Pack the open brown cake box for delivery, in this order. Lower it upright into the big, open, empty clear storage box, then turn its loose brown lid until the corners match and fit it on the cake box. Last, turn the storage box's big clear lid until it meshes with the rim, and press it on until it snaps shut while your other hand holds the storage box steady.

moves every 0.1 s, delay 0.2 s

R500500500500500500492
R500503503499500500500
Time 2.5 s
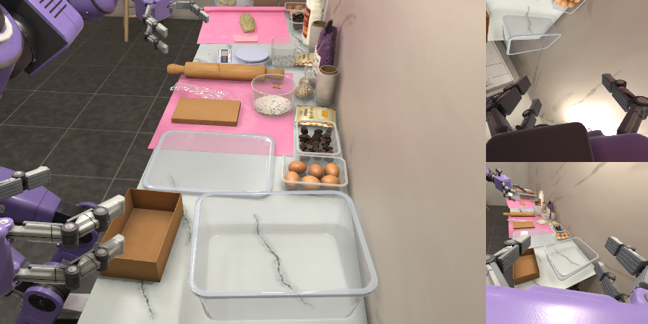C538 R451587343558521578580502440128e372644314 L464601514571530436570485570128e342611566

R501508508498499501469
R502516517495497502500
R503525527492495503460
R503532534490494504460
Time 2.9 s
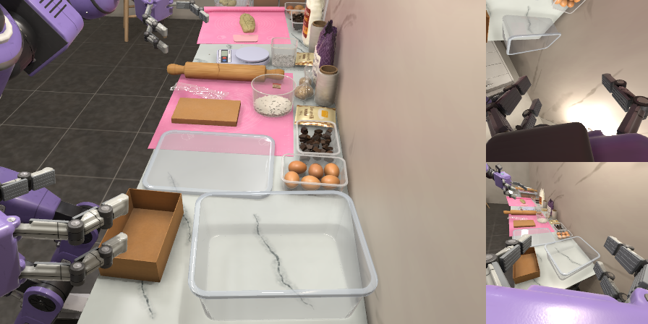C538 R451591347557525579581500441113e371645314 L464601514571530436570485570128e342611566

R503536537489494505460
R503537538489494505476
R503537539489493505483e505502502
R504538539488493505500
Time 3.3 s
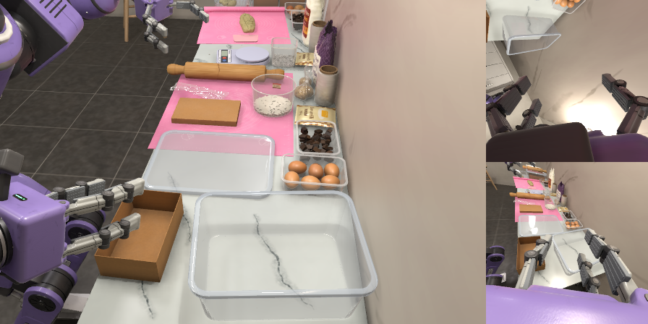C538 R453604361548539578586498448052e371646315 L464601514571530436570485570128e342611566

R504538539488493504500
R503537539488493504500
R503537539488493505500
R504537538488494505500
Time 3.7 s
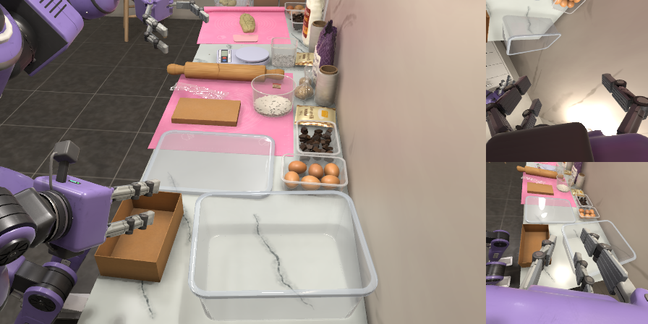C538 R454623381535557574592495460044e375645315 L464601514571530436570485570128e342611566

R504537538489494504500e528497501
R503537539489494504500e533500505
R504537538488494504500e538500509
R504536538488493504500e541501514
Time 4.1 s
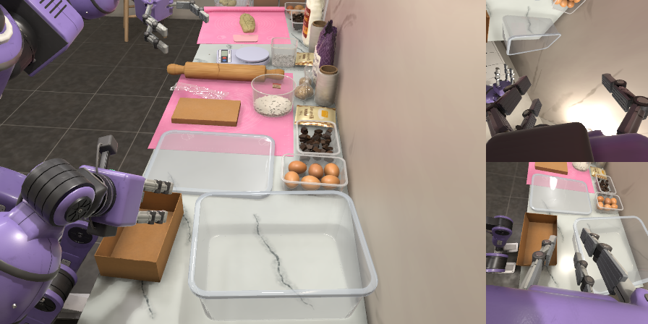C538 R456637396525570567595496469044e383644314 L464601514571530436570485570128e342611566

R504536538489493505500e542505520
R504535536489494504500
R504533534490495504500
R503526527492496503500
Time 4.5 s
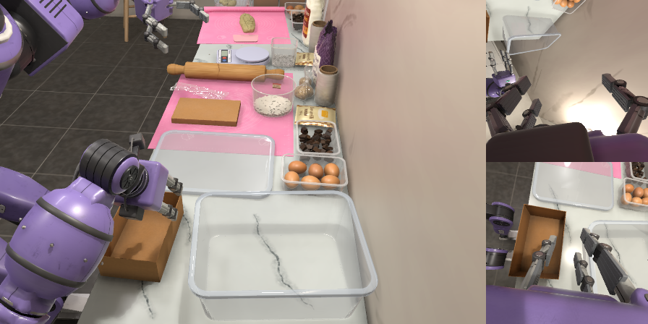C538 R457654413513582556598498480044e401645321 L464601514571530436570485570128e342611566

R502517518494497502500
R501508509497498501500
hold
R500501500
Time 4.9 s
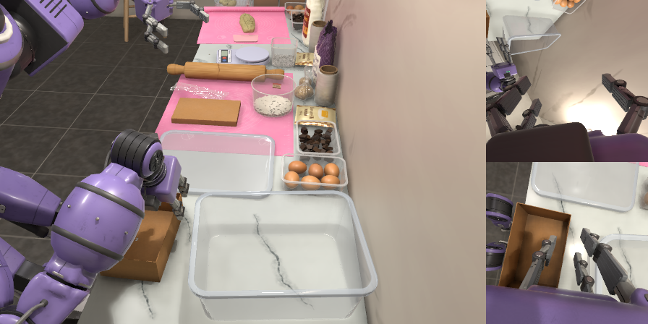C538 R458664423507588547599500486044e413648331 L465601514571530436570485570128e342611566

hold
R500500500
R500503500
R500509500
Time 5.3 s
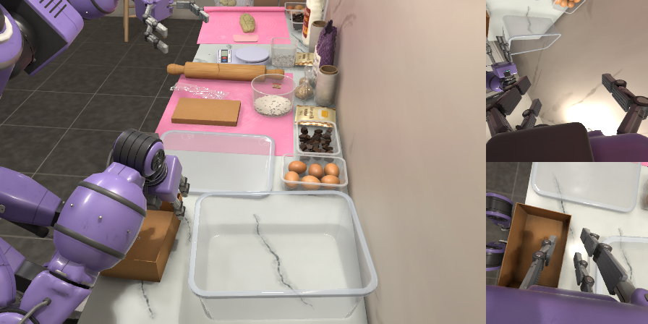C538 R458664424506588547599500486044e414648331 L464601514571530436570485570128e342611566

R500518500
R501526500
R501529499
R500527499500500500476
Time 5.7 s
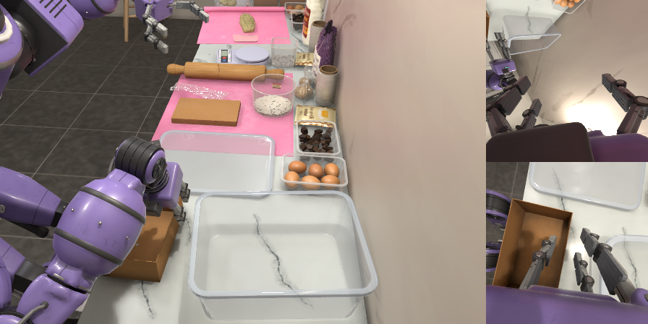C538 R458670424506588547599500486044e412649331 L464601514571530436570485570128e342611566

R500520500
R500513500
R500507500
hold
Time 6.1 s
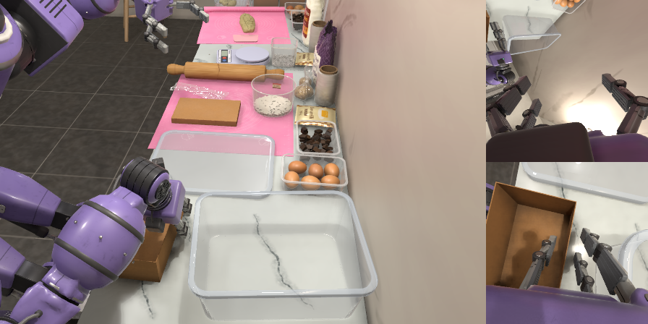C538 R459680424506588547599501486044e407652331 L464601514571530436570485570128e342611566

hold
R500499500500500500481
hold
hold
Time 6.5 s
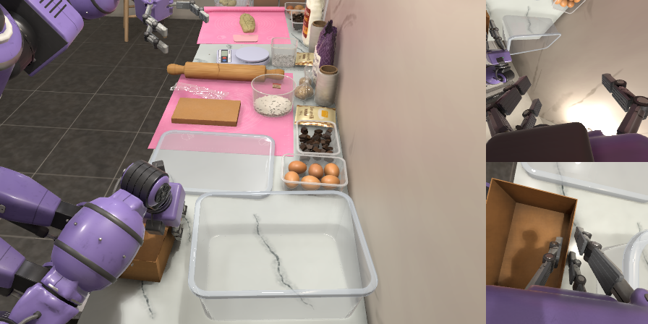C538 R458681424506588547599500486012e406653331 L464601514571530436570485570128e342611566

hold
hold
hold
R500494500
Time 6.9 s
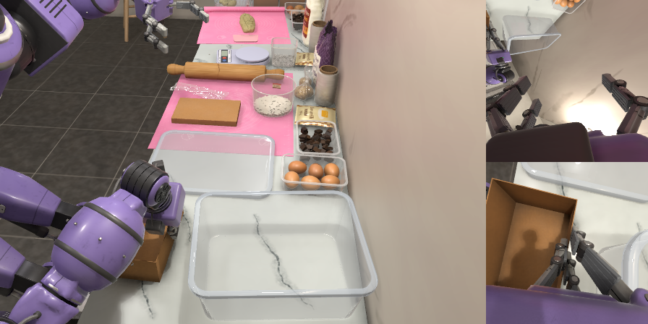C538 R459681424506588547599500486000e406653331 L464601514571530436570485570128e342611566

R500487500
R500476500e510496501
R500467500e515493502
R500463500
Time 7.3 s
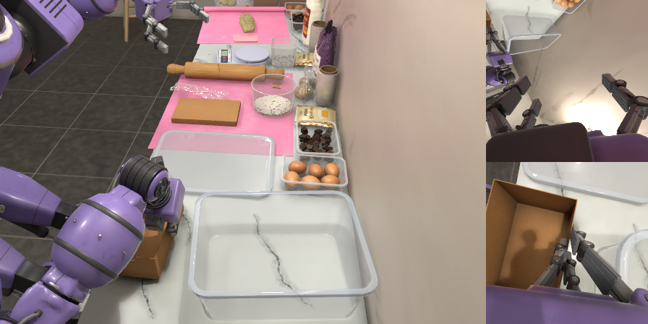C538 R459677423506588547599500486004e407652331 L464601514571530436570485570128e342611566

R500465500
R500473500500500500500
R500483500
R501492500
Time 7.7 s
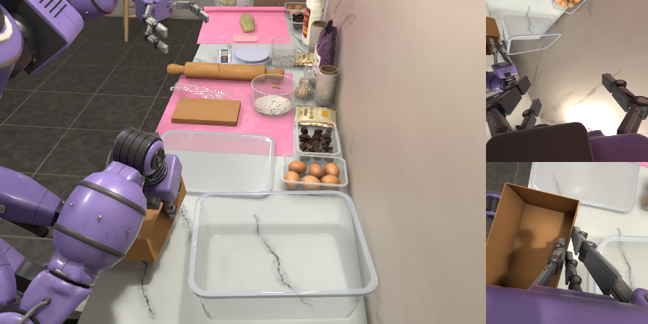C538 R458662423507588547599500486007e414648331 L464601514571530436570485570128e342611566

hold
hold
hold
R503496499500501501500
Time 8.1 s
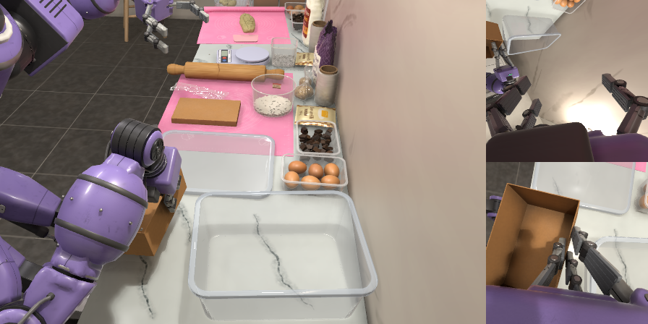C538 R459659423507588547599500486006e417646332 L464601514571530436570485570128e342611566

R506489497500503502500
R512481493501505503500
R517475490502507504500
R521474487502509504500e514478491
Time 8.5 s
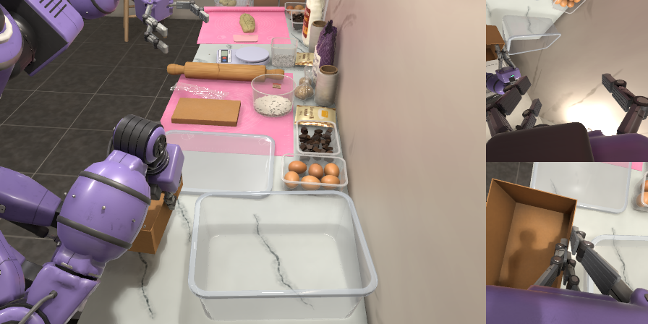C538 R460655423506588547599502483000e419645332 L464601514571530436570485570128e342611566

R525477485501512504500e512475487
R529485481501515502500
R531493479500516500500
R532498478500517500500
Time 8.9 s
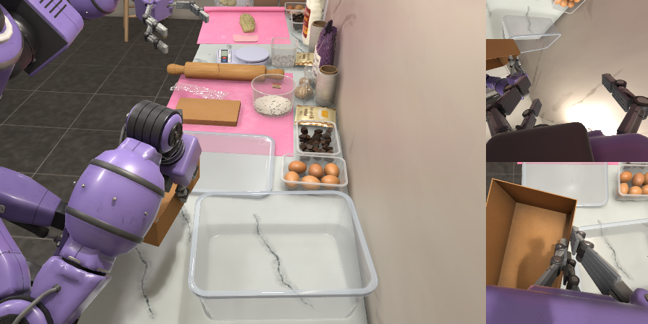C538 R471645416508588548594508468000e424636329 L464601514571530436570485570128e342611566

R533499477500518500500
R532500477500519499500
R531500477500519499500
R530500478499518499500
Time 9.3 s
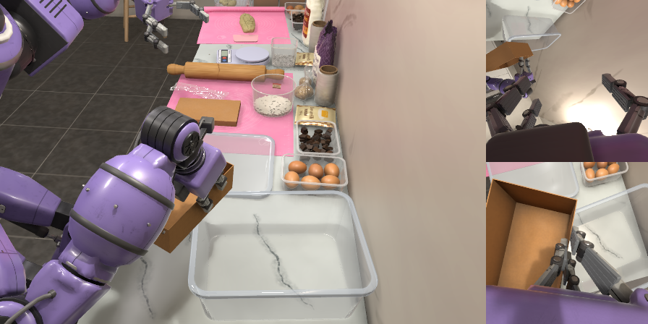C538 R487644405522587543580509441000e424633325 L464601514571530436570485570128e342611566

R530500478499518500500
R529500479500519500500
R528500479500519499500
R527500480499518499500e505500504
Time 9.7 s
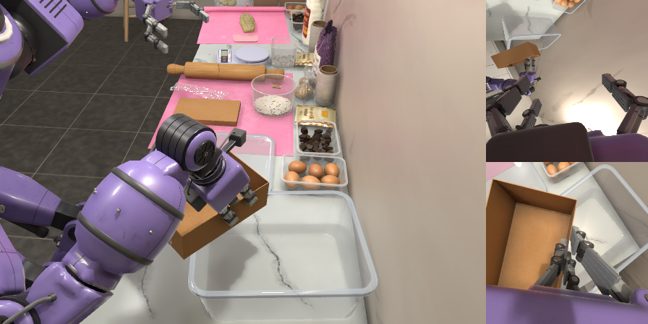C538 R499644397531588537563509423000e424631325 L464601514571530436570485570128e342611566

R526500481499518500500e507500506
R526500481500518500500e508499506
R526500482500518499500
R524502483499518499500
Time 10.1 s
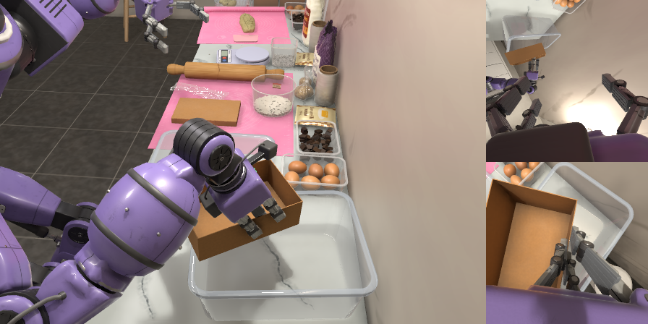C538 R511644388540588526540509409000e427631326 L464601514571530436570485570128e342611566

R522504485499517499500
R517513489500513500500
R512523492500508500500
R506534496500504499500
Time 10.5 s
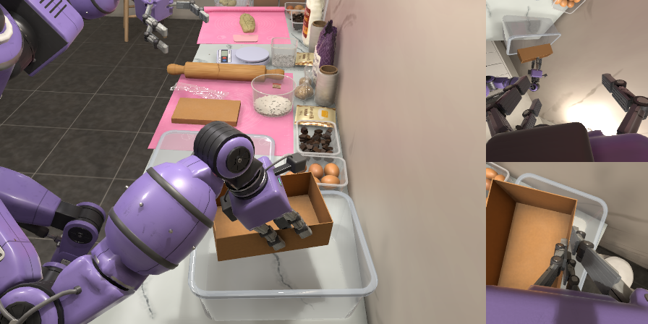C538 R521645381546588515515509402000e430630329 L464601514571530436570485570128e342611566

R501541499
R500544500
R500542501500500500500
R499537501
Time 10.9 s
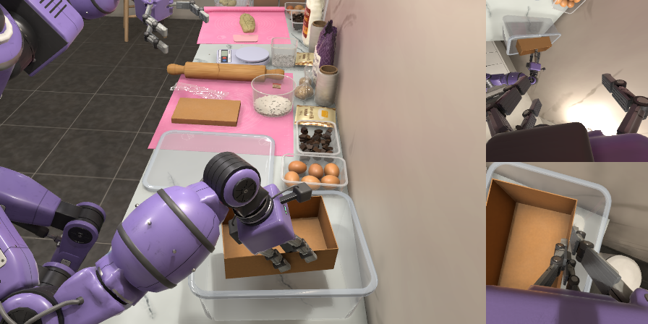C538 R524661379547587512509509401000e427635331 L464601514571530436570485570128e342611566

R499529500
R499521500
R499514500
R500508500
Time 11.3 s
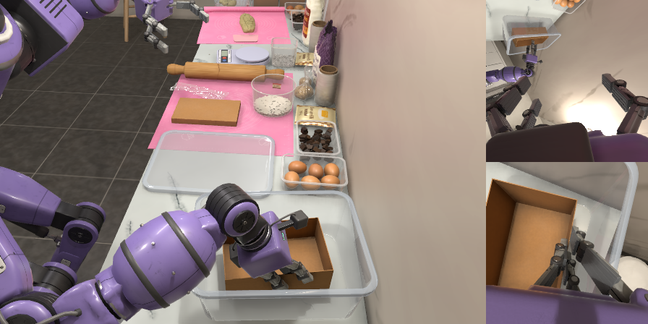C538 R524676379547587512509509401000e423641332 L464601514571530436570485570128e342611566

R500505500
hold
hold
hold
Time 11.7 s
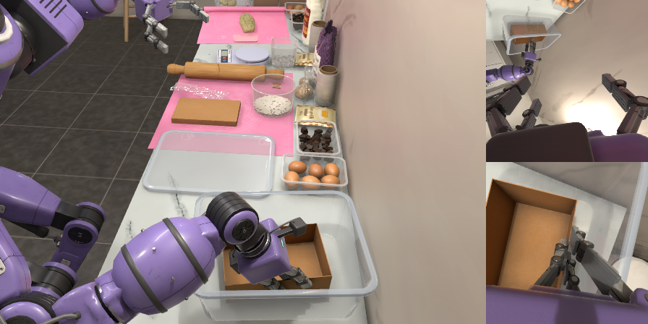C538 R523679379547587512509509401000e422643332 L464601514571530436570485570128e342611566

R500501500
R500502500
hold
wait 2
R500501501499501499500
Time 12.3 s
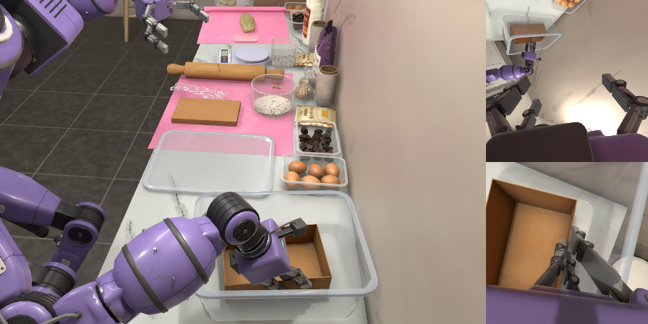C538 R523680379546588512509509401000e422643333 L464601514571530436570485570128e342611566

R501500501497502499500
R501500502496503500500
R501499502496504500500
R501499502496504500500
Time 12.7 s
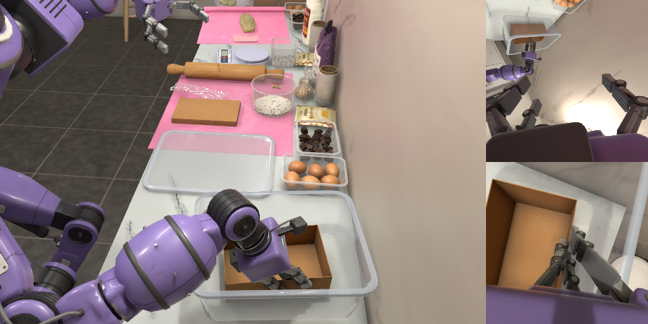C538 R524680379547588509507506400000e423643333 L464601514571530436570485570128e342611566

R501500502496503501500
R501501502497502501500
R501501500
hold
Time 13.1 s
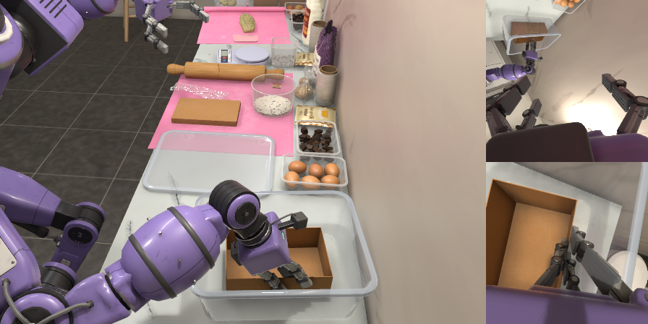C538 R524680380546589501502500400000e425643336 L464601514571530436570485570128e342611566

hold
hold
R500500500500500500510 L500502502502501499496
R500500500500500500520 L500505504504503498485
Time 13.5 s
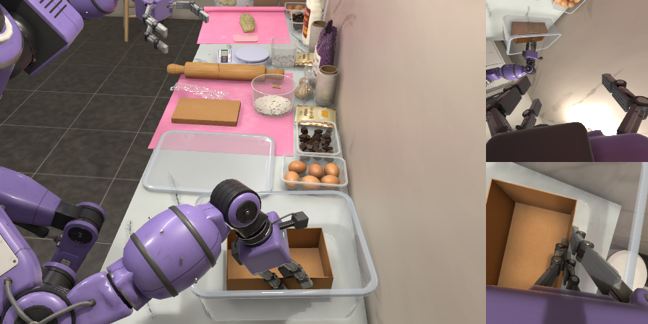C538 R524680380546589500502500400000e426643336 L464601514571530436570485570128e342611566

L501508508507505497500
L502511511509507495472
L502514513511508494500
L502516514513509494464
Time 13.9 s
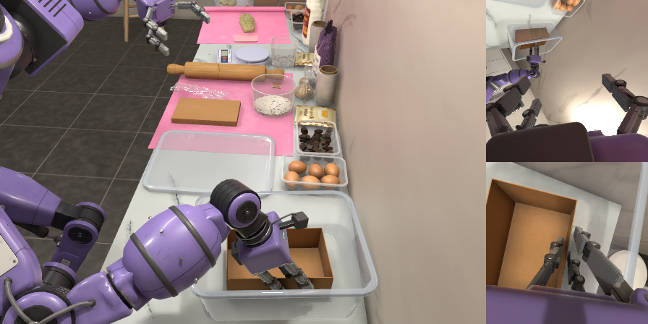C538 R524680380546589500502500400025e426643336 L465604517568532434573477564127e343613566

R500498501 L502516514514509494500
R500494501e501501502 L503515515513509493486
R500483500 L502516515513509493500
R500473500 L502516514514509494482
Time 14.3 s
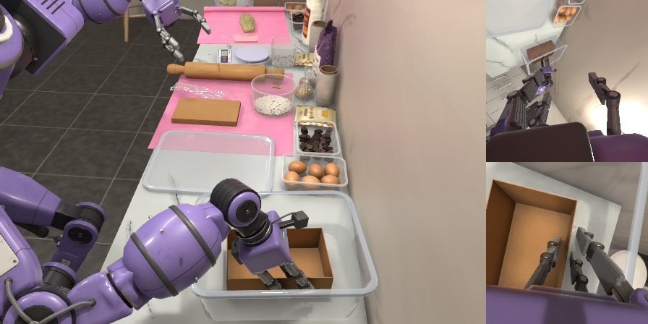C538 R524679381546589500502500400026e426643336 L465611523563539432577458547085e348617566

R500461500 L502516514514509494500
R500454501 L502516515513509494483
R501451504 L502516515513509494500
R502452508501500501500 L502516515513509494491
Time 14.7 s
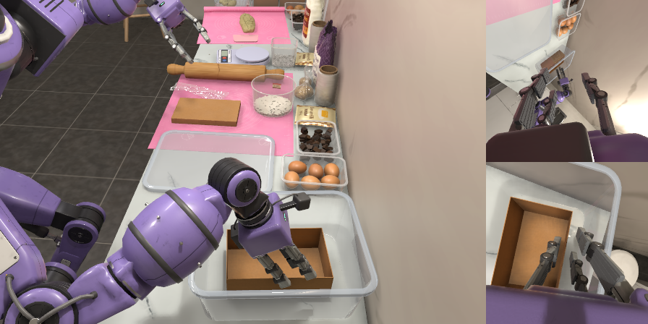C538 R524666381546589500502500400026e429639335 L466618530557546432577442526059e352619567

R502454517502499501500e522477506 L502516515514509493500
R502457526503499501500e524474508 L502516515514509493500
R502462534504499501500e524476513 L502515515513509494500
R501469539505499501500e523476513 L503515514513509494500
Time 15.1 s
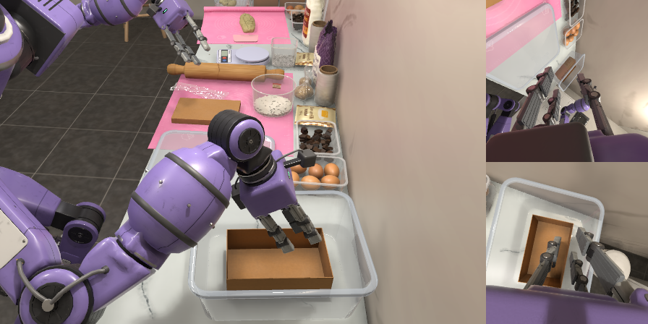C538 R524645386546589503503502400026e437630336 L467625536553554435573432502045e355620567

R498480544506499502500e520483517 L503516514513509494500
R496488547506499502503e517493522 L502516515513508494500
R494495552506498501500e515493521 L502516515513508493500
R493499554506498501505e514495522 L502515515513509493500
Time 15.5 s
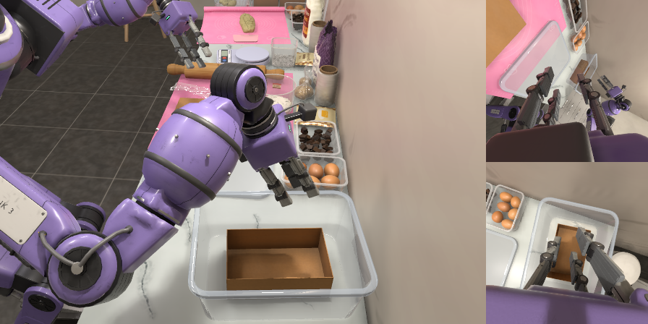C538 R524633404543590510503510401026e447620343 L468632543549562439565427478045e358620568

R493500554507499501500 L502515515514509494500
R493500554507499502507 L502516515514509494500
R492500554507498502500 L502516515513509494500
R492500554507498501500 L502515515513509493500
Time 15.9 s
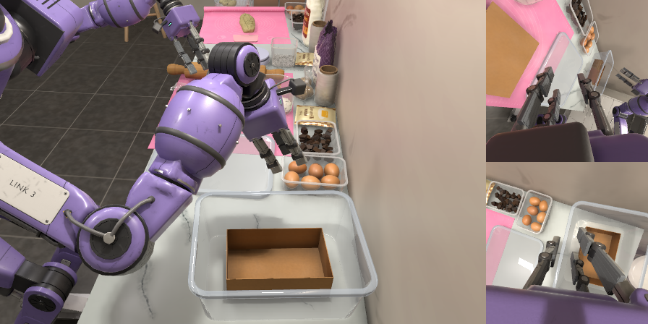C538 R521632428541589519505519402033e453619354 L469639549548569446552428455045e360620568

R492501553507499501500 L502515515513509493500
R492500553506499501503 L502516515513509494500
R489499553506498501500 L503516515513509494500
R485500552506498501500 L503515515514509493500
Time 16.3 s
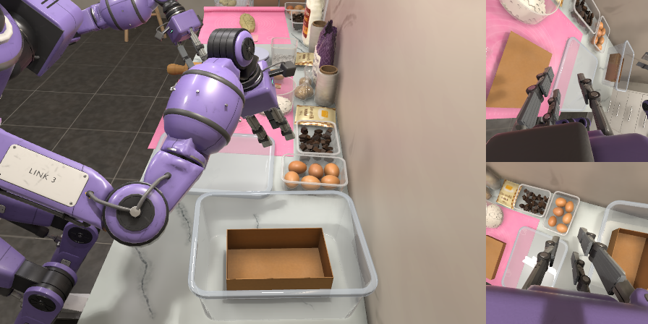C538 R517632452539588529506528404035e457621368 L470646556548574453537434434045e360621568

R482500551507499501500 L502515515514509493500
R479500550507499501503 L502516515514509493500
R477500549506498501500e497508533 L502516515513509493500
R477499549506498501500 L502516515513509493500
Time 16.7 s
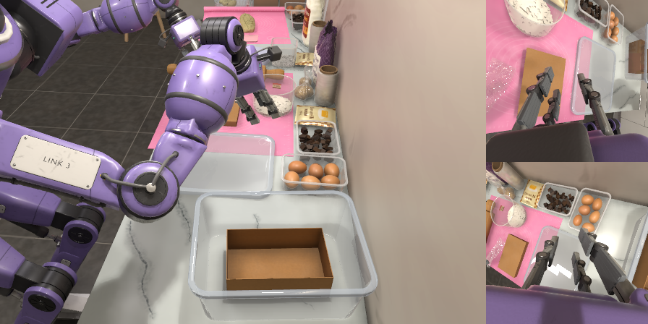C538 R510632475536585537508537408038e459622383 L471653563550578462520447418045e360622567

R476500550506499501500 L502516516514509493500
R476500550506499501503 L502516516514509493500
R476500550506499501500 L502515515513509493500
R477499549506499501500 L503515515513508493500
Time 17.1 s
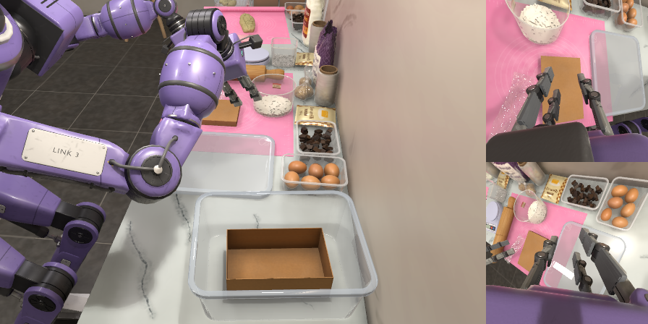C538 R499632497533583545509545411041e457624397 L472660570553579471502464407045e359625566

R477500549506498501500 L503514514513508494500
R477501548506498501503 L502513513511507495500
R478507544505499501500 L501510510508505496500
R480515539505499501500 L500506505505503497500
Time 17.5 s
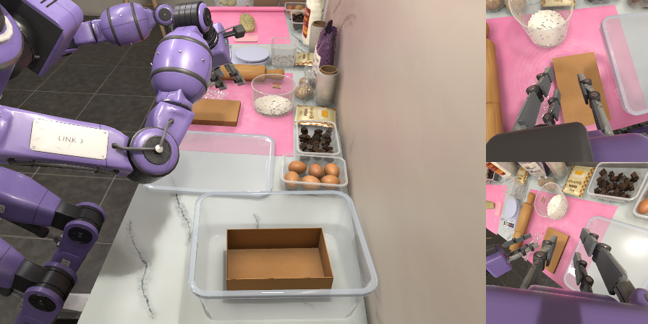C538 R489632518531579553510553416044e454625412 L473667576558579479487483402045e358628564

R483528532504499501500 L500502502
R486539525503500501500 L500501501501501500500
R487546520503500500500 L500500500
R487549518503499500500e486520501
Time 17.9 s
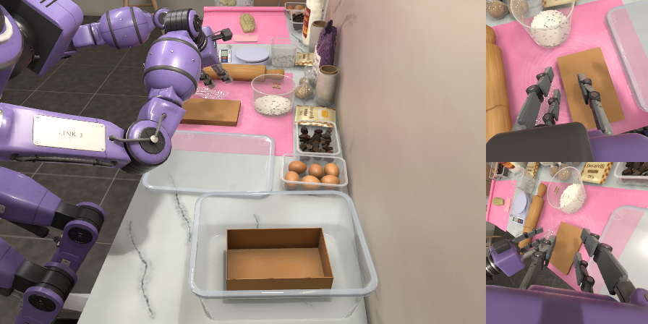C538 R480643536529576558509558419045e446629424 L473669578560578481482490402045e357629563

R489547516e491513499
R491542514502500500500e490511501
R493532509
R495520505501499501500
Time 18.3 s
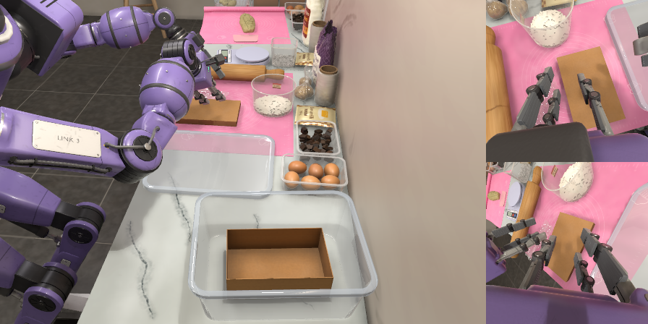C538 R474663544528574561510561421045e441636425 L473669578559578481482490402045e357629563

R498510502
hold
hold
hold
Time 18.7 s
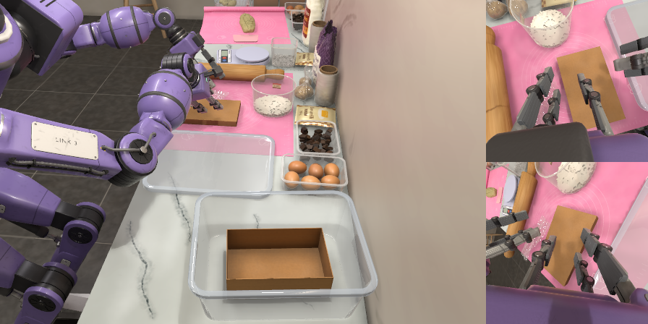C538 R473669546527574562510562422045e439638426 L473669578559578481482490402045e357629563

R499505499 L499505500500499500500
R498511499 L498511500
R498519500 L497518499
R498524501 L498524499
R499523501 L499524499
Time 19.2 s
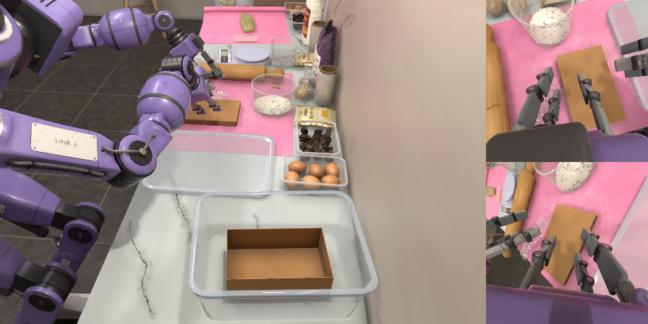C538 R473671545527574562510562422045e438639426 L473671578559578482483490402045e357630563

R500519501e500502498 L500518499
R500513501e505496498 L499512498
R501507502e505495500 L499508498
R500503503e502496502 L499503497
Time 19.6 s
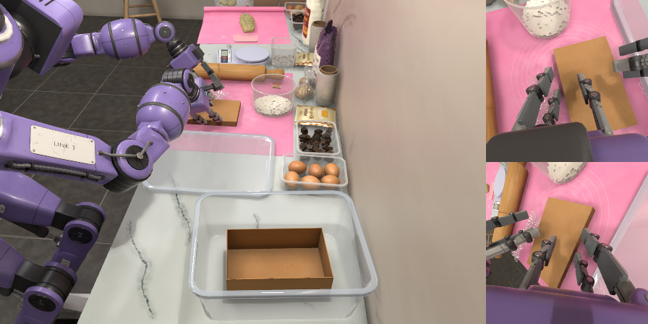C538 R472680546527574562510562422045e436641425 L472681578560578482483490402045e356634560

R500501504 L499501496
R500500504 L500500496
R500500503
R501499502 L500498499
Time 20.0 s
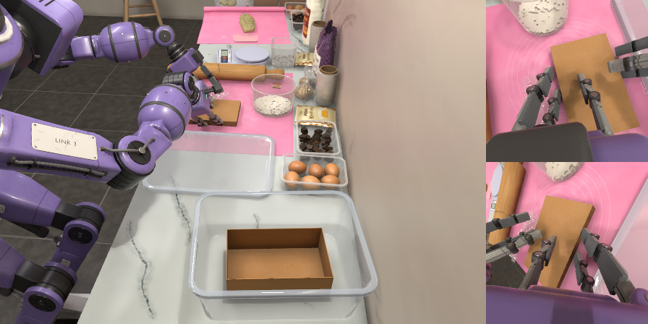C538 R472682547527574562510562422045e438639426 L472683576560578482483490402045e356635560

R501496501 L500495499
R500489500 L500489499
R500482500 L500483500
R500477501 L500477500
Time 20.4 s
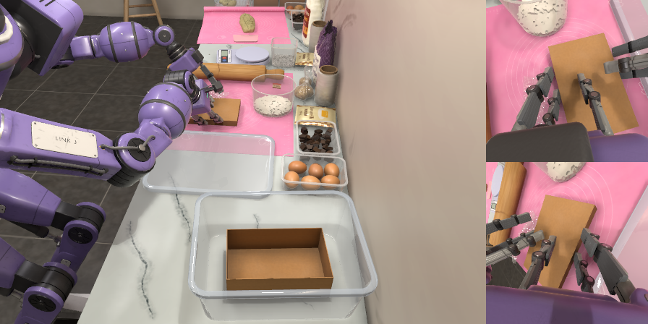C538 R472682548527574562510561422045e438639427 L472682576560578482483491402045e355635560

R500475501 L500475500
R500479500 L500480500
R500486500 L500487499
hold
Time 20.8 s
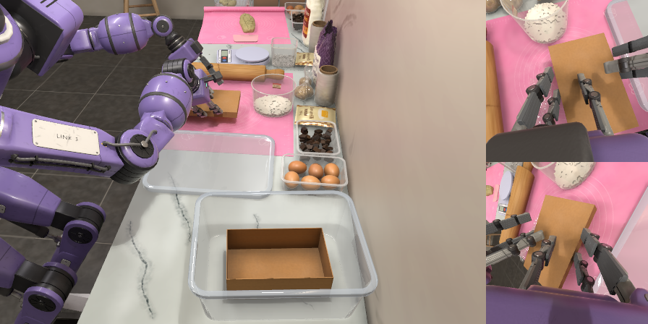C538 R472672548527574562510562422045e440636427 L472673576560578482483491402045e355631562

L501498500
R500500501
L500500500
hold
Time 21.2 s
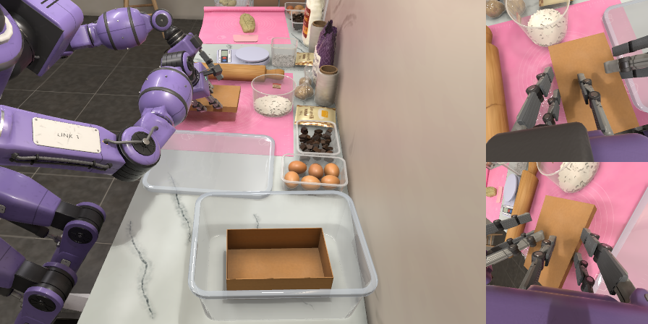C538 R472669548527574562510561422045e441635427 L472669576559578482483491402045e355629563

hold
hold
hold
hold
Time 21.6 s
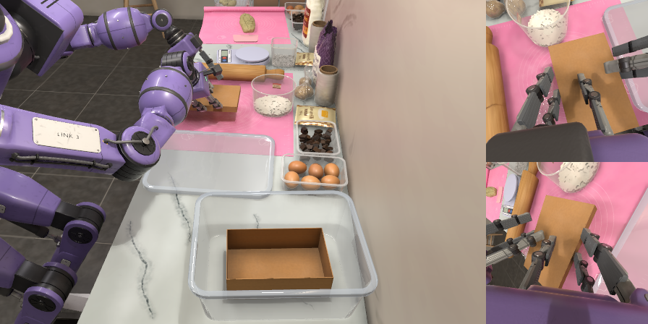C538 R472669548527574562510561422045e441635427 L472669576560578482483491402045e355629563

hold
hold
hold
hold
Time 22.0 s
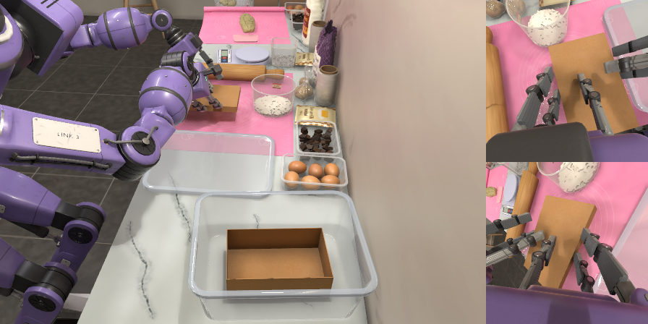C538 R472669548527574562510561422045e441635427 L472669576560578482483491402045e355629563

hold
hold
hold
hold
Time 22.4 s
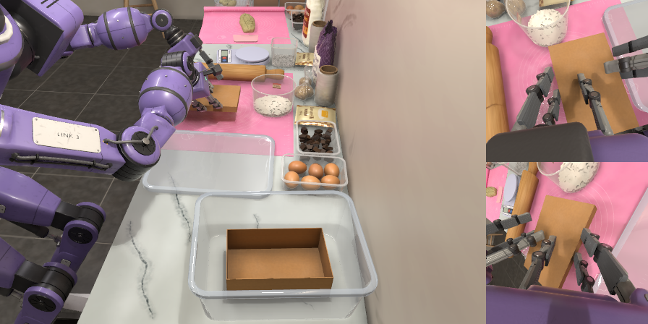C538 R472669548527574562510561422045e441635427 L472669576560578482483491402045e355629563

hold
hold
hold
hold
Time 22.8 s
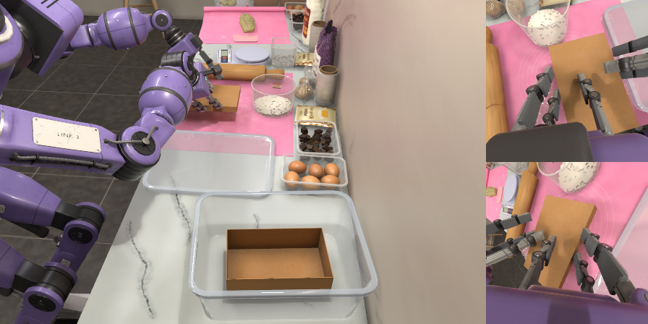C538 R472669548527574562510561422045e441635427 L472669576560578482483491402045e355629563

hold
hold
hold
hold
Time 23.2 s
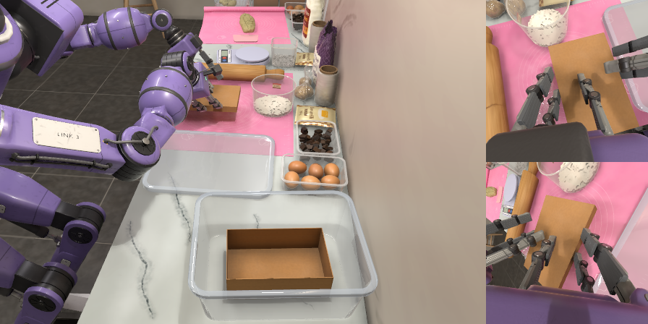C538 R472669548527574562510561422045e441635427 L472669576560578482483491402045e355629563

hold
hold
hold
hold
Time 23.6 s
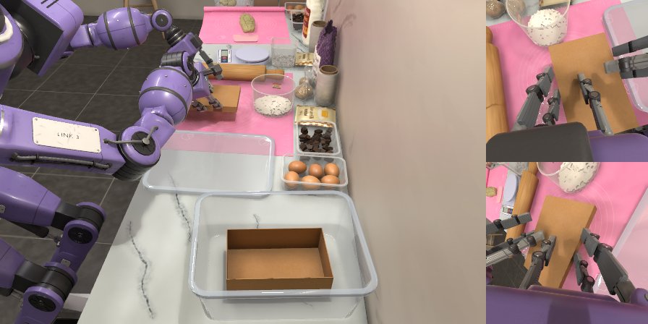C538 R472669548527574562510561422045e441635427 L472669576560578482483491402045e355629563

hold
hold
hold
hold
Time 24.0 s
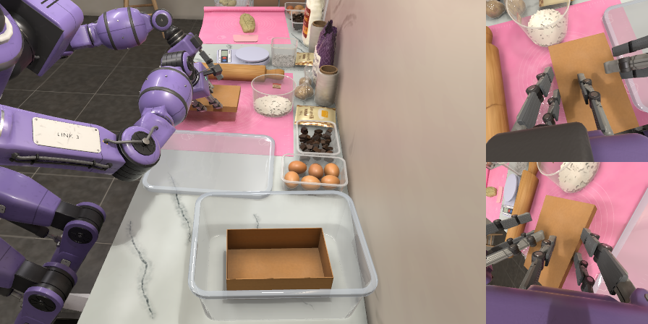C538 R472669548527574562510561422045e441635427 L472669576560578482483491402045e355629563

hold
hold
hold
hold
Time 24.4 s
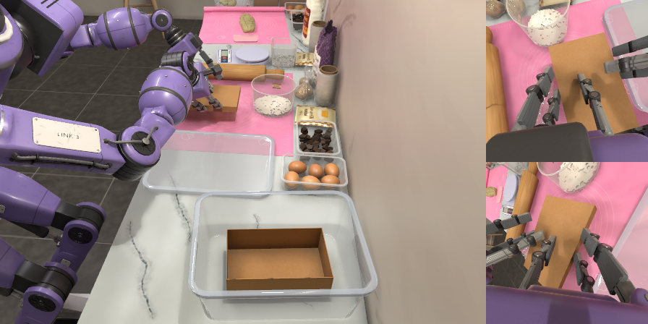C538 R472669548527574562510561422045e441635427 L472669576560578482483491402045e355629563

hold
hold
hold
hold
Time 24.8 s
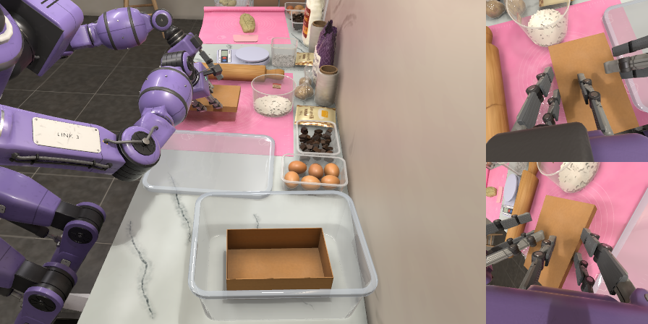C538 R472669548527574562510561422045e441635427 L472669576560578482483491402045e355629563

hold
hold
hold
hold
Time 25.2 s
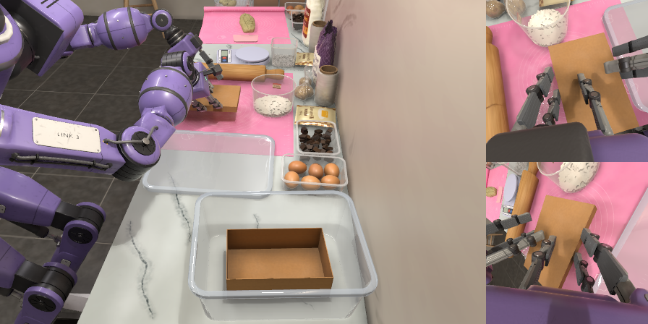C538 R472669548527574562510561422045e441635427 L472669576560578482483491402045e355629563

hold
hold
hold
hold
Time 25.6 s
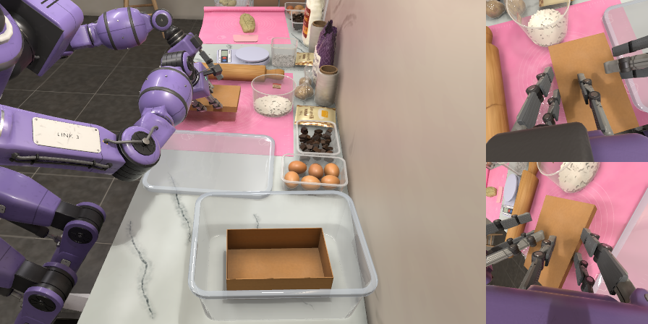C538 R472669548527574562510561422045e441635427 L472669576560578482483491402045e355629563

hold
hold
hold
hold
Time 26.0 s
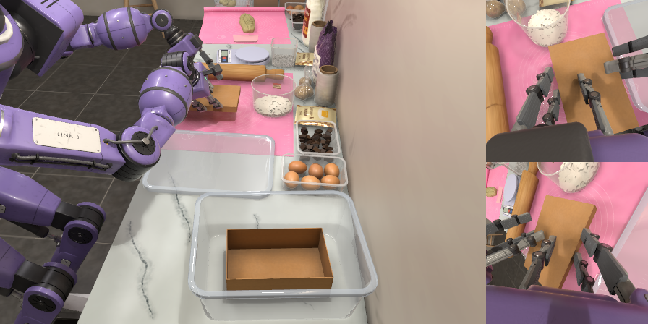C538 R472669548527574562510561422045e441635427 L472669576560578482483491402045e355629563

hold
hold
hold
hold
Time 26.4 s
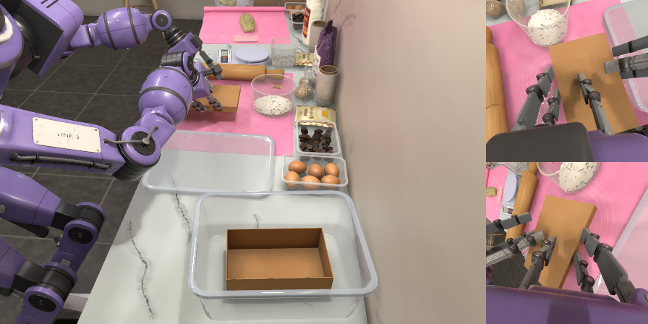C538 R472669548527574562510561422045e441635427 L472669576560578482483491402045e355629563

hold
hold
hold
hold
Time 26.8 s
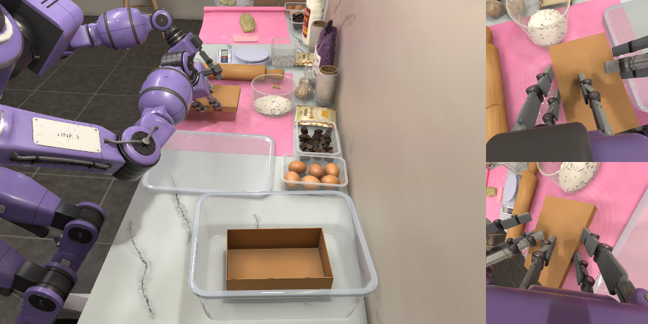C538 R472669548527574562510561422045e441635427 L472669576560578482483491402045e355629563

hold
hold
hold
hold
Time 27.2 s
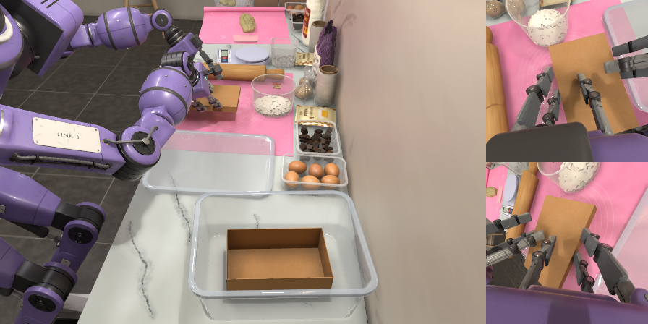C538 R472669548527574562510561422045e441635427 L472669576560578482483491402045e355629563

hold
hold
hold
hold
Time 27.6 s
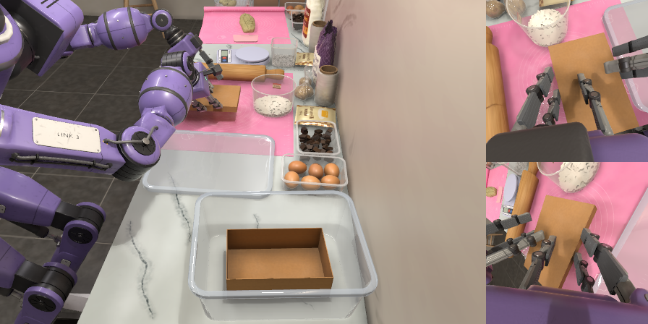C538 R472669548527574562510561422045e441635427 L472669576560578482483491402045e355629563

hold
hold
hold
hold
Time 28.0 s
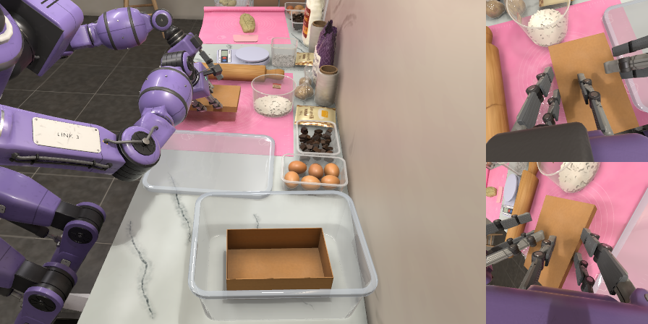C538 R472669548527574562510561422045e441635427 L472669576560578482483491402045e355629563

hold
hold
hold
hold
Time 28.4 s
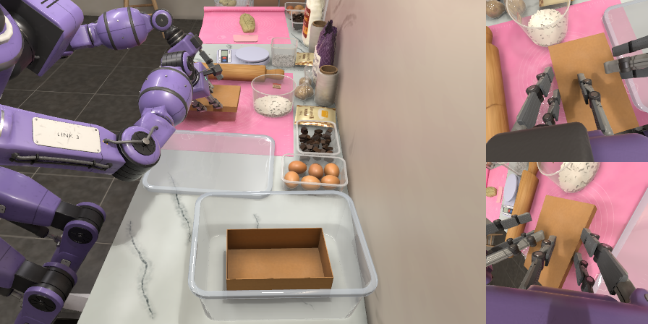C538 R472669548527574562510561422045e441635427 L472669576560578482483491402045e355629563

hold
hold
hold
hold
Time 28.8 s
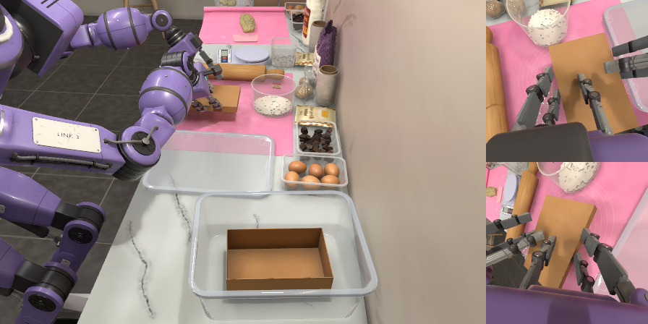C538 R472669548527574562510561422045e441635427 L472669576560578482483491402045e355629563

hold
R502499494 L502499493
R504497487499500500500 L504497484
R508494475498500500500 L507494472500499500500
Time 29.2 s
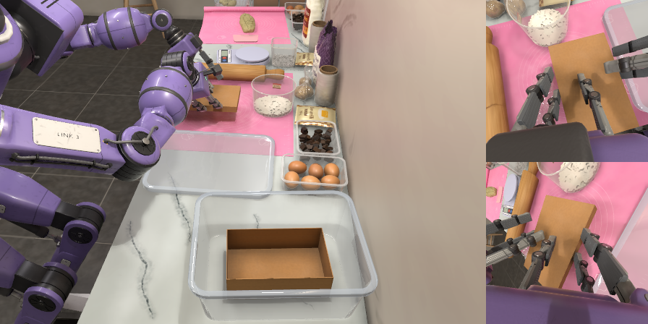C538 R472669548527574562510561422045e441635427 L472669576560578482483491402045e355629563

R511491465498500500500 L510491462
R514490457497500500500 L512489454
R515489453497500500500 L513489451499500500500
R515489452497500501500 L514489450498499500500
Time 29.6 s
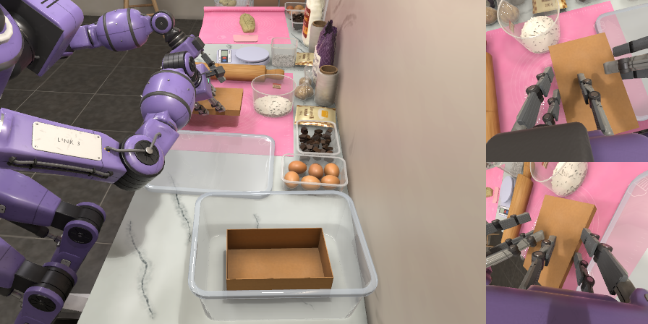C538 R475666537527576559510559420045e445636419 L475667565560578483484491402045e355629563

R515490452496500501500e513494462 L514489450e520506501
R515490453496500501500 L513489450499500500500e524507500
R515489453496500501500 L513489450499500500500
R515489452497500500500 L514489450
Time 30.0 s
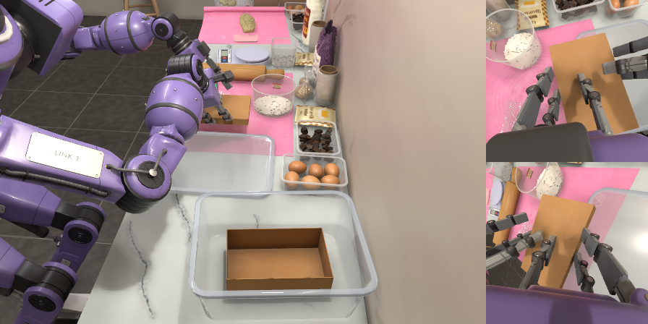C538 R482662516527579555510554417045e450635402 L481662543560578484485491402045e362631564

R514489453497500500500 L514489450499499500500
R514489453496500501500 L513489450
R515489452496500501500 L513489450498500500500
R515489452497500500500 L514489450498500500500
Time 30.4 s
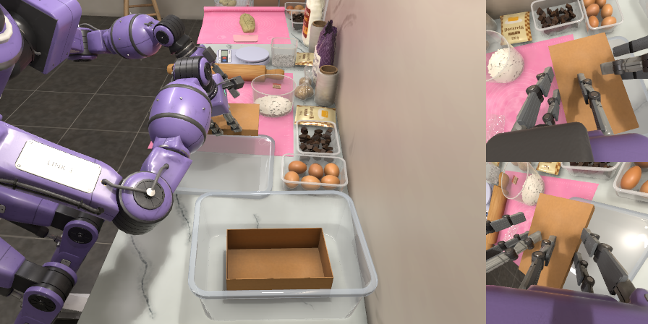C538 R488657495527582550509550414045e453632386 L487657522560578485487491401045e376632564

R514489452497500500500 L514489450e549505489
R514489453496500501500 L513489450499500500500e551506484
R515489453496500501500 L513489451499499500500e552506480
R515490452497500500500 L514490450
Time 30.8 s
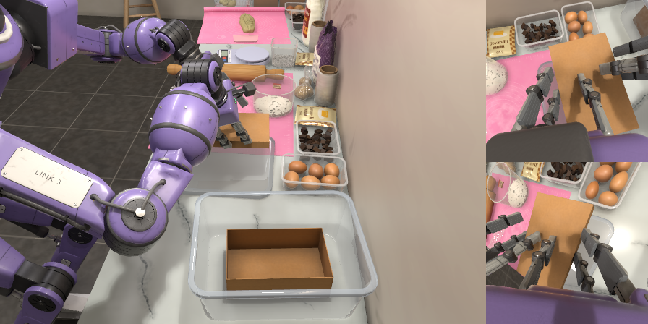C538 R495652474527585545509544411045e454628370 L493652500561578485488490401045e397633562

R515491451497500500500 L514491450498500500500
R514494451497500501500 L513494450498500500500
R514497452496500501500 L513496450
R515499451496501500500 L514498449499499500500
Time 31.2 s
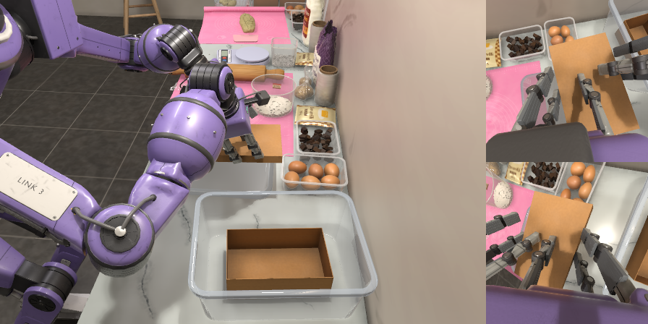C538 R502648453527588540509539408045e452623356 L499648478561578486490490401045e420636551

R515500451497501500500 L514499449
R515500451497500500500 L513500449
R514499452496500500500 L513501450498500500500
R514499453494500499500 L513501451497499499500
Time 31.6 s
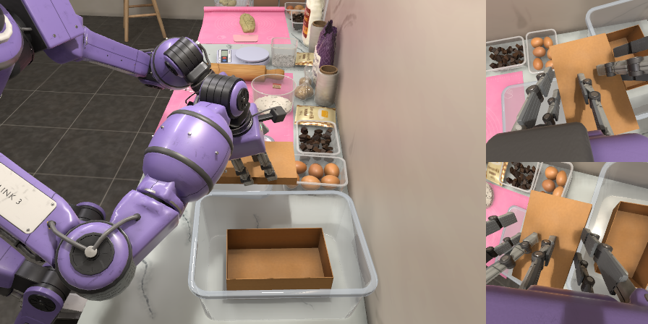C538 R508647431527590534508533406045e448619343 L505647456561578487491490401045e439640532

R514499454493500499500 L512502452496499498500
R513499455493501498500 L512502453496499498500
R512501456493501498500 L512504455496499498500
R511507460494500498500 L510509459496500498500e506505471
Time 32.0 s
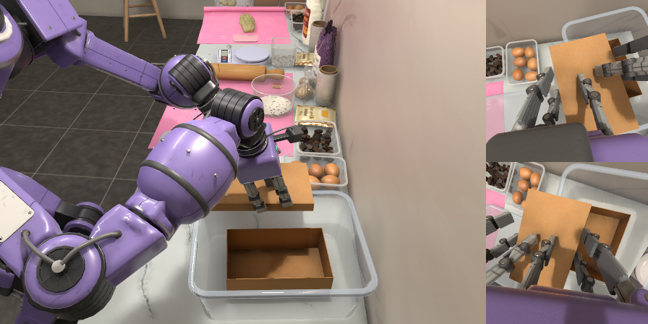C538 R515647410528592526509525404045e443614334 L511647435562577486492488401045e449642513

R510514466495500498500 L509516464496500498500e502506477
R508521473 L508523472
R506524480 L505525479
R503521487 L503521486
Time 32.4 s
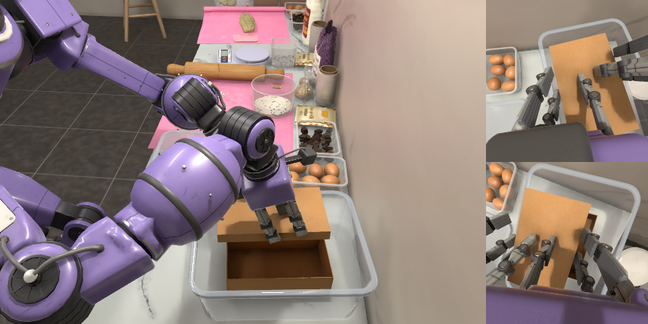C538 R520650393531593517509515402045e439611327 L516651417565574483493484402045e453644499

R502514492 L502514492
L501507497
R500502500 L500502499
hold
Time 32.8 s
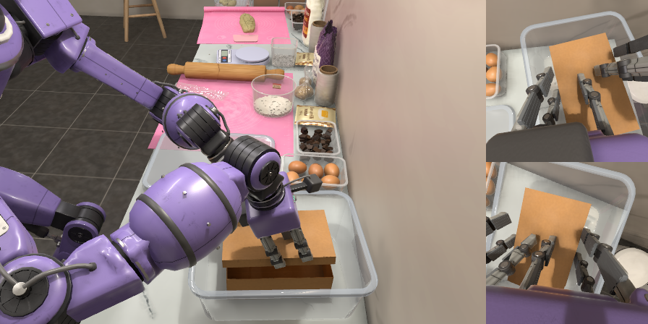C538 R522658386531593517509515402045e436614325 L518660410565574483493483402045e451647494

hold
R500500501500500500500
hold
hold
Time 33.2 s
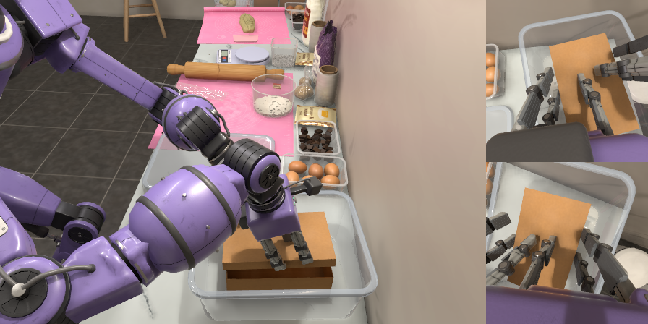C538 R522659386531593517509515401045e436614325 L518660410565574482493483402045e451647494

hold
hold
hold
hold
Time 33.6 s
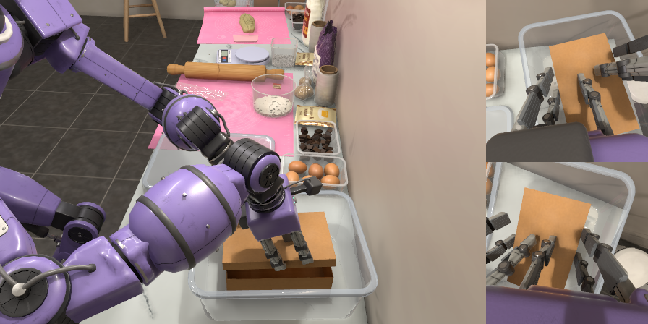C538 R522659386531594516509514401045e436614325 L518660410565574482493483402045e451647494

hold
hold
hold
hold
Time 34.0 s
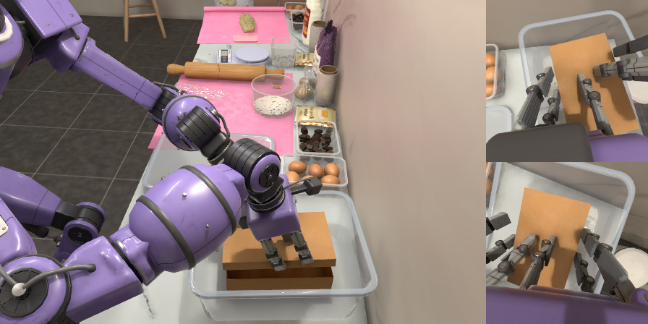C538 R522659386531594516509514401045e436614325 L518660410565574482493483402045e451647494

hold
hold
hold
hold
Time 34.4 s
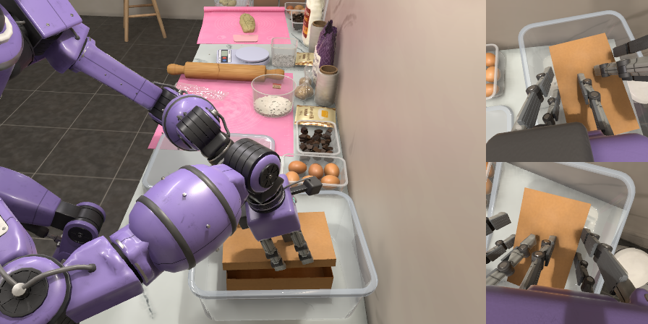C538 R522659386531594516509514401045e436614325 L518660410565574482493483402045e451647494

hold
hold
hold
hold
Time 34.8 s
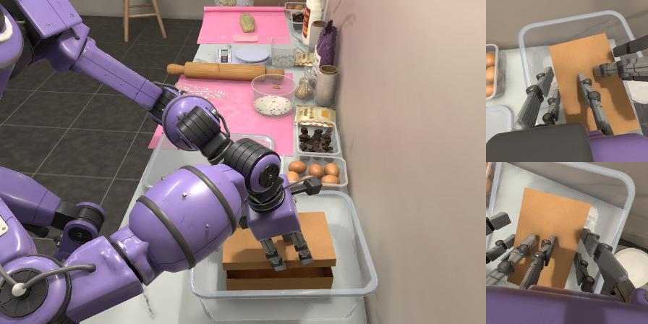C538 R522659386531594516509514401045e436614325 L518660410565574482493483402045e451647494

hold
hold
hold
hold
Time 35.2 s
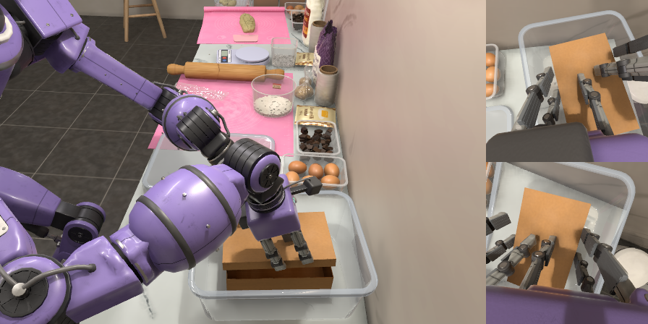C538 R522659386531594516509514401045e436614325 L518660410565574482493483402045e451647494

hold
hold
hold
hold
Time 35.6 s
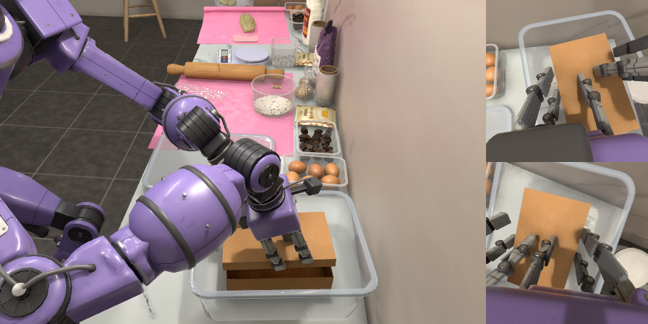C538 R522659386531594516509514401045e436614325 L518660410565574482493483402045e451647494

hold
hold
hold
hold
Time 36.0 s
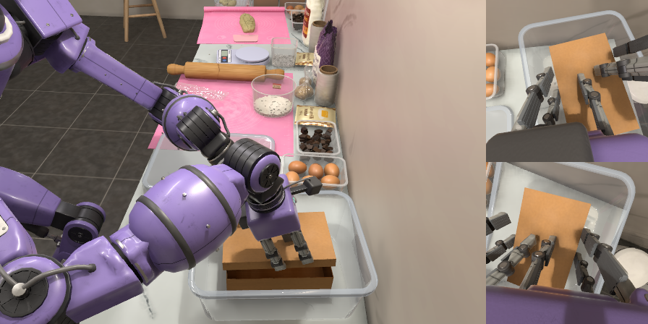C538 R522659386531594516509514401045e436614325 L518660410565574482493483402045e451647494

hold
hold
hold
hold
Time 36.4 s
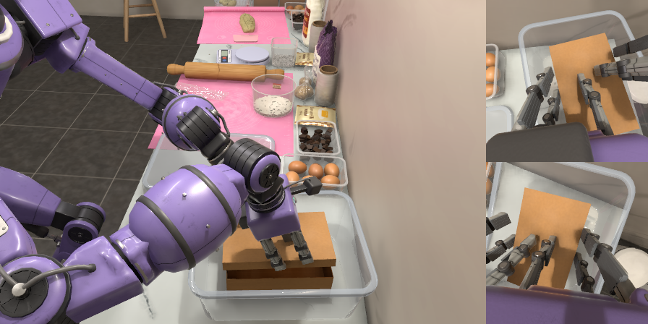C538 R522659386531594516509514401045e436614325 L518660410565574482493483402045e451647494

hold
hold
hold
hold
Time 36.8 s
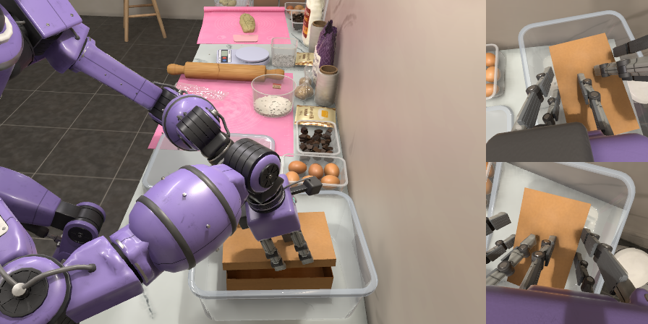C538 R522659386531594516509514401045e436614325 L518660410565574482493483402045e451647494

hold
hold
hold
hold
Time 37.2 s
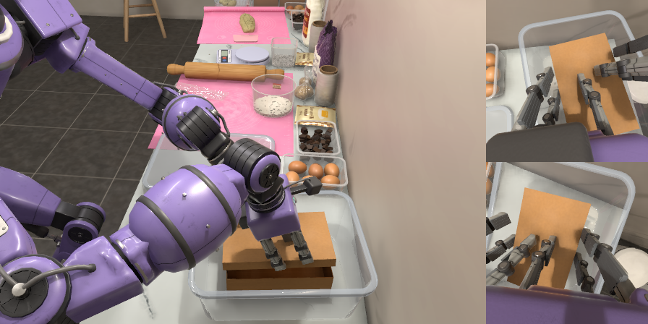C538 R522659386531594516509514401045e436614325 L518660410565574482493483402045e451647494

hold
hold
hold
hold
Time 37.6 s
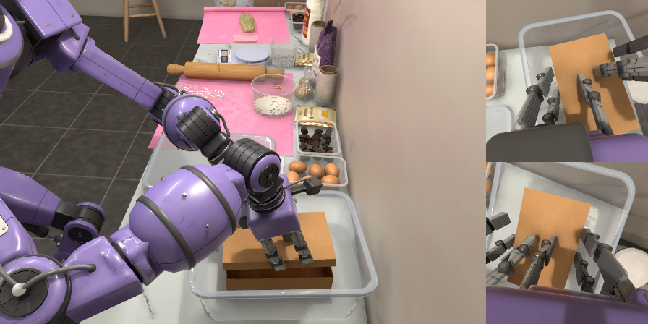C538 R522659386531594516509514401045e436614325 L518660410565574482493483402045e451647494

hold
hold
hold
hold
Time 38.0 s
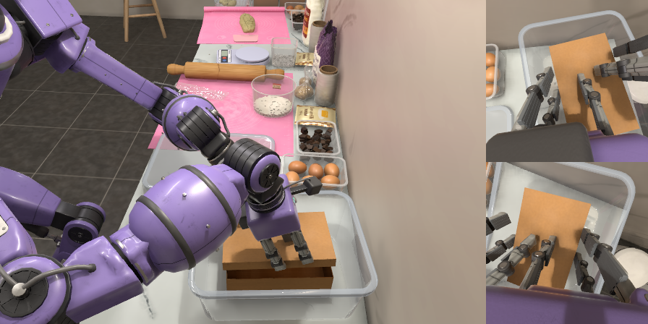C538 R522659386531594516509514401045e436614325 L518660410565574482493483402045e451647494

hold
hold
hold
hold
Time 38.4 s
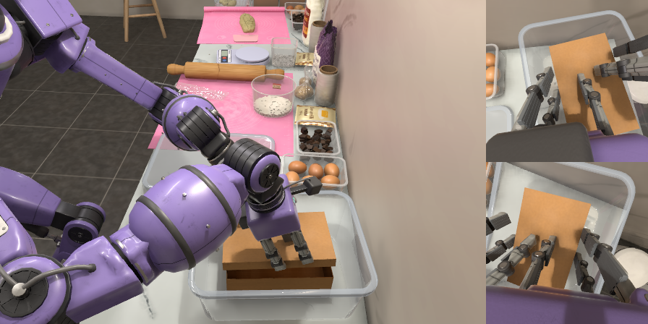C538 R522659386531594516509514401045e436614325 L518660410565574482493483402045e451647494

hold
hold
hold
hold
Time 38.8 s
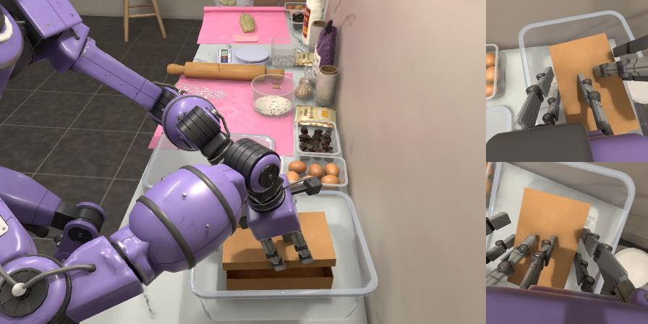C538 R522659386531594516509514401045e436614325 L518660410565574482493483402045e451647494

hold
hold
hold
hold
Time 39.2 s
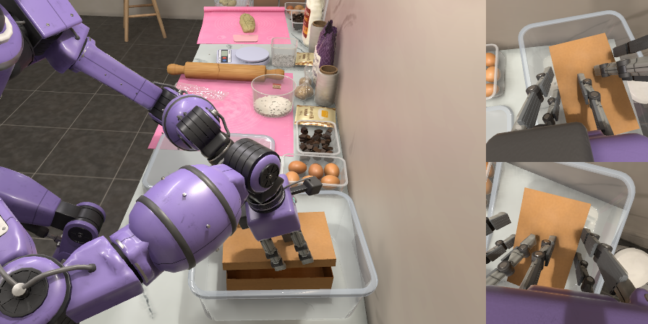C538 R522659386531594516509514401045e436614325 L518660410565574482493483402045e451647494

hold
hold
hold
hold
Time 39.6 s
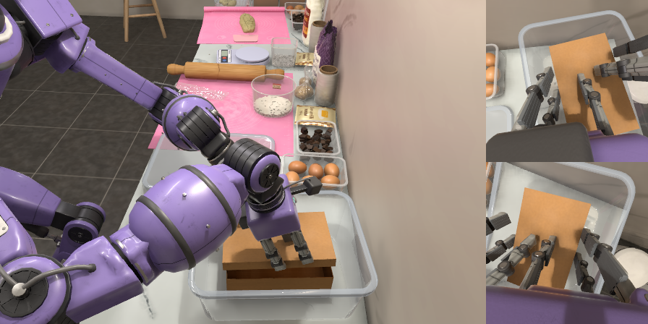C538 R522659386531594516509514401045e436614325 L518660410565574482493483402045e451647494

hold
hold
hold
hold
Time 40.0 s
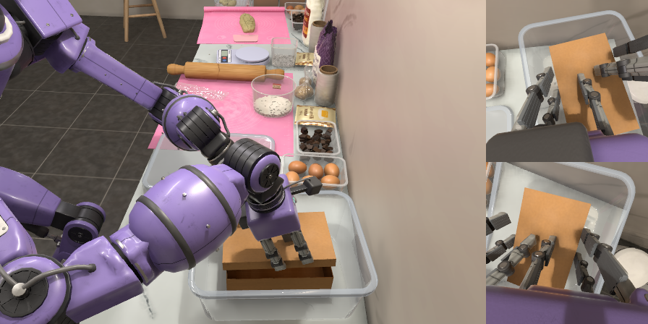C538 R522659386531594516509514401045e436614325 L518660410565574482493483402045e451647494

hold
hold
hold
hold
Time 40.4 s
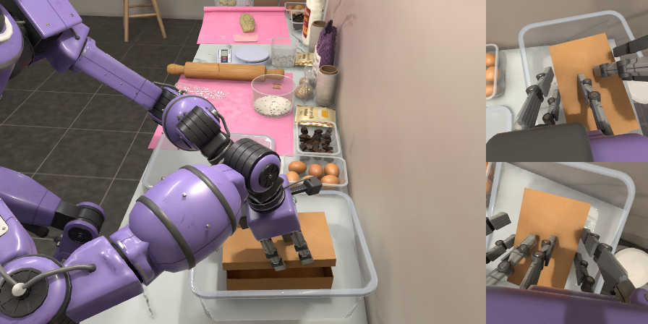C538 R522659386531594516509514401045e436614325 L518660410565574482493483402045e451647494

hold
hold
hold
hold
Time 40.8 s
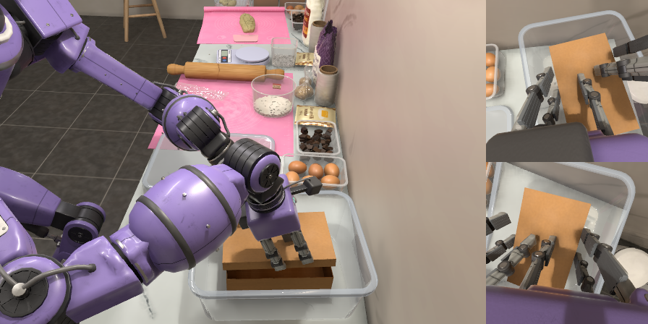C538 R522659386531594516509514401045e436614325 L518660410565574482493483402045e451647494

hold
hold
hold
hold
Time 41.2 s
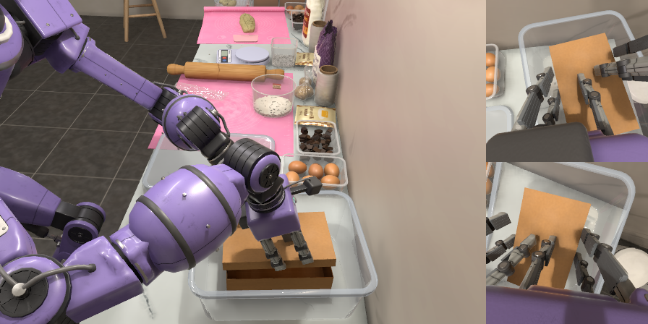C538 R522659386531594516509514401045e436614325 L518660410565574482493483402045e451647494

hold
hold
hold
hold
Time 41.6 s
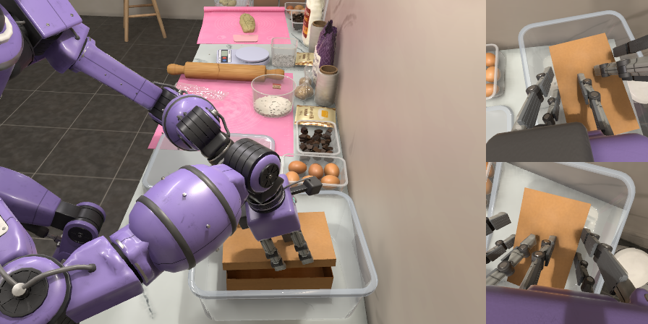C538 R522659386531594516509514401045e436614325 L518660410565574482493483402045e451647494

R500504501 L499504500500499500500
R499508501501499500500 L498508500
R499511501 L498510500501499500500
R499510501502499500500 L499510500
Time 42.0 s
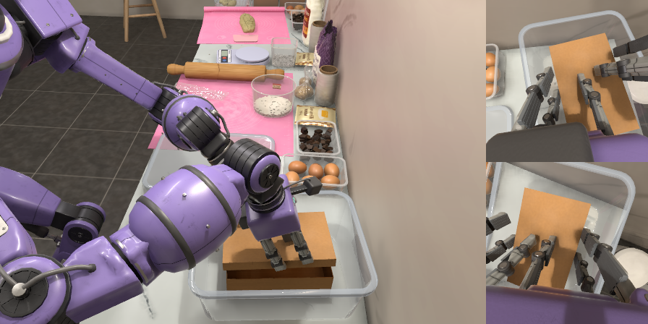C538 R522659386531594516509514401045e436614325 L518661410565574483493483402045e451648494

R499508501 L500509500
R500506501 L500506500
R502503500 L502503499
R504501498 L503501497
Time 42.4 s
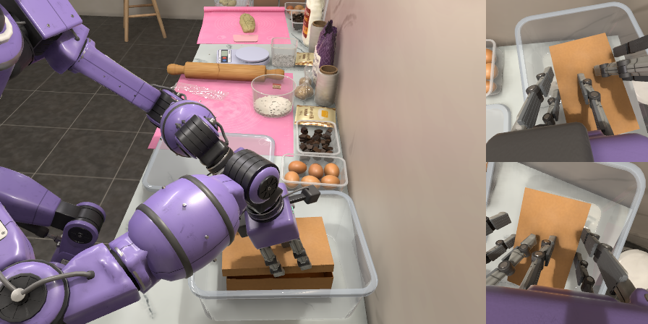C538 R521663386531593518510516402045e434616325 L517665410565574484494484401045e450649494

R504500497 L504500496
R504500497 L504500496
R504501498501500501500 L504501497500500501500
R503503498502500502500 L503501497501500501500
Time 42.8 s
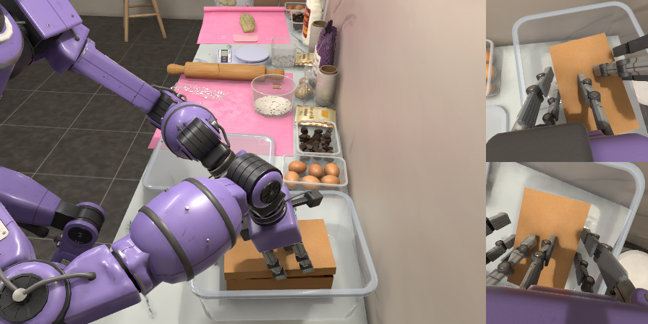C538 R522664385531593518510516402045e435617325 L518665409565574484494484401045e450649492

R502504499503500502500 L502502498502500502500
R501505499503500501500 L501502498503500502500
R501505500503500501500 L501503499503500502500
R501505500503500502500 L501503499502500502500
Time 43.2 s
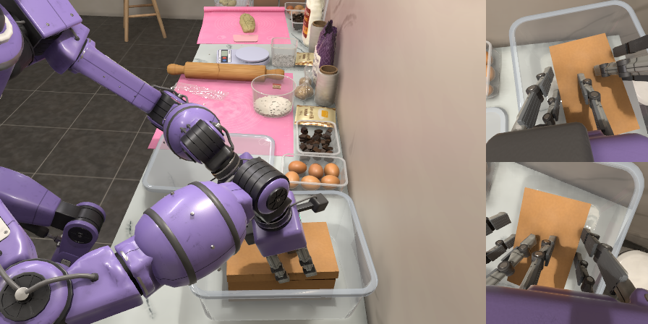C538 R524666383529594521510519402045e435617326 L520666408564576486495487401045e451648489

R501506500503500502500 L501504499501500501500
R501507500 L501505499501500501500
R500507500 L500506499e501499500
R500507500501500500500 L500507499
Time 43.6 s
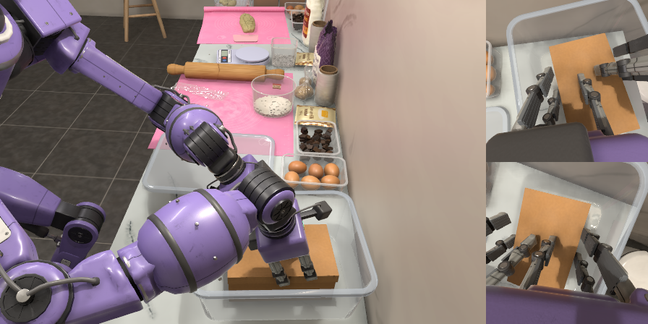C538 R524668383527593524510522403045e435618326 L520668407562578489495490401045e452647488

R500506501 L500506500
R500505501 L500505500
R500503501
hold
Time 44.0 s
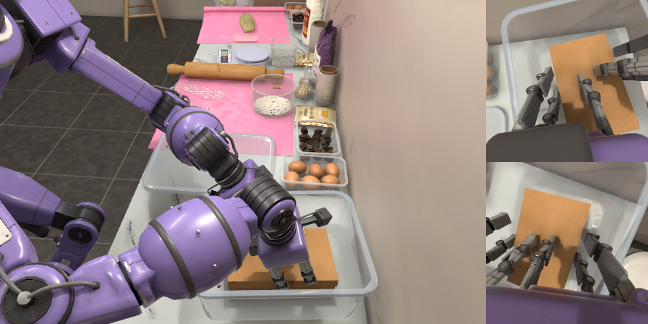C538 R524671383526593525510523403045e434619326 L520670407562578489495491401045e452647488

hold
hold
hold
hold
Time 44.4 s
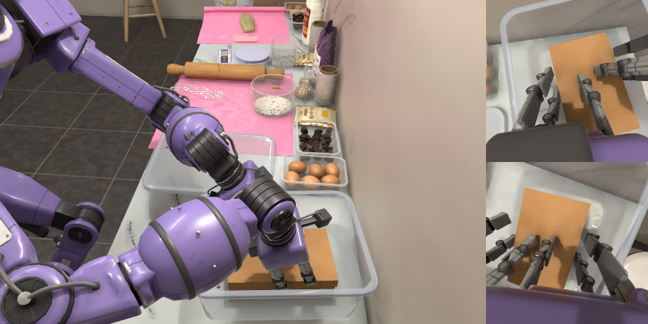C538 R524671383527593525510523403045e434619326 L520671407562578489495491401045e452647488

hold
hold
hold
hold
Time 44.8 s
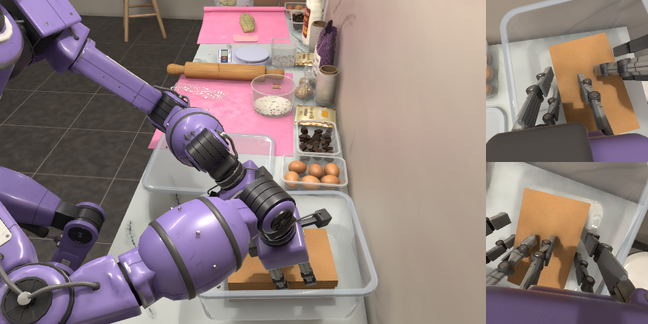C538 R524671383527593525510523403045e434619326 L520671407562578489495491401045e452647488

hold
hold
hold
hold
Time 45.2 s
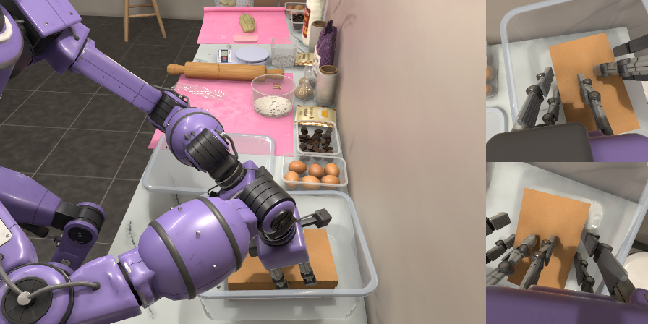C538 R524671383527593525510523403045e434619326 L520671407562578489495491401045e452647488

hold
hold
hold
hold
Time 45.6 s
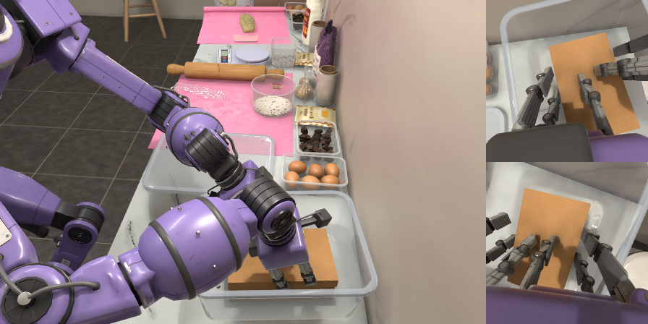C538 R524671383527593525510523403045e434619326 L520671407562578489495491401045e452647488

hold
hold
hold
hold
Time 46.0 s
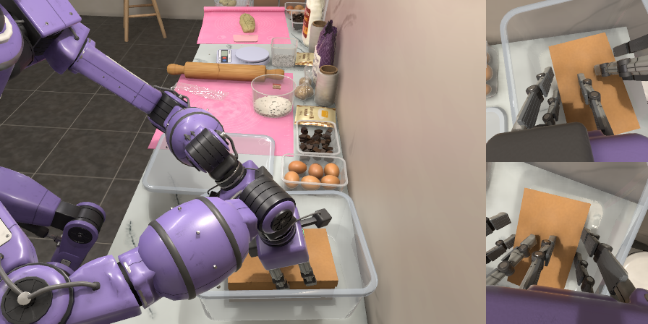C538 R524671383527593525510523403045e434619326 L520671407562578490495491401045e452647488

hold
hold
hold
hold
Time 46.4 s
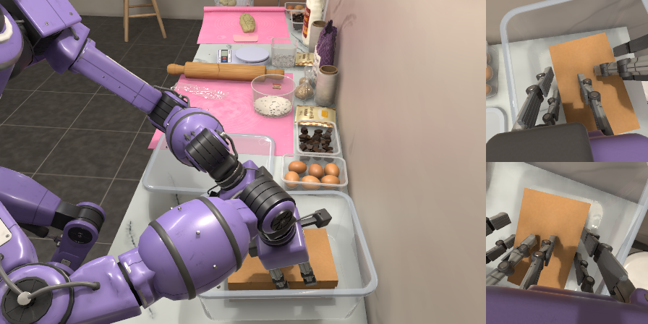C538 R524671383527593525510523403045e434619326 L520671407562578490495491401045e452647488

hold
hold
hold
hold
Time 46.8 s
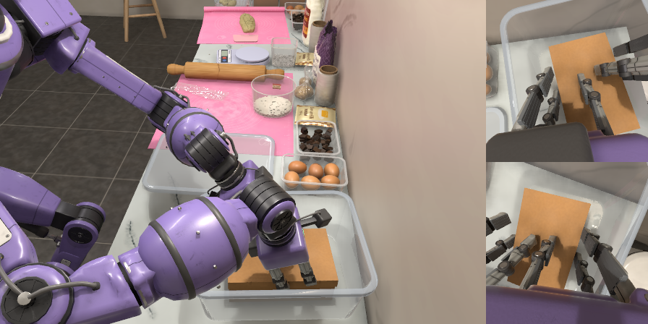C538 R524671383527593525510523403045e434619326 L520671407562578490495491401045e452647488

hold
hold
hold
hold
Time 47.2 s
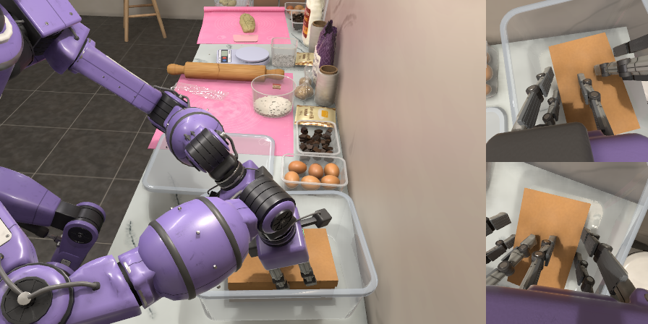C538 R524671383527593525510523403045e434619326 L520671407562578490495491401045e452647488

hold
hold
hold
hold
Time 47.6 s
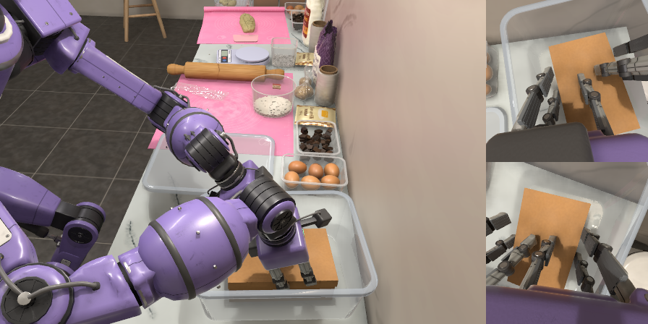C538 R524671383527593525510523403045e434619326 L520671407562578490495491401045e452647488

hold
hold
hold
hold
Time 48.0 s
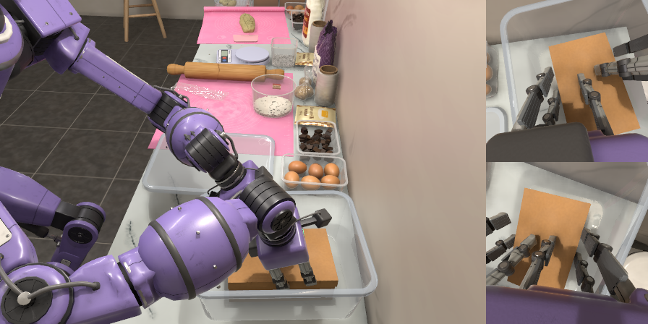C538 R524671383527593525510523403045e434619326 L520671407562578490495491401045e452647488

hold
hold
hold
hold
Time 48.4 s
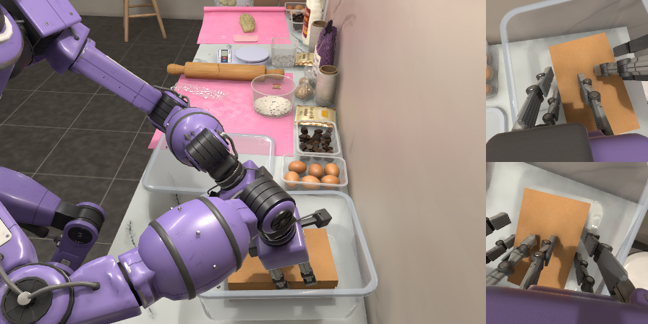C538 R524671383527593525510523403045e434619326 L520671407562578490495491401045e452647488

hold
hold
hold
hold
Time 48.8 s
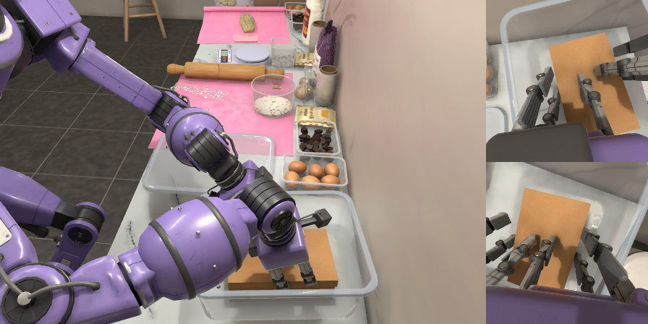C538 R524671383527593525510523403045e434619326 L520671407562578490495491401045e452647488

hold
hold
hold
hold
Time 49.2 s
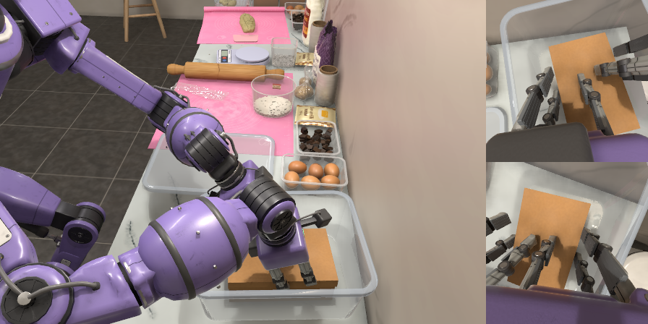C538 R524671383527593525510523403045e434619326 L520671407562578490495491401045e452647488

hold
hold
hold
hold
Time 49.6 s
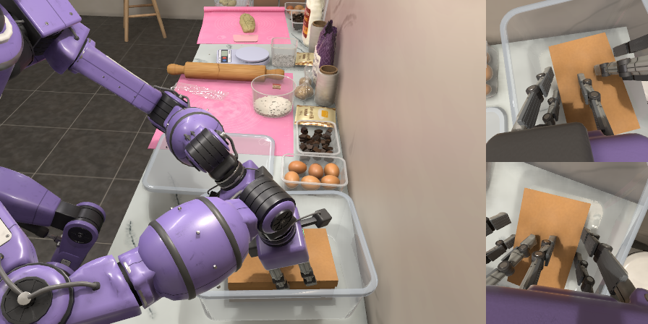C538 R524671383527593525510523403045e434619326 L520671407562578490495491401045e452647488

hold
hold
hold
hold
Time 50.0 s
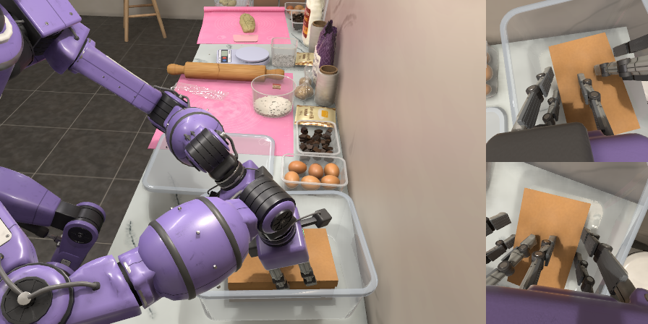C538 R524671383527593525510523403045e434619326 L520671407562578490495491401045e452647488

hold
hold
hold
hold
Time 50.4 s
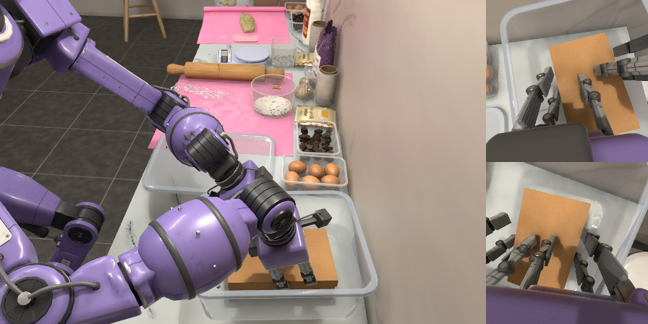C538 R524671383527593525510523403045e434619326 L520671407562578490495491401045e452647488

R500501500 L500501501
R500500499 L500500502
R500498497 L500498504
R500492495 L501493505
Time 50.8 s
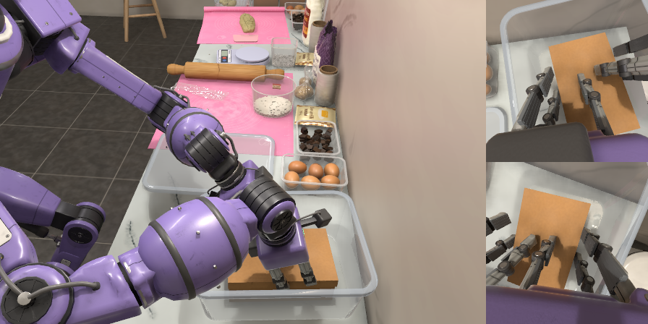C538 R524671383527593525510523403045e434619326 L520671407562578489495491401045e452648488

R500481495 L500483505
R500470497 L500473504
R499462501 L500464503
R497460505 L499460505500500500495e514483499
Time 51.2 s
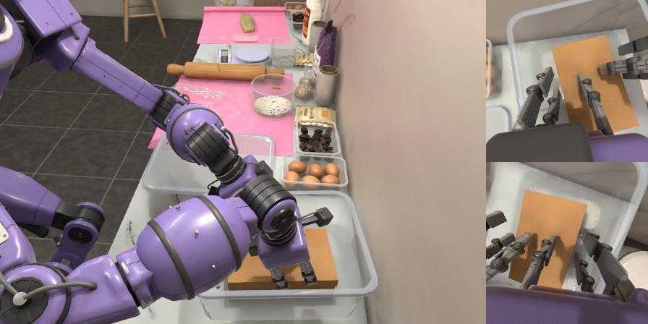C538 R524667381526593525510523403045e434618325 L520667409562578489495490401045e452647489

R492466514500501500500 L496465514
R487475524500501499500 L493474525500500500488
R481484535500501498500 L490485536501501500500
R478490542500502498500 L488493544501501500481
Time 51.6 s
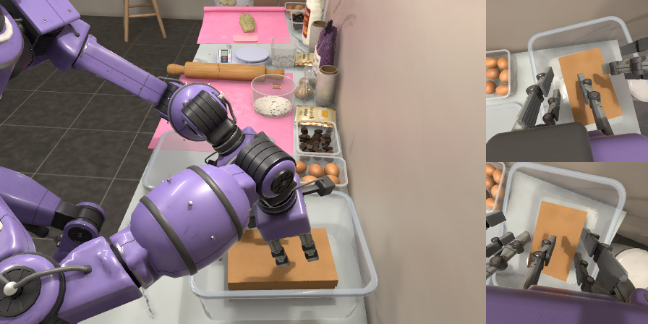C538 R523651384527593525509523403045e436611324 L519651412562578489495490401045e457641491

R476495545500502499500 L486497549500501501500
R475497545500502499500 L486497550500501501495e483500548
R475498545500502498500 L486498550500502500500
R475499545500502498500 L485498550
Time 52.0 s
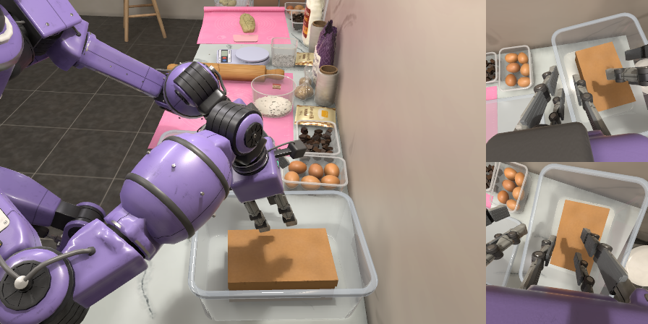C538 R513646401531592524507523403045e438612327 L514646430562578488493490401025e453642506

R475500546500501498500 L485499550501501501500
R475500545500501498500 L486500550501501501500
R475502544500502498500 L486501550500501500500
R475504544500502498500e516507531 L485501550500501500500
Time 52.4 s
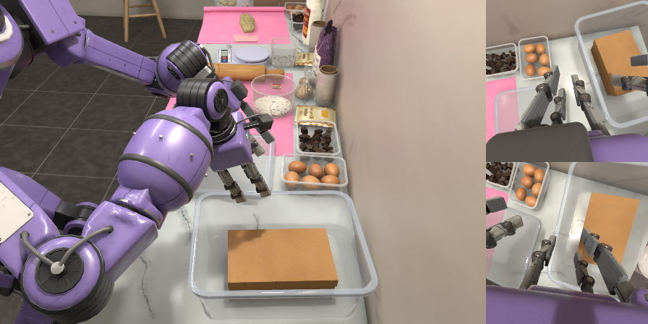C538 R500645423535591523505522403045e446617338 L506645455561578486490490401020e439640532

R477510543 L485500550501502501500
R478518539500501499500 L486500550
R480528536500502498500 L486501549500501500500
R481534534 L486502548500501500500
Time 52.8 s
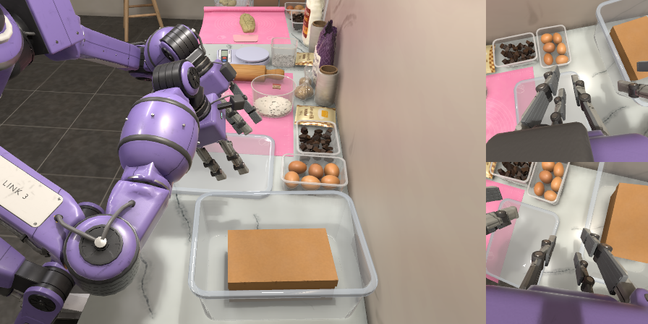C538 R491647440538590522503522403045e450620349 L500645474561578485488490401020e425637547

R482535531500501499500 L486506548500501500500
R484532527500501498500 L487511546500501500500
R488523520 L487519544501501500500
R493514513 L488525542501501500500
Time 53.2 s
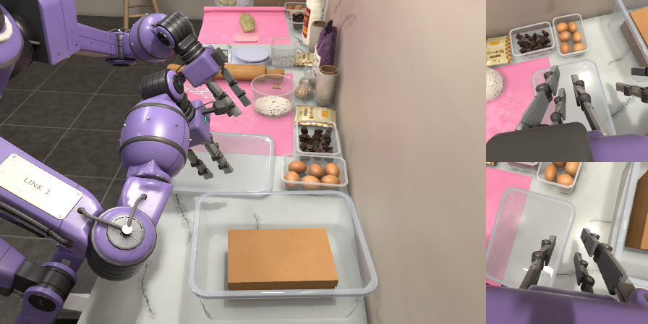C538 R482661455540589520501522402045e451629362 L494646496560578483486490402020e403633560

R497507506 L488529541
L489530540500501500500
L489529537
L490526532e471505495
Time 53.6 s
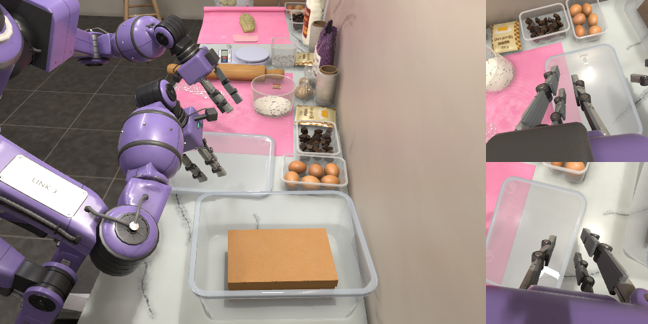C538 R478668462542589520501522402045e450634367 L488656515560578482484490402020e381635563

R500500500500501500500 L492519523501500500500e480504495
L496511515
R500500500500500500500 L498505507
L499502502
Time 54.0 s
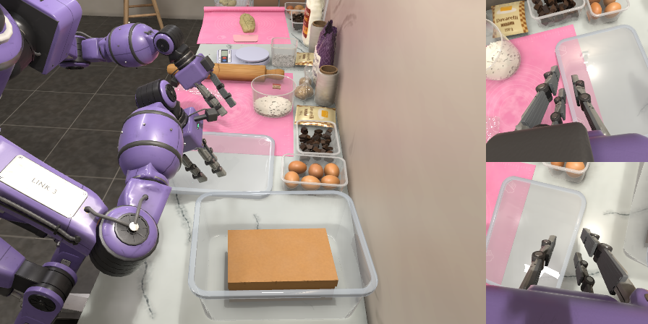C538 R478668462542589520500522402045e450634367 L484667528560578481483490402020e367637561

hold
hold
hold
hold
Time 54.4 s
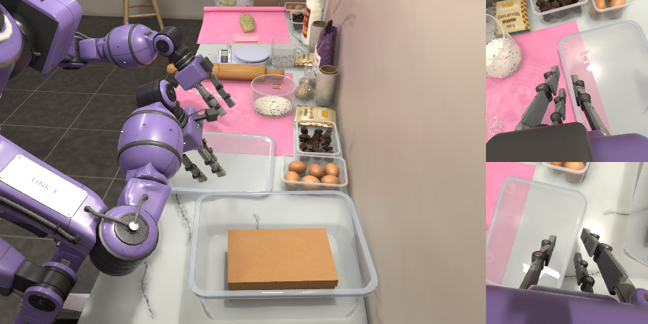C538 R478668462542589520500522402045e449634367 L483668530560578482483491402020e366637561

hold
hold
hold
hold
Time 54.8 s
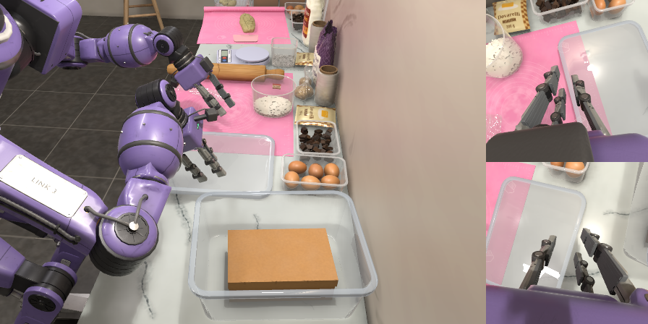C538 R478668462542589520500522402045e450634367 L483668530560578482483491402020e366637561

hold
hold
hold
hold
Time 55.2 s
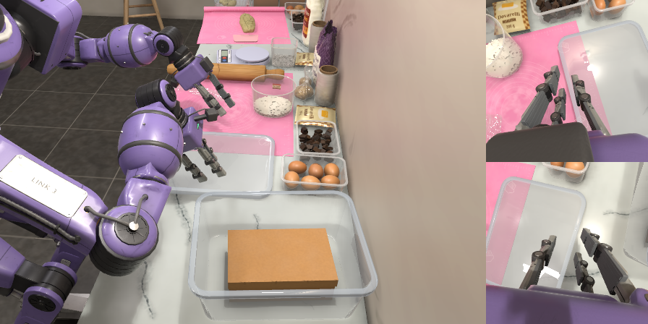C538 R478668462542589520500522402045e449634367 L483668530560578482483491402020e366637561

hold
hold
hold
hold
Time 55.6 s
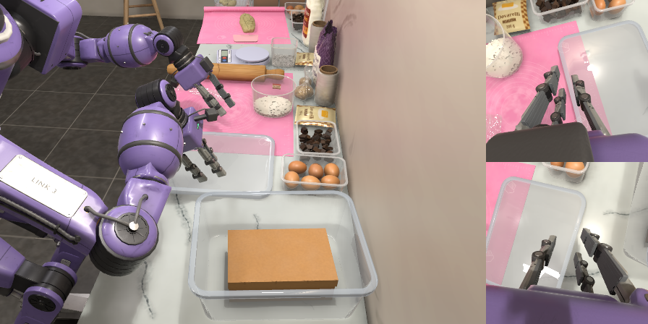C538 R478668462542589520500522402045e449634367 L483668530560578482483491402020e366637561

hold
hold
hold
hold
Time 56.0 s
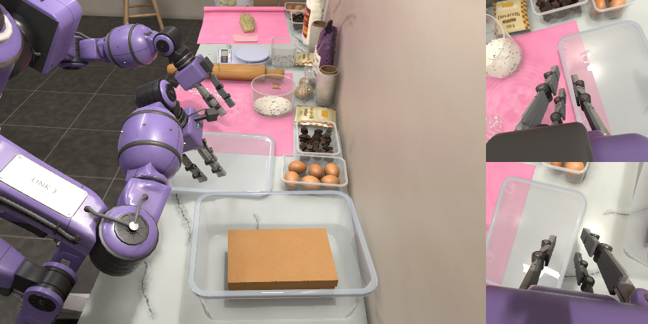C538 R478668462542589520500522402045e449634367 L483668530560578482483491402020e366637561

hold
hold
hold
hold
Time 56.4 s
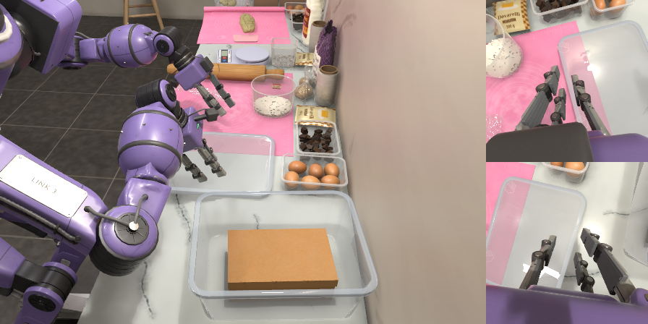C538 R478668462542589520500522402045e449634367 L483668530560578482483491402020e366637561

hold
hold
hold
hold
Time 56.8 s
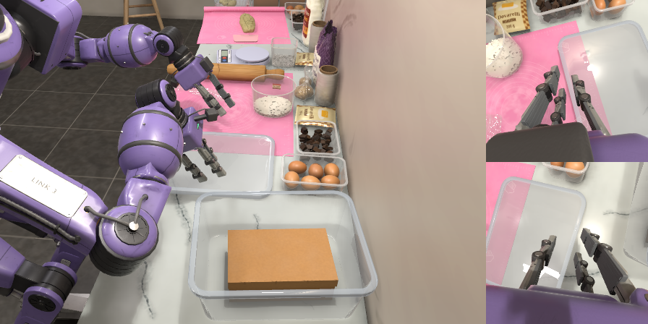C538 R478668462542589520500522402045e449634367 L483668530560578482483491402020e366637561

hold
hold
hold
hold
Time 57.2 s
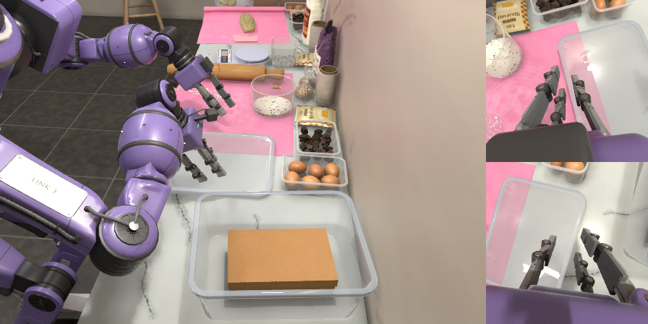C538 R478668462542589520500522402045e449634367 L483668530560578482483491402020e366637561

hold
hold
hold
hold
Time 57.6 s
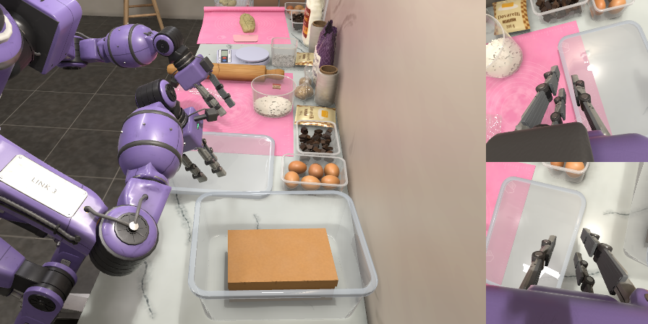C538 R478668462542589520500522402045e449634367 L483668530560578482483491402020e366637561

hold
hold
hold
hold
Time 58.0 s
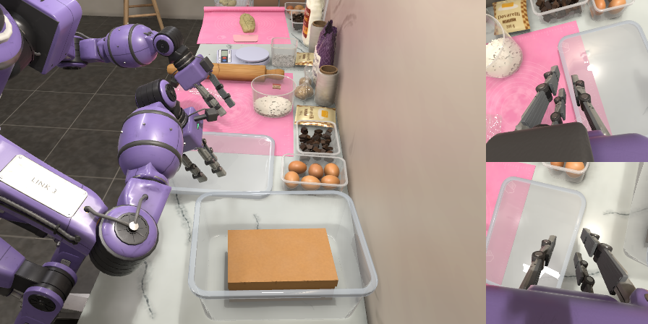C538 R478668462542589520500522402045e449634367 L483668530560578482483491402020e366637561

hold
hold
R500507500 L500507500
R500515500 L500515499
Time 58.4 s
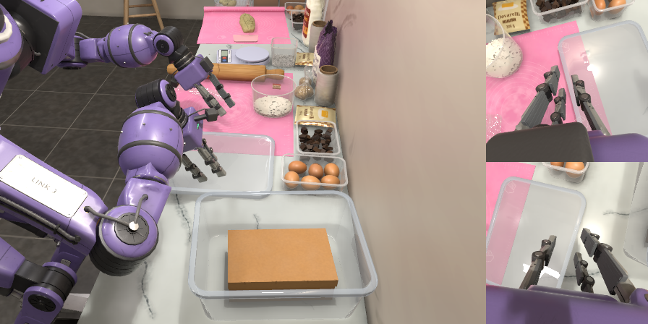C538 R478668462542589520500522402045e449634367 L483668530560578482483491402020e366637561

R500523501501500500500 L500522499
R500527501 L500526499501500500500
R500525500501500500500e494509496 L500524500
R500519501e496506497 L500518499
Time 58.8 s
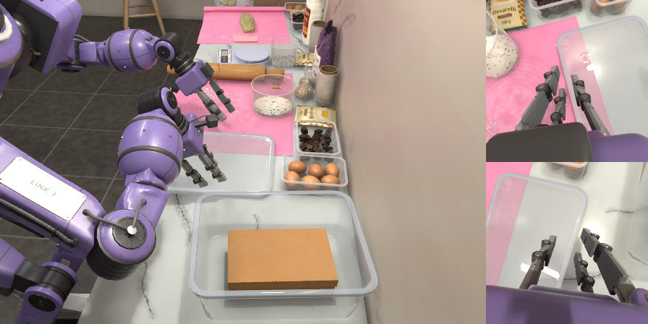C538 R478674462542589520500522403045e447637366 L483674530560578482483491402020e365639559

R500512502 L499511498
R500507503 L499505497
R500503503 L499503496
R500501504 L500501496
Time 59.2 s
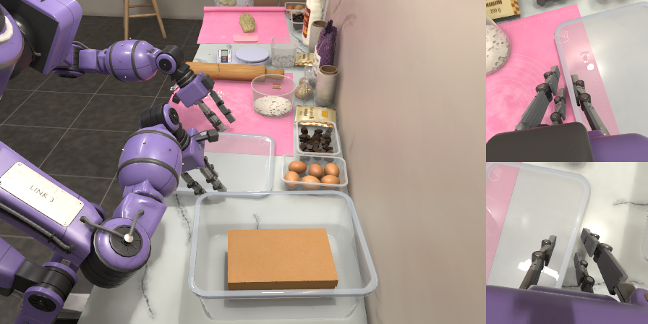C538 R478683462542588521500523403045e445640366 L483682530560578483483491402020e364642557

R500499504 L500500497
R500499503 L499500498
R501498501 L499498498
R501496501 L500496499
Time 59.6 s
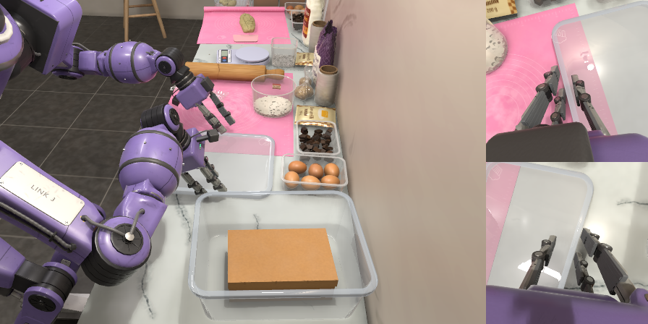C538 R478684464542588521500523403045e445641367 L483683528560578483483492402020e364643556

R500489501 L500489499
R500482501 L500482499
R500476501 L500477499
R500474501 L500475499
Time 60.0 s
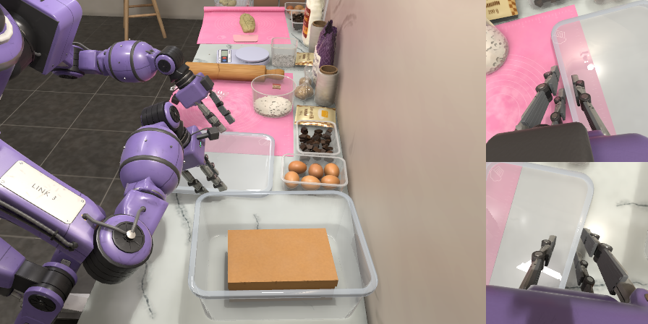C538 R479682464541589521500523403045e446640368 L483681528560579483483492402021e364642557

R500478501 L500479499
R500485501 L500486499
R500493501 L500493499
hold
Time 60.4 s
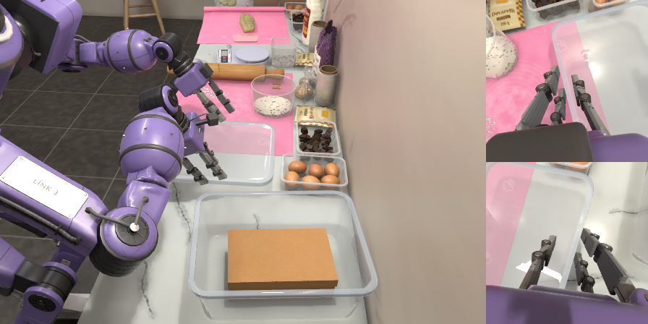C538 R479672464542589521500523403045e449636369 L483671528560579483483492402021e366638560

hold
hold
hold
hold
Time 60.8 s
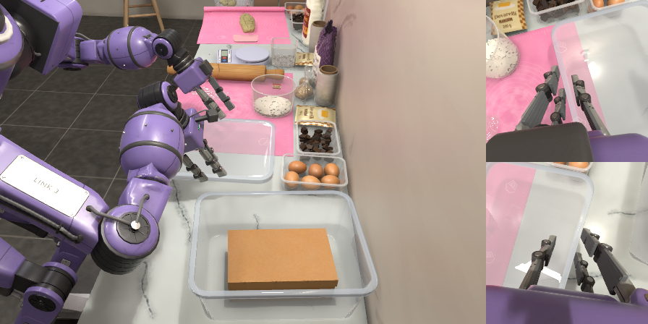C538 R479670464542589521500523403045e449636369 L483669528559579483483492402021e367637560

hold
hold
hold
hold
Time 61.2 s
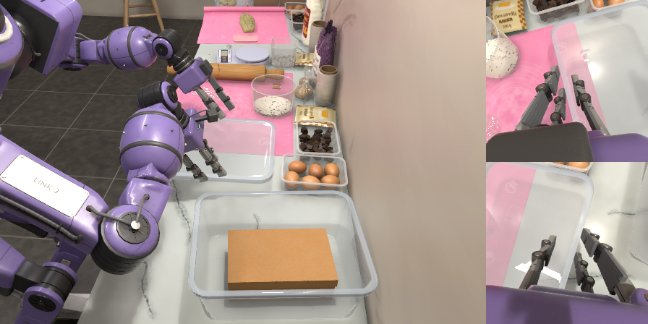C538 R479670464542589521500523403045e449636369 L483669528560579483483492402021e367637560

hold
hold
hold
hold
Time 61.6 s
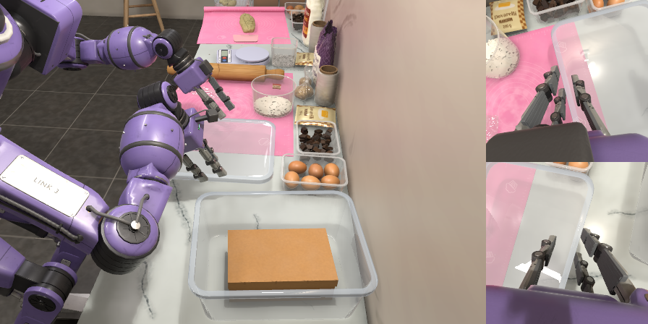C538 R479670464542589521500523403045e449636369 L483669528560579483483492402021e367637560

hold
hold
hold
hold
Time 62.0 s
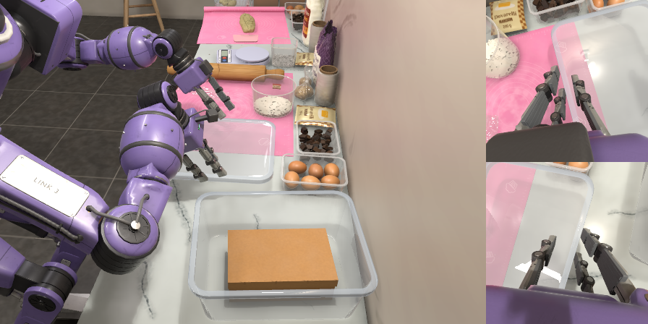C538 R479670464542589521500523403045e449636369 L483669528560579483483492402021e367637560

hold
hold
hold
hold
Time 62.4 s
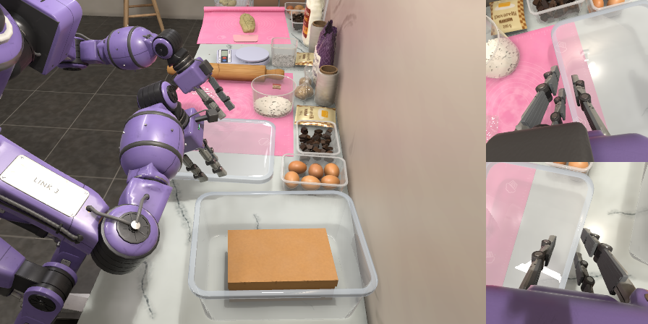C538 R479670464542589521500523403045e449636369 L483669528560579483483492402021e367637560

hold
hold
hold
hold
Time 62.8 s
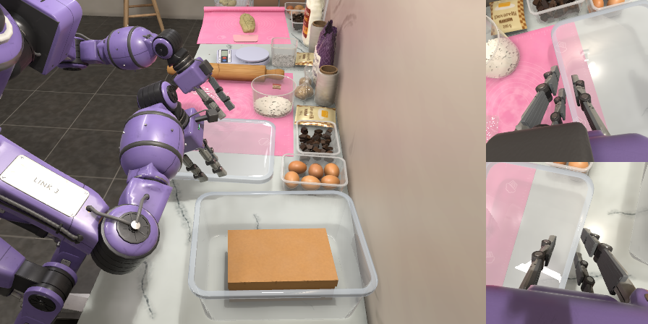C538 R479670464542589521500523403045e449636369 L483669528560579483483492402021e367637560

hold
hold
hold
hold
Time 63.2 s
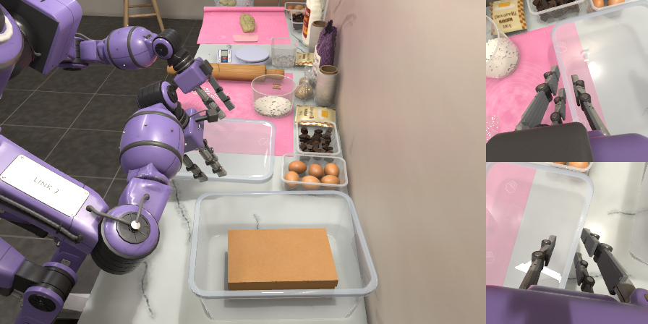C538 R479670464542589521500523403045e449636369 L483669528560579483483492402021e367637560

hold
hold
hold
hold
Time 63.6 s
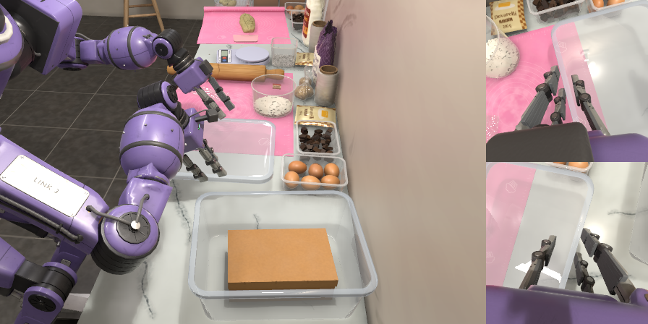C538 R479670464542589521500523403045e449636369 L483669528560579483483492402021e367637560

hold
hold
hold
hold
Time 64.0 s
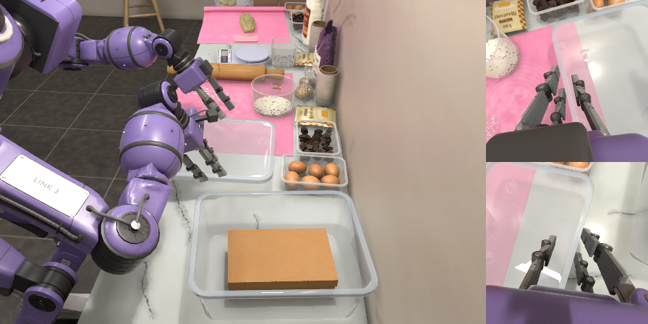C538 R479670464542589521500523403045e449636369 L483669528560579483483492402021e367637560

hold
hold
hold
hold
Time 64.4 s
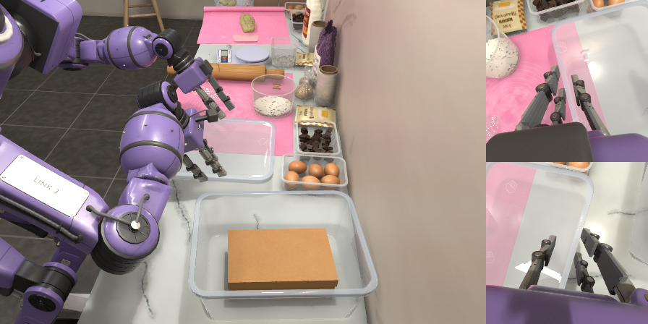C538 R479670464542589521500523403045e449636369 L483669528560579483483492402021e367637560

hold
hold
hold
hold
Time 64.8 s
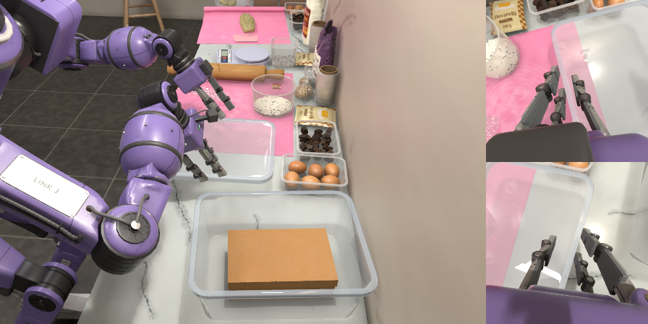C538 R479670464542589521500523403045e449636369 L483669528560579483483492402021e367637560

hold
hold
hold
hold
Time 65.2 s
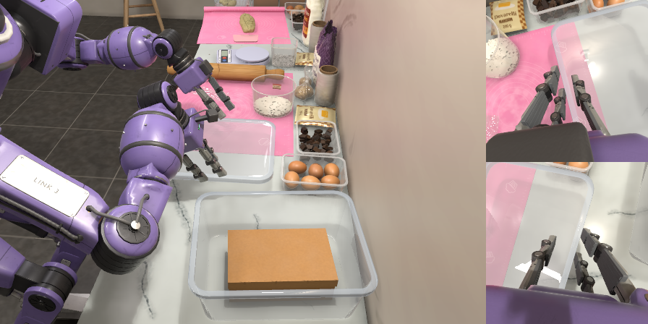C538 R479670464542589521500523403045e449636369 L483669528560579483483492402021e367637560

hold
hold
hold
hold
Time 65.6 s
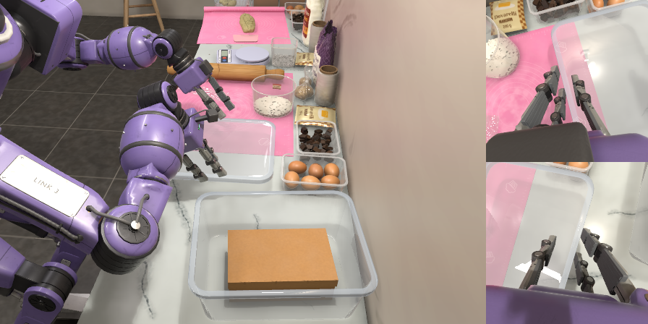C538 R479670464542589521500523403045e449636369 L483669528560579483483492402021e367637560

hold
hold
hold
hold
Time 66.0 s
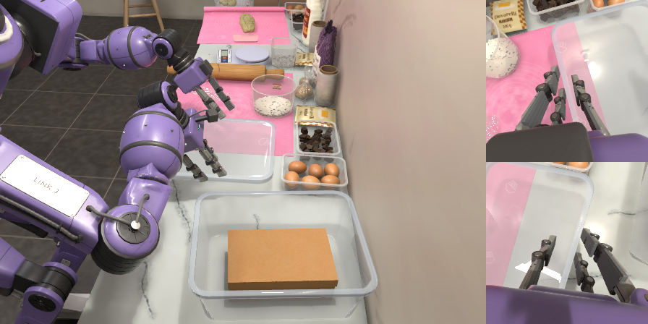C538 R479670464542589521500523403045e449636369 L483669528560579483483492402021e367637560

hold
hold
hold
hold
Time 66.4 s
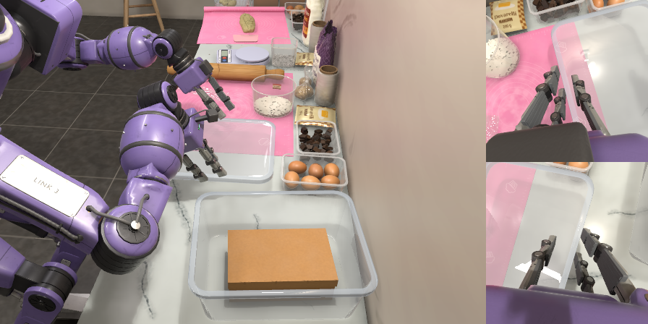C538 R479670464542589521500523403045e449636369 L483669528560579483483492402021e367637560

hold
R500493501 L500494499
R500484501 L500485499
R500471501e510484504 L500473500499500500500
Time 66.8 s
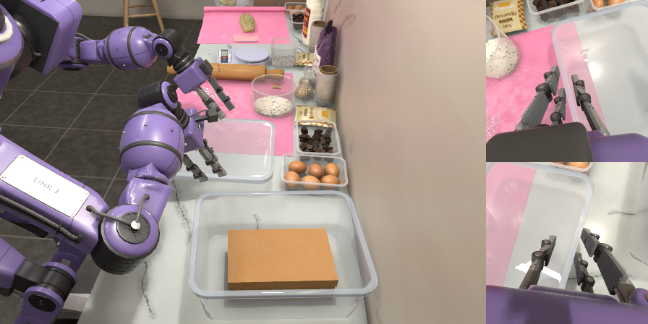C538 R479670464542589521500523403045e449636369 L483669528560579483483492402021e367637560

R501462501500500500500e517471503 L501464499
R503459496e519463498 L502461494499500500500
R506462489e513469491 L505464487
R510473478500499500500 L509475476499500500500
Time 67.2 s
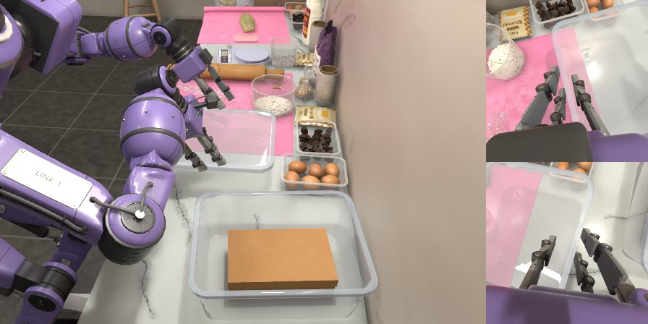C538 R479659464542589521500523403045e454628370 L483659528560578483483491402021e369633563

R515485467 L513485465499499500500
R518493460500499500500 L516494458e539500499
R520497456501498500500 L517497454499499499500
R521499454501498500500 L517499453499498500500
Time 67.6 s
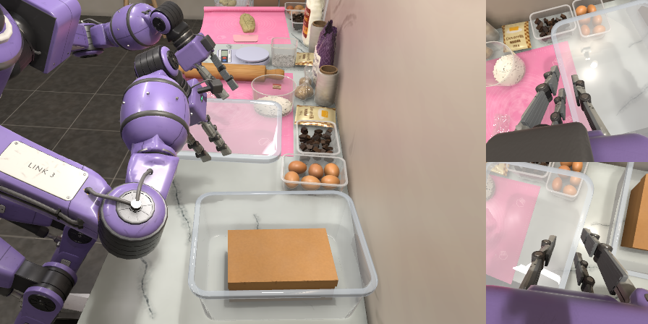C538 R484647452542589520501521402045e455618357 L488647516560578483484491402021e385629566

R521500454 L517499453
R520500455500499500500 L517499453500499500500
R520499455500498500500e477497465 L517499453e549508478
R520499454501498500500e476496467 L517499453499499500500e548513472
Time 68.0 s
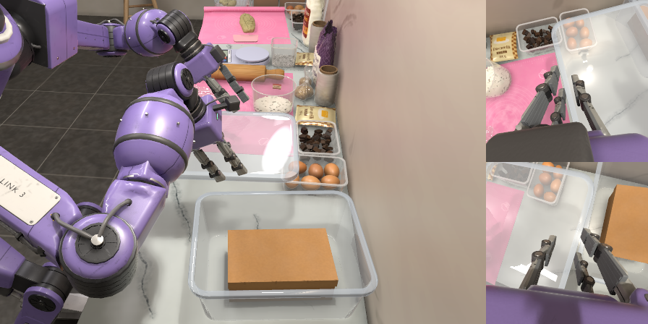C538 R492647435541589521504522402045e449616343 L494647499560578484486491401021e401628564

R520501454 L517499453499498500500
R521501455501499500500 L516499454
R521500455502498500500 L516498454500499500500
R520500456502498501500 L516498454500498501500
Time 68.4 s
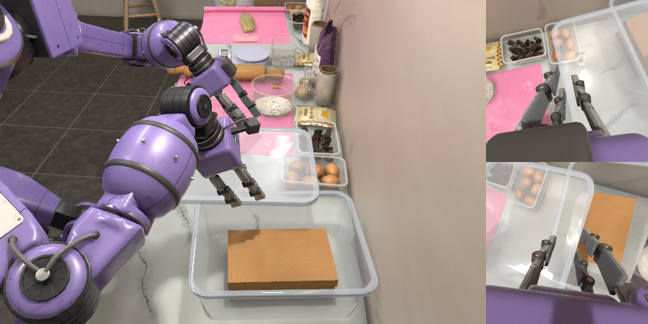C538 R501647415540589522506522403045e439613328 L502647479560578486489491401021e423632552

R520501456502498501500 L516498454500498501500
R520501456 L516499455501499501500
R520501456501499500500 L516499455501499501500
R519501457501498501500 L516499456
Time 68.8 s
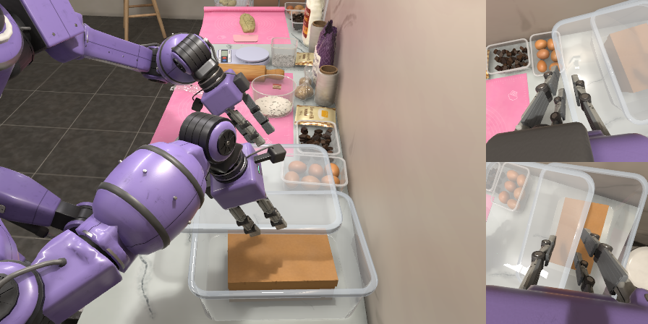C538 R510647395538589525509524403045e430610319 L509646459560579489492492401021e441636534

R518501459 L516500458500499500500
R516501464 L514500462
R513501469 L512500467
R509500477 L509500476
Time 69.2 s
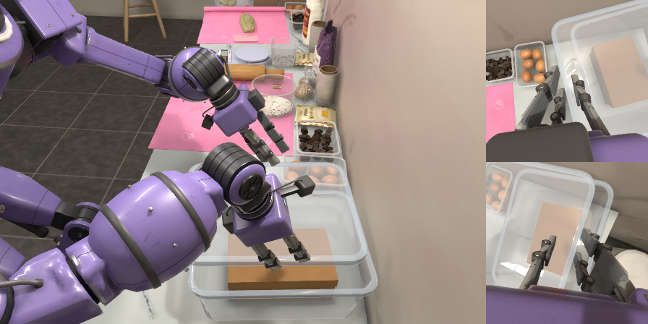C538 R519648376536589527511525404045e426607314 L517646440559580492494494400021e453636514

R506500486 L506501485499500500500
R503500494 L503500493
hold
hold
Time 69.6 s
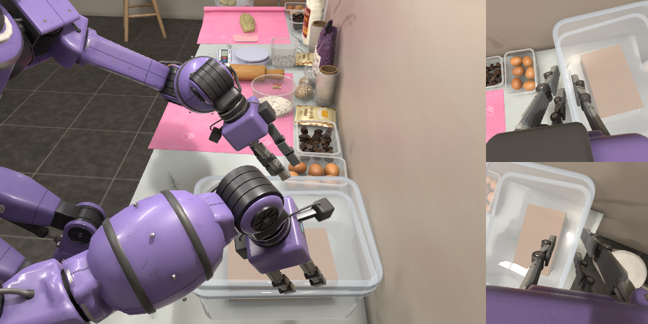C538 R523648365536589527511525404045e425606313 L521646429559580492494495400021e458636504

R500500502501500500500 L500500500
hold
hold
hold
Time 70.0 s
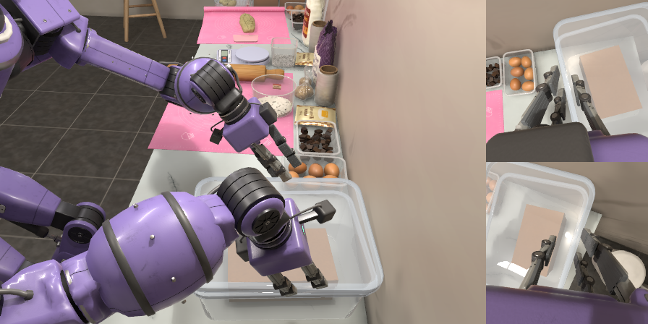C538 R524648365537589528511525404045e425606313 L521646428559580492494494400021e458636503

hold
hold
hold
hold
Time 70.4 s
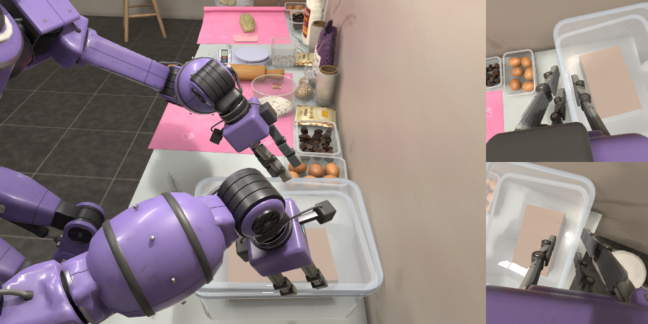C538 R524648365537589528511525404045e425606313 L521646428559580492494494400021e458636503

hold
hold
hold
hold
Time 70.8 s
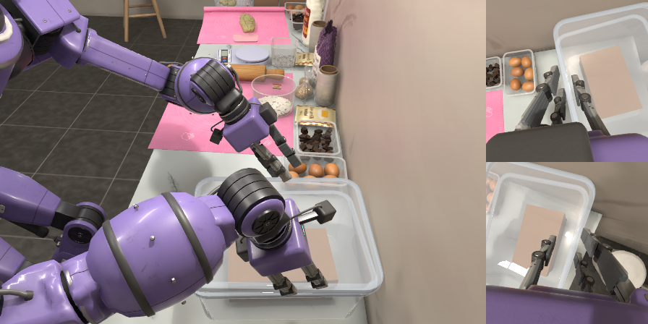C538 R524648365537589528511525404045e425606313 L521646428559580492494494400021e458636503

hold
hold
hold
hold
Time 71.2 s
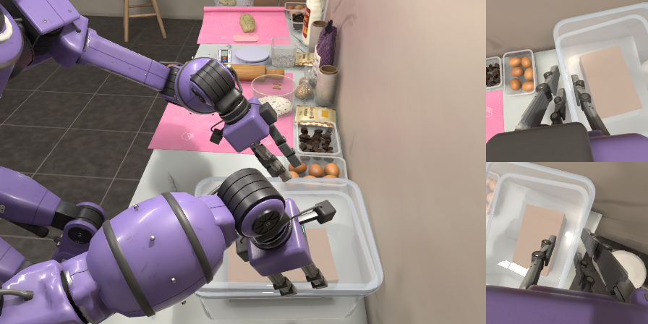C538 R524648365537589528511525404045e425606313 L521646428559580492494494400021e458636503

hold
hold
hold
hold
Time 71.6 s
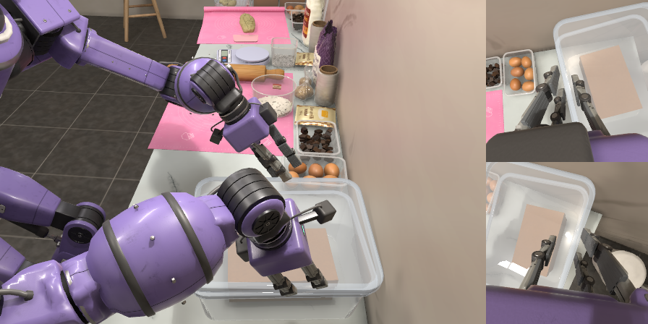C538 R524648365537589528511525404045e425606313 L521646428559580492494494400021e458636503

hold
hold
hold
hold
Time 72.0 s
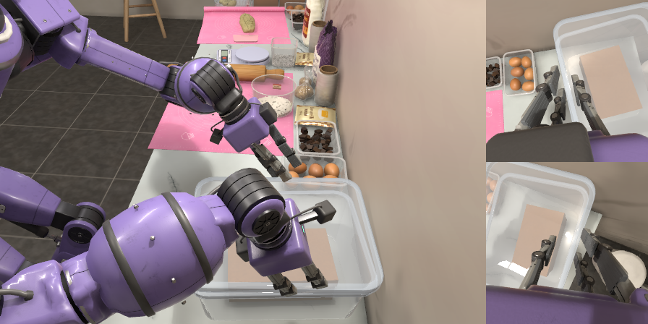C538 R524648365537589528511525404045e425606313 L521646428559580492494494400021e458636503

hold
hold
hold
hold
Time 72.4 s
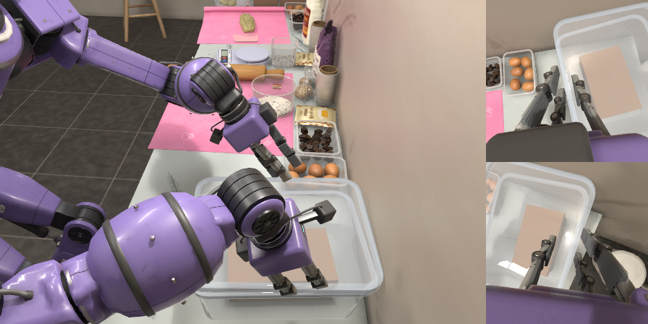C538 R524648365537589528511525404045e425606313 L521646428559580492494494400021e458636503

hold
hold
hold
hold
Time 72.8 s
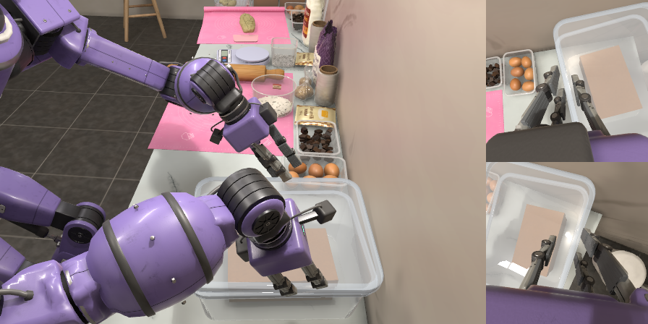C538 R524648365537589528511525404045e425606313 L521646428559580492494494400021e458636503

hold
hold
hold
hold
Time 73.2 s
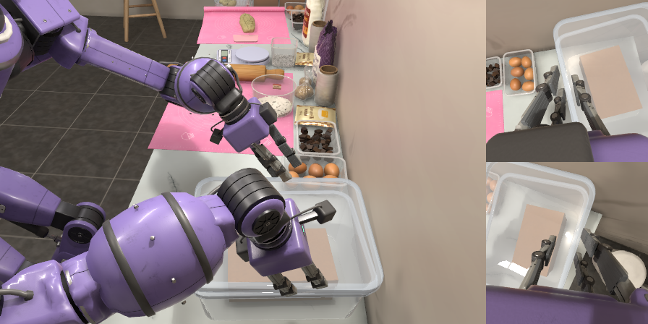C538 R524648365537589528511525404045e425606313 L521646428559580492494494400021e458636503

hold
hold
hold
hold
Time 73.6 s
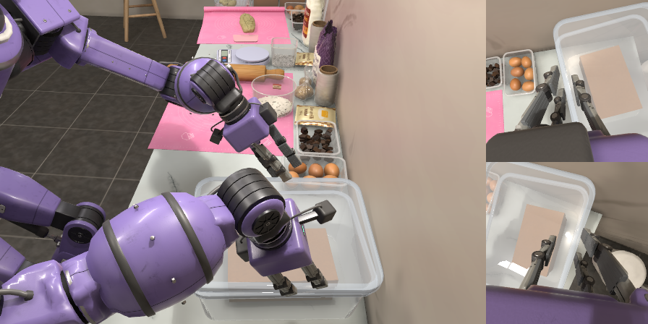C538 R524648365537589528511525404045e425606313 L521646428559580492494494400021e458636503

hold
hold
hold
hold
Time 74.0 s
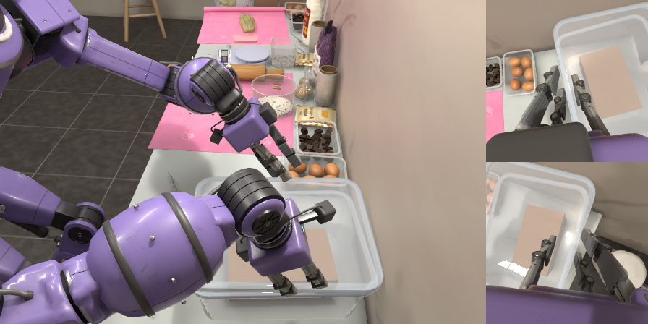C538 R524648365537589528511525404045e425606313 L521646428559580492494494400021e458636503

hold
hold
hold
hold
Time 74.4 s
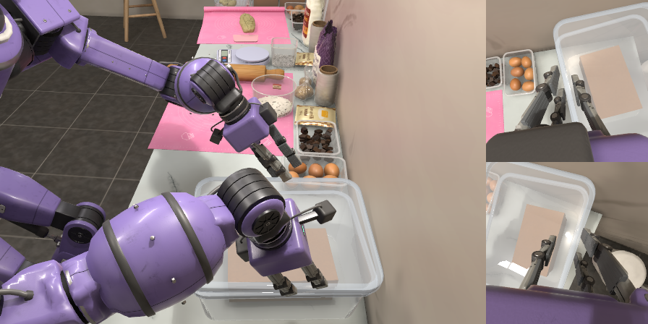C538 R524648365537589528511525404045e425606313 L521646428559580492494494400021e458636503

hold
hold
hold
hold
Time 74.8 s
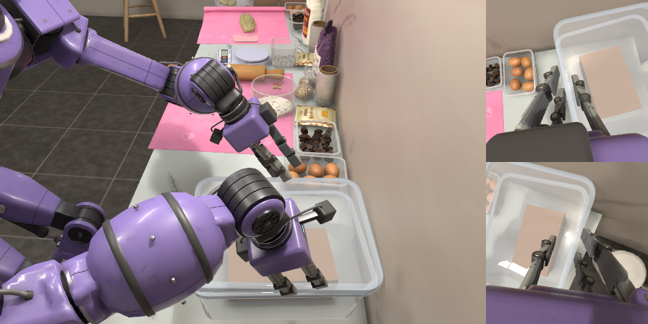C538 R524648365537589528511525404045e425606313 L521646428559580492494494400021e458636503

hold
hold
hold
hold
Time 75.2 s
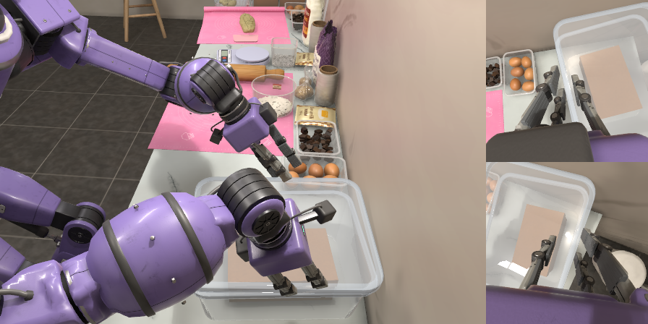C538 R524648365537589528511525404045e425606313 L521646428559580492494494400021e458636503

hold
hold
hold
hold
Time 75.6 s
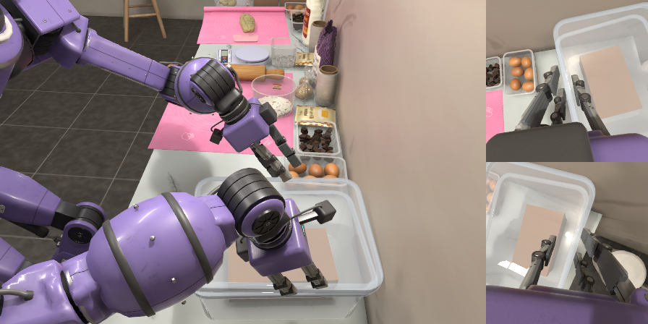C538 R524648365537589528511525404045e425606313 L521646428559580492494494400021e458636503

hold
hold
hold
hold
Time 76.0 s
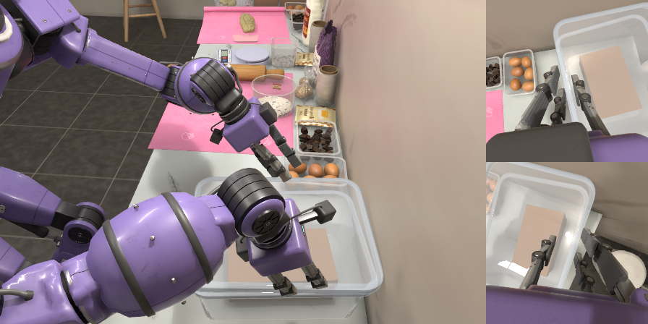C538 R524648365537589528511525404045e425606313 L521646428559580492494494400021e458636503

hold
hold
hold
hold
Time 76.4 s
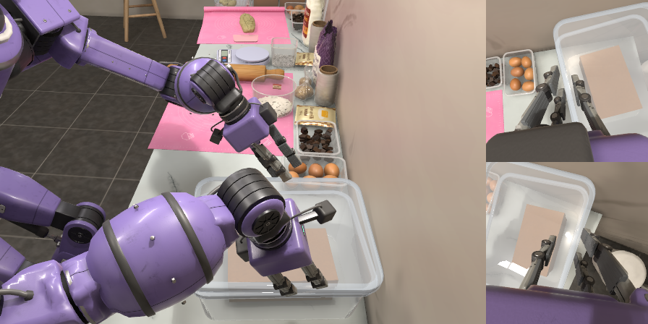C538 R524648365537589528511525404045e425606313 L521646428559580492494494400021e458636503

hold
hold
hold
hold
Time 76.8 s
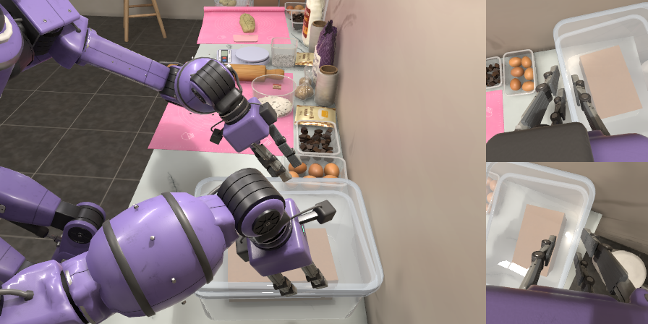C538 R524648365537589528511525404045e425606313 L521646428559580492494494400021e458636503

hold
hold
hold
hold
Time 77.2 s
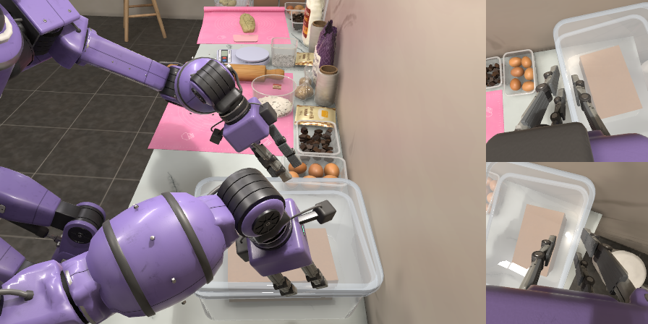C538 R524648365537589528511525404045e425606313 L521646428559580492494494400021e458636503

hold
hold
hold
hold
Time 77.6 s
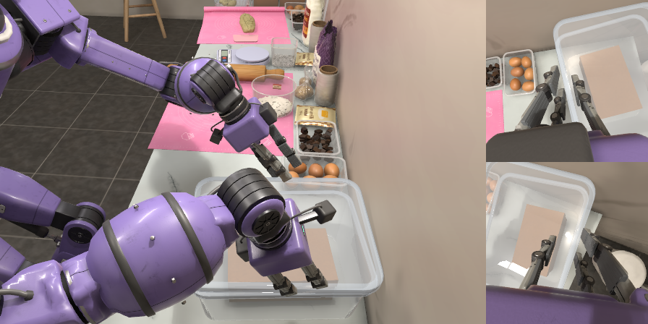C538 R524648365537589528511525404045e425606313 L521646428559580492494494400021e458636503

hold
hold
hold
hold
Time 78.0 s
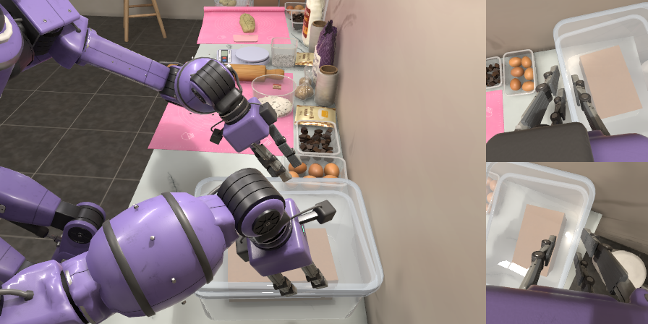C538 R524648365537589528511525404045e425606313 L521646428559580492494494400021e458636503

hold
hold
hold
hold
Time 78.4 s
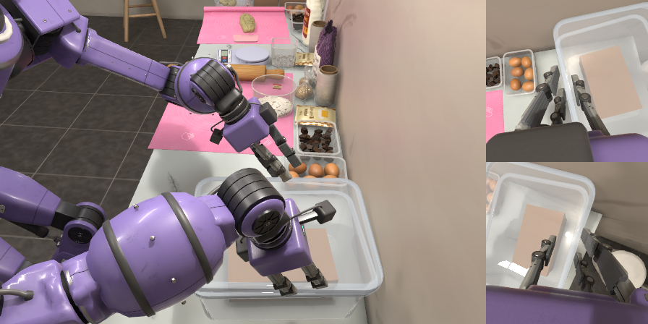C538 R524648365537589528511525404045e425606313 L521646428559580492494494400021e458636503

hold
hold
hold
hold
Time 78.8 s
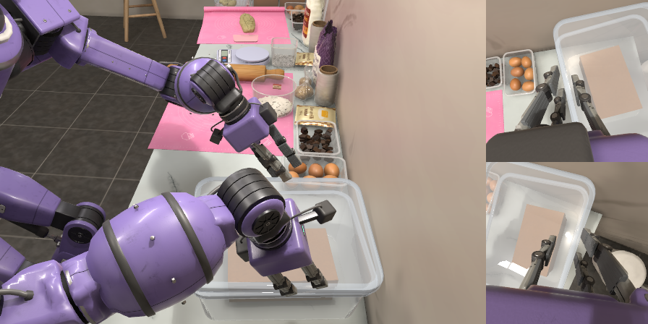C538 R524648365537589528511525404045e425606313 L521646428559580492494494400021e458636503

hold
hold
hold
hold
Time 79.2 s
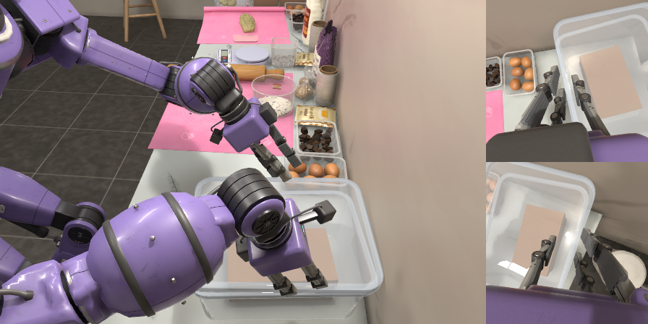C538 R524648365537589528511525404045e425606313 L521646428559580492494494400021e458636503

hold
hold
hold
hold
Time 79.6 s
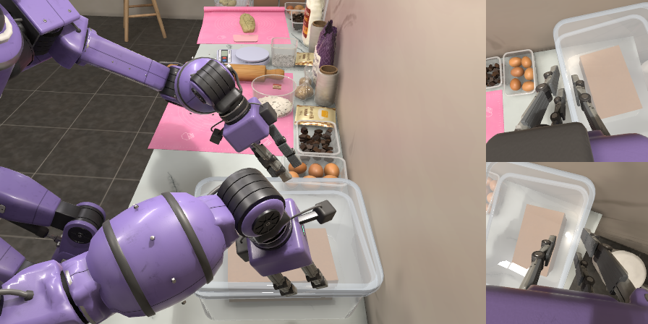C538 R524648365537589528511525404045e425606313 L521646428559580492494494400021e458636503

hold
hold
hold
hold
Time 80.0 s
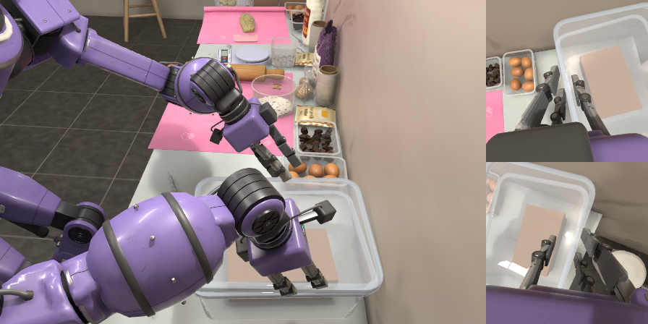C538 R524648365537589528511525404045e425606313 L521646428559580492494494400021e458636503

hold
hold
hold
hold
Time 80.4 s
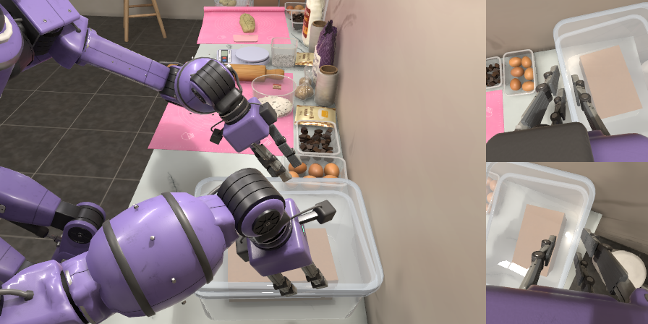C538 R524648365537589528511525404045e425606313 L521646428559580492494494400021e458636503

hold
hold
hold
hold
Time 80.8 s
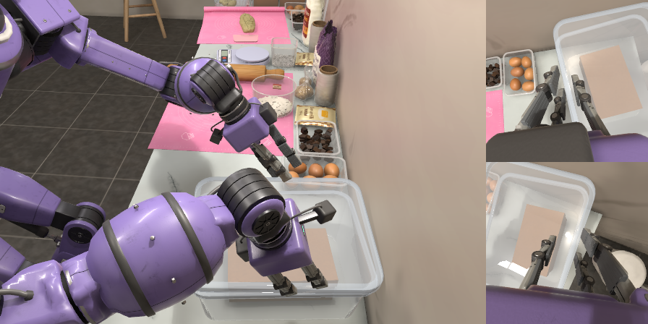C538 R524648365537589528511525404045e425606313 L521646428559580492494494400021e458636503

hold
hold
hold
hold
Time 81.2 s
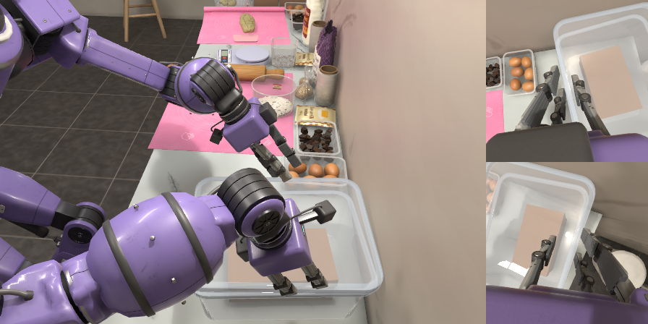C538 R524648365537589528511525404045e425606313 L521646428559580492494494400021e458636503

hold
hold
R499499502500500500500 L498500500
R498499503 L497501501498500500500
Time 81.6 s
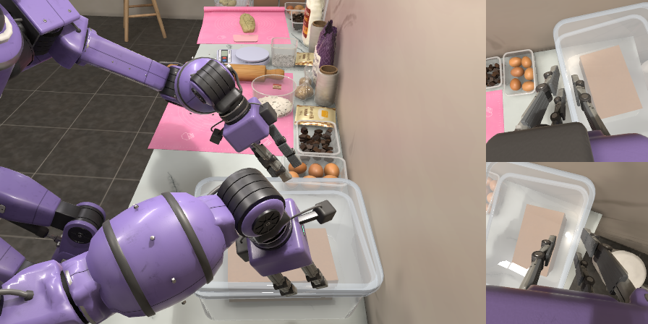C538 R524648365537589528511525404045e425606313 L521646428559580492494494400021e458636503

R498498506498500501500 L498503504497500501500
R499497509496500502500 L500506507495500502500e494503513
R501496511495500502500 L502508509494500502500
R501496511495501502500 L502509509494500502500
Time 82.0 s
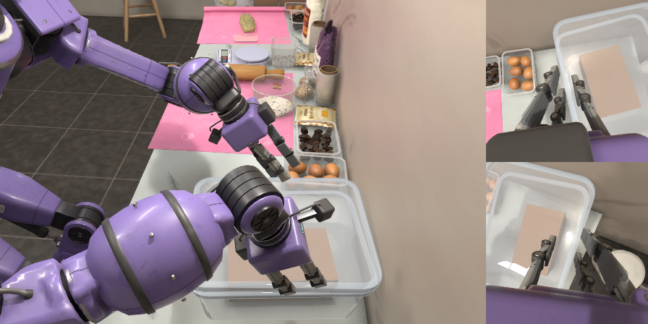C538 R523648365536589526511524403045e425605314 L520647429559580490494493400021e457637505

R501498509496501501500 L501509507495501502500
R501501507497500501500 L501509505496501501500
R500505504 L500509502
R499508502 L500508500
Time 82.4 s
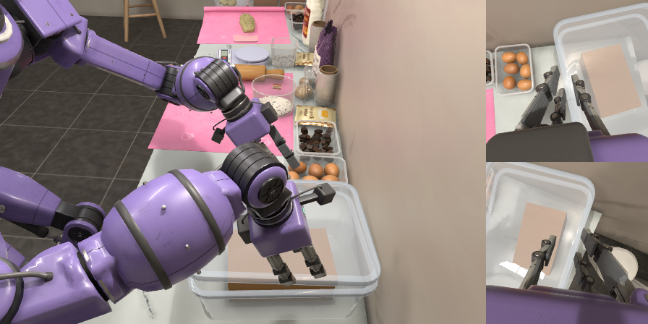C538 R524647369534592519509517402045e430604317 L521650433556581484494485401021e453639510

R499507501 L499506499
R499503500 L499503499
R498501499 L498501498499499500500
R497500498 L496500496
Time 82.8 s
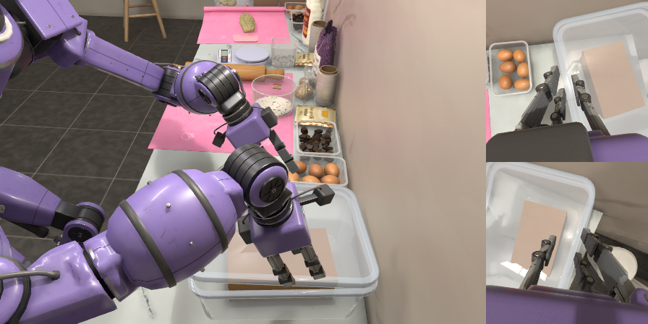C538 R524649370534592518510515402045e430605317 L521654433556581482493483402021e451641512

R496500498 L495499496
R496499498500500500500 L496499496
R496499498 L496499496
R497500498 L495500496
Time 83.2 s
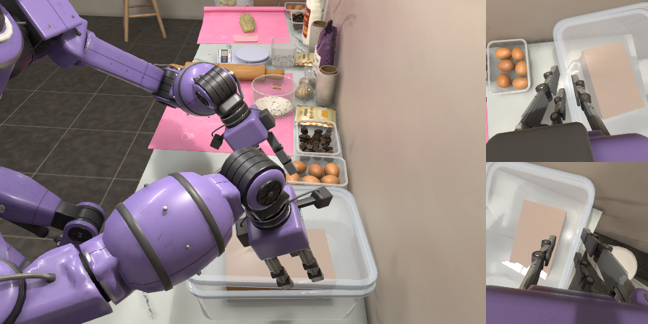C538 R523650369534592518510515402045e429605316 L520654433556581482494483402021e451641511

R497500498 L495500496
R496500498 L496500496
R496500498 L497499496500499500500
R497500498 L497499497
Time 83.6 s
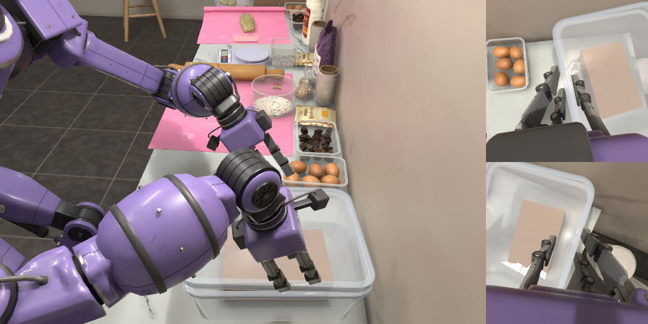C538 R521649367534592517510515402045e428605315 L518654431556581482494483402021e451642510

hold
L499500499
R500500501500499500500
hold
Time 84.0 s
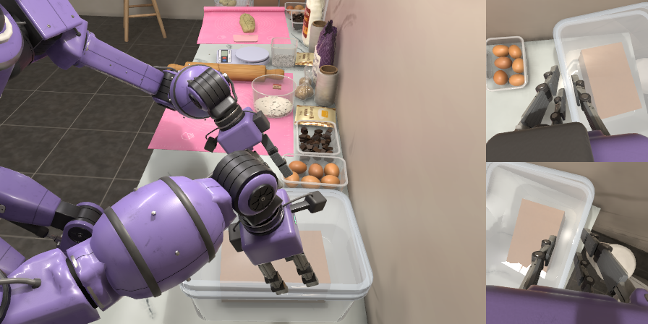C538 R520649366534592517510515402045e427604314 L517654430557581483495483402021e451642509

hold
hold
hold
hold
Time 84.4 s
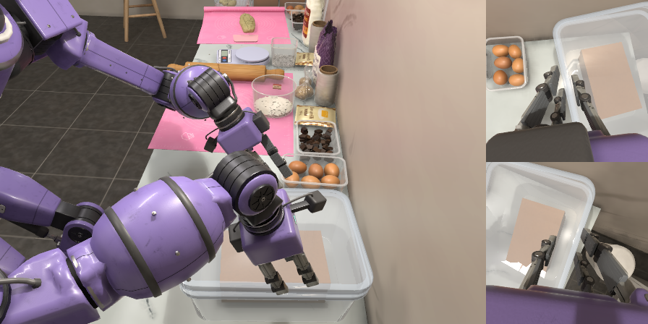C538 R520650366534593517511515402045e427604314 L517654430557581483495483402021e451642509

hold
hold
hold
hold
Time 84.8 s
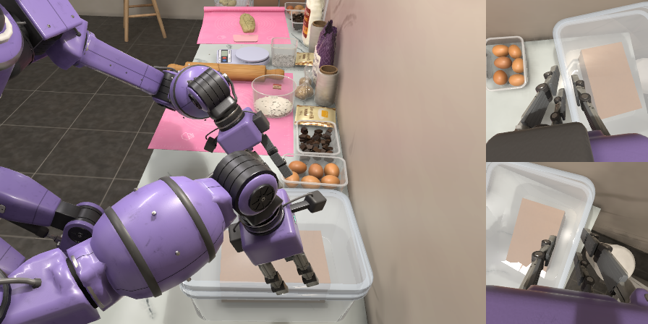C538 R520650366534593517511515402045e427604314 L517654430557581483495483402021e451642509

hold
hold
hold
hold
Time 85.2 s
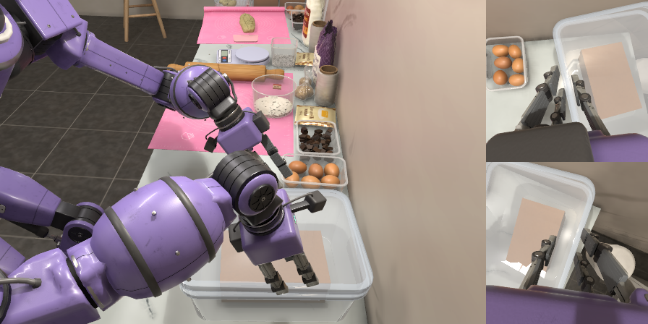C538 R520650366534593517511515402045e427604314 L517654430557581483495483402021e451642509

hold
hold
hold
hold
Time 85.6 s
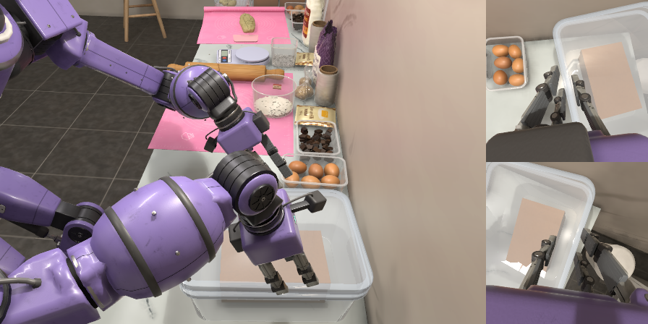C538 R520650366534593517511515402045e427604314 L517654430557581483495483402021e451642509

hold
hold
hold
hold
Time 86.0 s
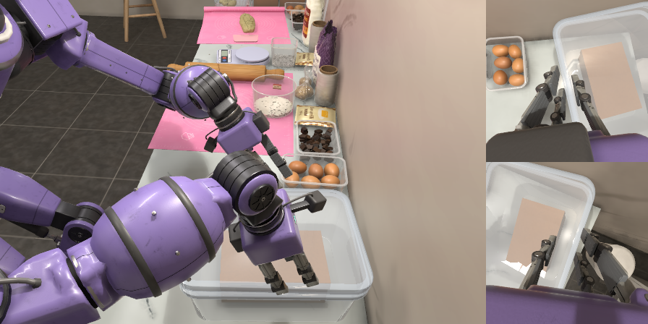C538 R520650366534593517511515402045e427604314 L517654430557581483495483402021e451642509

hold
hold
hold
hold
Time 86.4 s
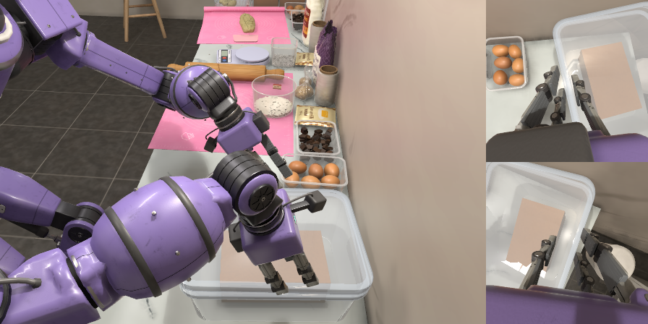C538 R520650366534593517511515402045e427604314 L517654430557581483495483402021e451642509

hold
hold
hold
hold
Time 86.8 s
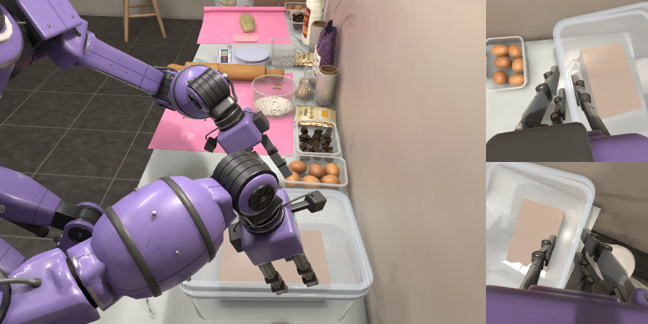C538 R520650366534593517511515402045e427604314 L517654430557581483495483402021e451642509

R499501501501501500500
R499503500502501500500 L499500499501500500500
R499505500502500499500 L499501498
R499505499502500499500 L499501498501500499500
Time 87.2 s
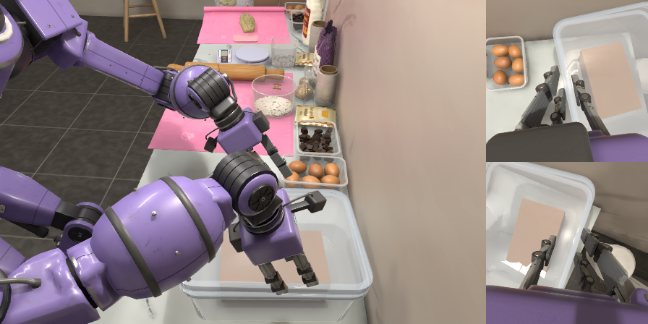C538 R520650366534592518510515402045e426605314 L517654430557581483495483402021e451642509

R499505500503500499500 L499501498502500499500
R499505500 L499501498502500499500
R499506499502500499500 L499501498501500499500
R499507499503500499500 L499501498501500499500
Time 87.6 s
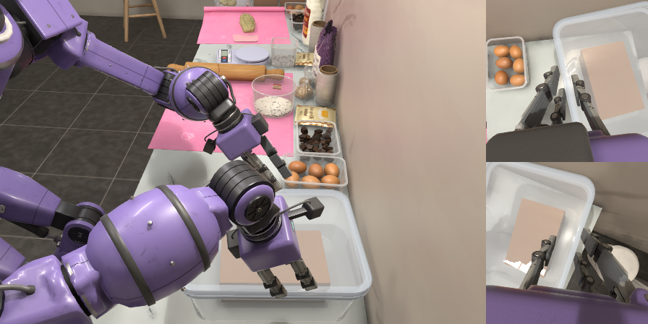C538 R520652366535591520511518402045e424606313 L517655430557581485494486401021e452642509

R499508500 L500502498
R500504500 L500502499
R500502501 L500502499500500500500
hold
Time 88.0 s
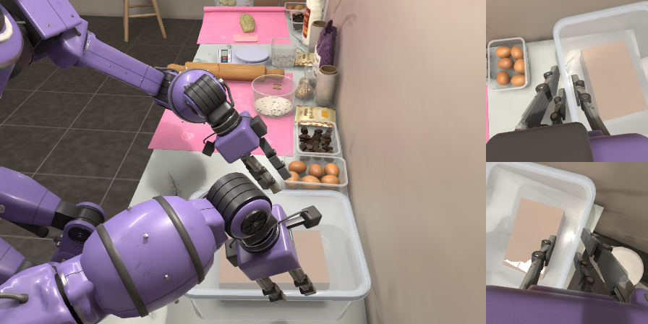C538 R519654365536590523511520403045e423607312 L516655429559580487494488401021e452642508

L500502499
hold
hold
hold
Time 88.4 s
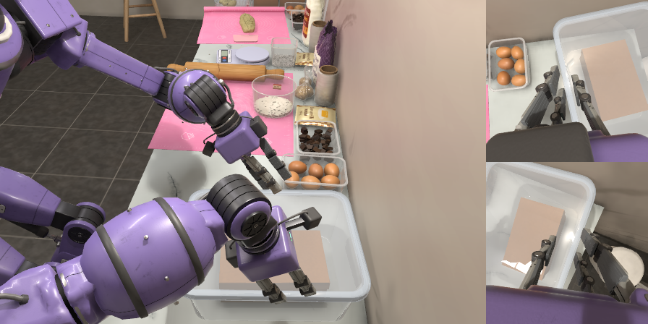C538 R519655365536590523511520403045e423607312 L516655429559580487494489401021e452642508

hold
hold
hold
hold
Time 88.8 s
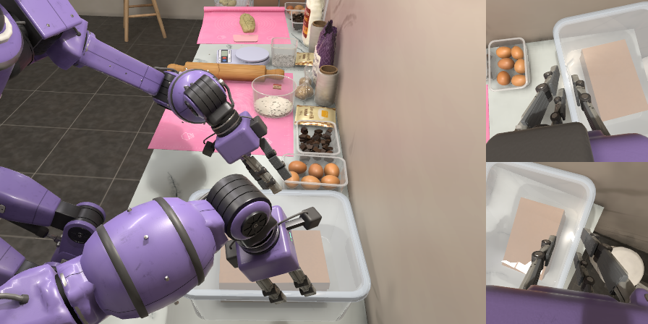C538 R519655365536590523511520403045e423607312 L516655429559580487494489401021e452642508

hold
hold
hold
hold
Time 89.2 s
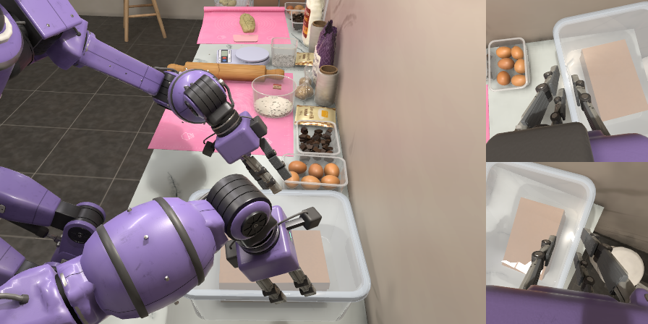C538 R519655365536590523511520403045e423607312 L516655429559580487494489401021e452642508

hold
hold
hold
hold
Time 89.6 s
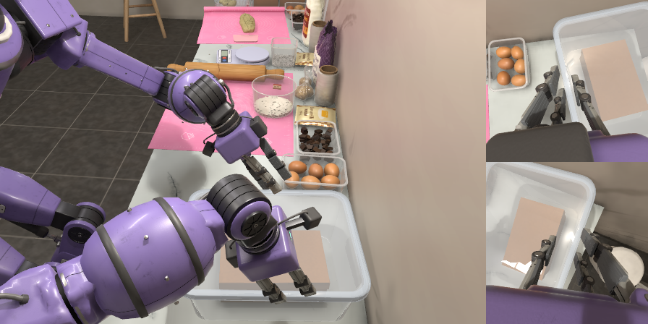C538 R519655365536590523511520403045e423607312 L516655429559580487494489401021e452642508

hold
hold
hold
hold
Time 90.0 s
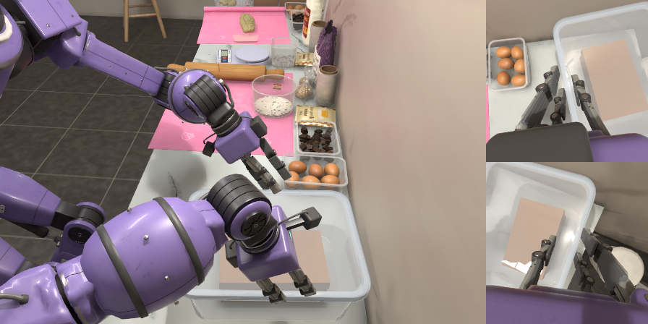C538 R519655365536590523511520403045e423607312 L516655429559580487494489401021e452642508

hold
hold
hold
hold
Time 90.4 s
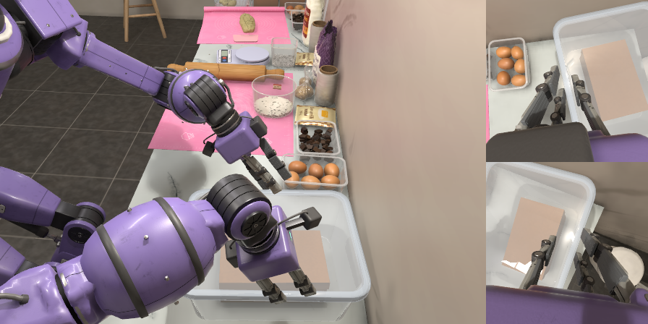C538 R519655365536590523511520403045e423607312 L516655429559580487494489401021e452642508

hold
hold
hold
hold
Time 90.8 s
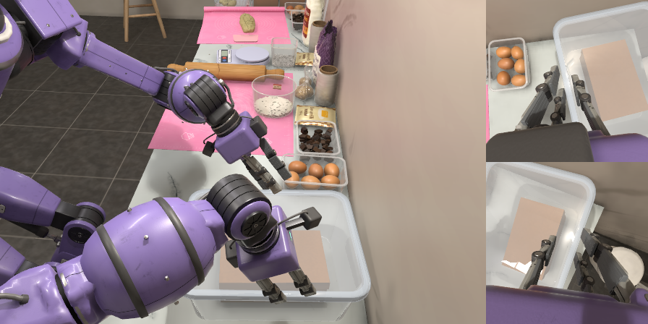C538 R519655365536590523511520403045e423607312 L516655429559580487494489401021e452642508

hold
hold
R499501500 L500502500
R499501499 L500502502
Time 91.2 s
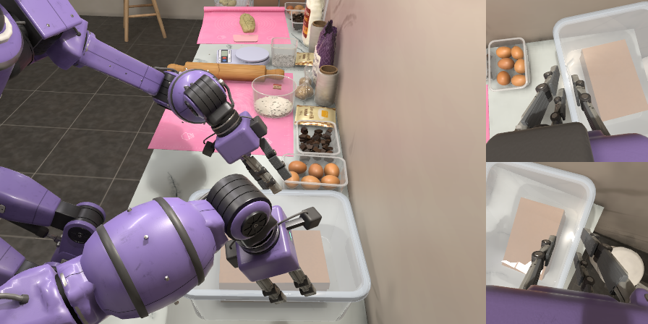C538 R519655365536590523511520403045e423607312 L516655429559580487494489401021e452642508

R500500497 L500501504
R500499495 L500499506
R500497494 L500496507
R500495494500500500497 L499492507
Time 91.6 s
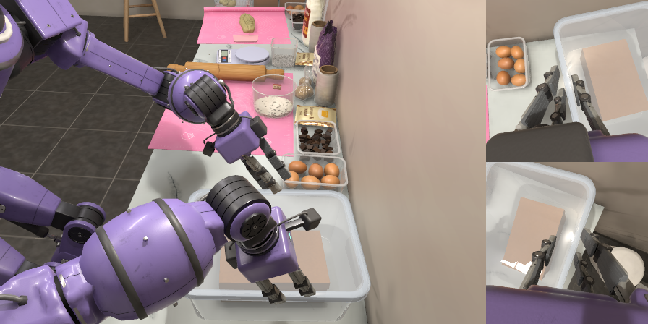C538 R519655365536590523511520403045e422607312 L516656430558580487494488401020e451642509

R500489497 L496487508500501499500
R500483502499500499483 L491484510500504498500
R500481513498500498500 L481491517500508497500
R500483524496499498474 L472502524499511496503e475501545
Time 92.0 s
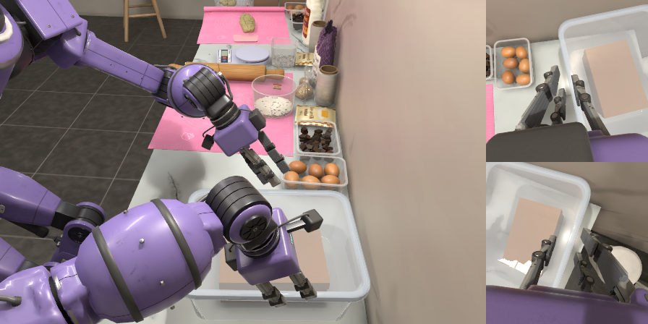C538 R519652363536590523511521403045e422606311 L515652433559580487493488401020e451641511

R501490534495499498500e517498511 L465511528498514495500
R501496541494499497492 L462516529499516494524
R500499544493499496500 L463518526499517494500
R500499544493499496500 L465518521499517494540
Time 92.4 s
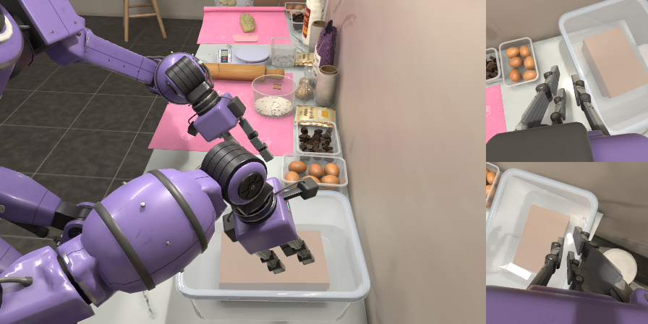C538 R519645372539590519513515402014e426604314 L504652442561576476477488403020e441641529

R500499542494499496500 L468518515499516494539
R500500537495498496500 L471518509499516494540
R500500527496499497500 L474517501498517494523
R501500517 L478517495498517494517
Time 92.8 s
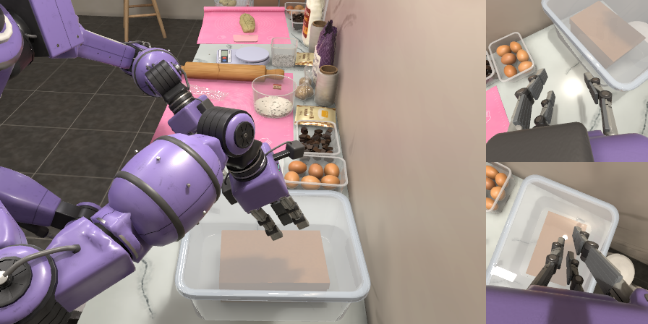C538 R519645391544589510515504401012e437607323 L488660452560569460452490413080e418637551

R501500508 L481518489499516494500
R500500502500499500500 L483518485499516494500
L484517483499516495500
R500500499500500500500 L487516484499514496500
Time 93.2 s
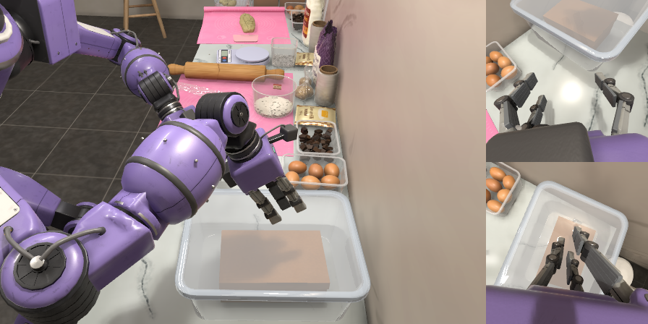C538 R519645400546588508516500401012e441608329 L477668449553562442429495430108e406632560

L491511488499510497500
L495507493499506498500
L497503496499503499500
L499501499
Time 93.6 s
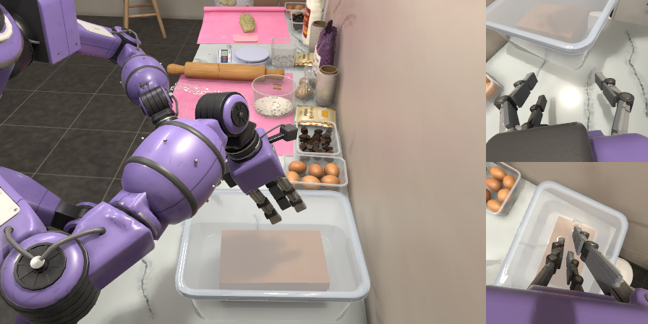C538 R519645400546588508516500401012e441608329 L472674443545558432417500444108e407631560

hold
hold
hold
hold
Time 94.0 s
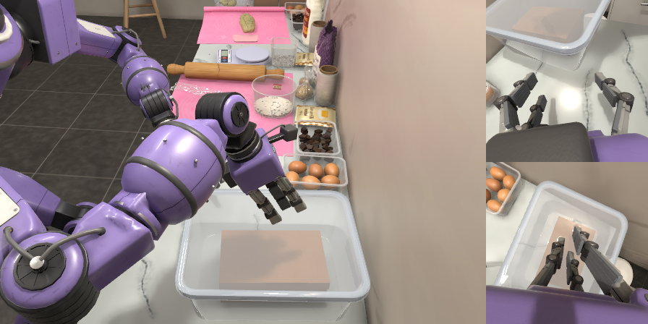C538 R519645400546588508516500401012e441608329 L472674442545557431416500446108e407631560

hold
hold
hold
hold
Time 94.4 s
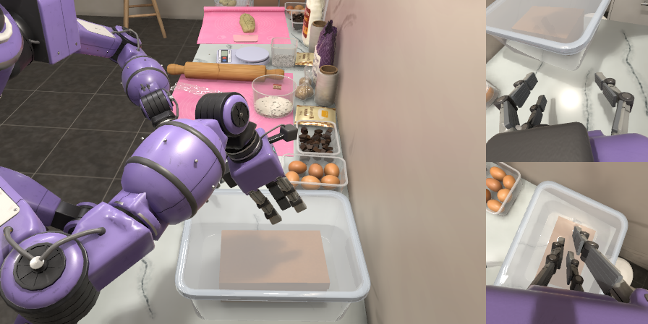C538 R519645400546588508516500401012e441608329 L472674442545557431416500445108e407631560

hold
hold
hold
hold
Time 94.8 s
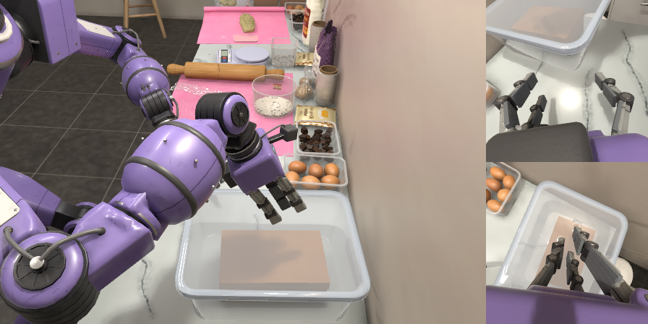C538 R519645400546588508516500401012e441608329 L472674442545557431416500445108e407631560

hold
hold
hold
hold
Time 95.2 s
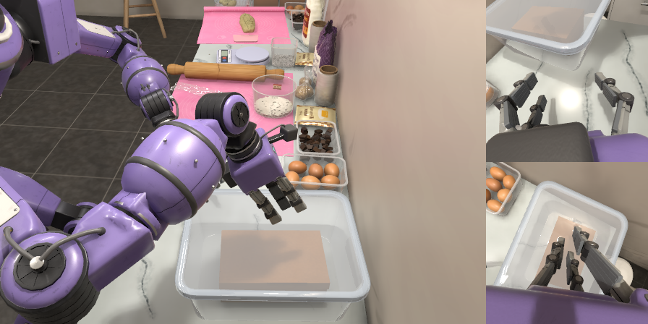C538 R519645400546588508516500401012e441608329 L472674442545557431416500445108e407631560

hold
hold
hold
hold
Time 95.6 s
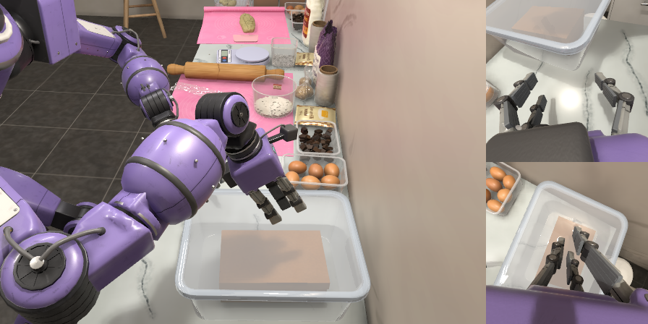C538 R519645400546588508516500401012e441608329 L472674442545557431416500445108e407631560

hold
hold
hold
hold
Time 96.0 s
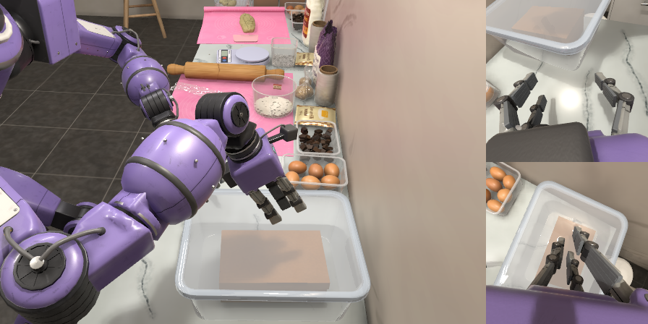C538 R519645400546588508516500401012e441608329 L472674442545557431416500445108e407631560

hold
hold
R500501500 L502502496
R500502500 L505503492
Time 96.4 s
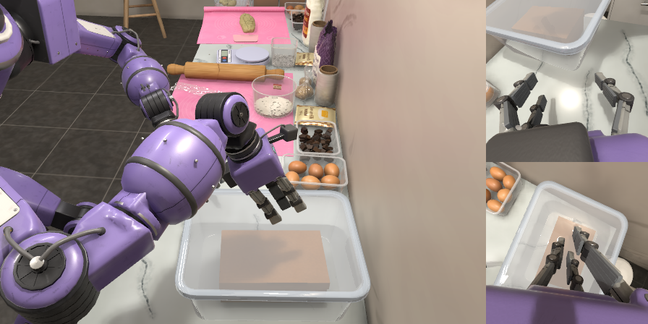C538 R519645400546588508516500401012e441608329 L472674442545557431416500445108e407631560

R500503500 L508505487
R500504500 L510507484501501500496
R500505500 L511508483
R500506500 L511507483500500500490
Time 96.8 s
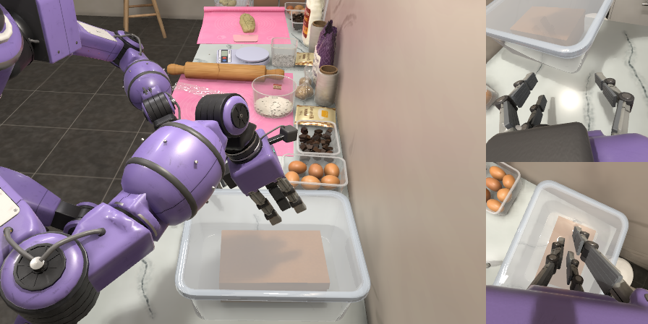C538 R519646400546588508516500401012e441608329 L474676438544557431416500446108e411636555

R500506500 L509506485
R499506500 L507504488
R499507500 L505503492
R500507501 L503502496500500500480
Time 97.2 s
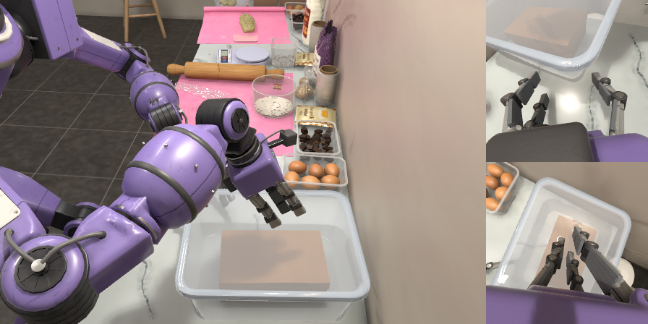C538 R519648400546588508516500401012e441609329 L478679431544557431416500446098e414641550

R500506501 L502501499
R500506500
R500505500
R500504500
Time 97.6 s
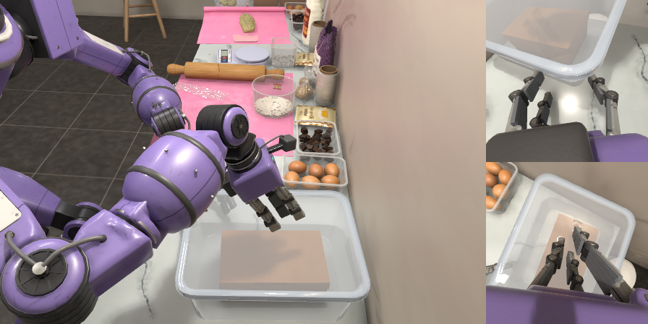C538 R519651400546588508516500401012e440611329 L480680429544557431416500446078e416643548

R500503500 L500500500
R500502500
R500502500
R500503500 L500500500500500500495
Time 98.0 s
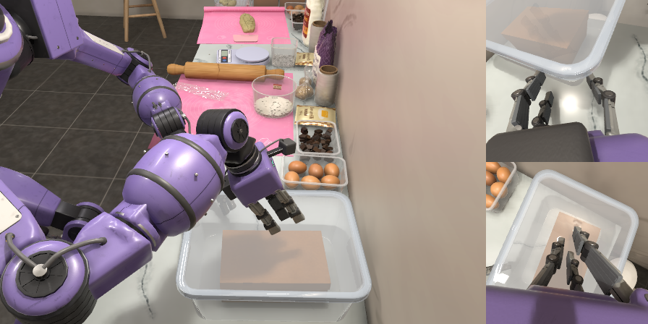C538 R519653400546588508516500401012e440612329 L480680429544557431416500446078e416643548

R500504500
R500504500
R500504500
R501503500
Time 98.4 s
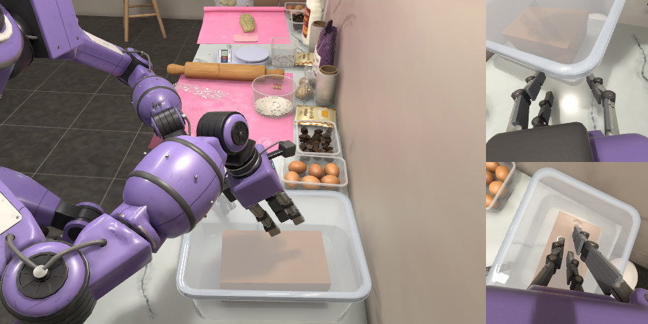C538 R519654400546588508516500401012e440612329 L480680429544557431416500446078e416643548

R501505500
R501506500
R501508500
R501509501
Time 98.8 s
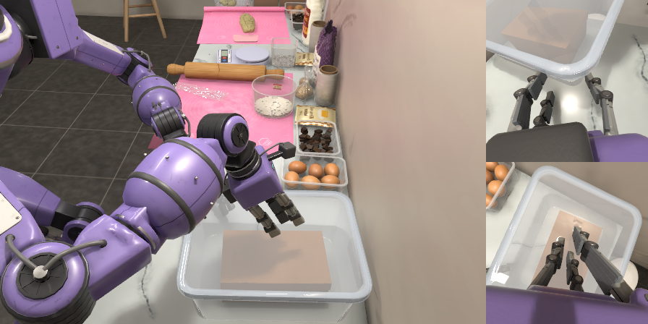C538 R519654400546588508516500401012e440613329 L480680429544557431416500446073e416643548

R502510501
R502511501
R502512501
hold
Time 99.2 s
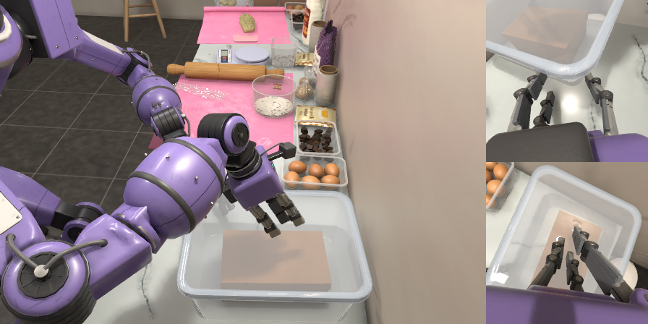C538 R519655400546588507516499401012e440613329 L480680429544557431416500446073e416643548

hold
R501512502
hold
R501512502
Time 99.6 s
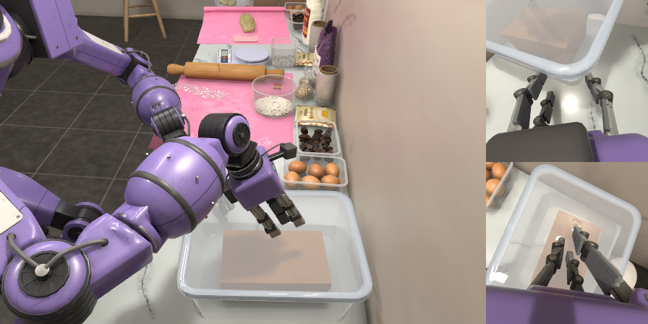C538 R520655399546589506516499401011e440613329 L480680429544557431416500446073e416643548

L502501500
hold
hold
hold
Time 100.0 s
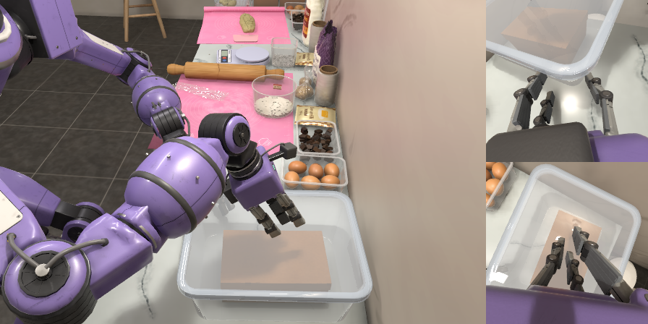C538 R520655399546589506516499401011e440613329 L480680429544557431416500446073e416643548

hold
hold
hold
hold
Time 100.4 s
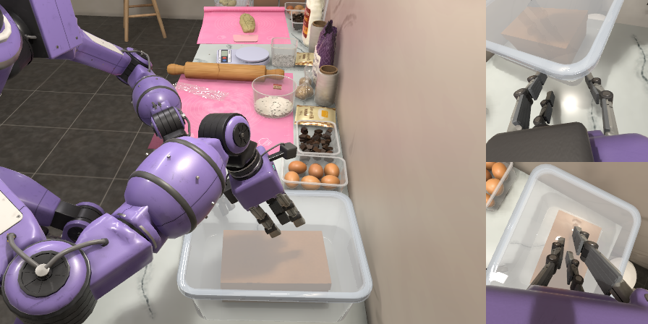C538 R520655399546589506516499401011e440613329 L480680429544557431416500446073e416643548

hold
hold
hold
hold
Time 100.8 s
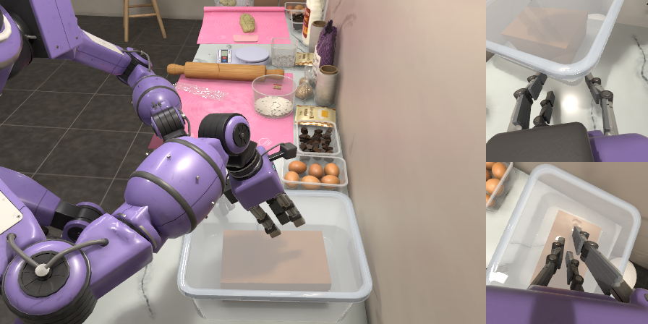C538 R520655399546589506516499401011e440613329 L480680429544557431416500446073e416643548

hold
hold
hold
hold
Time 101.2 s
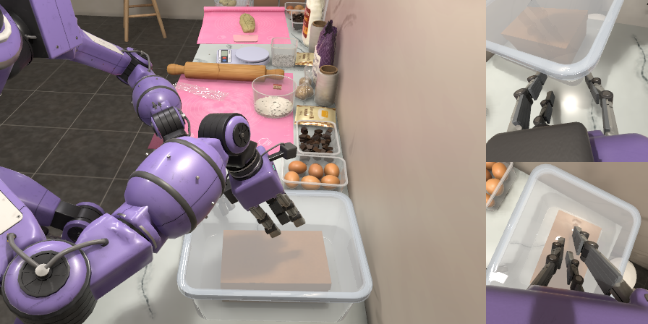C538 R520655399546589506516499401011e440613329 L480680429544557431416500446073e416643548

hold
hold
hold
hold
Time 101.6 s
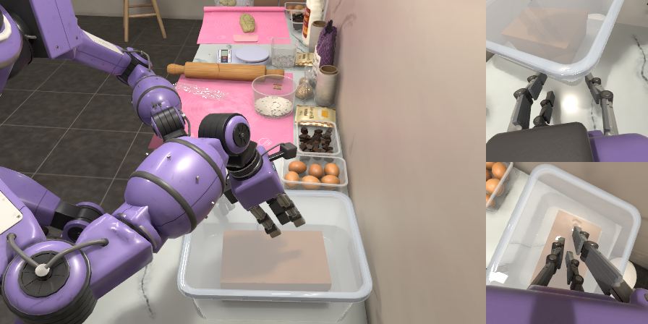C538 R520655399546589506516499401011e440613329 L480680429544557431416500446073e416643548

hold
hold
hold
hold
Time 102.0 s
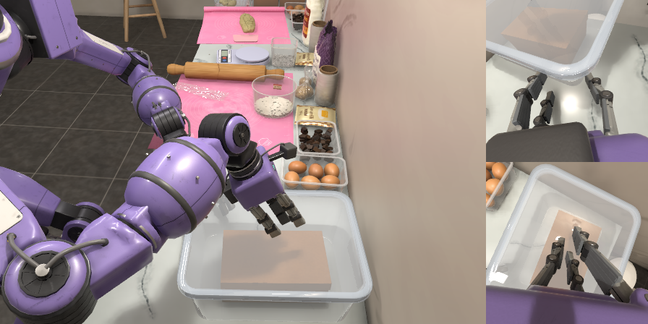C538 R520655399546589506516499401011e440613329 L480680429544557431416500446073e416643548

hold
hold
hold
hold
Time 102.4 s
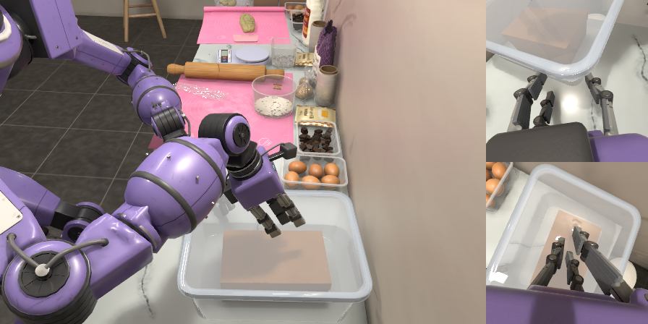C538 R520655399546589506516499401011e440613329 L480680429544557431416500446073e416643548

hold
hold
hold
hold
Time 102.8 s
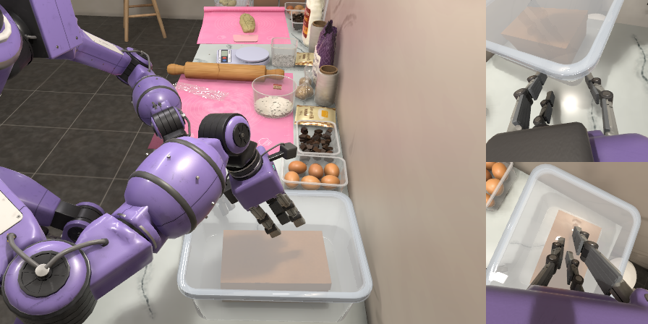C538 R520655399546589506516499401011e440613329 L480680429544557431416500446073e416643548

hold
hold
hold
hold
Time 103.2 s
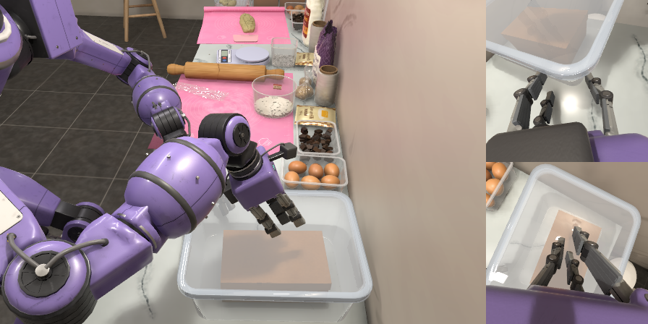C538 R520655399546589506516499401011e440613329 L480680429544557431416500446073e416643548

hold
hold
hold
hold
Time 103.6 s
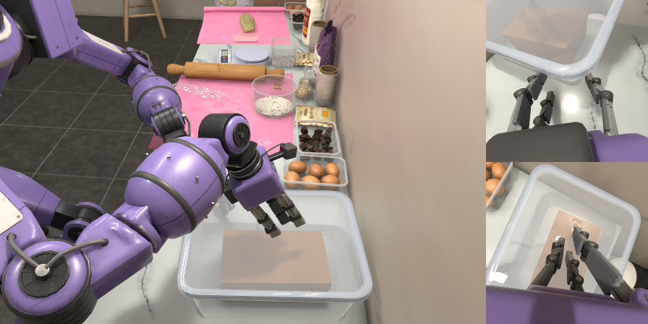C538 R520655399546589506516499401011e440613329 L480680429544557431416500446073e416643548

hold
hold
hold
hold
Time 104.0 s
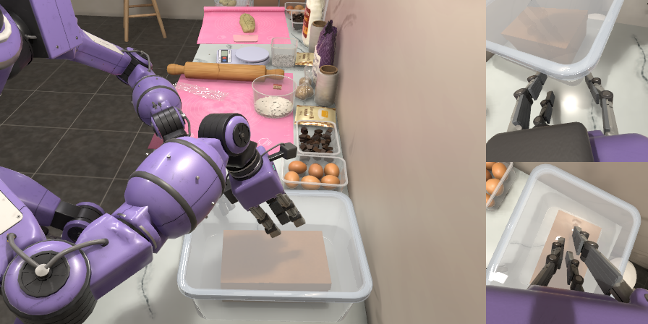C538 R520655399546589506516499401011e440613329 L480680429544557431416500446073e416643548

hold
hold
hold
hold
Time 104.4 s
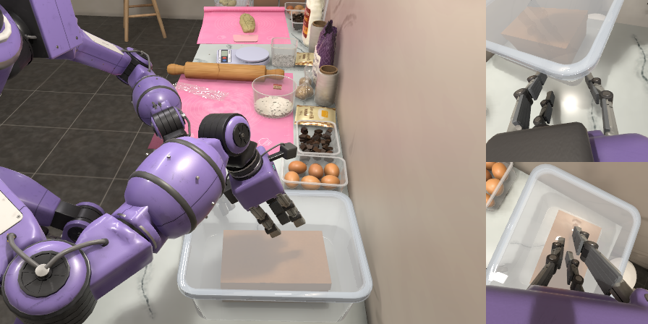C538 R520655399546589506516499401011e440613329 L480680429544557431416500446073e416643548

hold
hold
hold
hold
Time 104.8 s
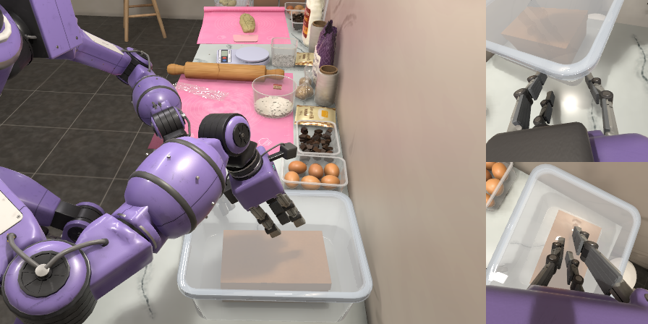C538 R520655399546589506516499401011e440613329 L480680429544557431416500446073e416643548

hold
hold
hold
hold
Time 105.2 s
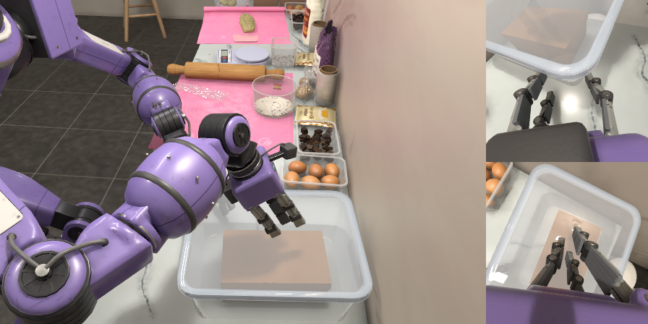C538 R520655399546589506516499401011e440613329 L480680429544557431416500446073e416643548

hold
hold
hold
hold
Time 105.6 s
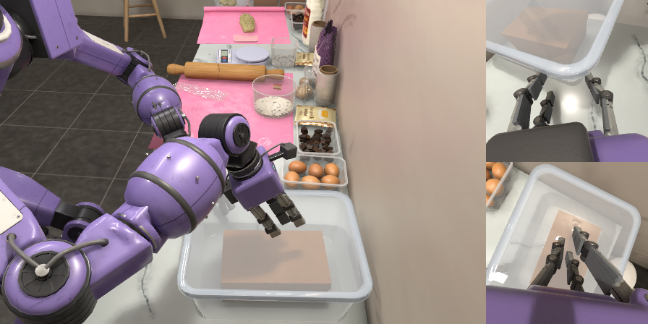C538 R520655399546589506516499401011e440613329 L480680429544557431416500446073e416643548

hold
hold
hold
hold
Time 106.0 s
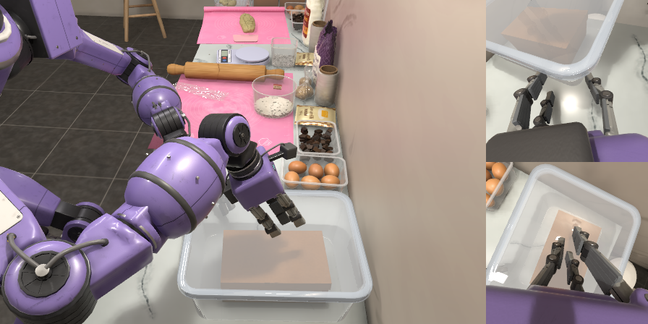C538 R520655399546589506516499401011e440613329 L480680429544557431416500446073e416643548

hold
hold
hold
hold
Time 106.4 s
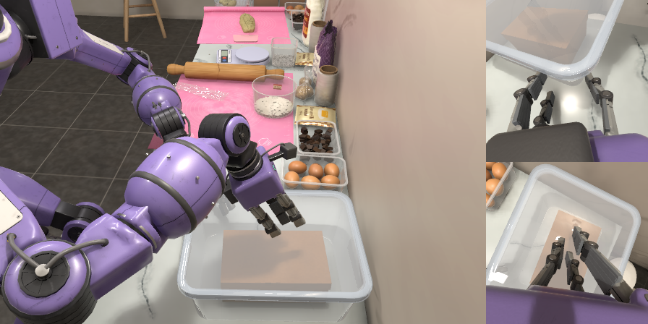C538 R520655399546589506516499401011e440613329 L480680429544557431416500446073e416643548

hold
hold
hold
hold
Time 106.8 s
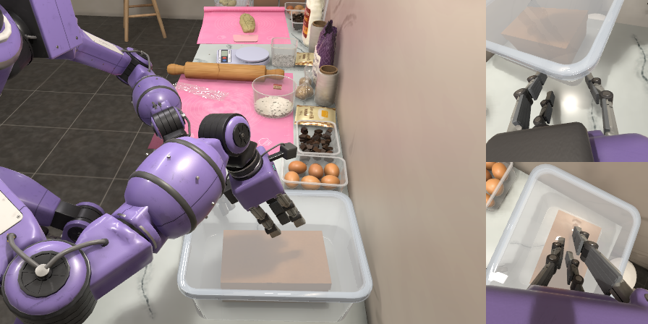C538 R520655399546589506516499401011e440613329 L480680429544557431416500446073e416643548

hold
hold
hold
hold
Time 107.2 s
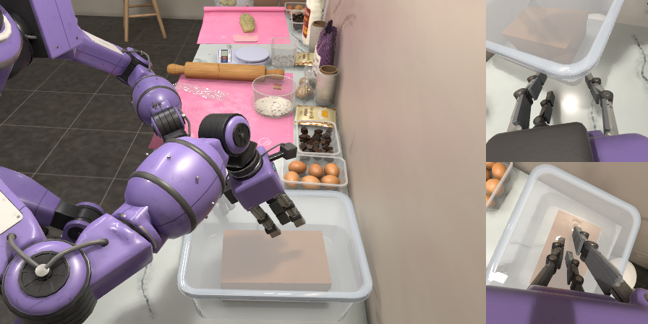C538 R520655399546589506516499401011e440613329 L480680429544557431416500446073e416643548

hold
hold
hold
hold
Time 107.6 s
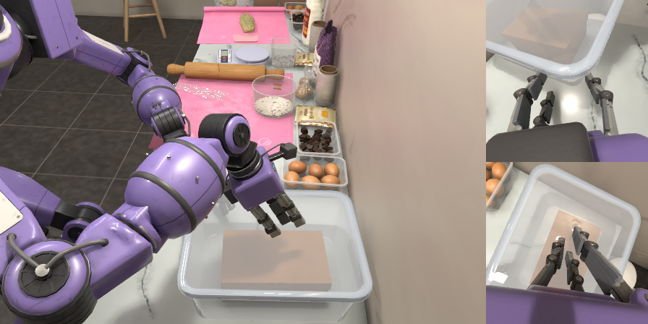C538 R520655399546588506516499401011e440613329 L480680429544557431416500446073e416643548

hold
hold
hold
hold
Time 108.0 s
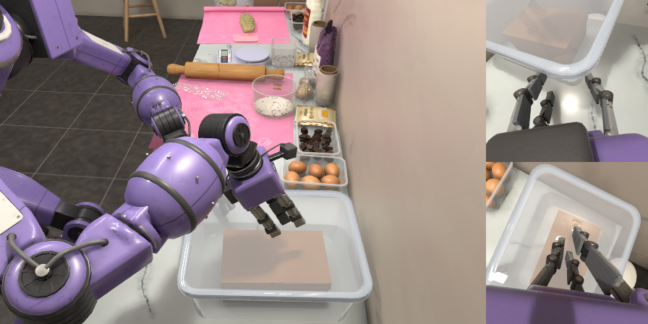C538 R520655399546588506516499401011e440613329 L480680429544557431416500446073e416643548

hold
hold
hold
hold
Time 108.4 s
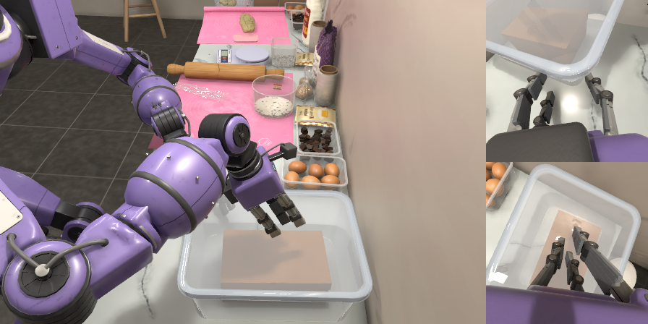C538 R520655399546588506516499401011e440613329 L480680429544557431416500446073e416643548

hold
hold
hold
hold
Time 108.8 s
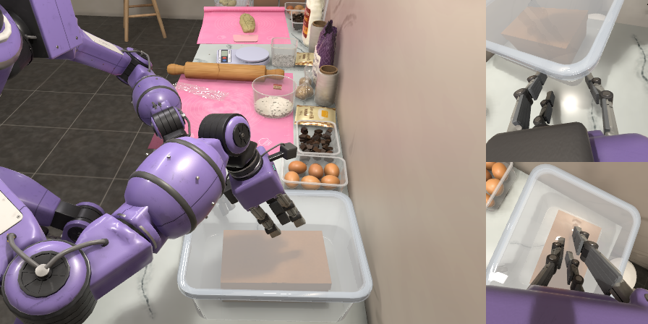C538 R520655399546588506516499401011e440613329 L480680429544557431416500446073e416643548

L501501499500500500490
hold
hold
hold
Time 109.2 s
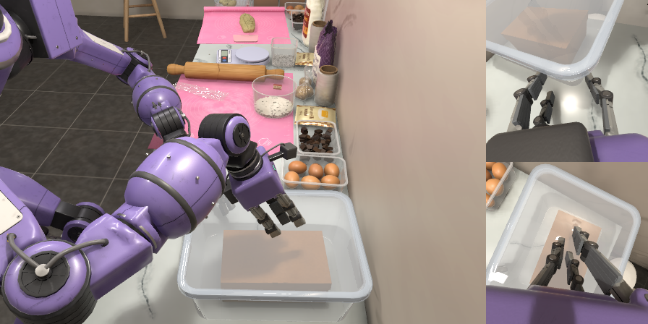C538 R520655399546588506516499401011e440613329 L480680429544557431416500446073e416643548

hold
hold
hold
hold
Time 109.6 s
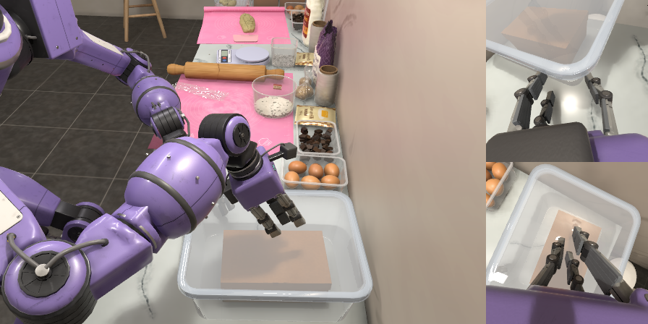C538 R520655399546588506516499401011e440613329 L480680430545557431416499445069e415643548

hold
hold
hold
hold
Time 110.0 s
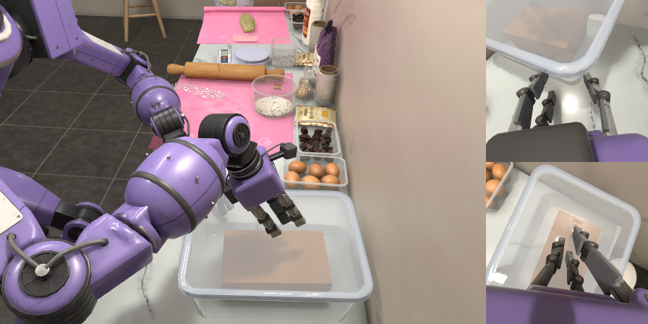C538 R520655399547588507516499401011e440613329 L480680430545557431417499445067e415644548

hold
R500513502
R500514502
R500515502
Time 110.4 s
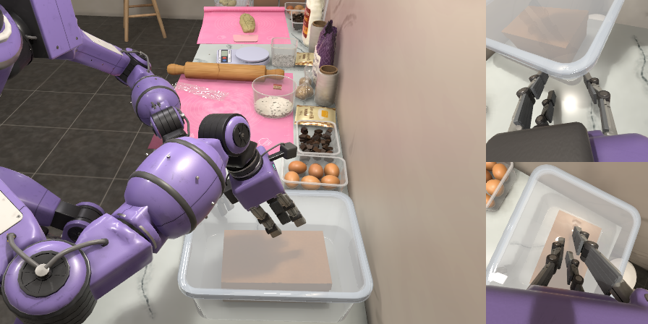C538 R520655399547588507516499401011e440613329 L480680430545557431417499445067e415644548

hold
R500516502
hold
hold
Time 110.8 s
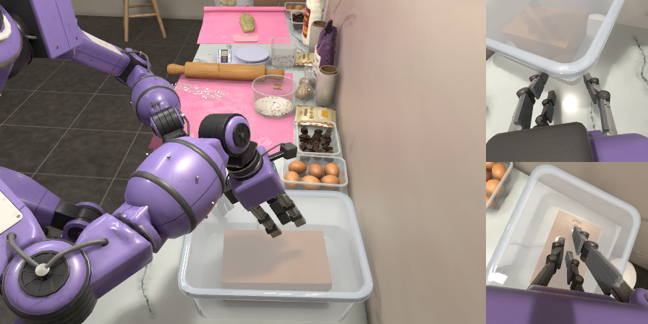C538 R520655399547588506516499401011e440613329 L480680430545557431417499445067e415644548

hold
hold
hold
hold
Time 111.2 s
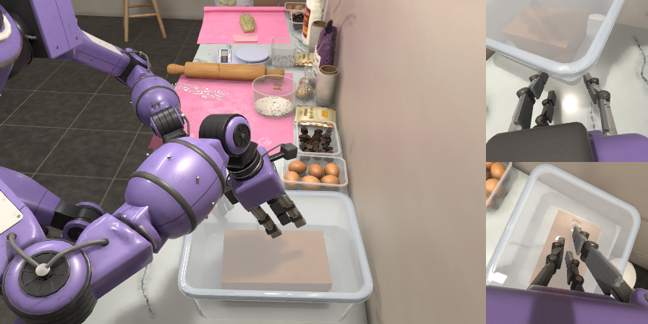C538 R520655399546588506516498401011e440613330 L480680430545557431417499445067e415644548

hold
hold
hold
hold
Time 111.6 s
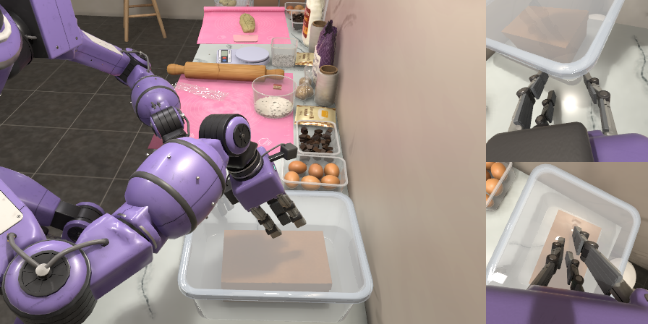C538 R520655399546588506516498401012e440613330 L480680430545557431417499445067e415644548

hold
hold
hold
hold
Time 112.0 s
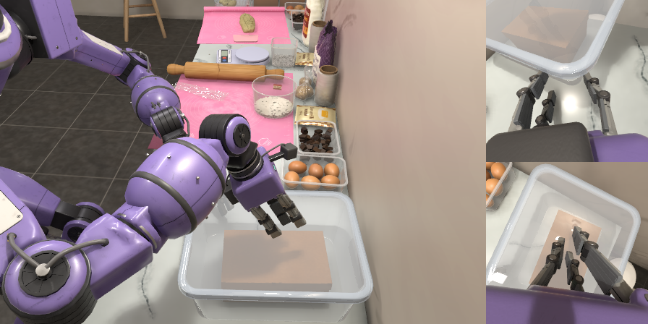C538 R520655399546588506516498401012e440613330 L480680430545557431417499445067e415644548

hold
hold
hold
hold
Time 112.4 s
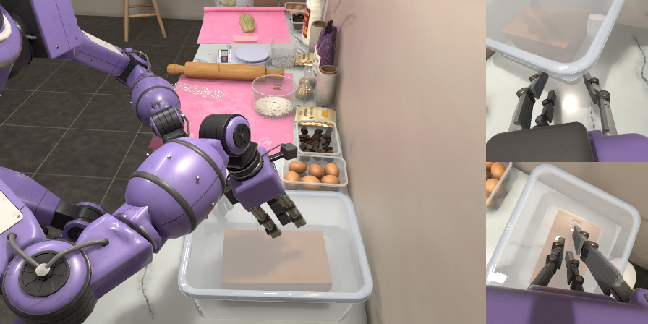C538 R520655399546588506516498401012e440613330 L480680430545557431417499445067e415644548

hold
hold
hold
hold
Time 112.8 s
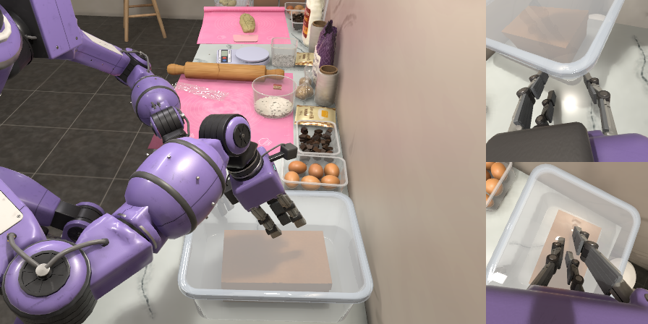C538 R520655399546588506516498401011e440613330 L480680430545557431417499445067e415644548

hold
hold
hold
hold
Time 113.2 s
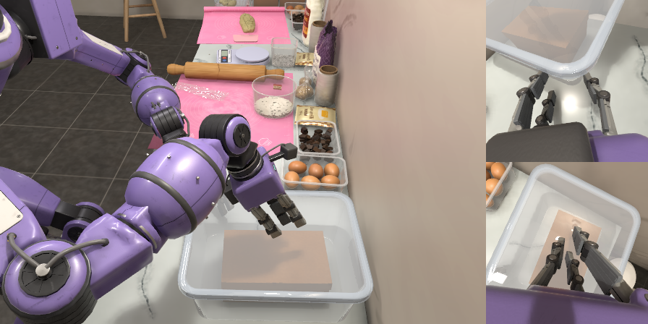C538 R520655399546588506516498401012e440613330 L480680430545557431417499445067e415644548

hold
hold
hold
hold
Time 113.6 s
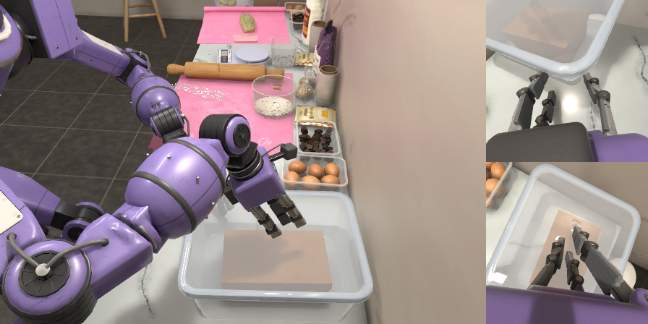C538 R520655399546588506516498401012e440613330 L480680430545557431417499445067e415644548

hold
hold
hold
hold
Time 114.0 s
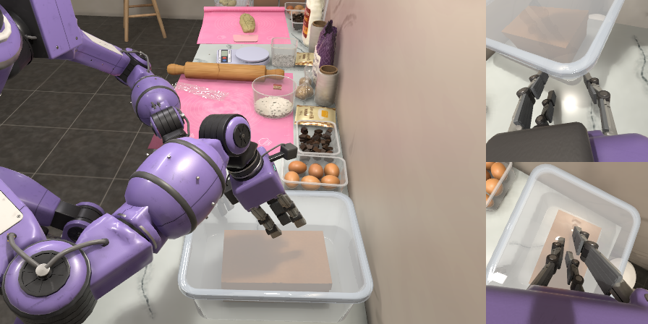C538 R520655399546588506516498401012e440613330 L480680430545557431417499445067e415644548

hold
hold
hold
hold
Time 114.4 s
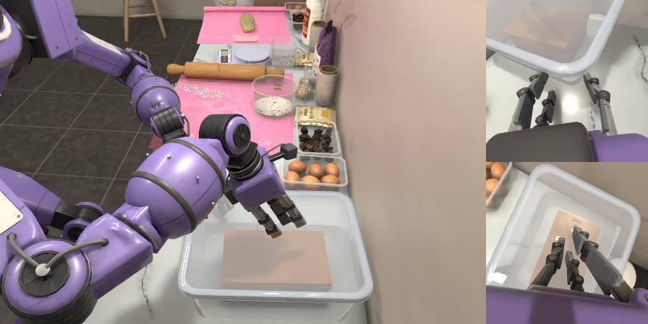C538 R520655399546588506516498401011e440613330 L480680430545557431417499445067e415644548

hold
hold
hold
hold
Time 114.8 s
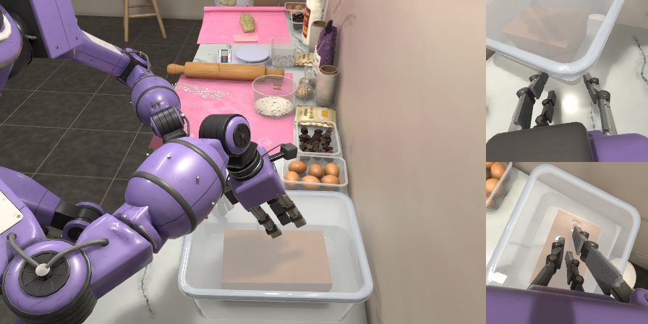C538 R520655399546588506516498401012e440613330 L480680430545557431417499445067e415644548

hold
hold
hold
hold
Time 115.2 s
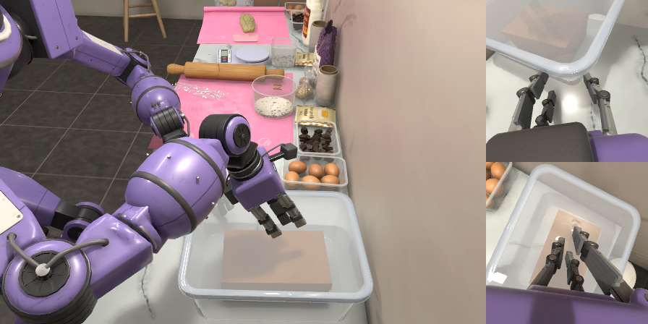C538 R520655399546588506516498401012e440613330 L480680430545557431417499445067e415644548

hold
hold
hold
hold
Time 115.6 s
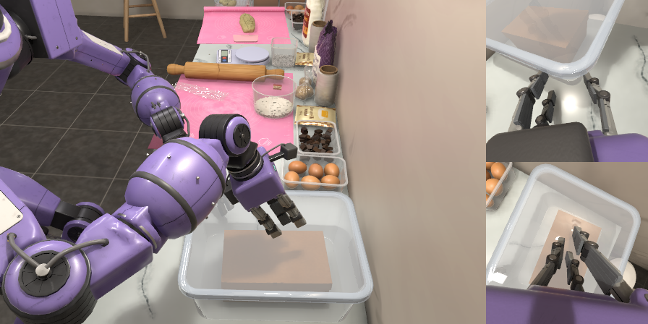C538 R520655399546588506516498401012e440613330 L480680430545557431417499445067e415644548

R500513503 L502501498501502499510
R500511502 L502501498501502499521
R500507502
R500502502 L502501498501501499525
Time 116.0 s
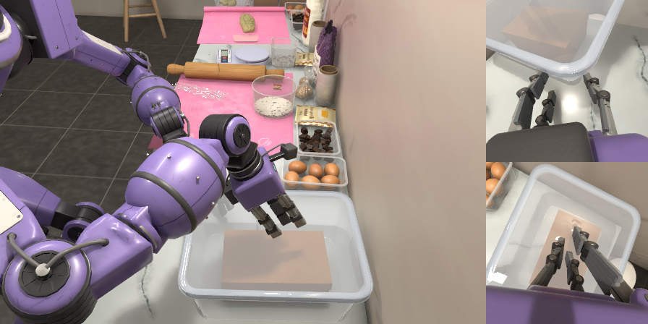C538 R520655399546588506516498401012e440613330 L480680430545557431417499445067e415643548

R500497501 L501501499
R500491500 L499499501
R500482499 L499494501
R498476499500500500511 L499489501
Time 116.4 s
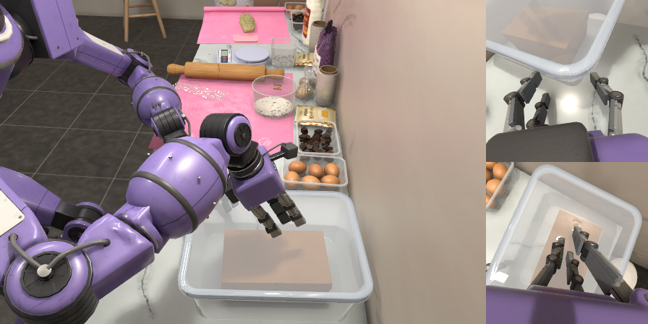C538 R520654400546589507516500401012e440612329 L480680429545557431416500445092e416643548

R493472499500500500500e501484495 L500487501
R486470498500500500526e499482492 L500488500
R480470496 L500489499
R477470497500500500533 L500491500
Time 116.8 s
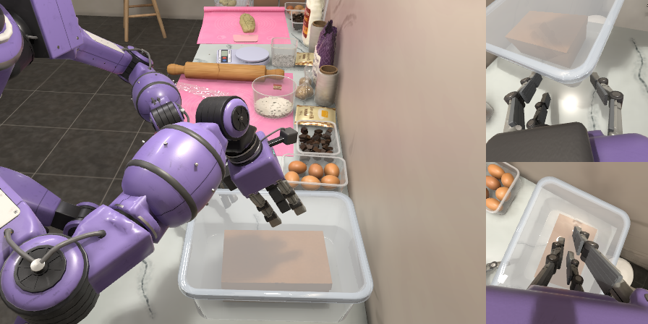C538 R519645399546588508516500401012e441608328 L480676430545558431416500446092e417642548

R476469497 L500492500
R476470496500500501509 L500494500
R481477497
R487486498
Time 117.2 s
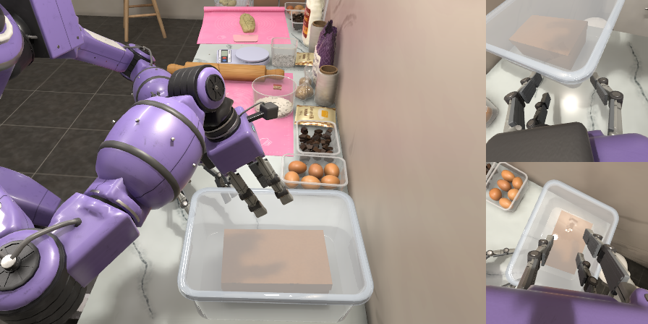C538 R509631398547588507516500401054e439601323 L480672430544558431416500446092e418640549

R494494499
R498498499500500500500
R500500500
hold
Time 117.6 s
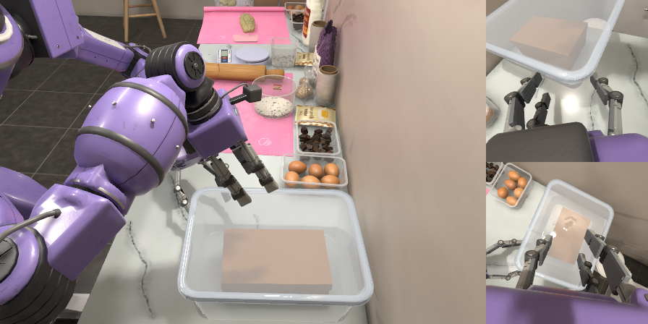C538 R503624397546588507516500401060e437597321 L480671430544558431416500446092e419640549

hold
hold
hold
hold
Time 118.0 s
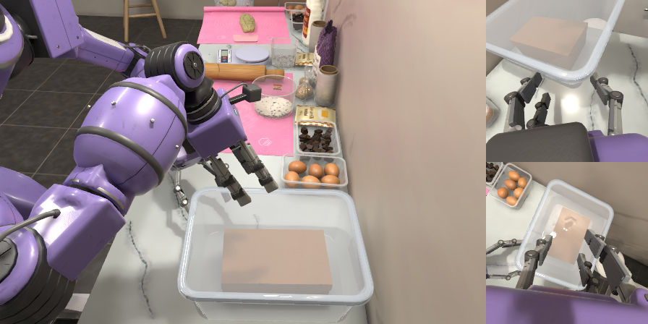C538 R503624397546588507516500401060e437597321 L480671430544558431416500446092e419640549

hold
hold
hold
hold
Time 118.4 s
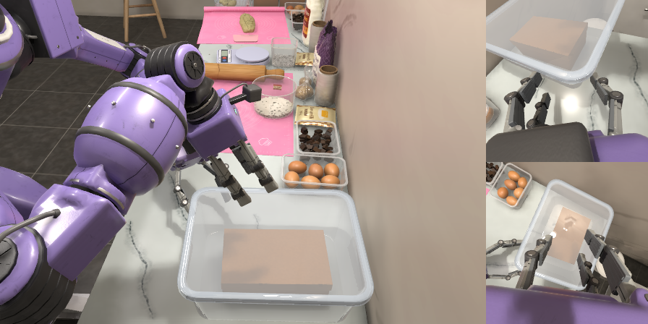C538 R503624397546588507516500401060e437597321 L480671430544558431416500446092e419640549

hold
hold
hold
hold
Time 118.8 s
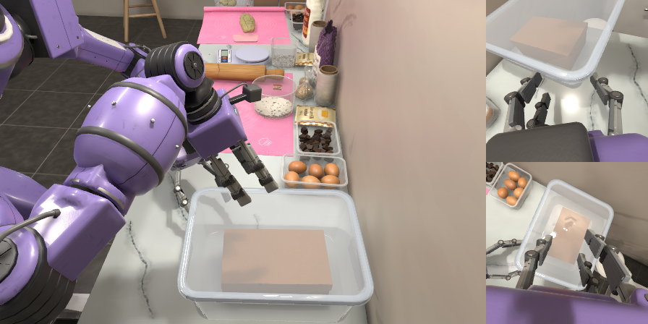C538 R503624397546588507516500401060e437597321 L480671430544558431416500446092e419640549

hold
hold
hold
hold
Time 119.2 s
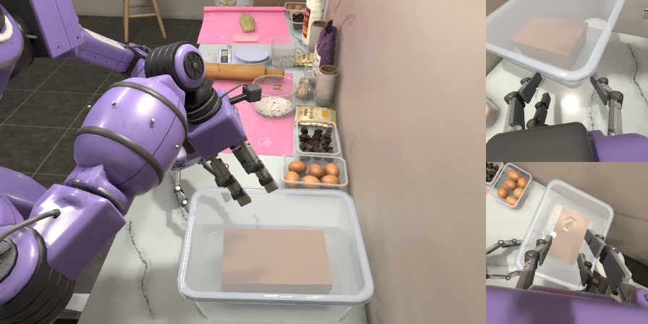C538 R503624397546588507516500401060e437597321 L480671430544558431416500446092e419640549

hold
hold
hold
hold
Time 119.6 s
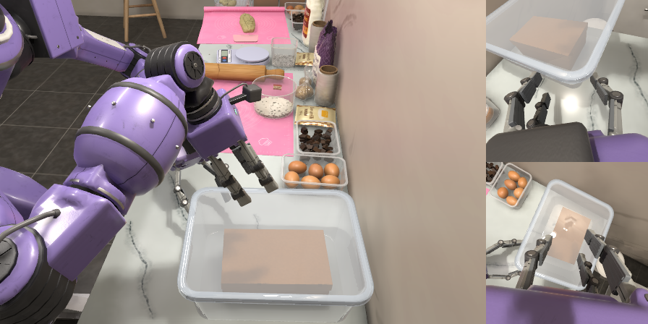C538 R503624397546588507516500401060e437597321 L480671430544558431416500446092e419640549

hold
hold
hold
hold
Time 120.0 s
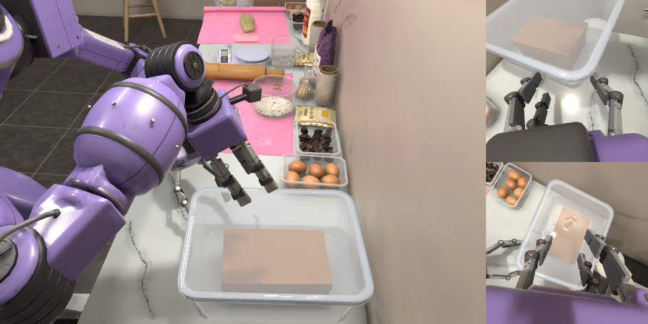C538 R503624397546588507516500401060e437597321 L480671430544558431416500446092e419640549

hold
hold
hold
hold
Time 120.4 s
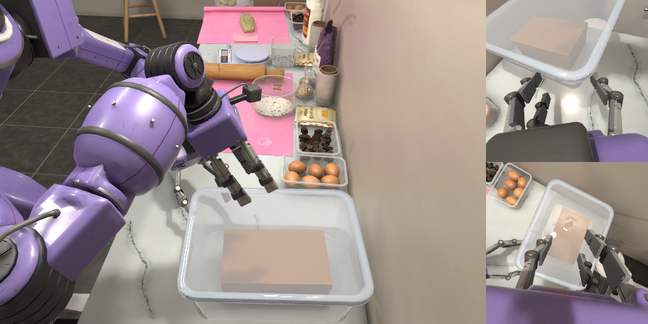C538 R503624397546588507516500401060e437597321 L480671430544558431416500446092e419640549

hold
hold
hold
hold
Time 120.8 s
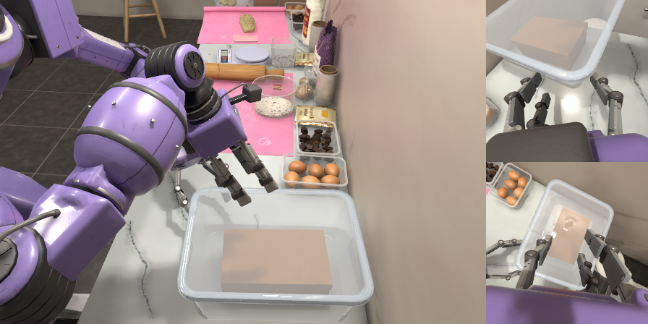C538 R503624397546588507516500401060e437597321 L480671430544558431416500446092e419640549

hold
hold
hold
hold
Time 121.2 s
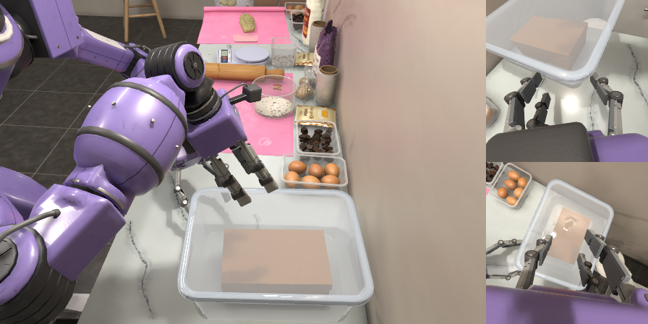C538 R503624397546588507516500401060e437597321 L480671430544558431416500446092e419640549

hold
hold
hold
hold
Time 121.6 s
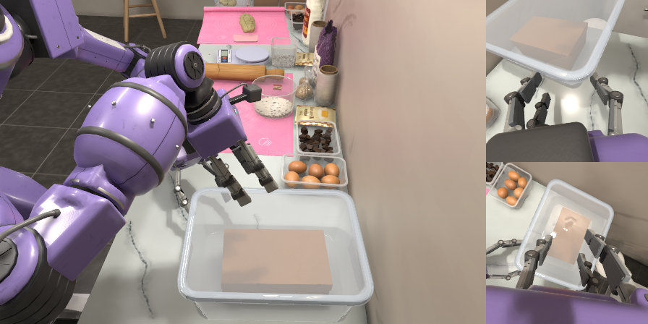C538 R503624397546588507516500401060e437597321 L480671430544558431416500446092e419640549

hold
hold
hold
hold
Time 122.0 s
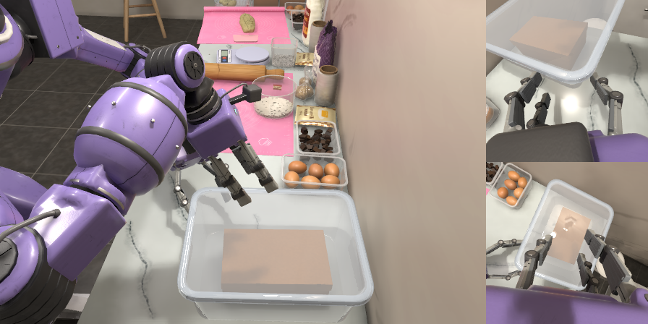C538 R503624397546588507516500401060e437597321 L480671430544558431416500446092e419640549

hold
hold
hold
hold
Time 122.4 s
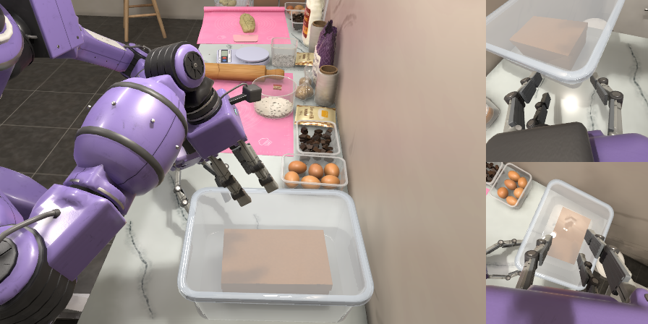C538 R503624397546588507516500401060e437597321 L480671430544558431416500446092e419640549

hold
hold
hold
hold
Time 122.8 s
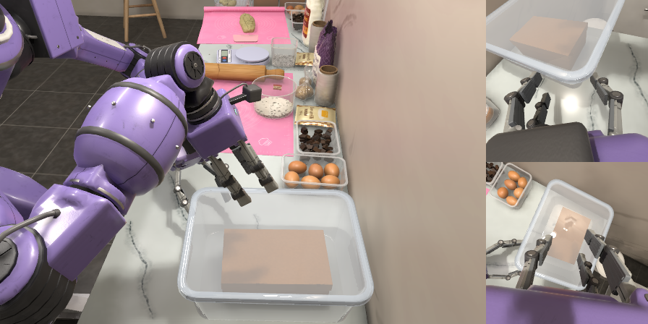C538 R503624397546588507516500401060e437597321 L480671430544558431416500446092e419640549

L500501500
L500504500
L500507500
L499509501500500500505
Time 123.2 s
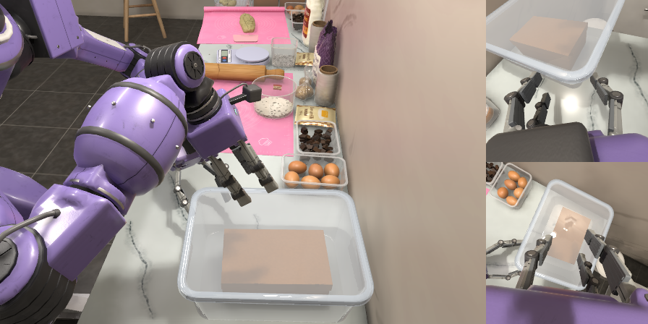C538 R503624397546588507516500401060e437597321 L480671430544558431416500446092e419640549

L497508505
L494506509500500500514
L490502515
L487497520500500500511
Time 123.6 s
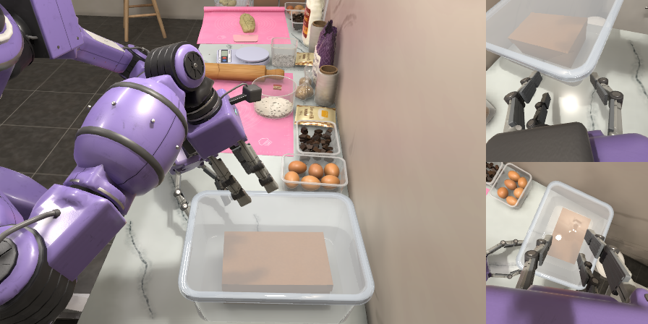C538 R503624397546588508516500401060e437597321 L480675430544558431416500446092e417641549

L485490524
L484482526
L483477527
L483476526
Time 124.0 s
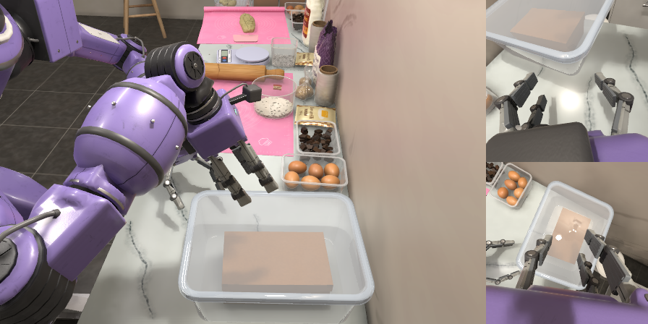C538 R503624397546588508516500401060e437597321 L474673439544558431416500446108e410634557

L487480521
L491487514
L496494507
L499498502
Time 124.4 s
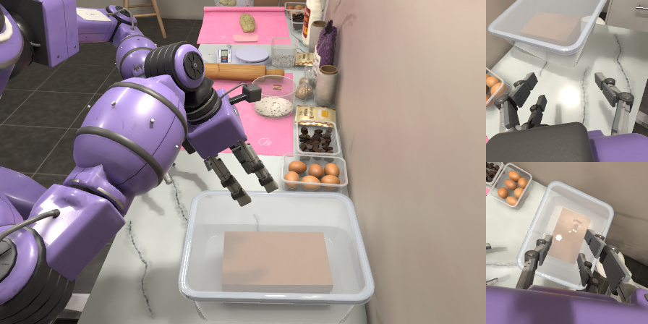C538 R503624397546588508516500401060e437597321 L467663450544558431416500446108e404616568

hold
hold
hold
hold
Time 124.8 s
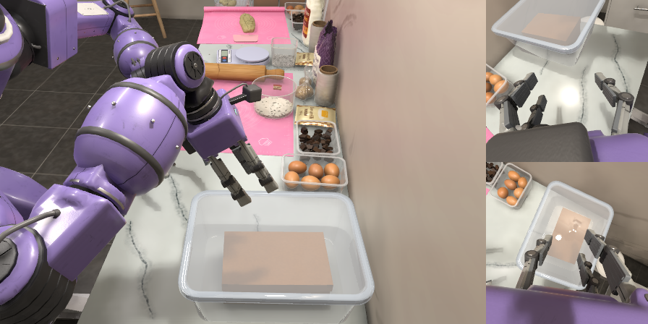C538 R503624397546588507516500401060e437597321 L466662452544558431416500446108e403612569

L500500500
L499499500
hold
L500500500
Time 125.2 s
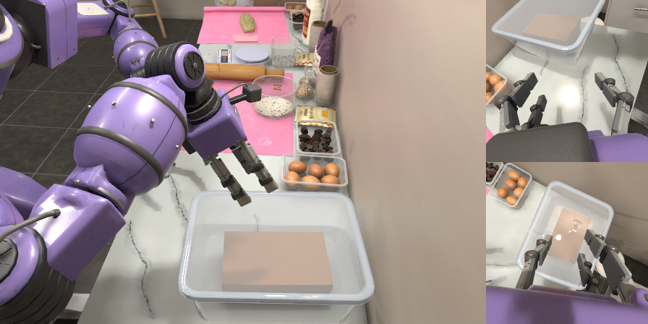C538 R503624397546588507516500401060e437597321 L466662452544558431416500446108e403612569

hold
hold
hold
hold
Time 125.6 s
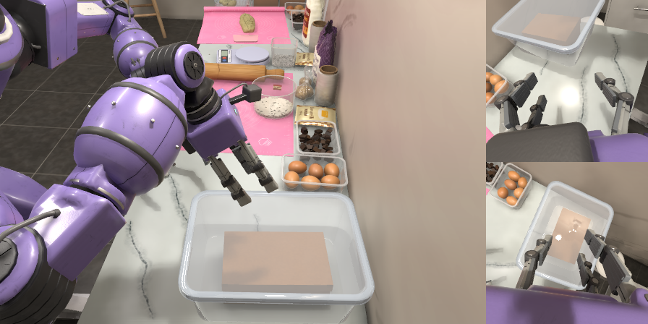C538 R503624397546588507516500401060e437597321 L466662452544558431416500446108e403612569

hold
hold
hold
hold
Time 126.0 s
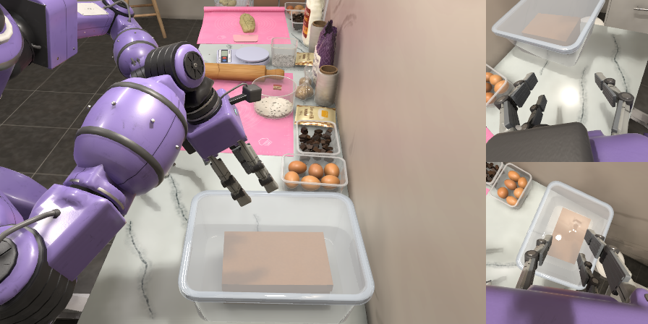C538 R503624397546588507516500401060e437597321 L466662452544558431416500446108e403612569

hold
hold
hold
hold
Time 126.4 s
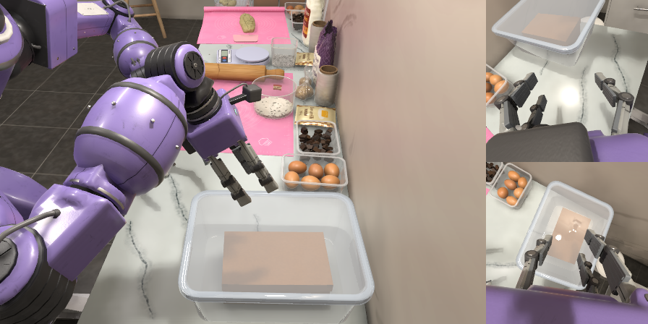C538 R503624397546588507516500401060e437597321 L466662452544558431416500446108e403612569

hold
hold
hold
hold
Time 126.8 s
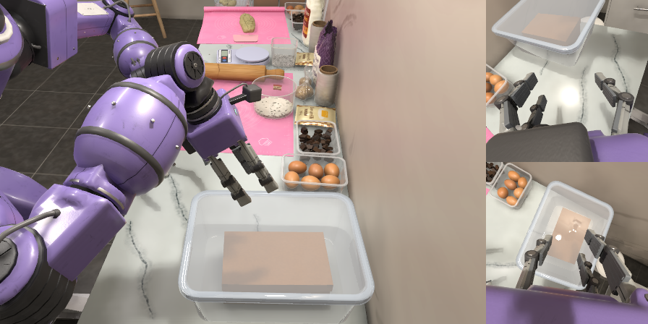C538 R503624397546588507516500401060e437597321 L466662452544558431416500446108e403612569

hold
hold
hold
hold
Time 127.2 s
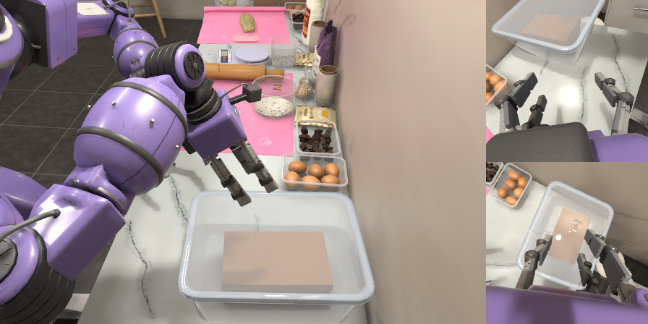C538 R503624397546588507516500401060e437597321 L466662452544558431416500446108e403612569

hold
hold
hold
hold
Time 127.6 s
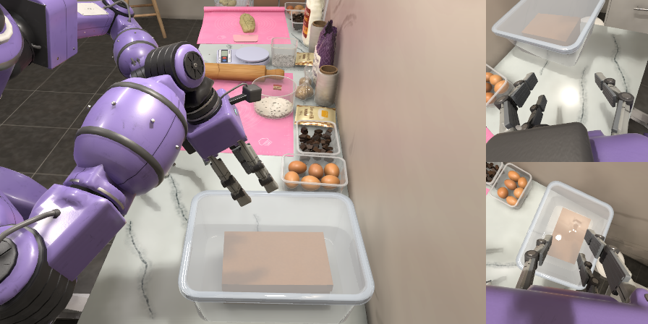C538 R503624397546588507516500401060e437597321 L466662452544558431416500446108e403612569

hold
hold
hold
hold
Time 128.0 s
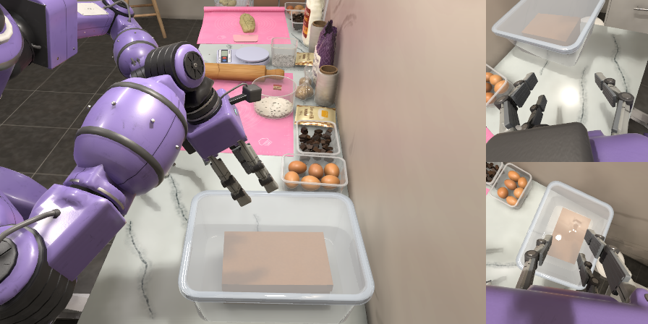C538 R503624397546588507516500401060e437597321 L466662452544558431416500446108e403612569

hold
hold
hold
hold
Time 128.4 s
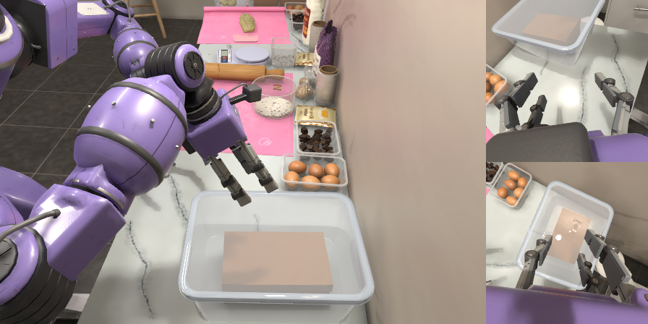C538 R503624397546588507516500401060e437597321 L466662452544558431416500446108e403612569

hold
hold
hold
hold
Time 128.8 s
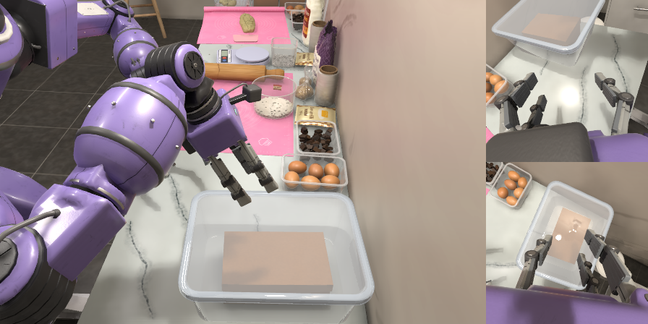C538 R503624397546588507516500401060e437597321 L466662452544558431416500446108e403612569

hold
hold
hold
hold
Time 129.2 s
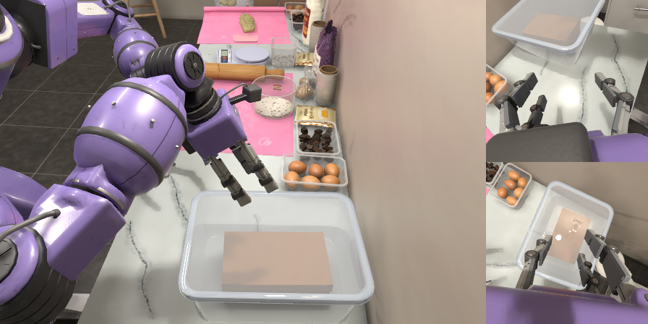C538 R503624397546588507516500401060e437597321 L466662452544558431416500446108e403612569

hold
hold
hold
hold
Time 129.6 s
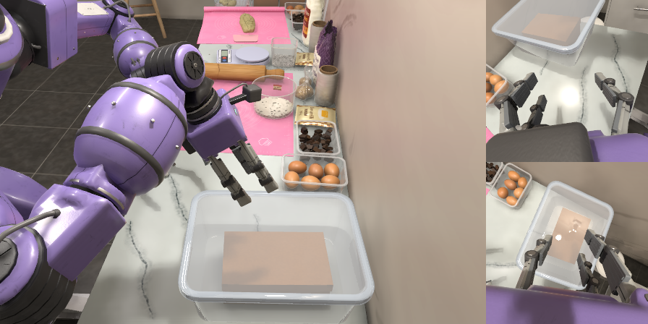C538 R503624397546588507516500401060e437597321 L466662452544558431416500446108e403612569

hold
hold
hold
hold
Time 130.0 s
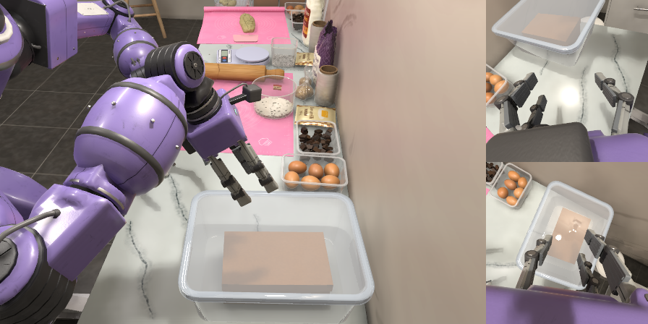C538 R503624397546588507516500401060e437597321 L466662452544558431416500446108e403612569

hold
hold
hold
hold
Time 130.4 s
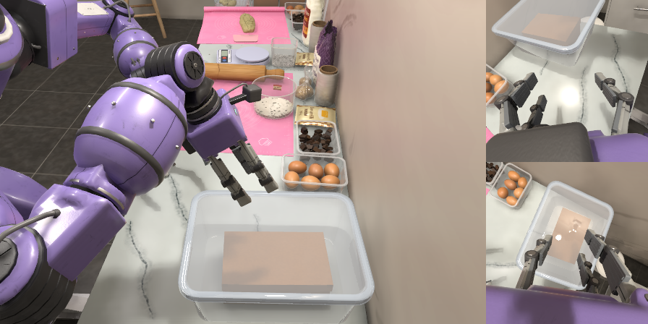C538 R503624397546588507516500401060e437597321 L466662452544558431416500446108e403612569

hold
hold
hold
hold
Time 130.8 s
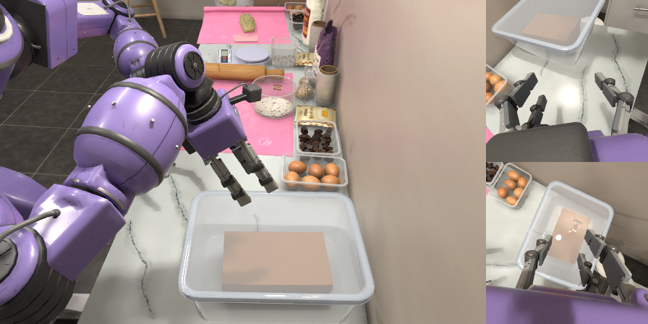C538 R503624397546588507516500401060e437597321 L466662452544558431416500446108e403612569

hold
hold
hold
hold
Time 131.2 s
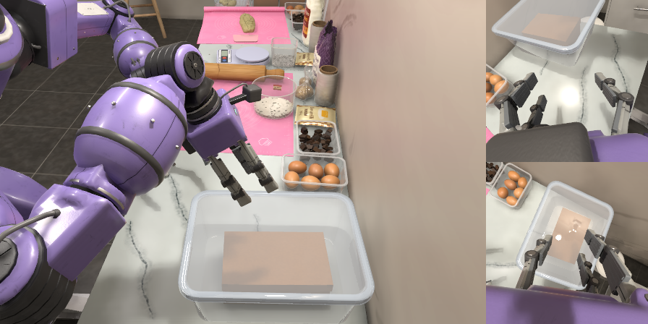C538 R503624397546588507516500401060e437597321 L466662452544558431416500446108e403612569

done
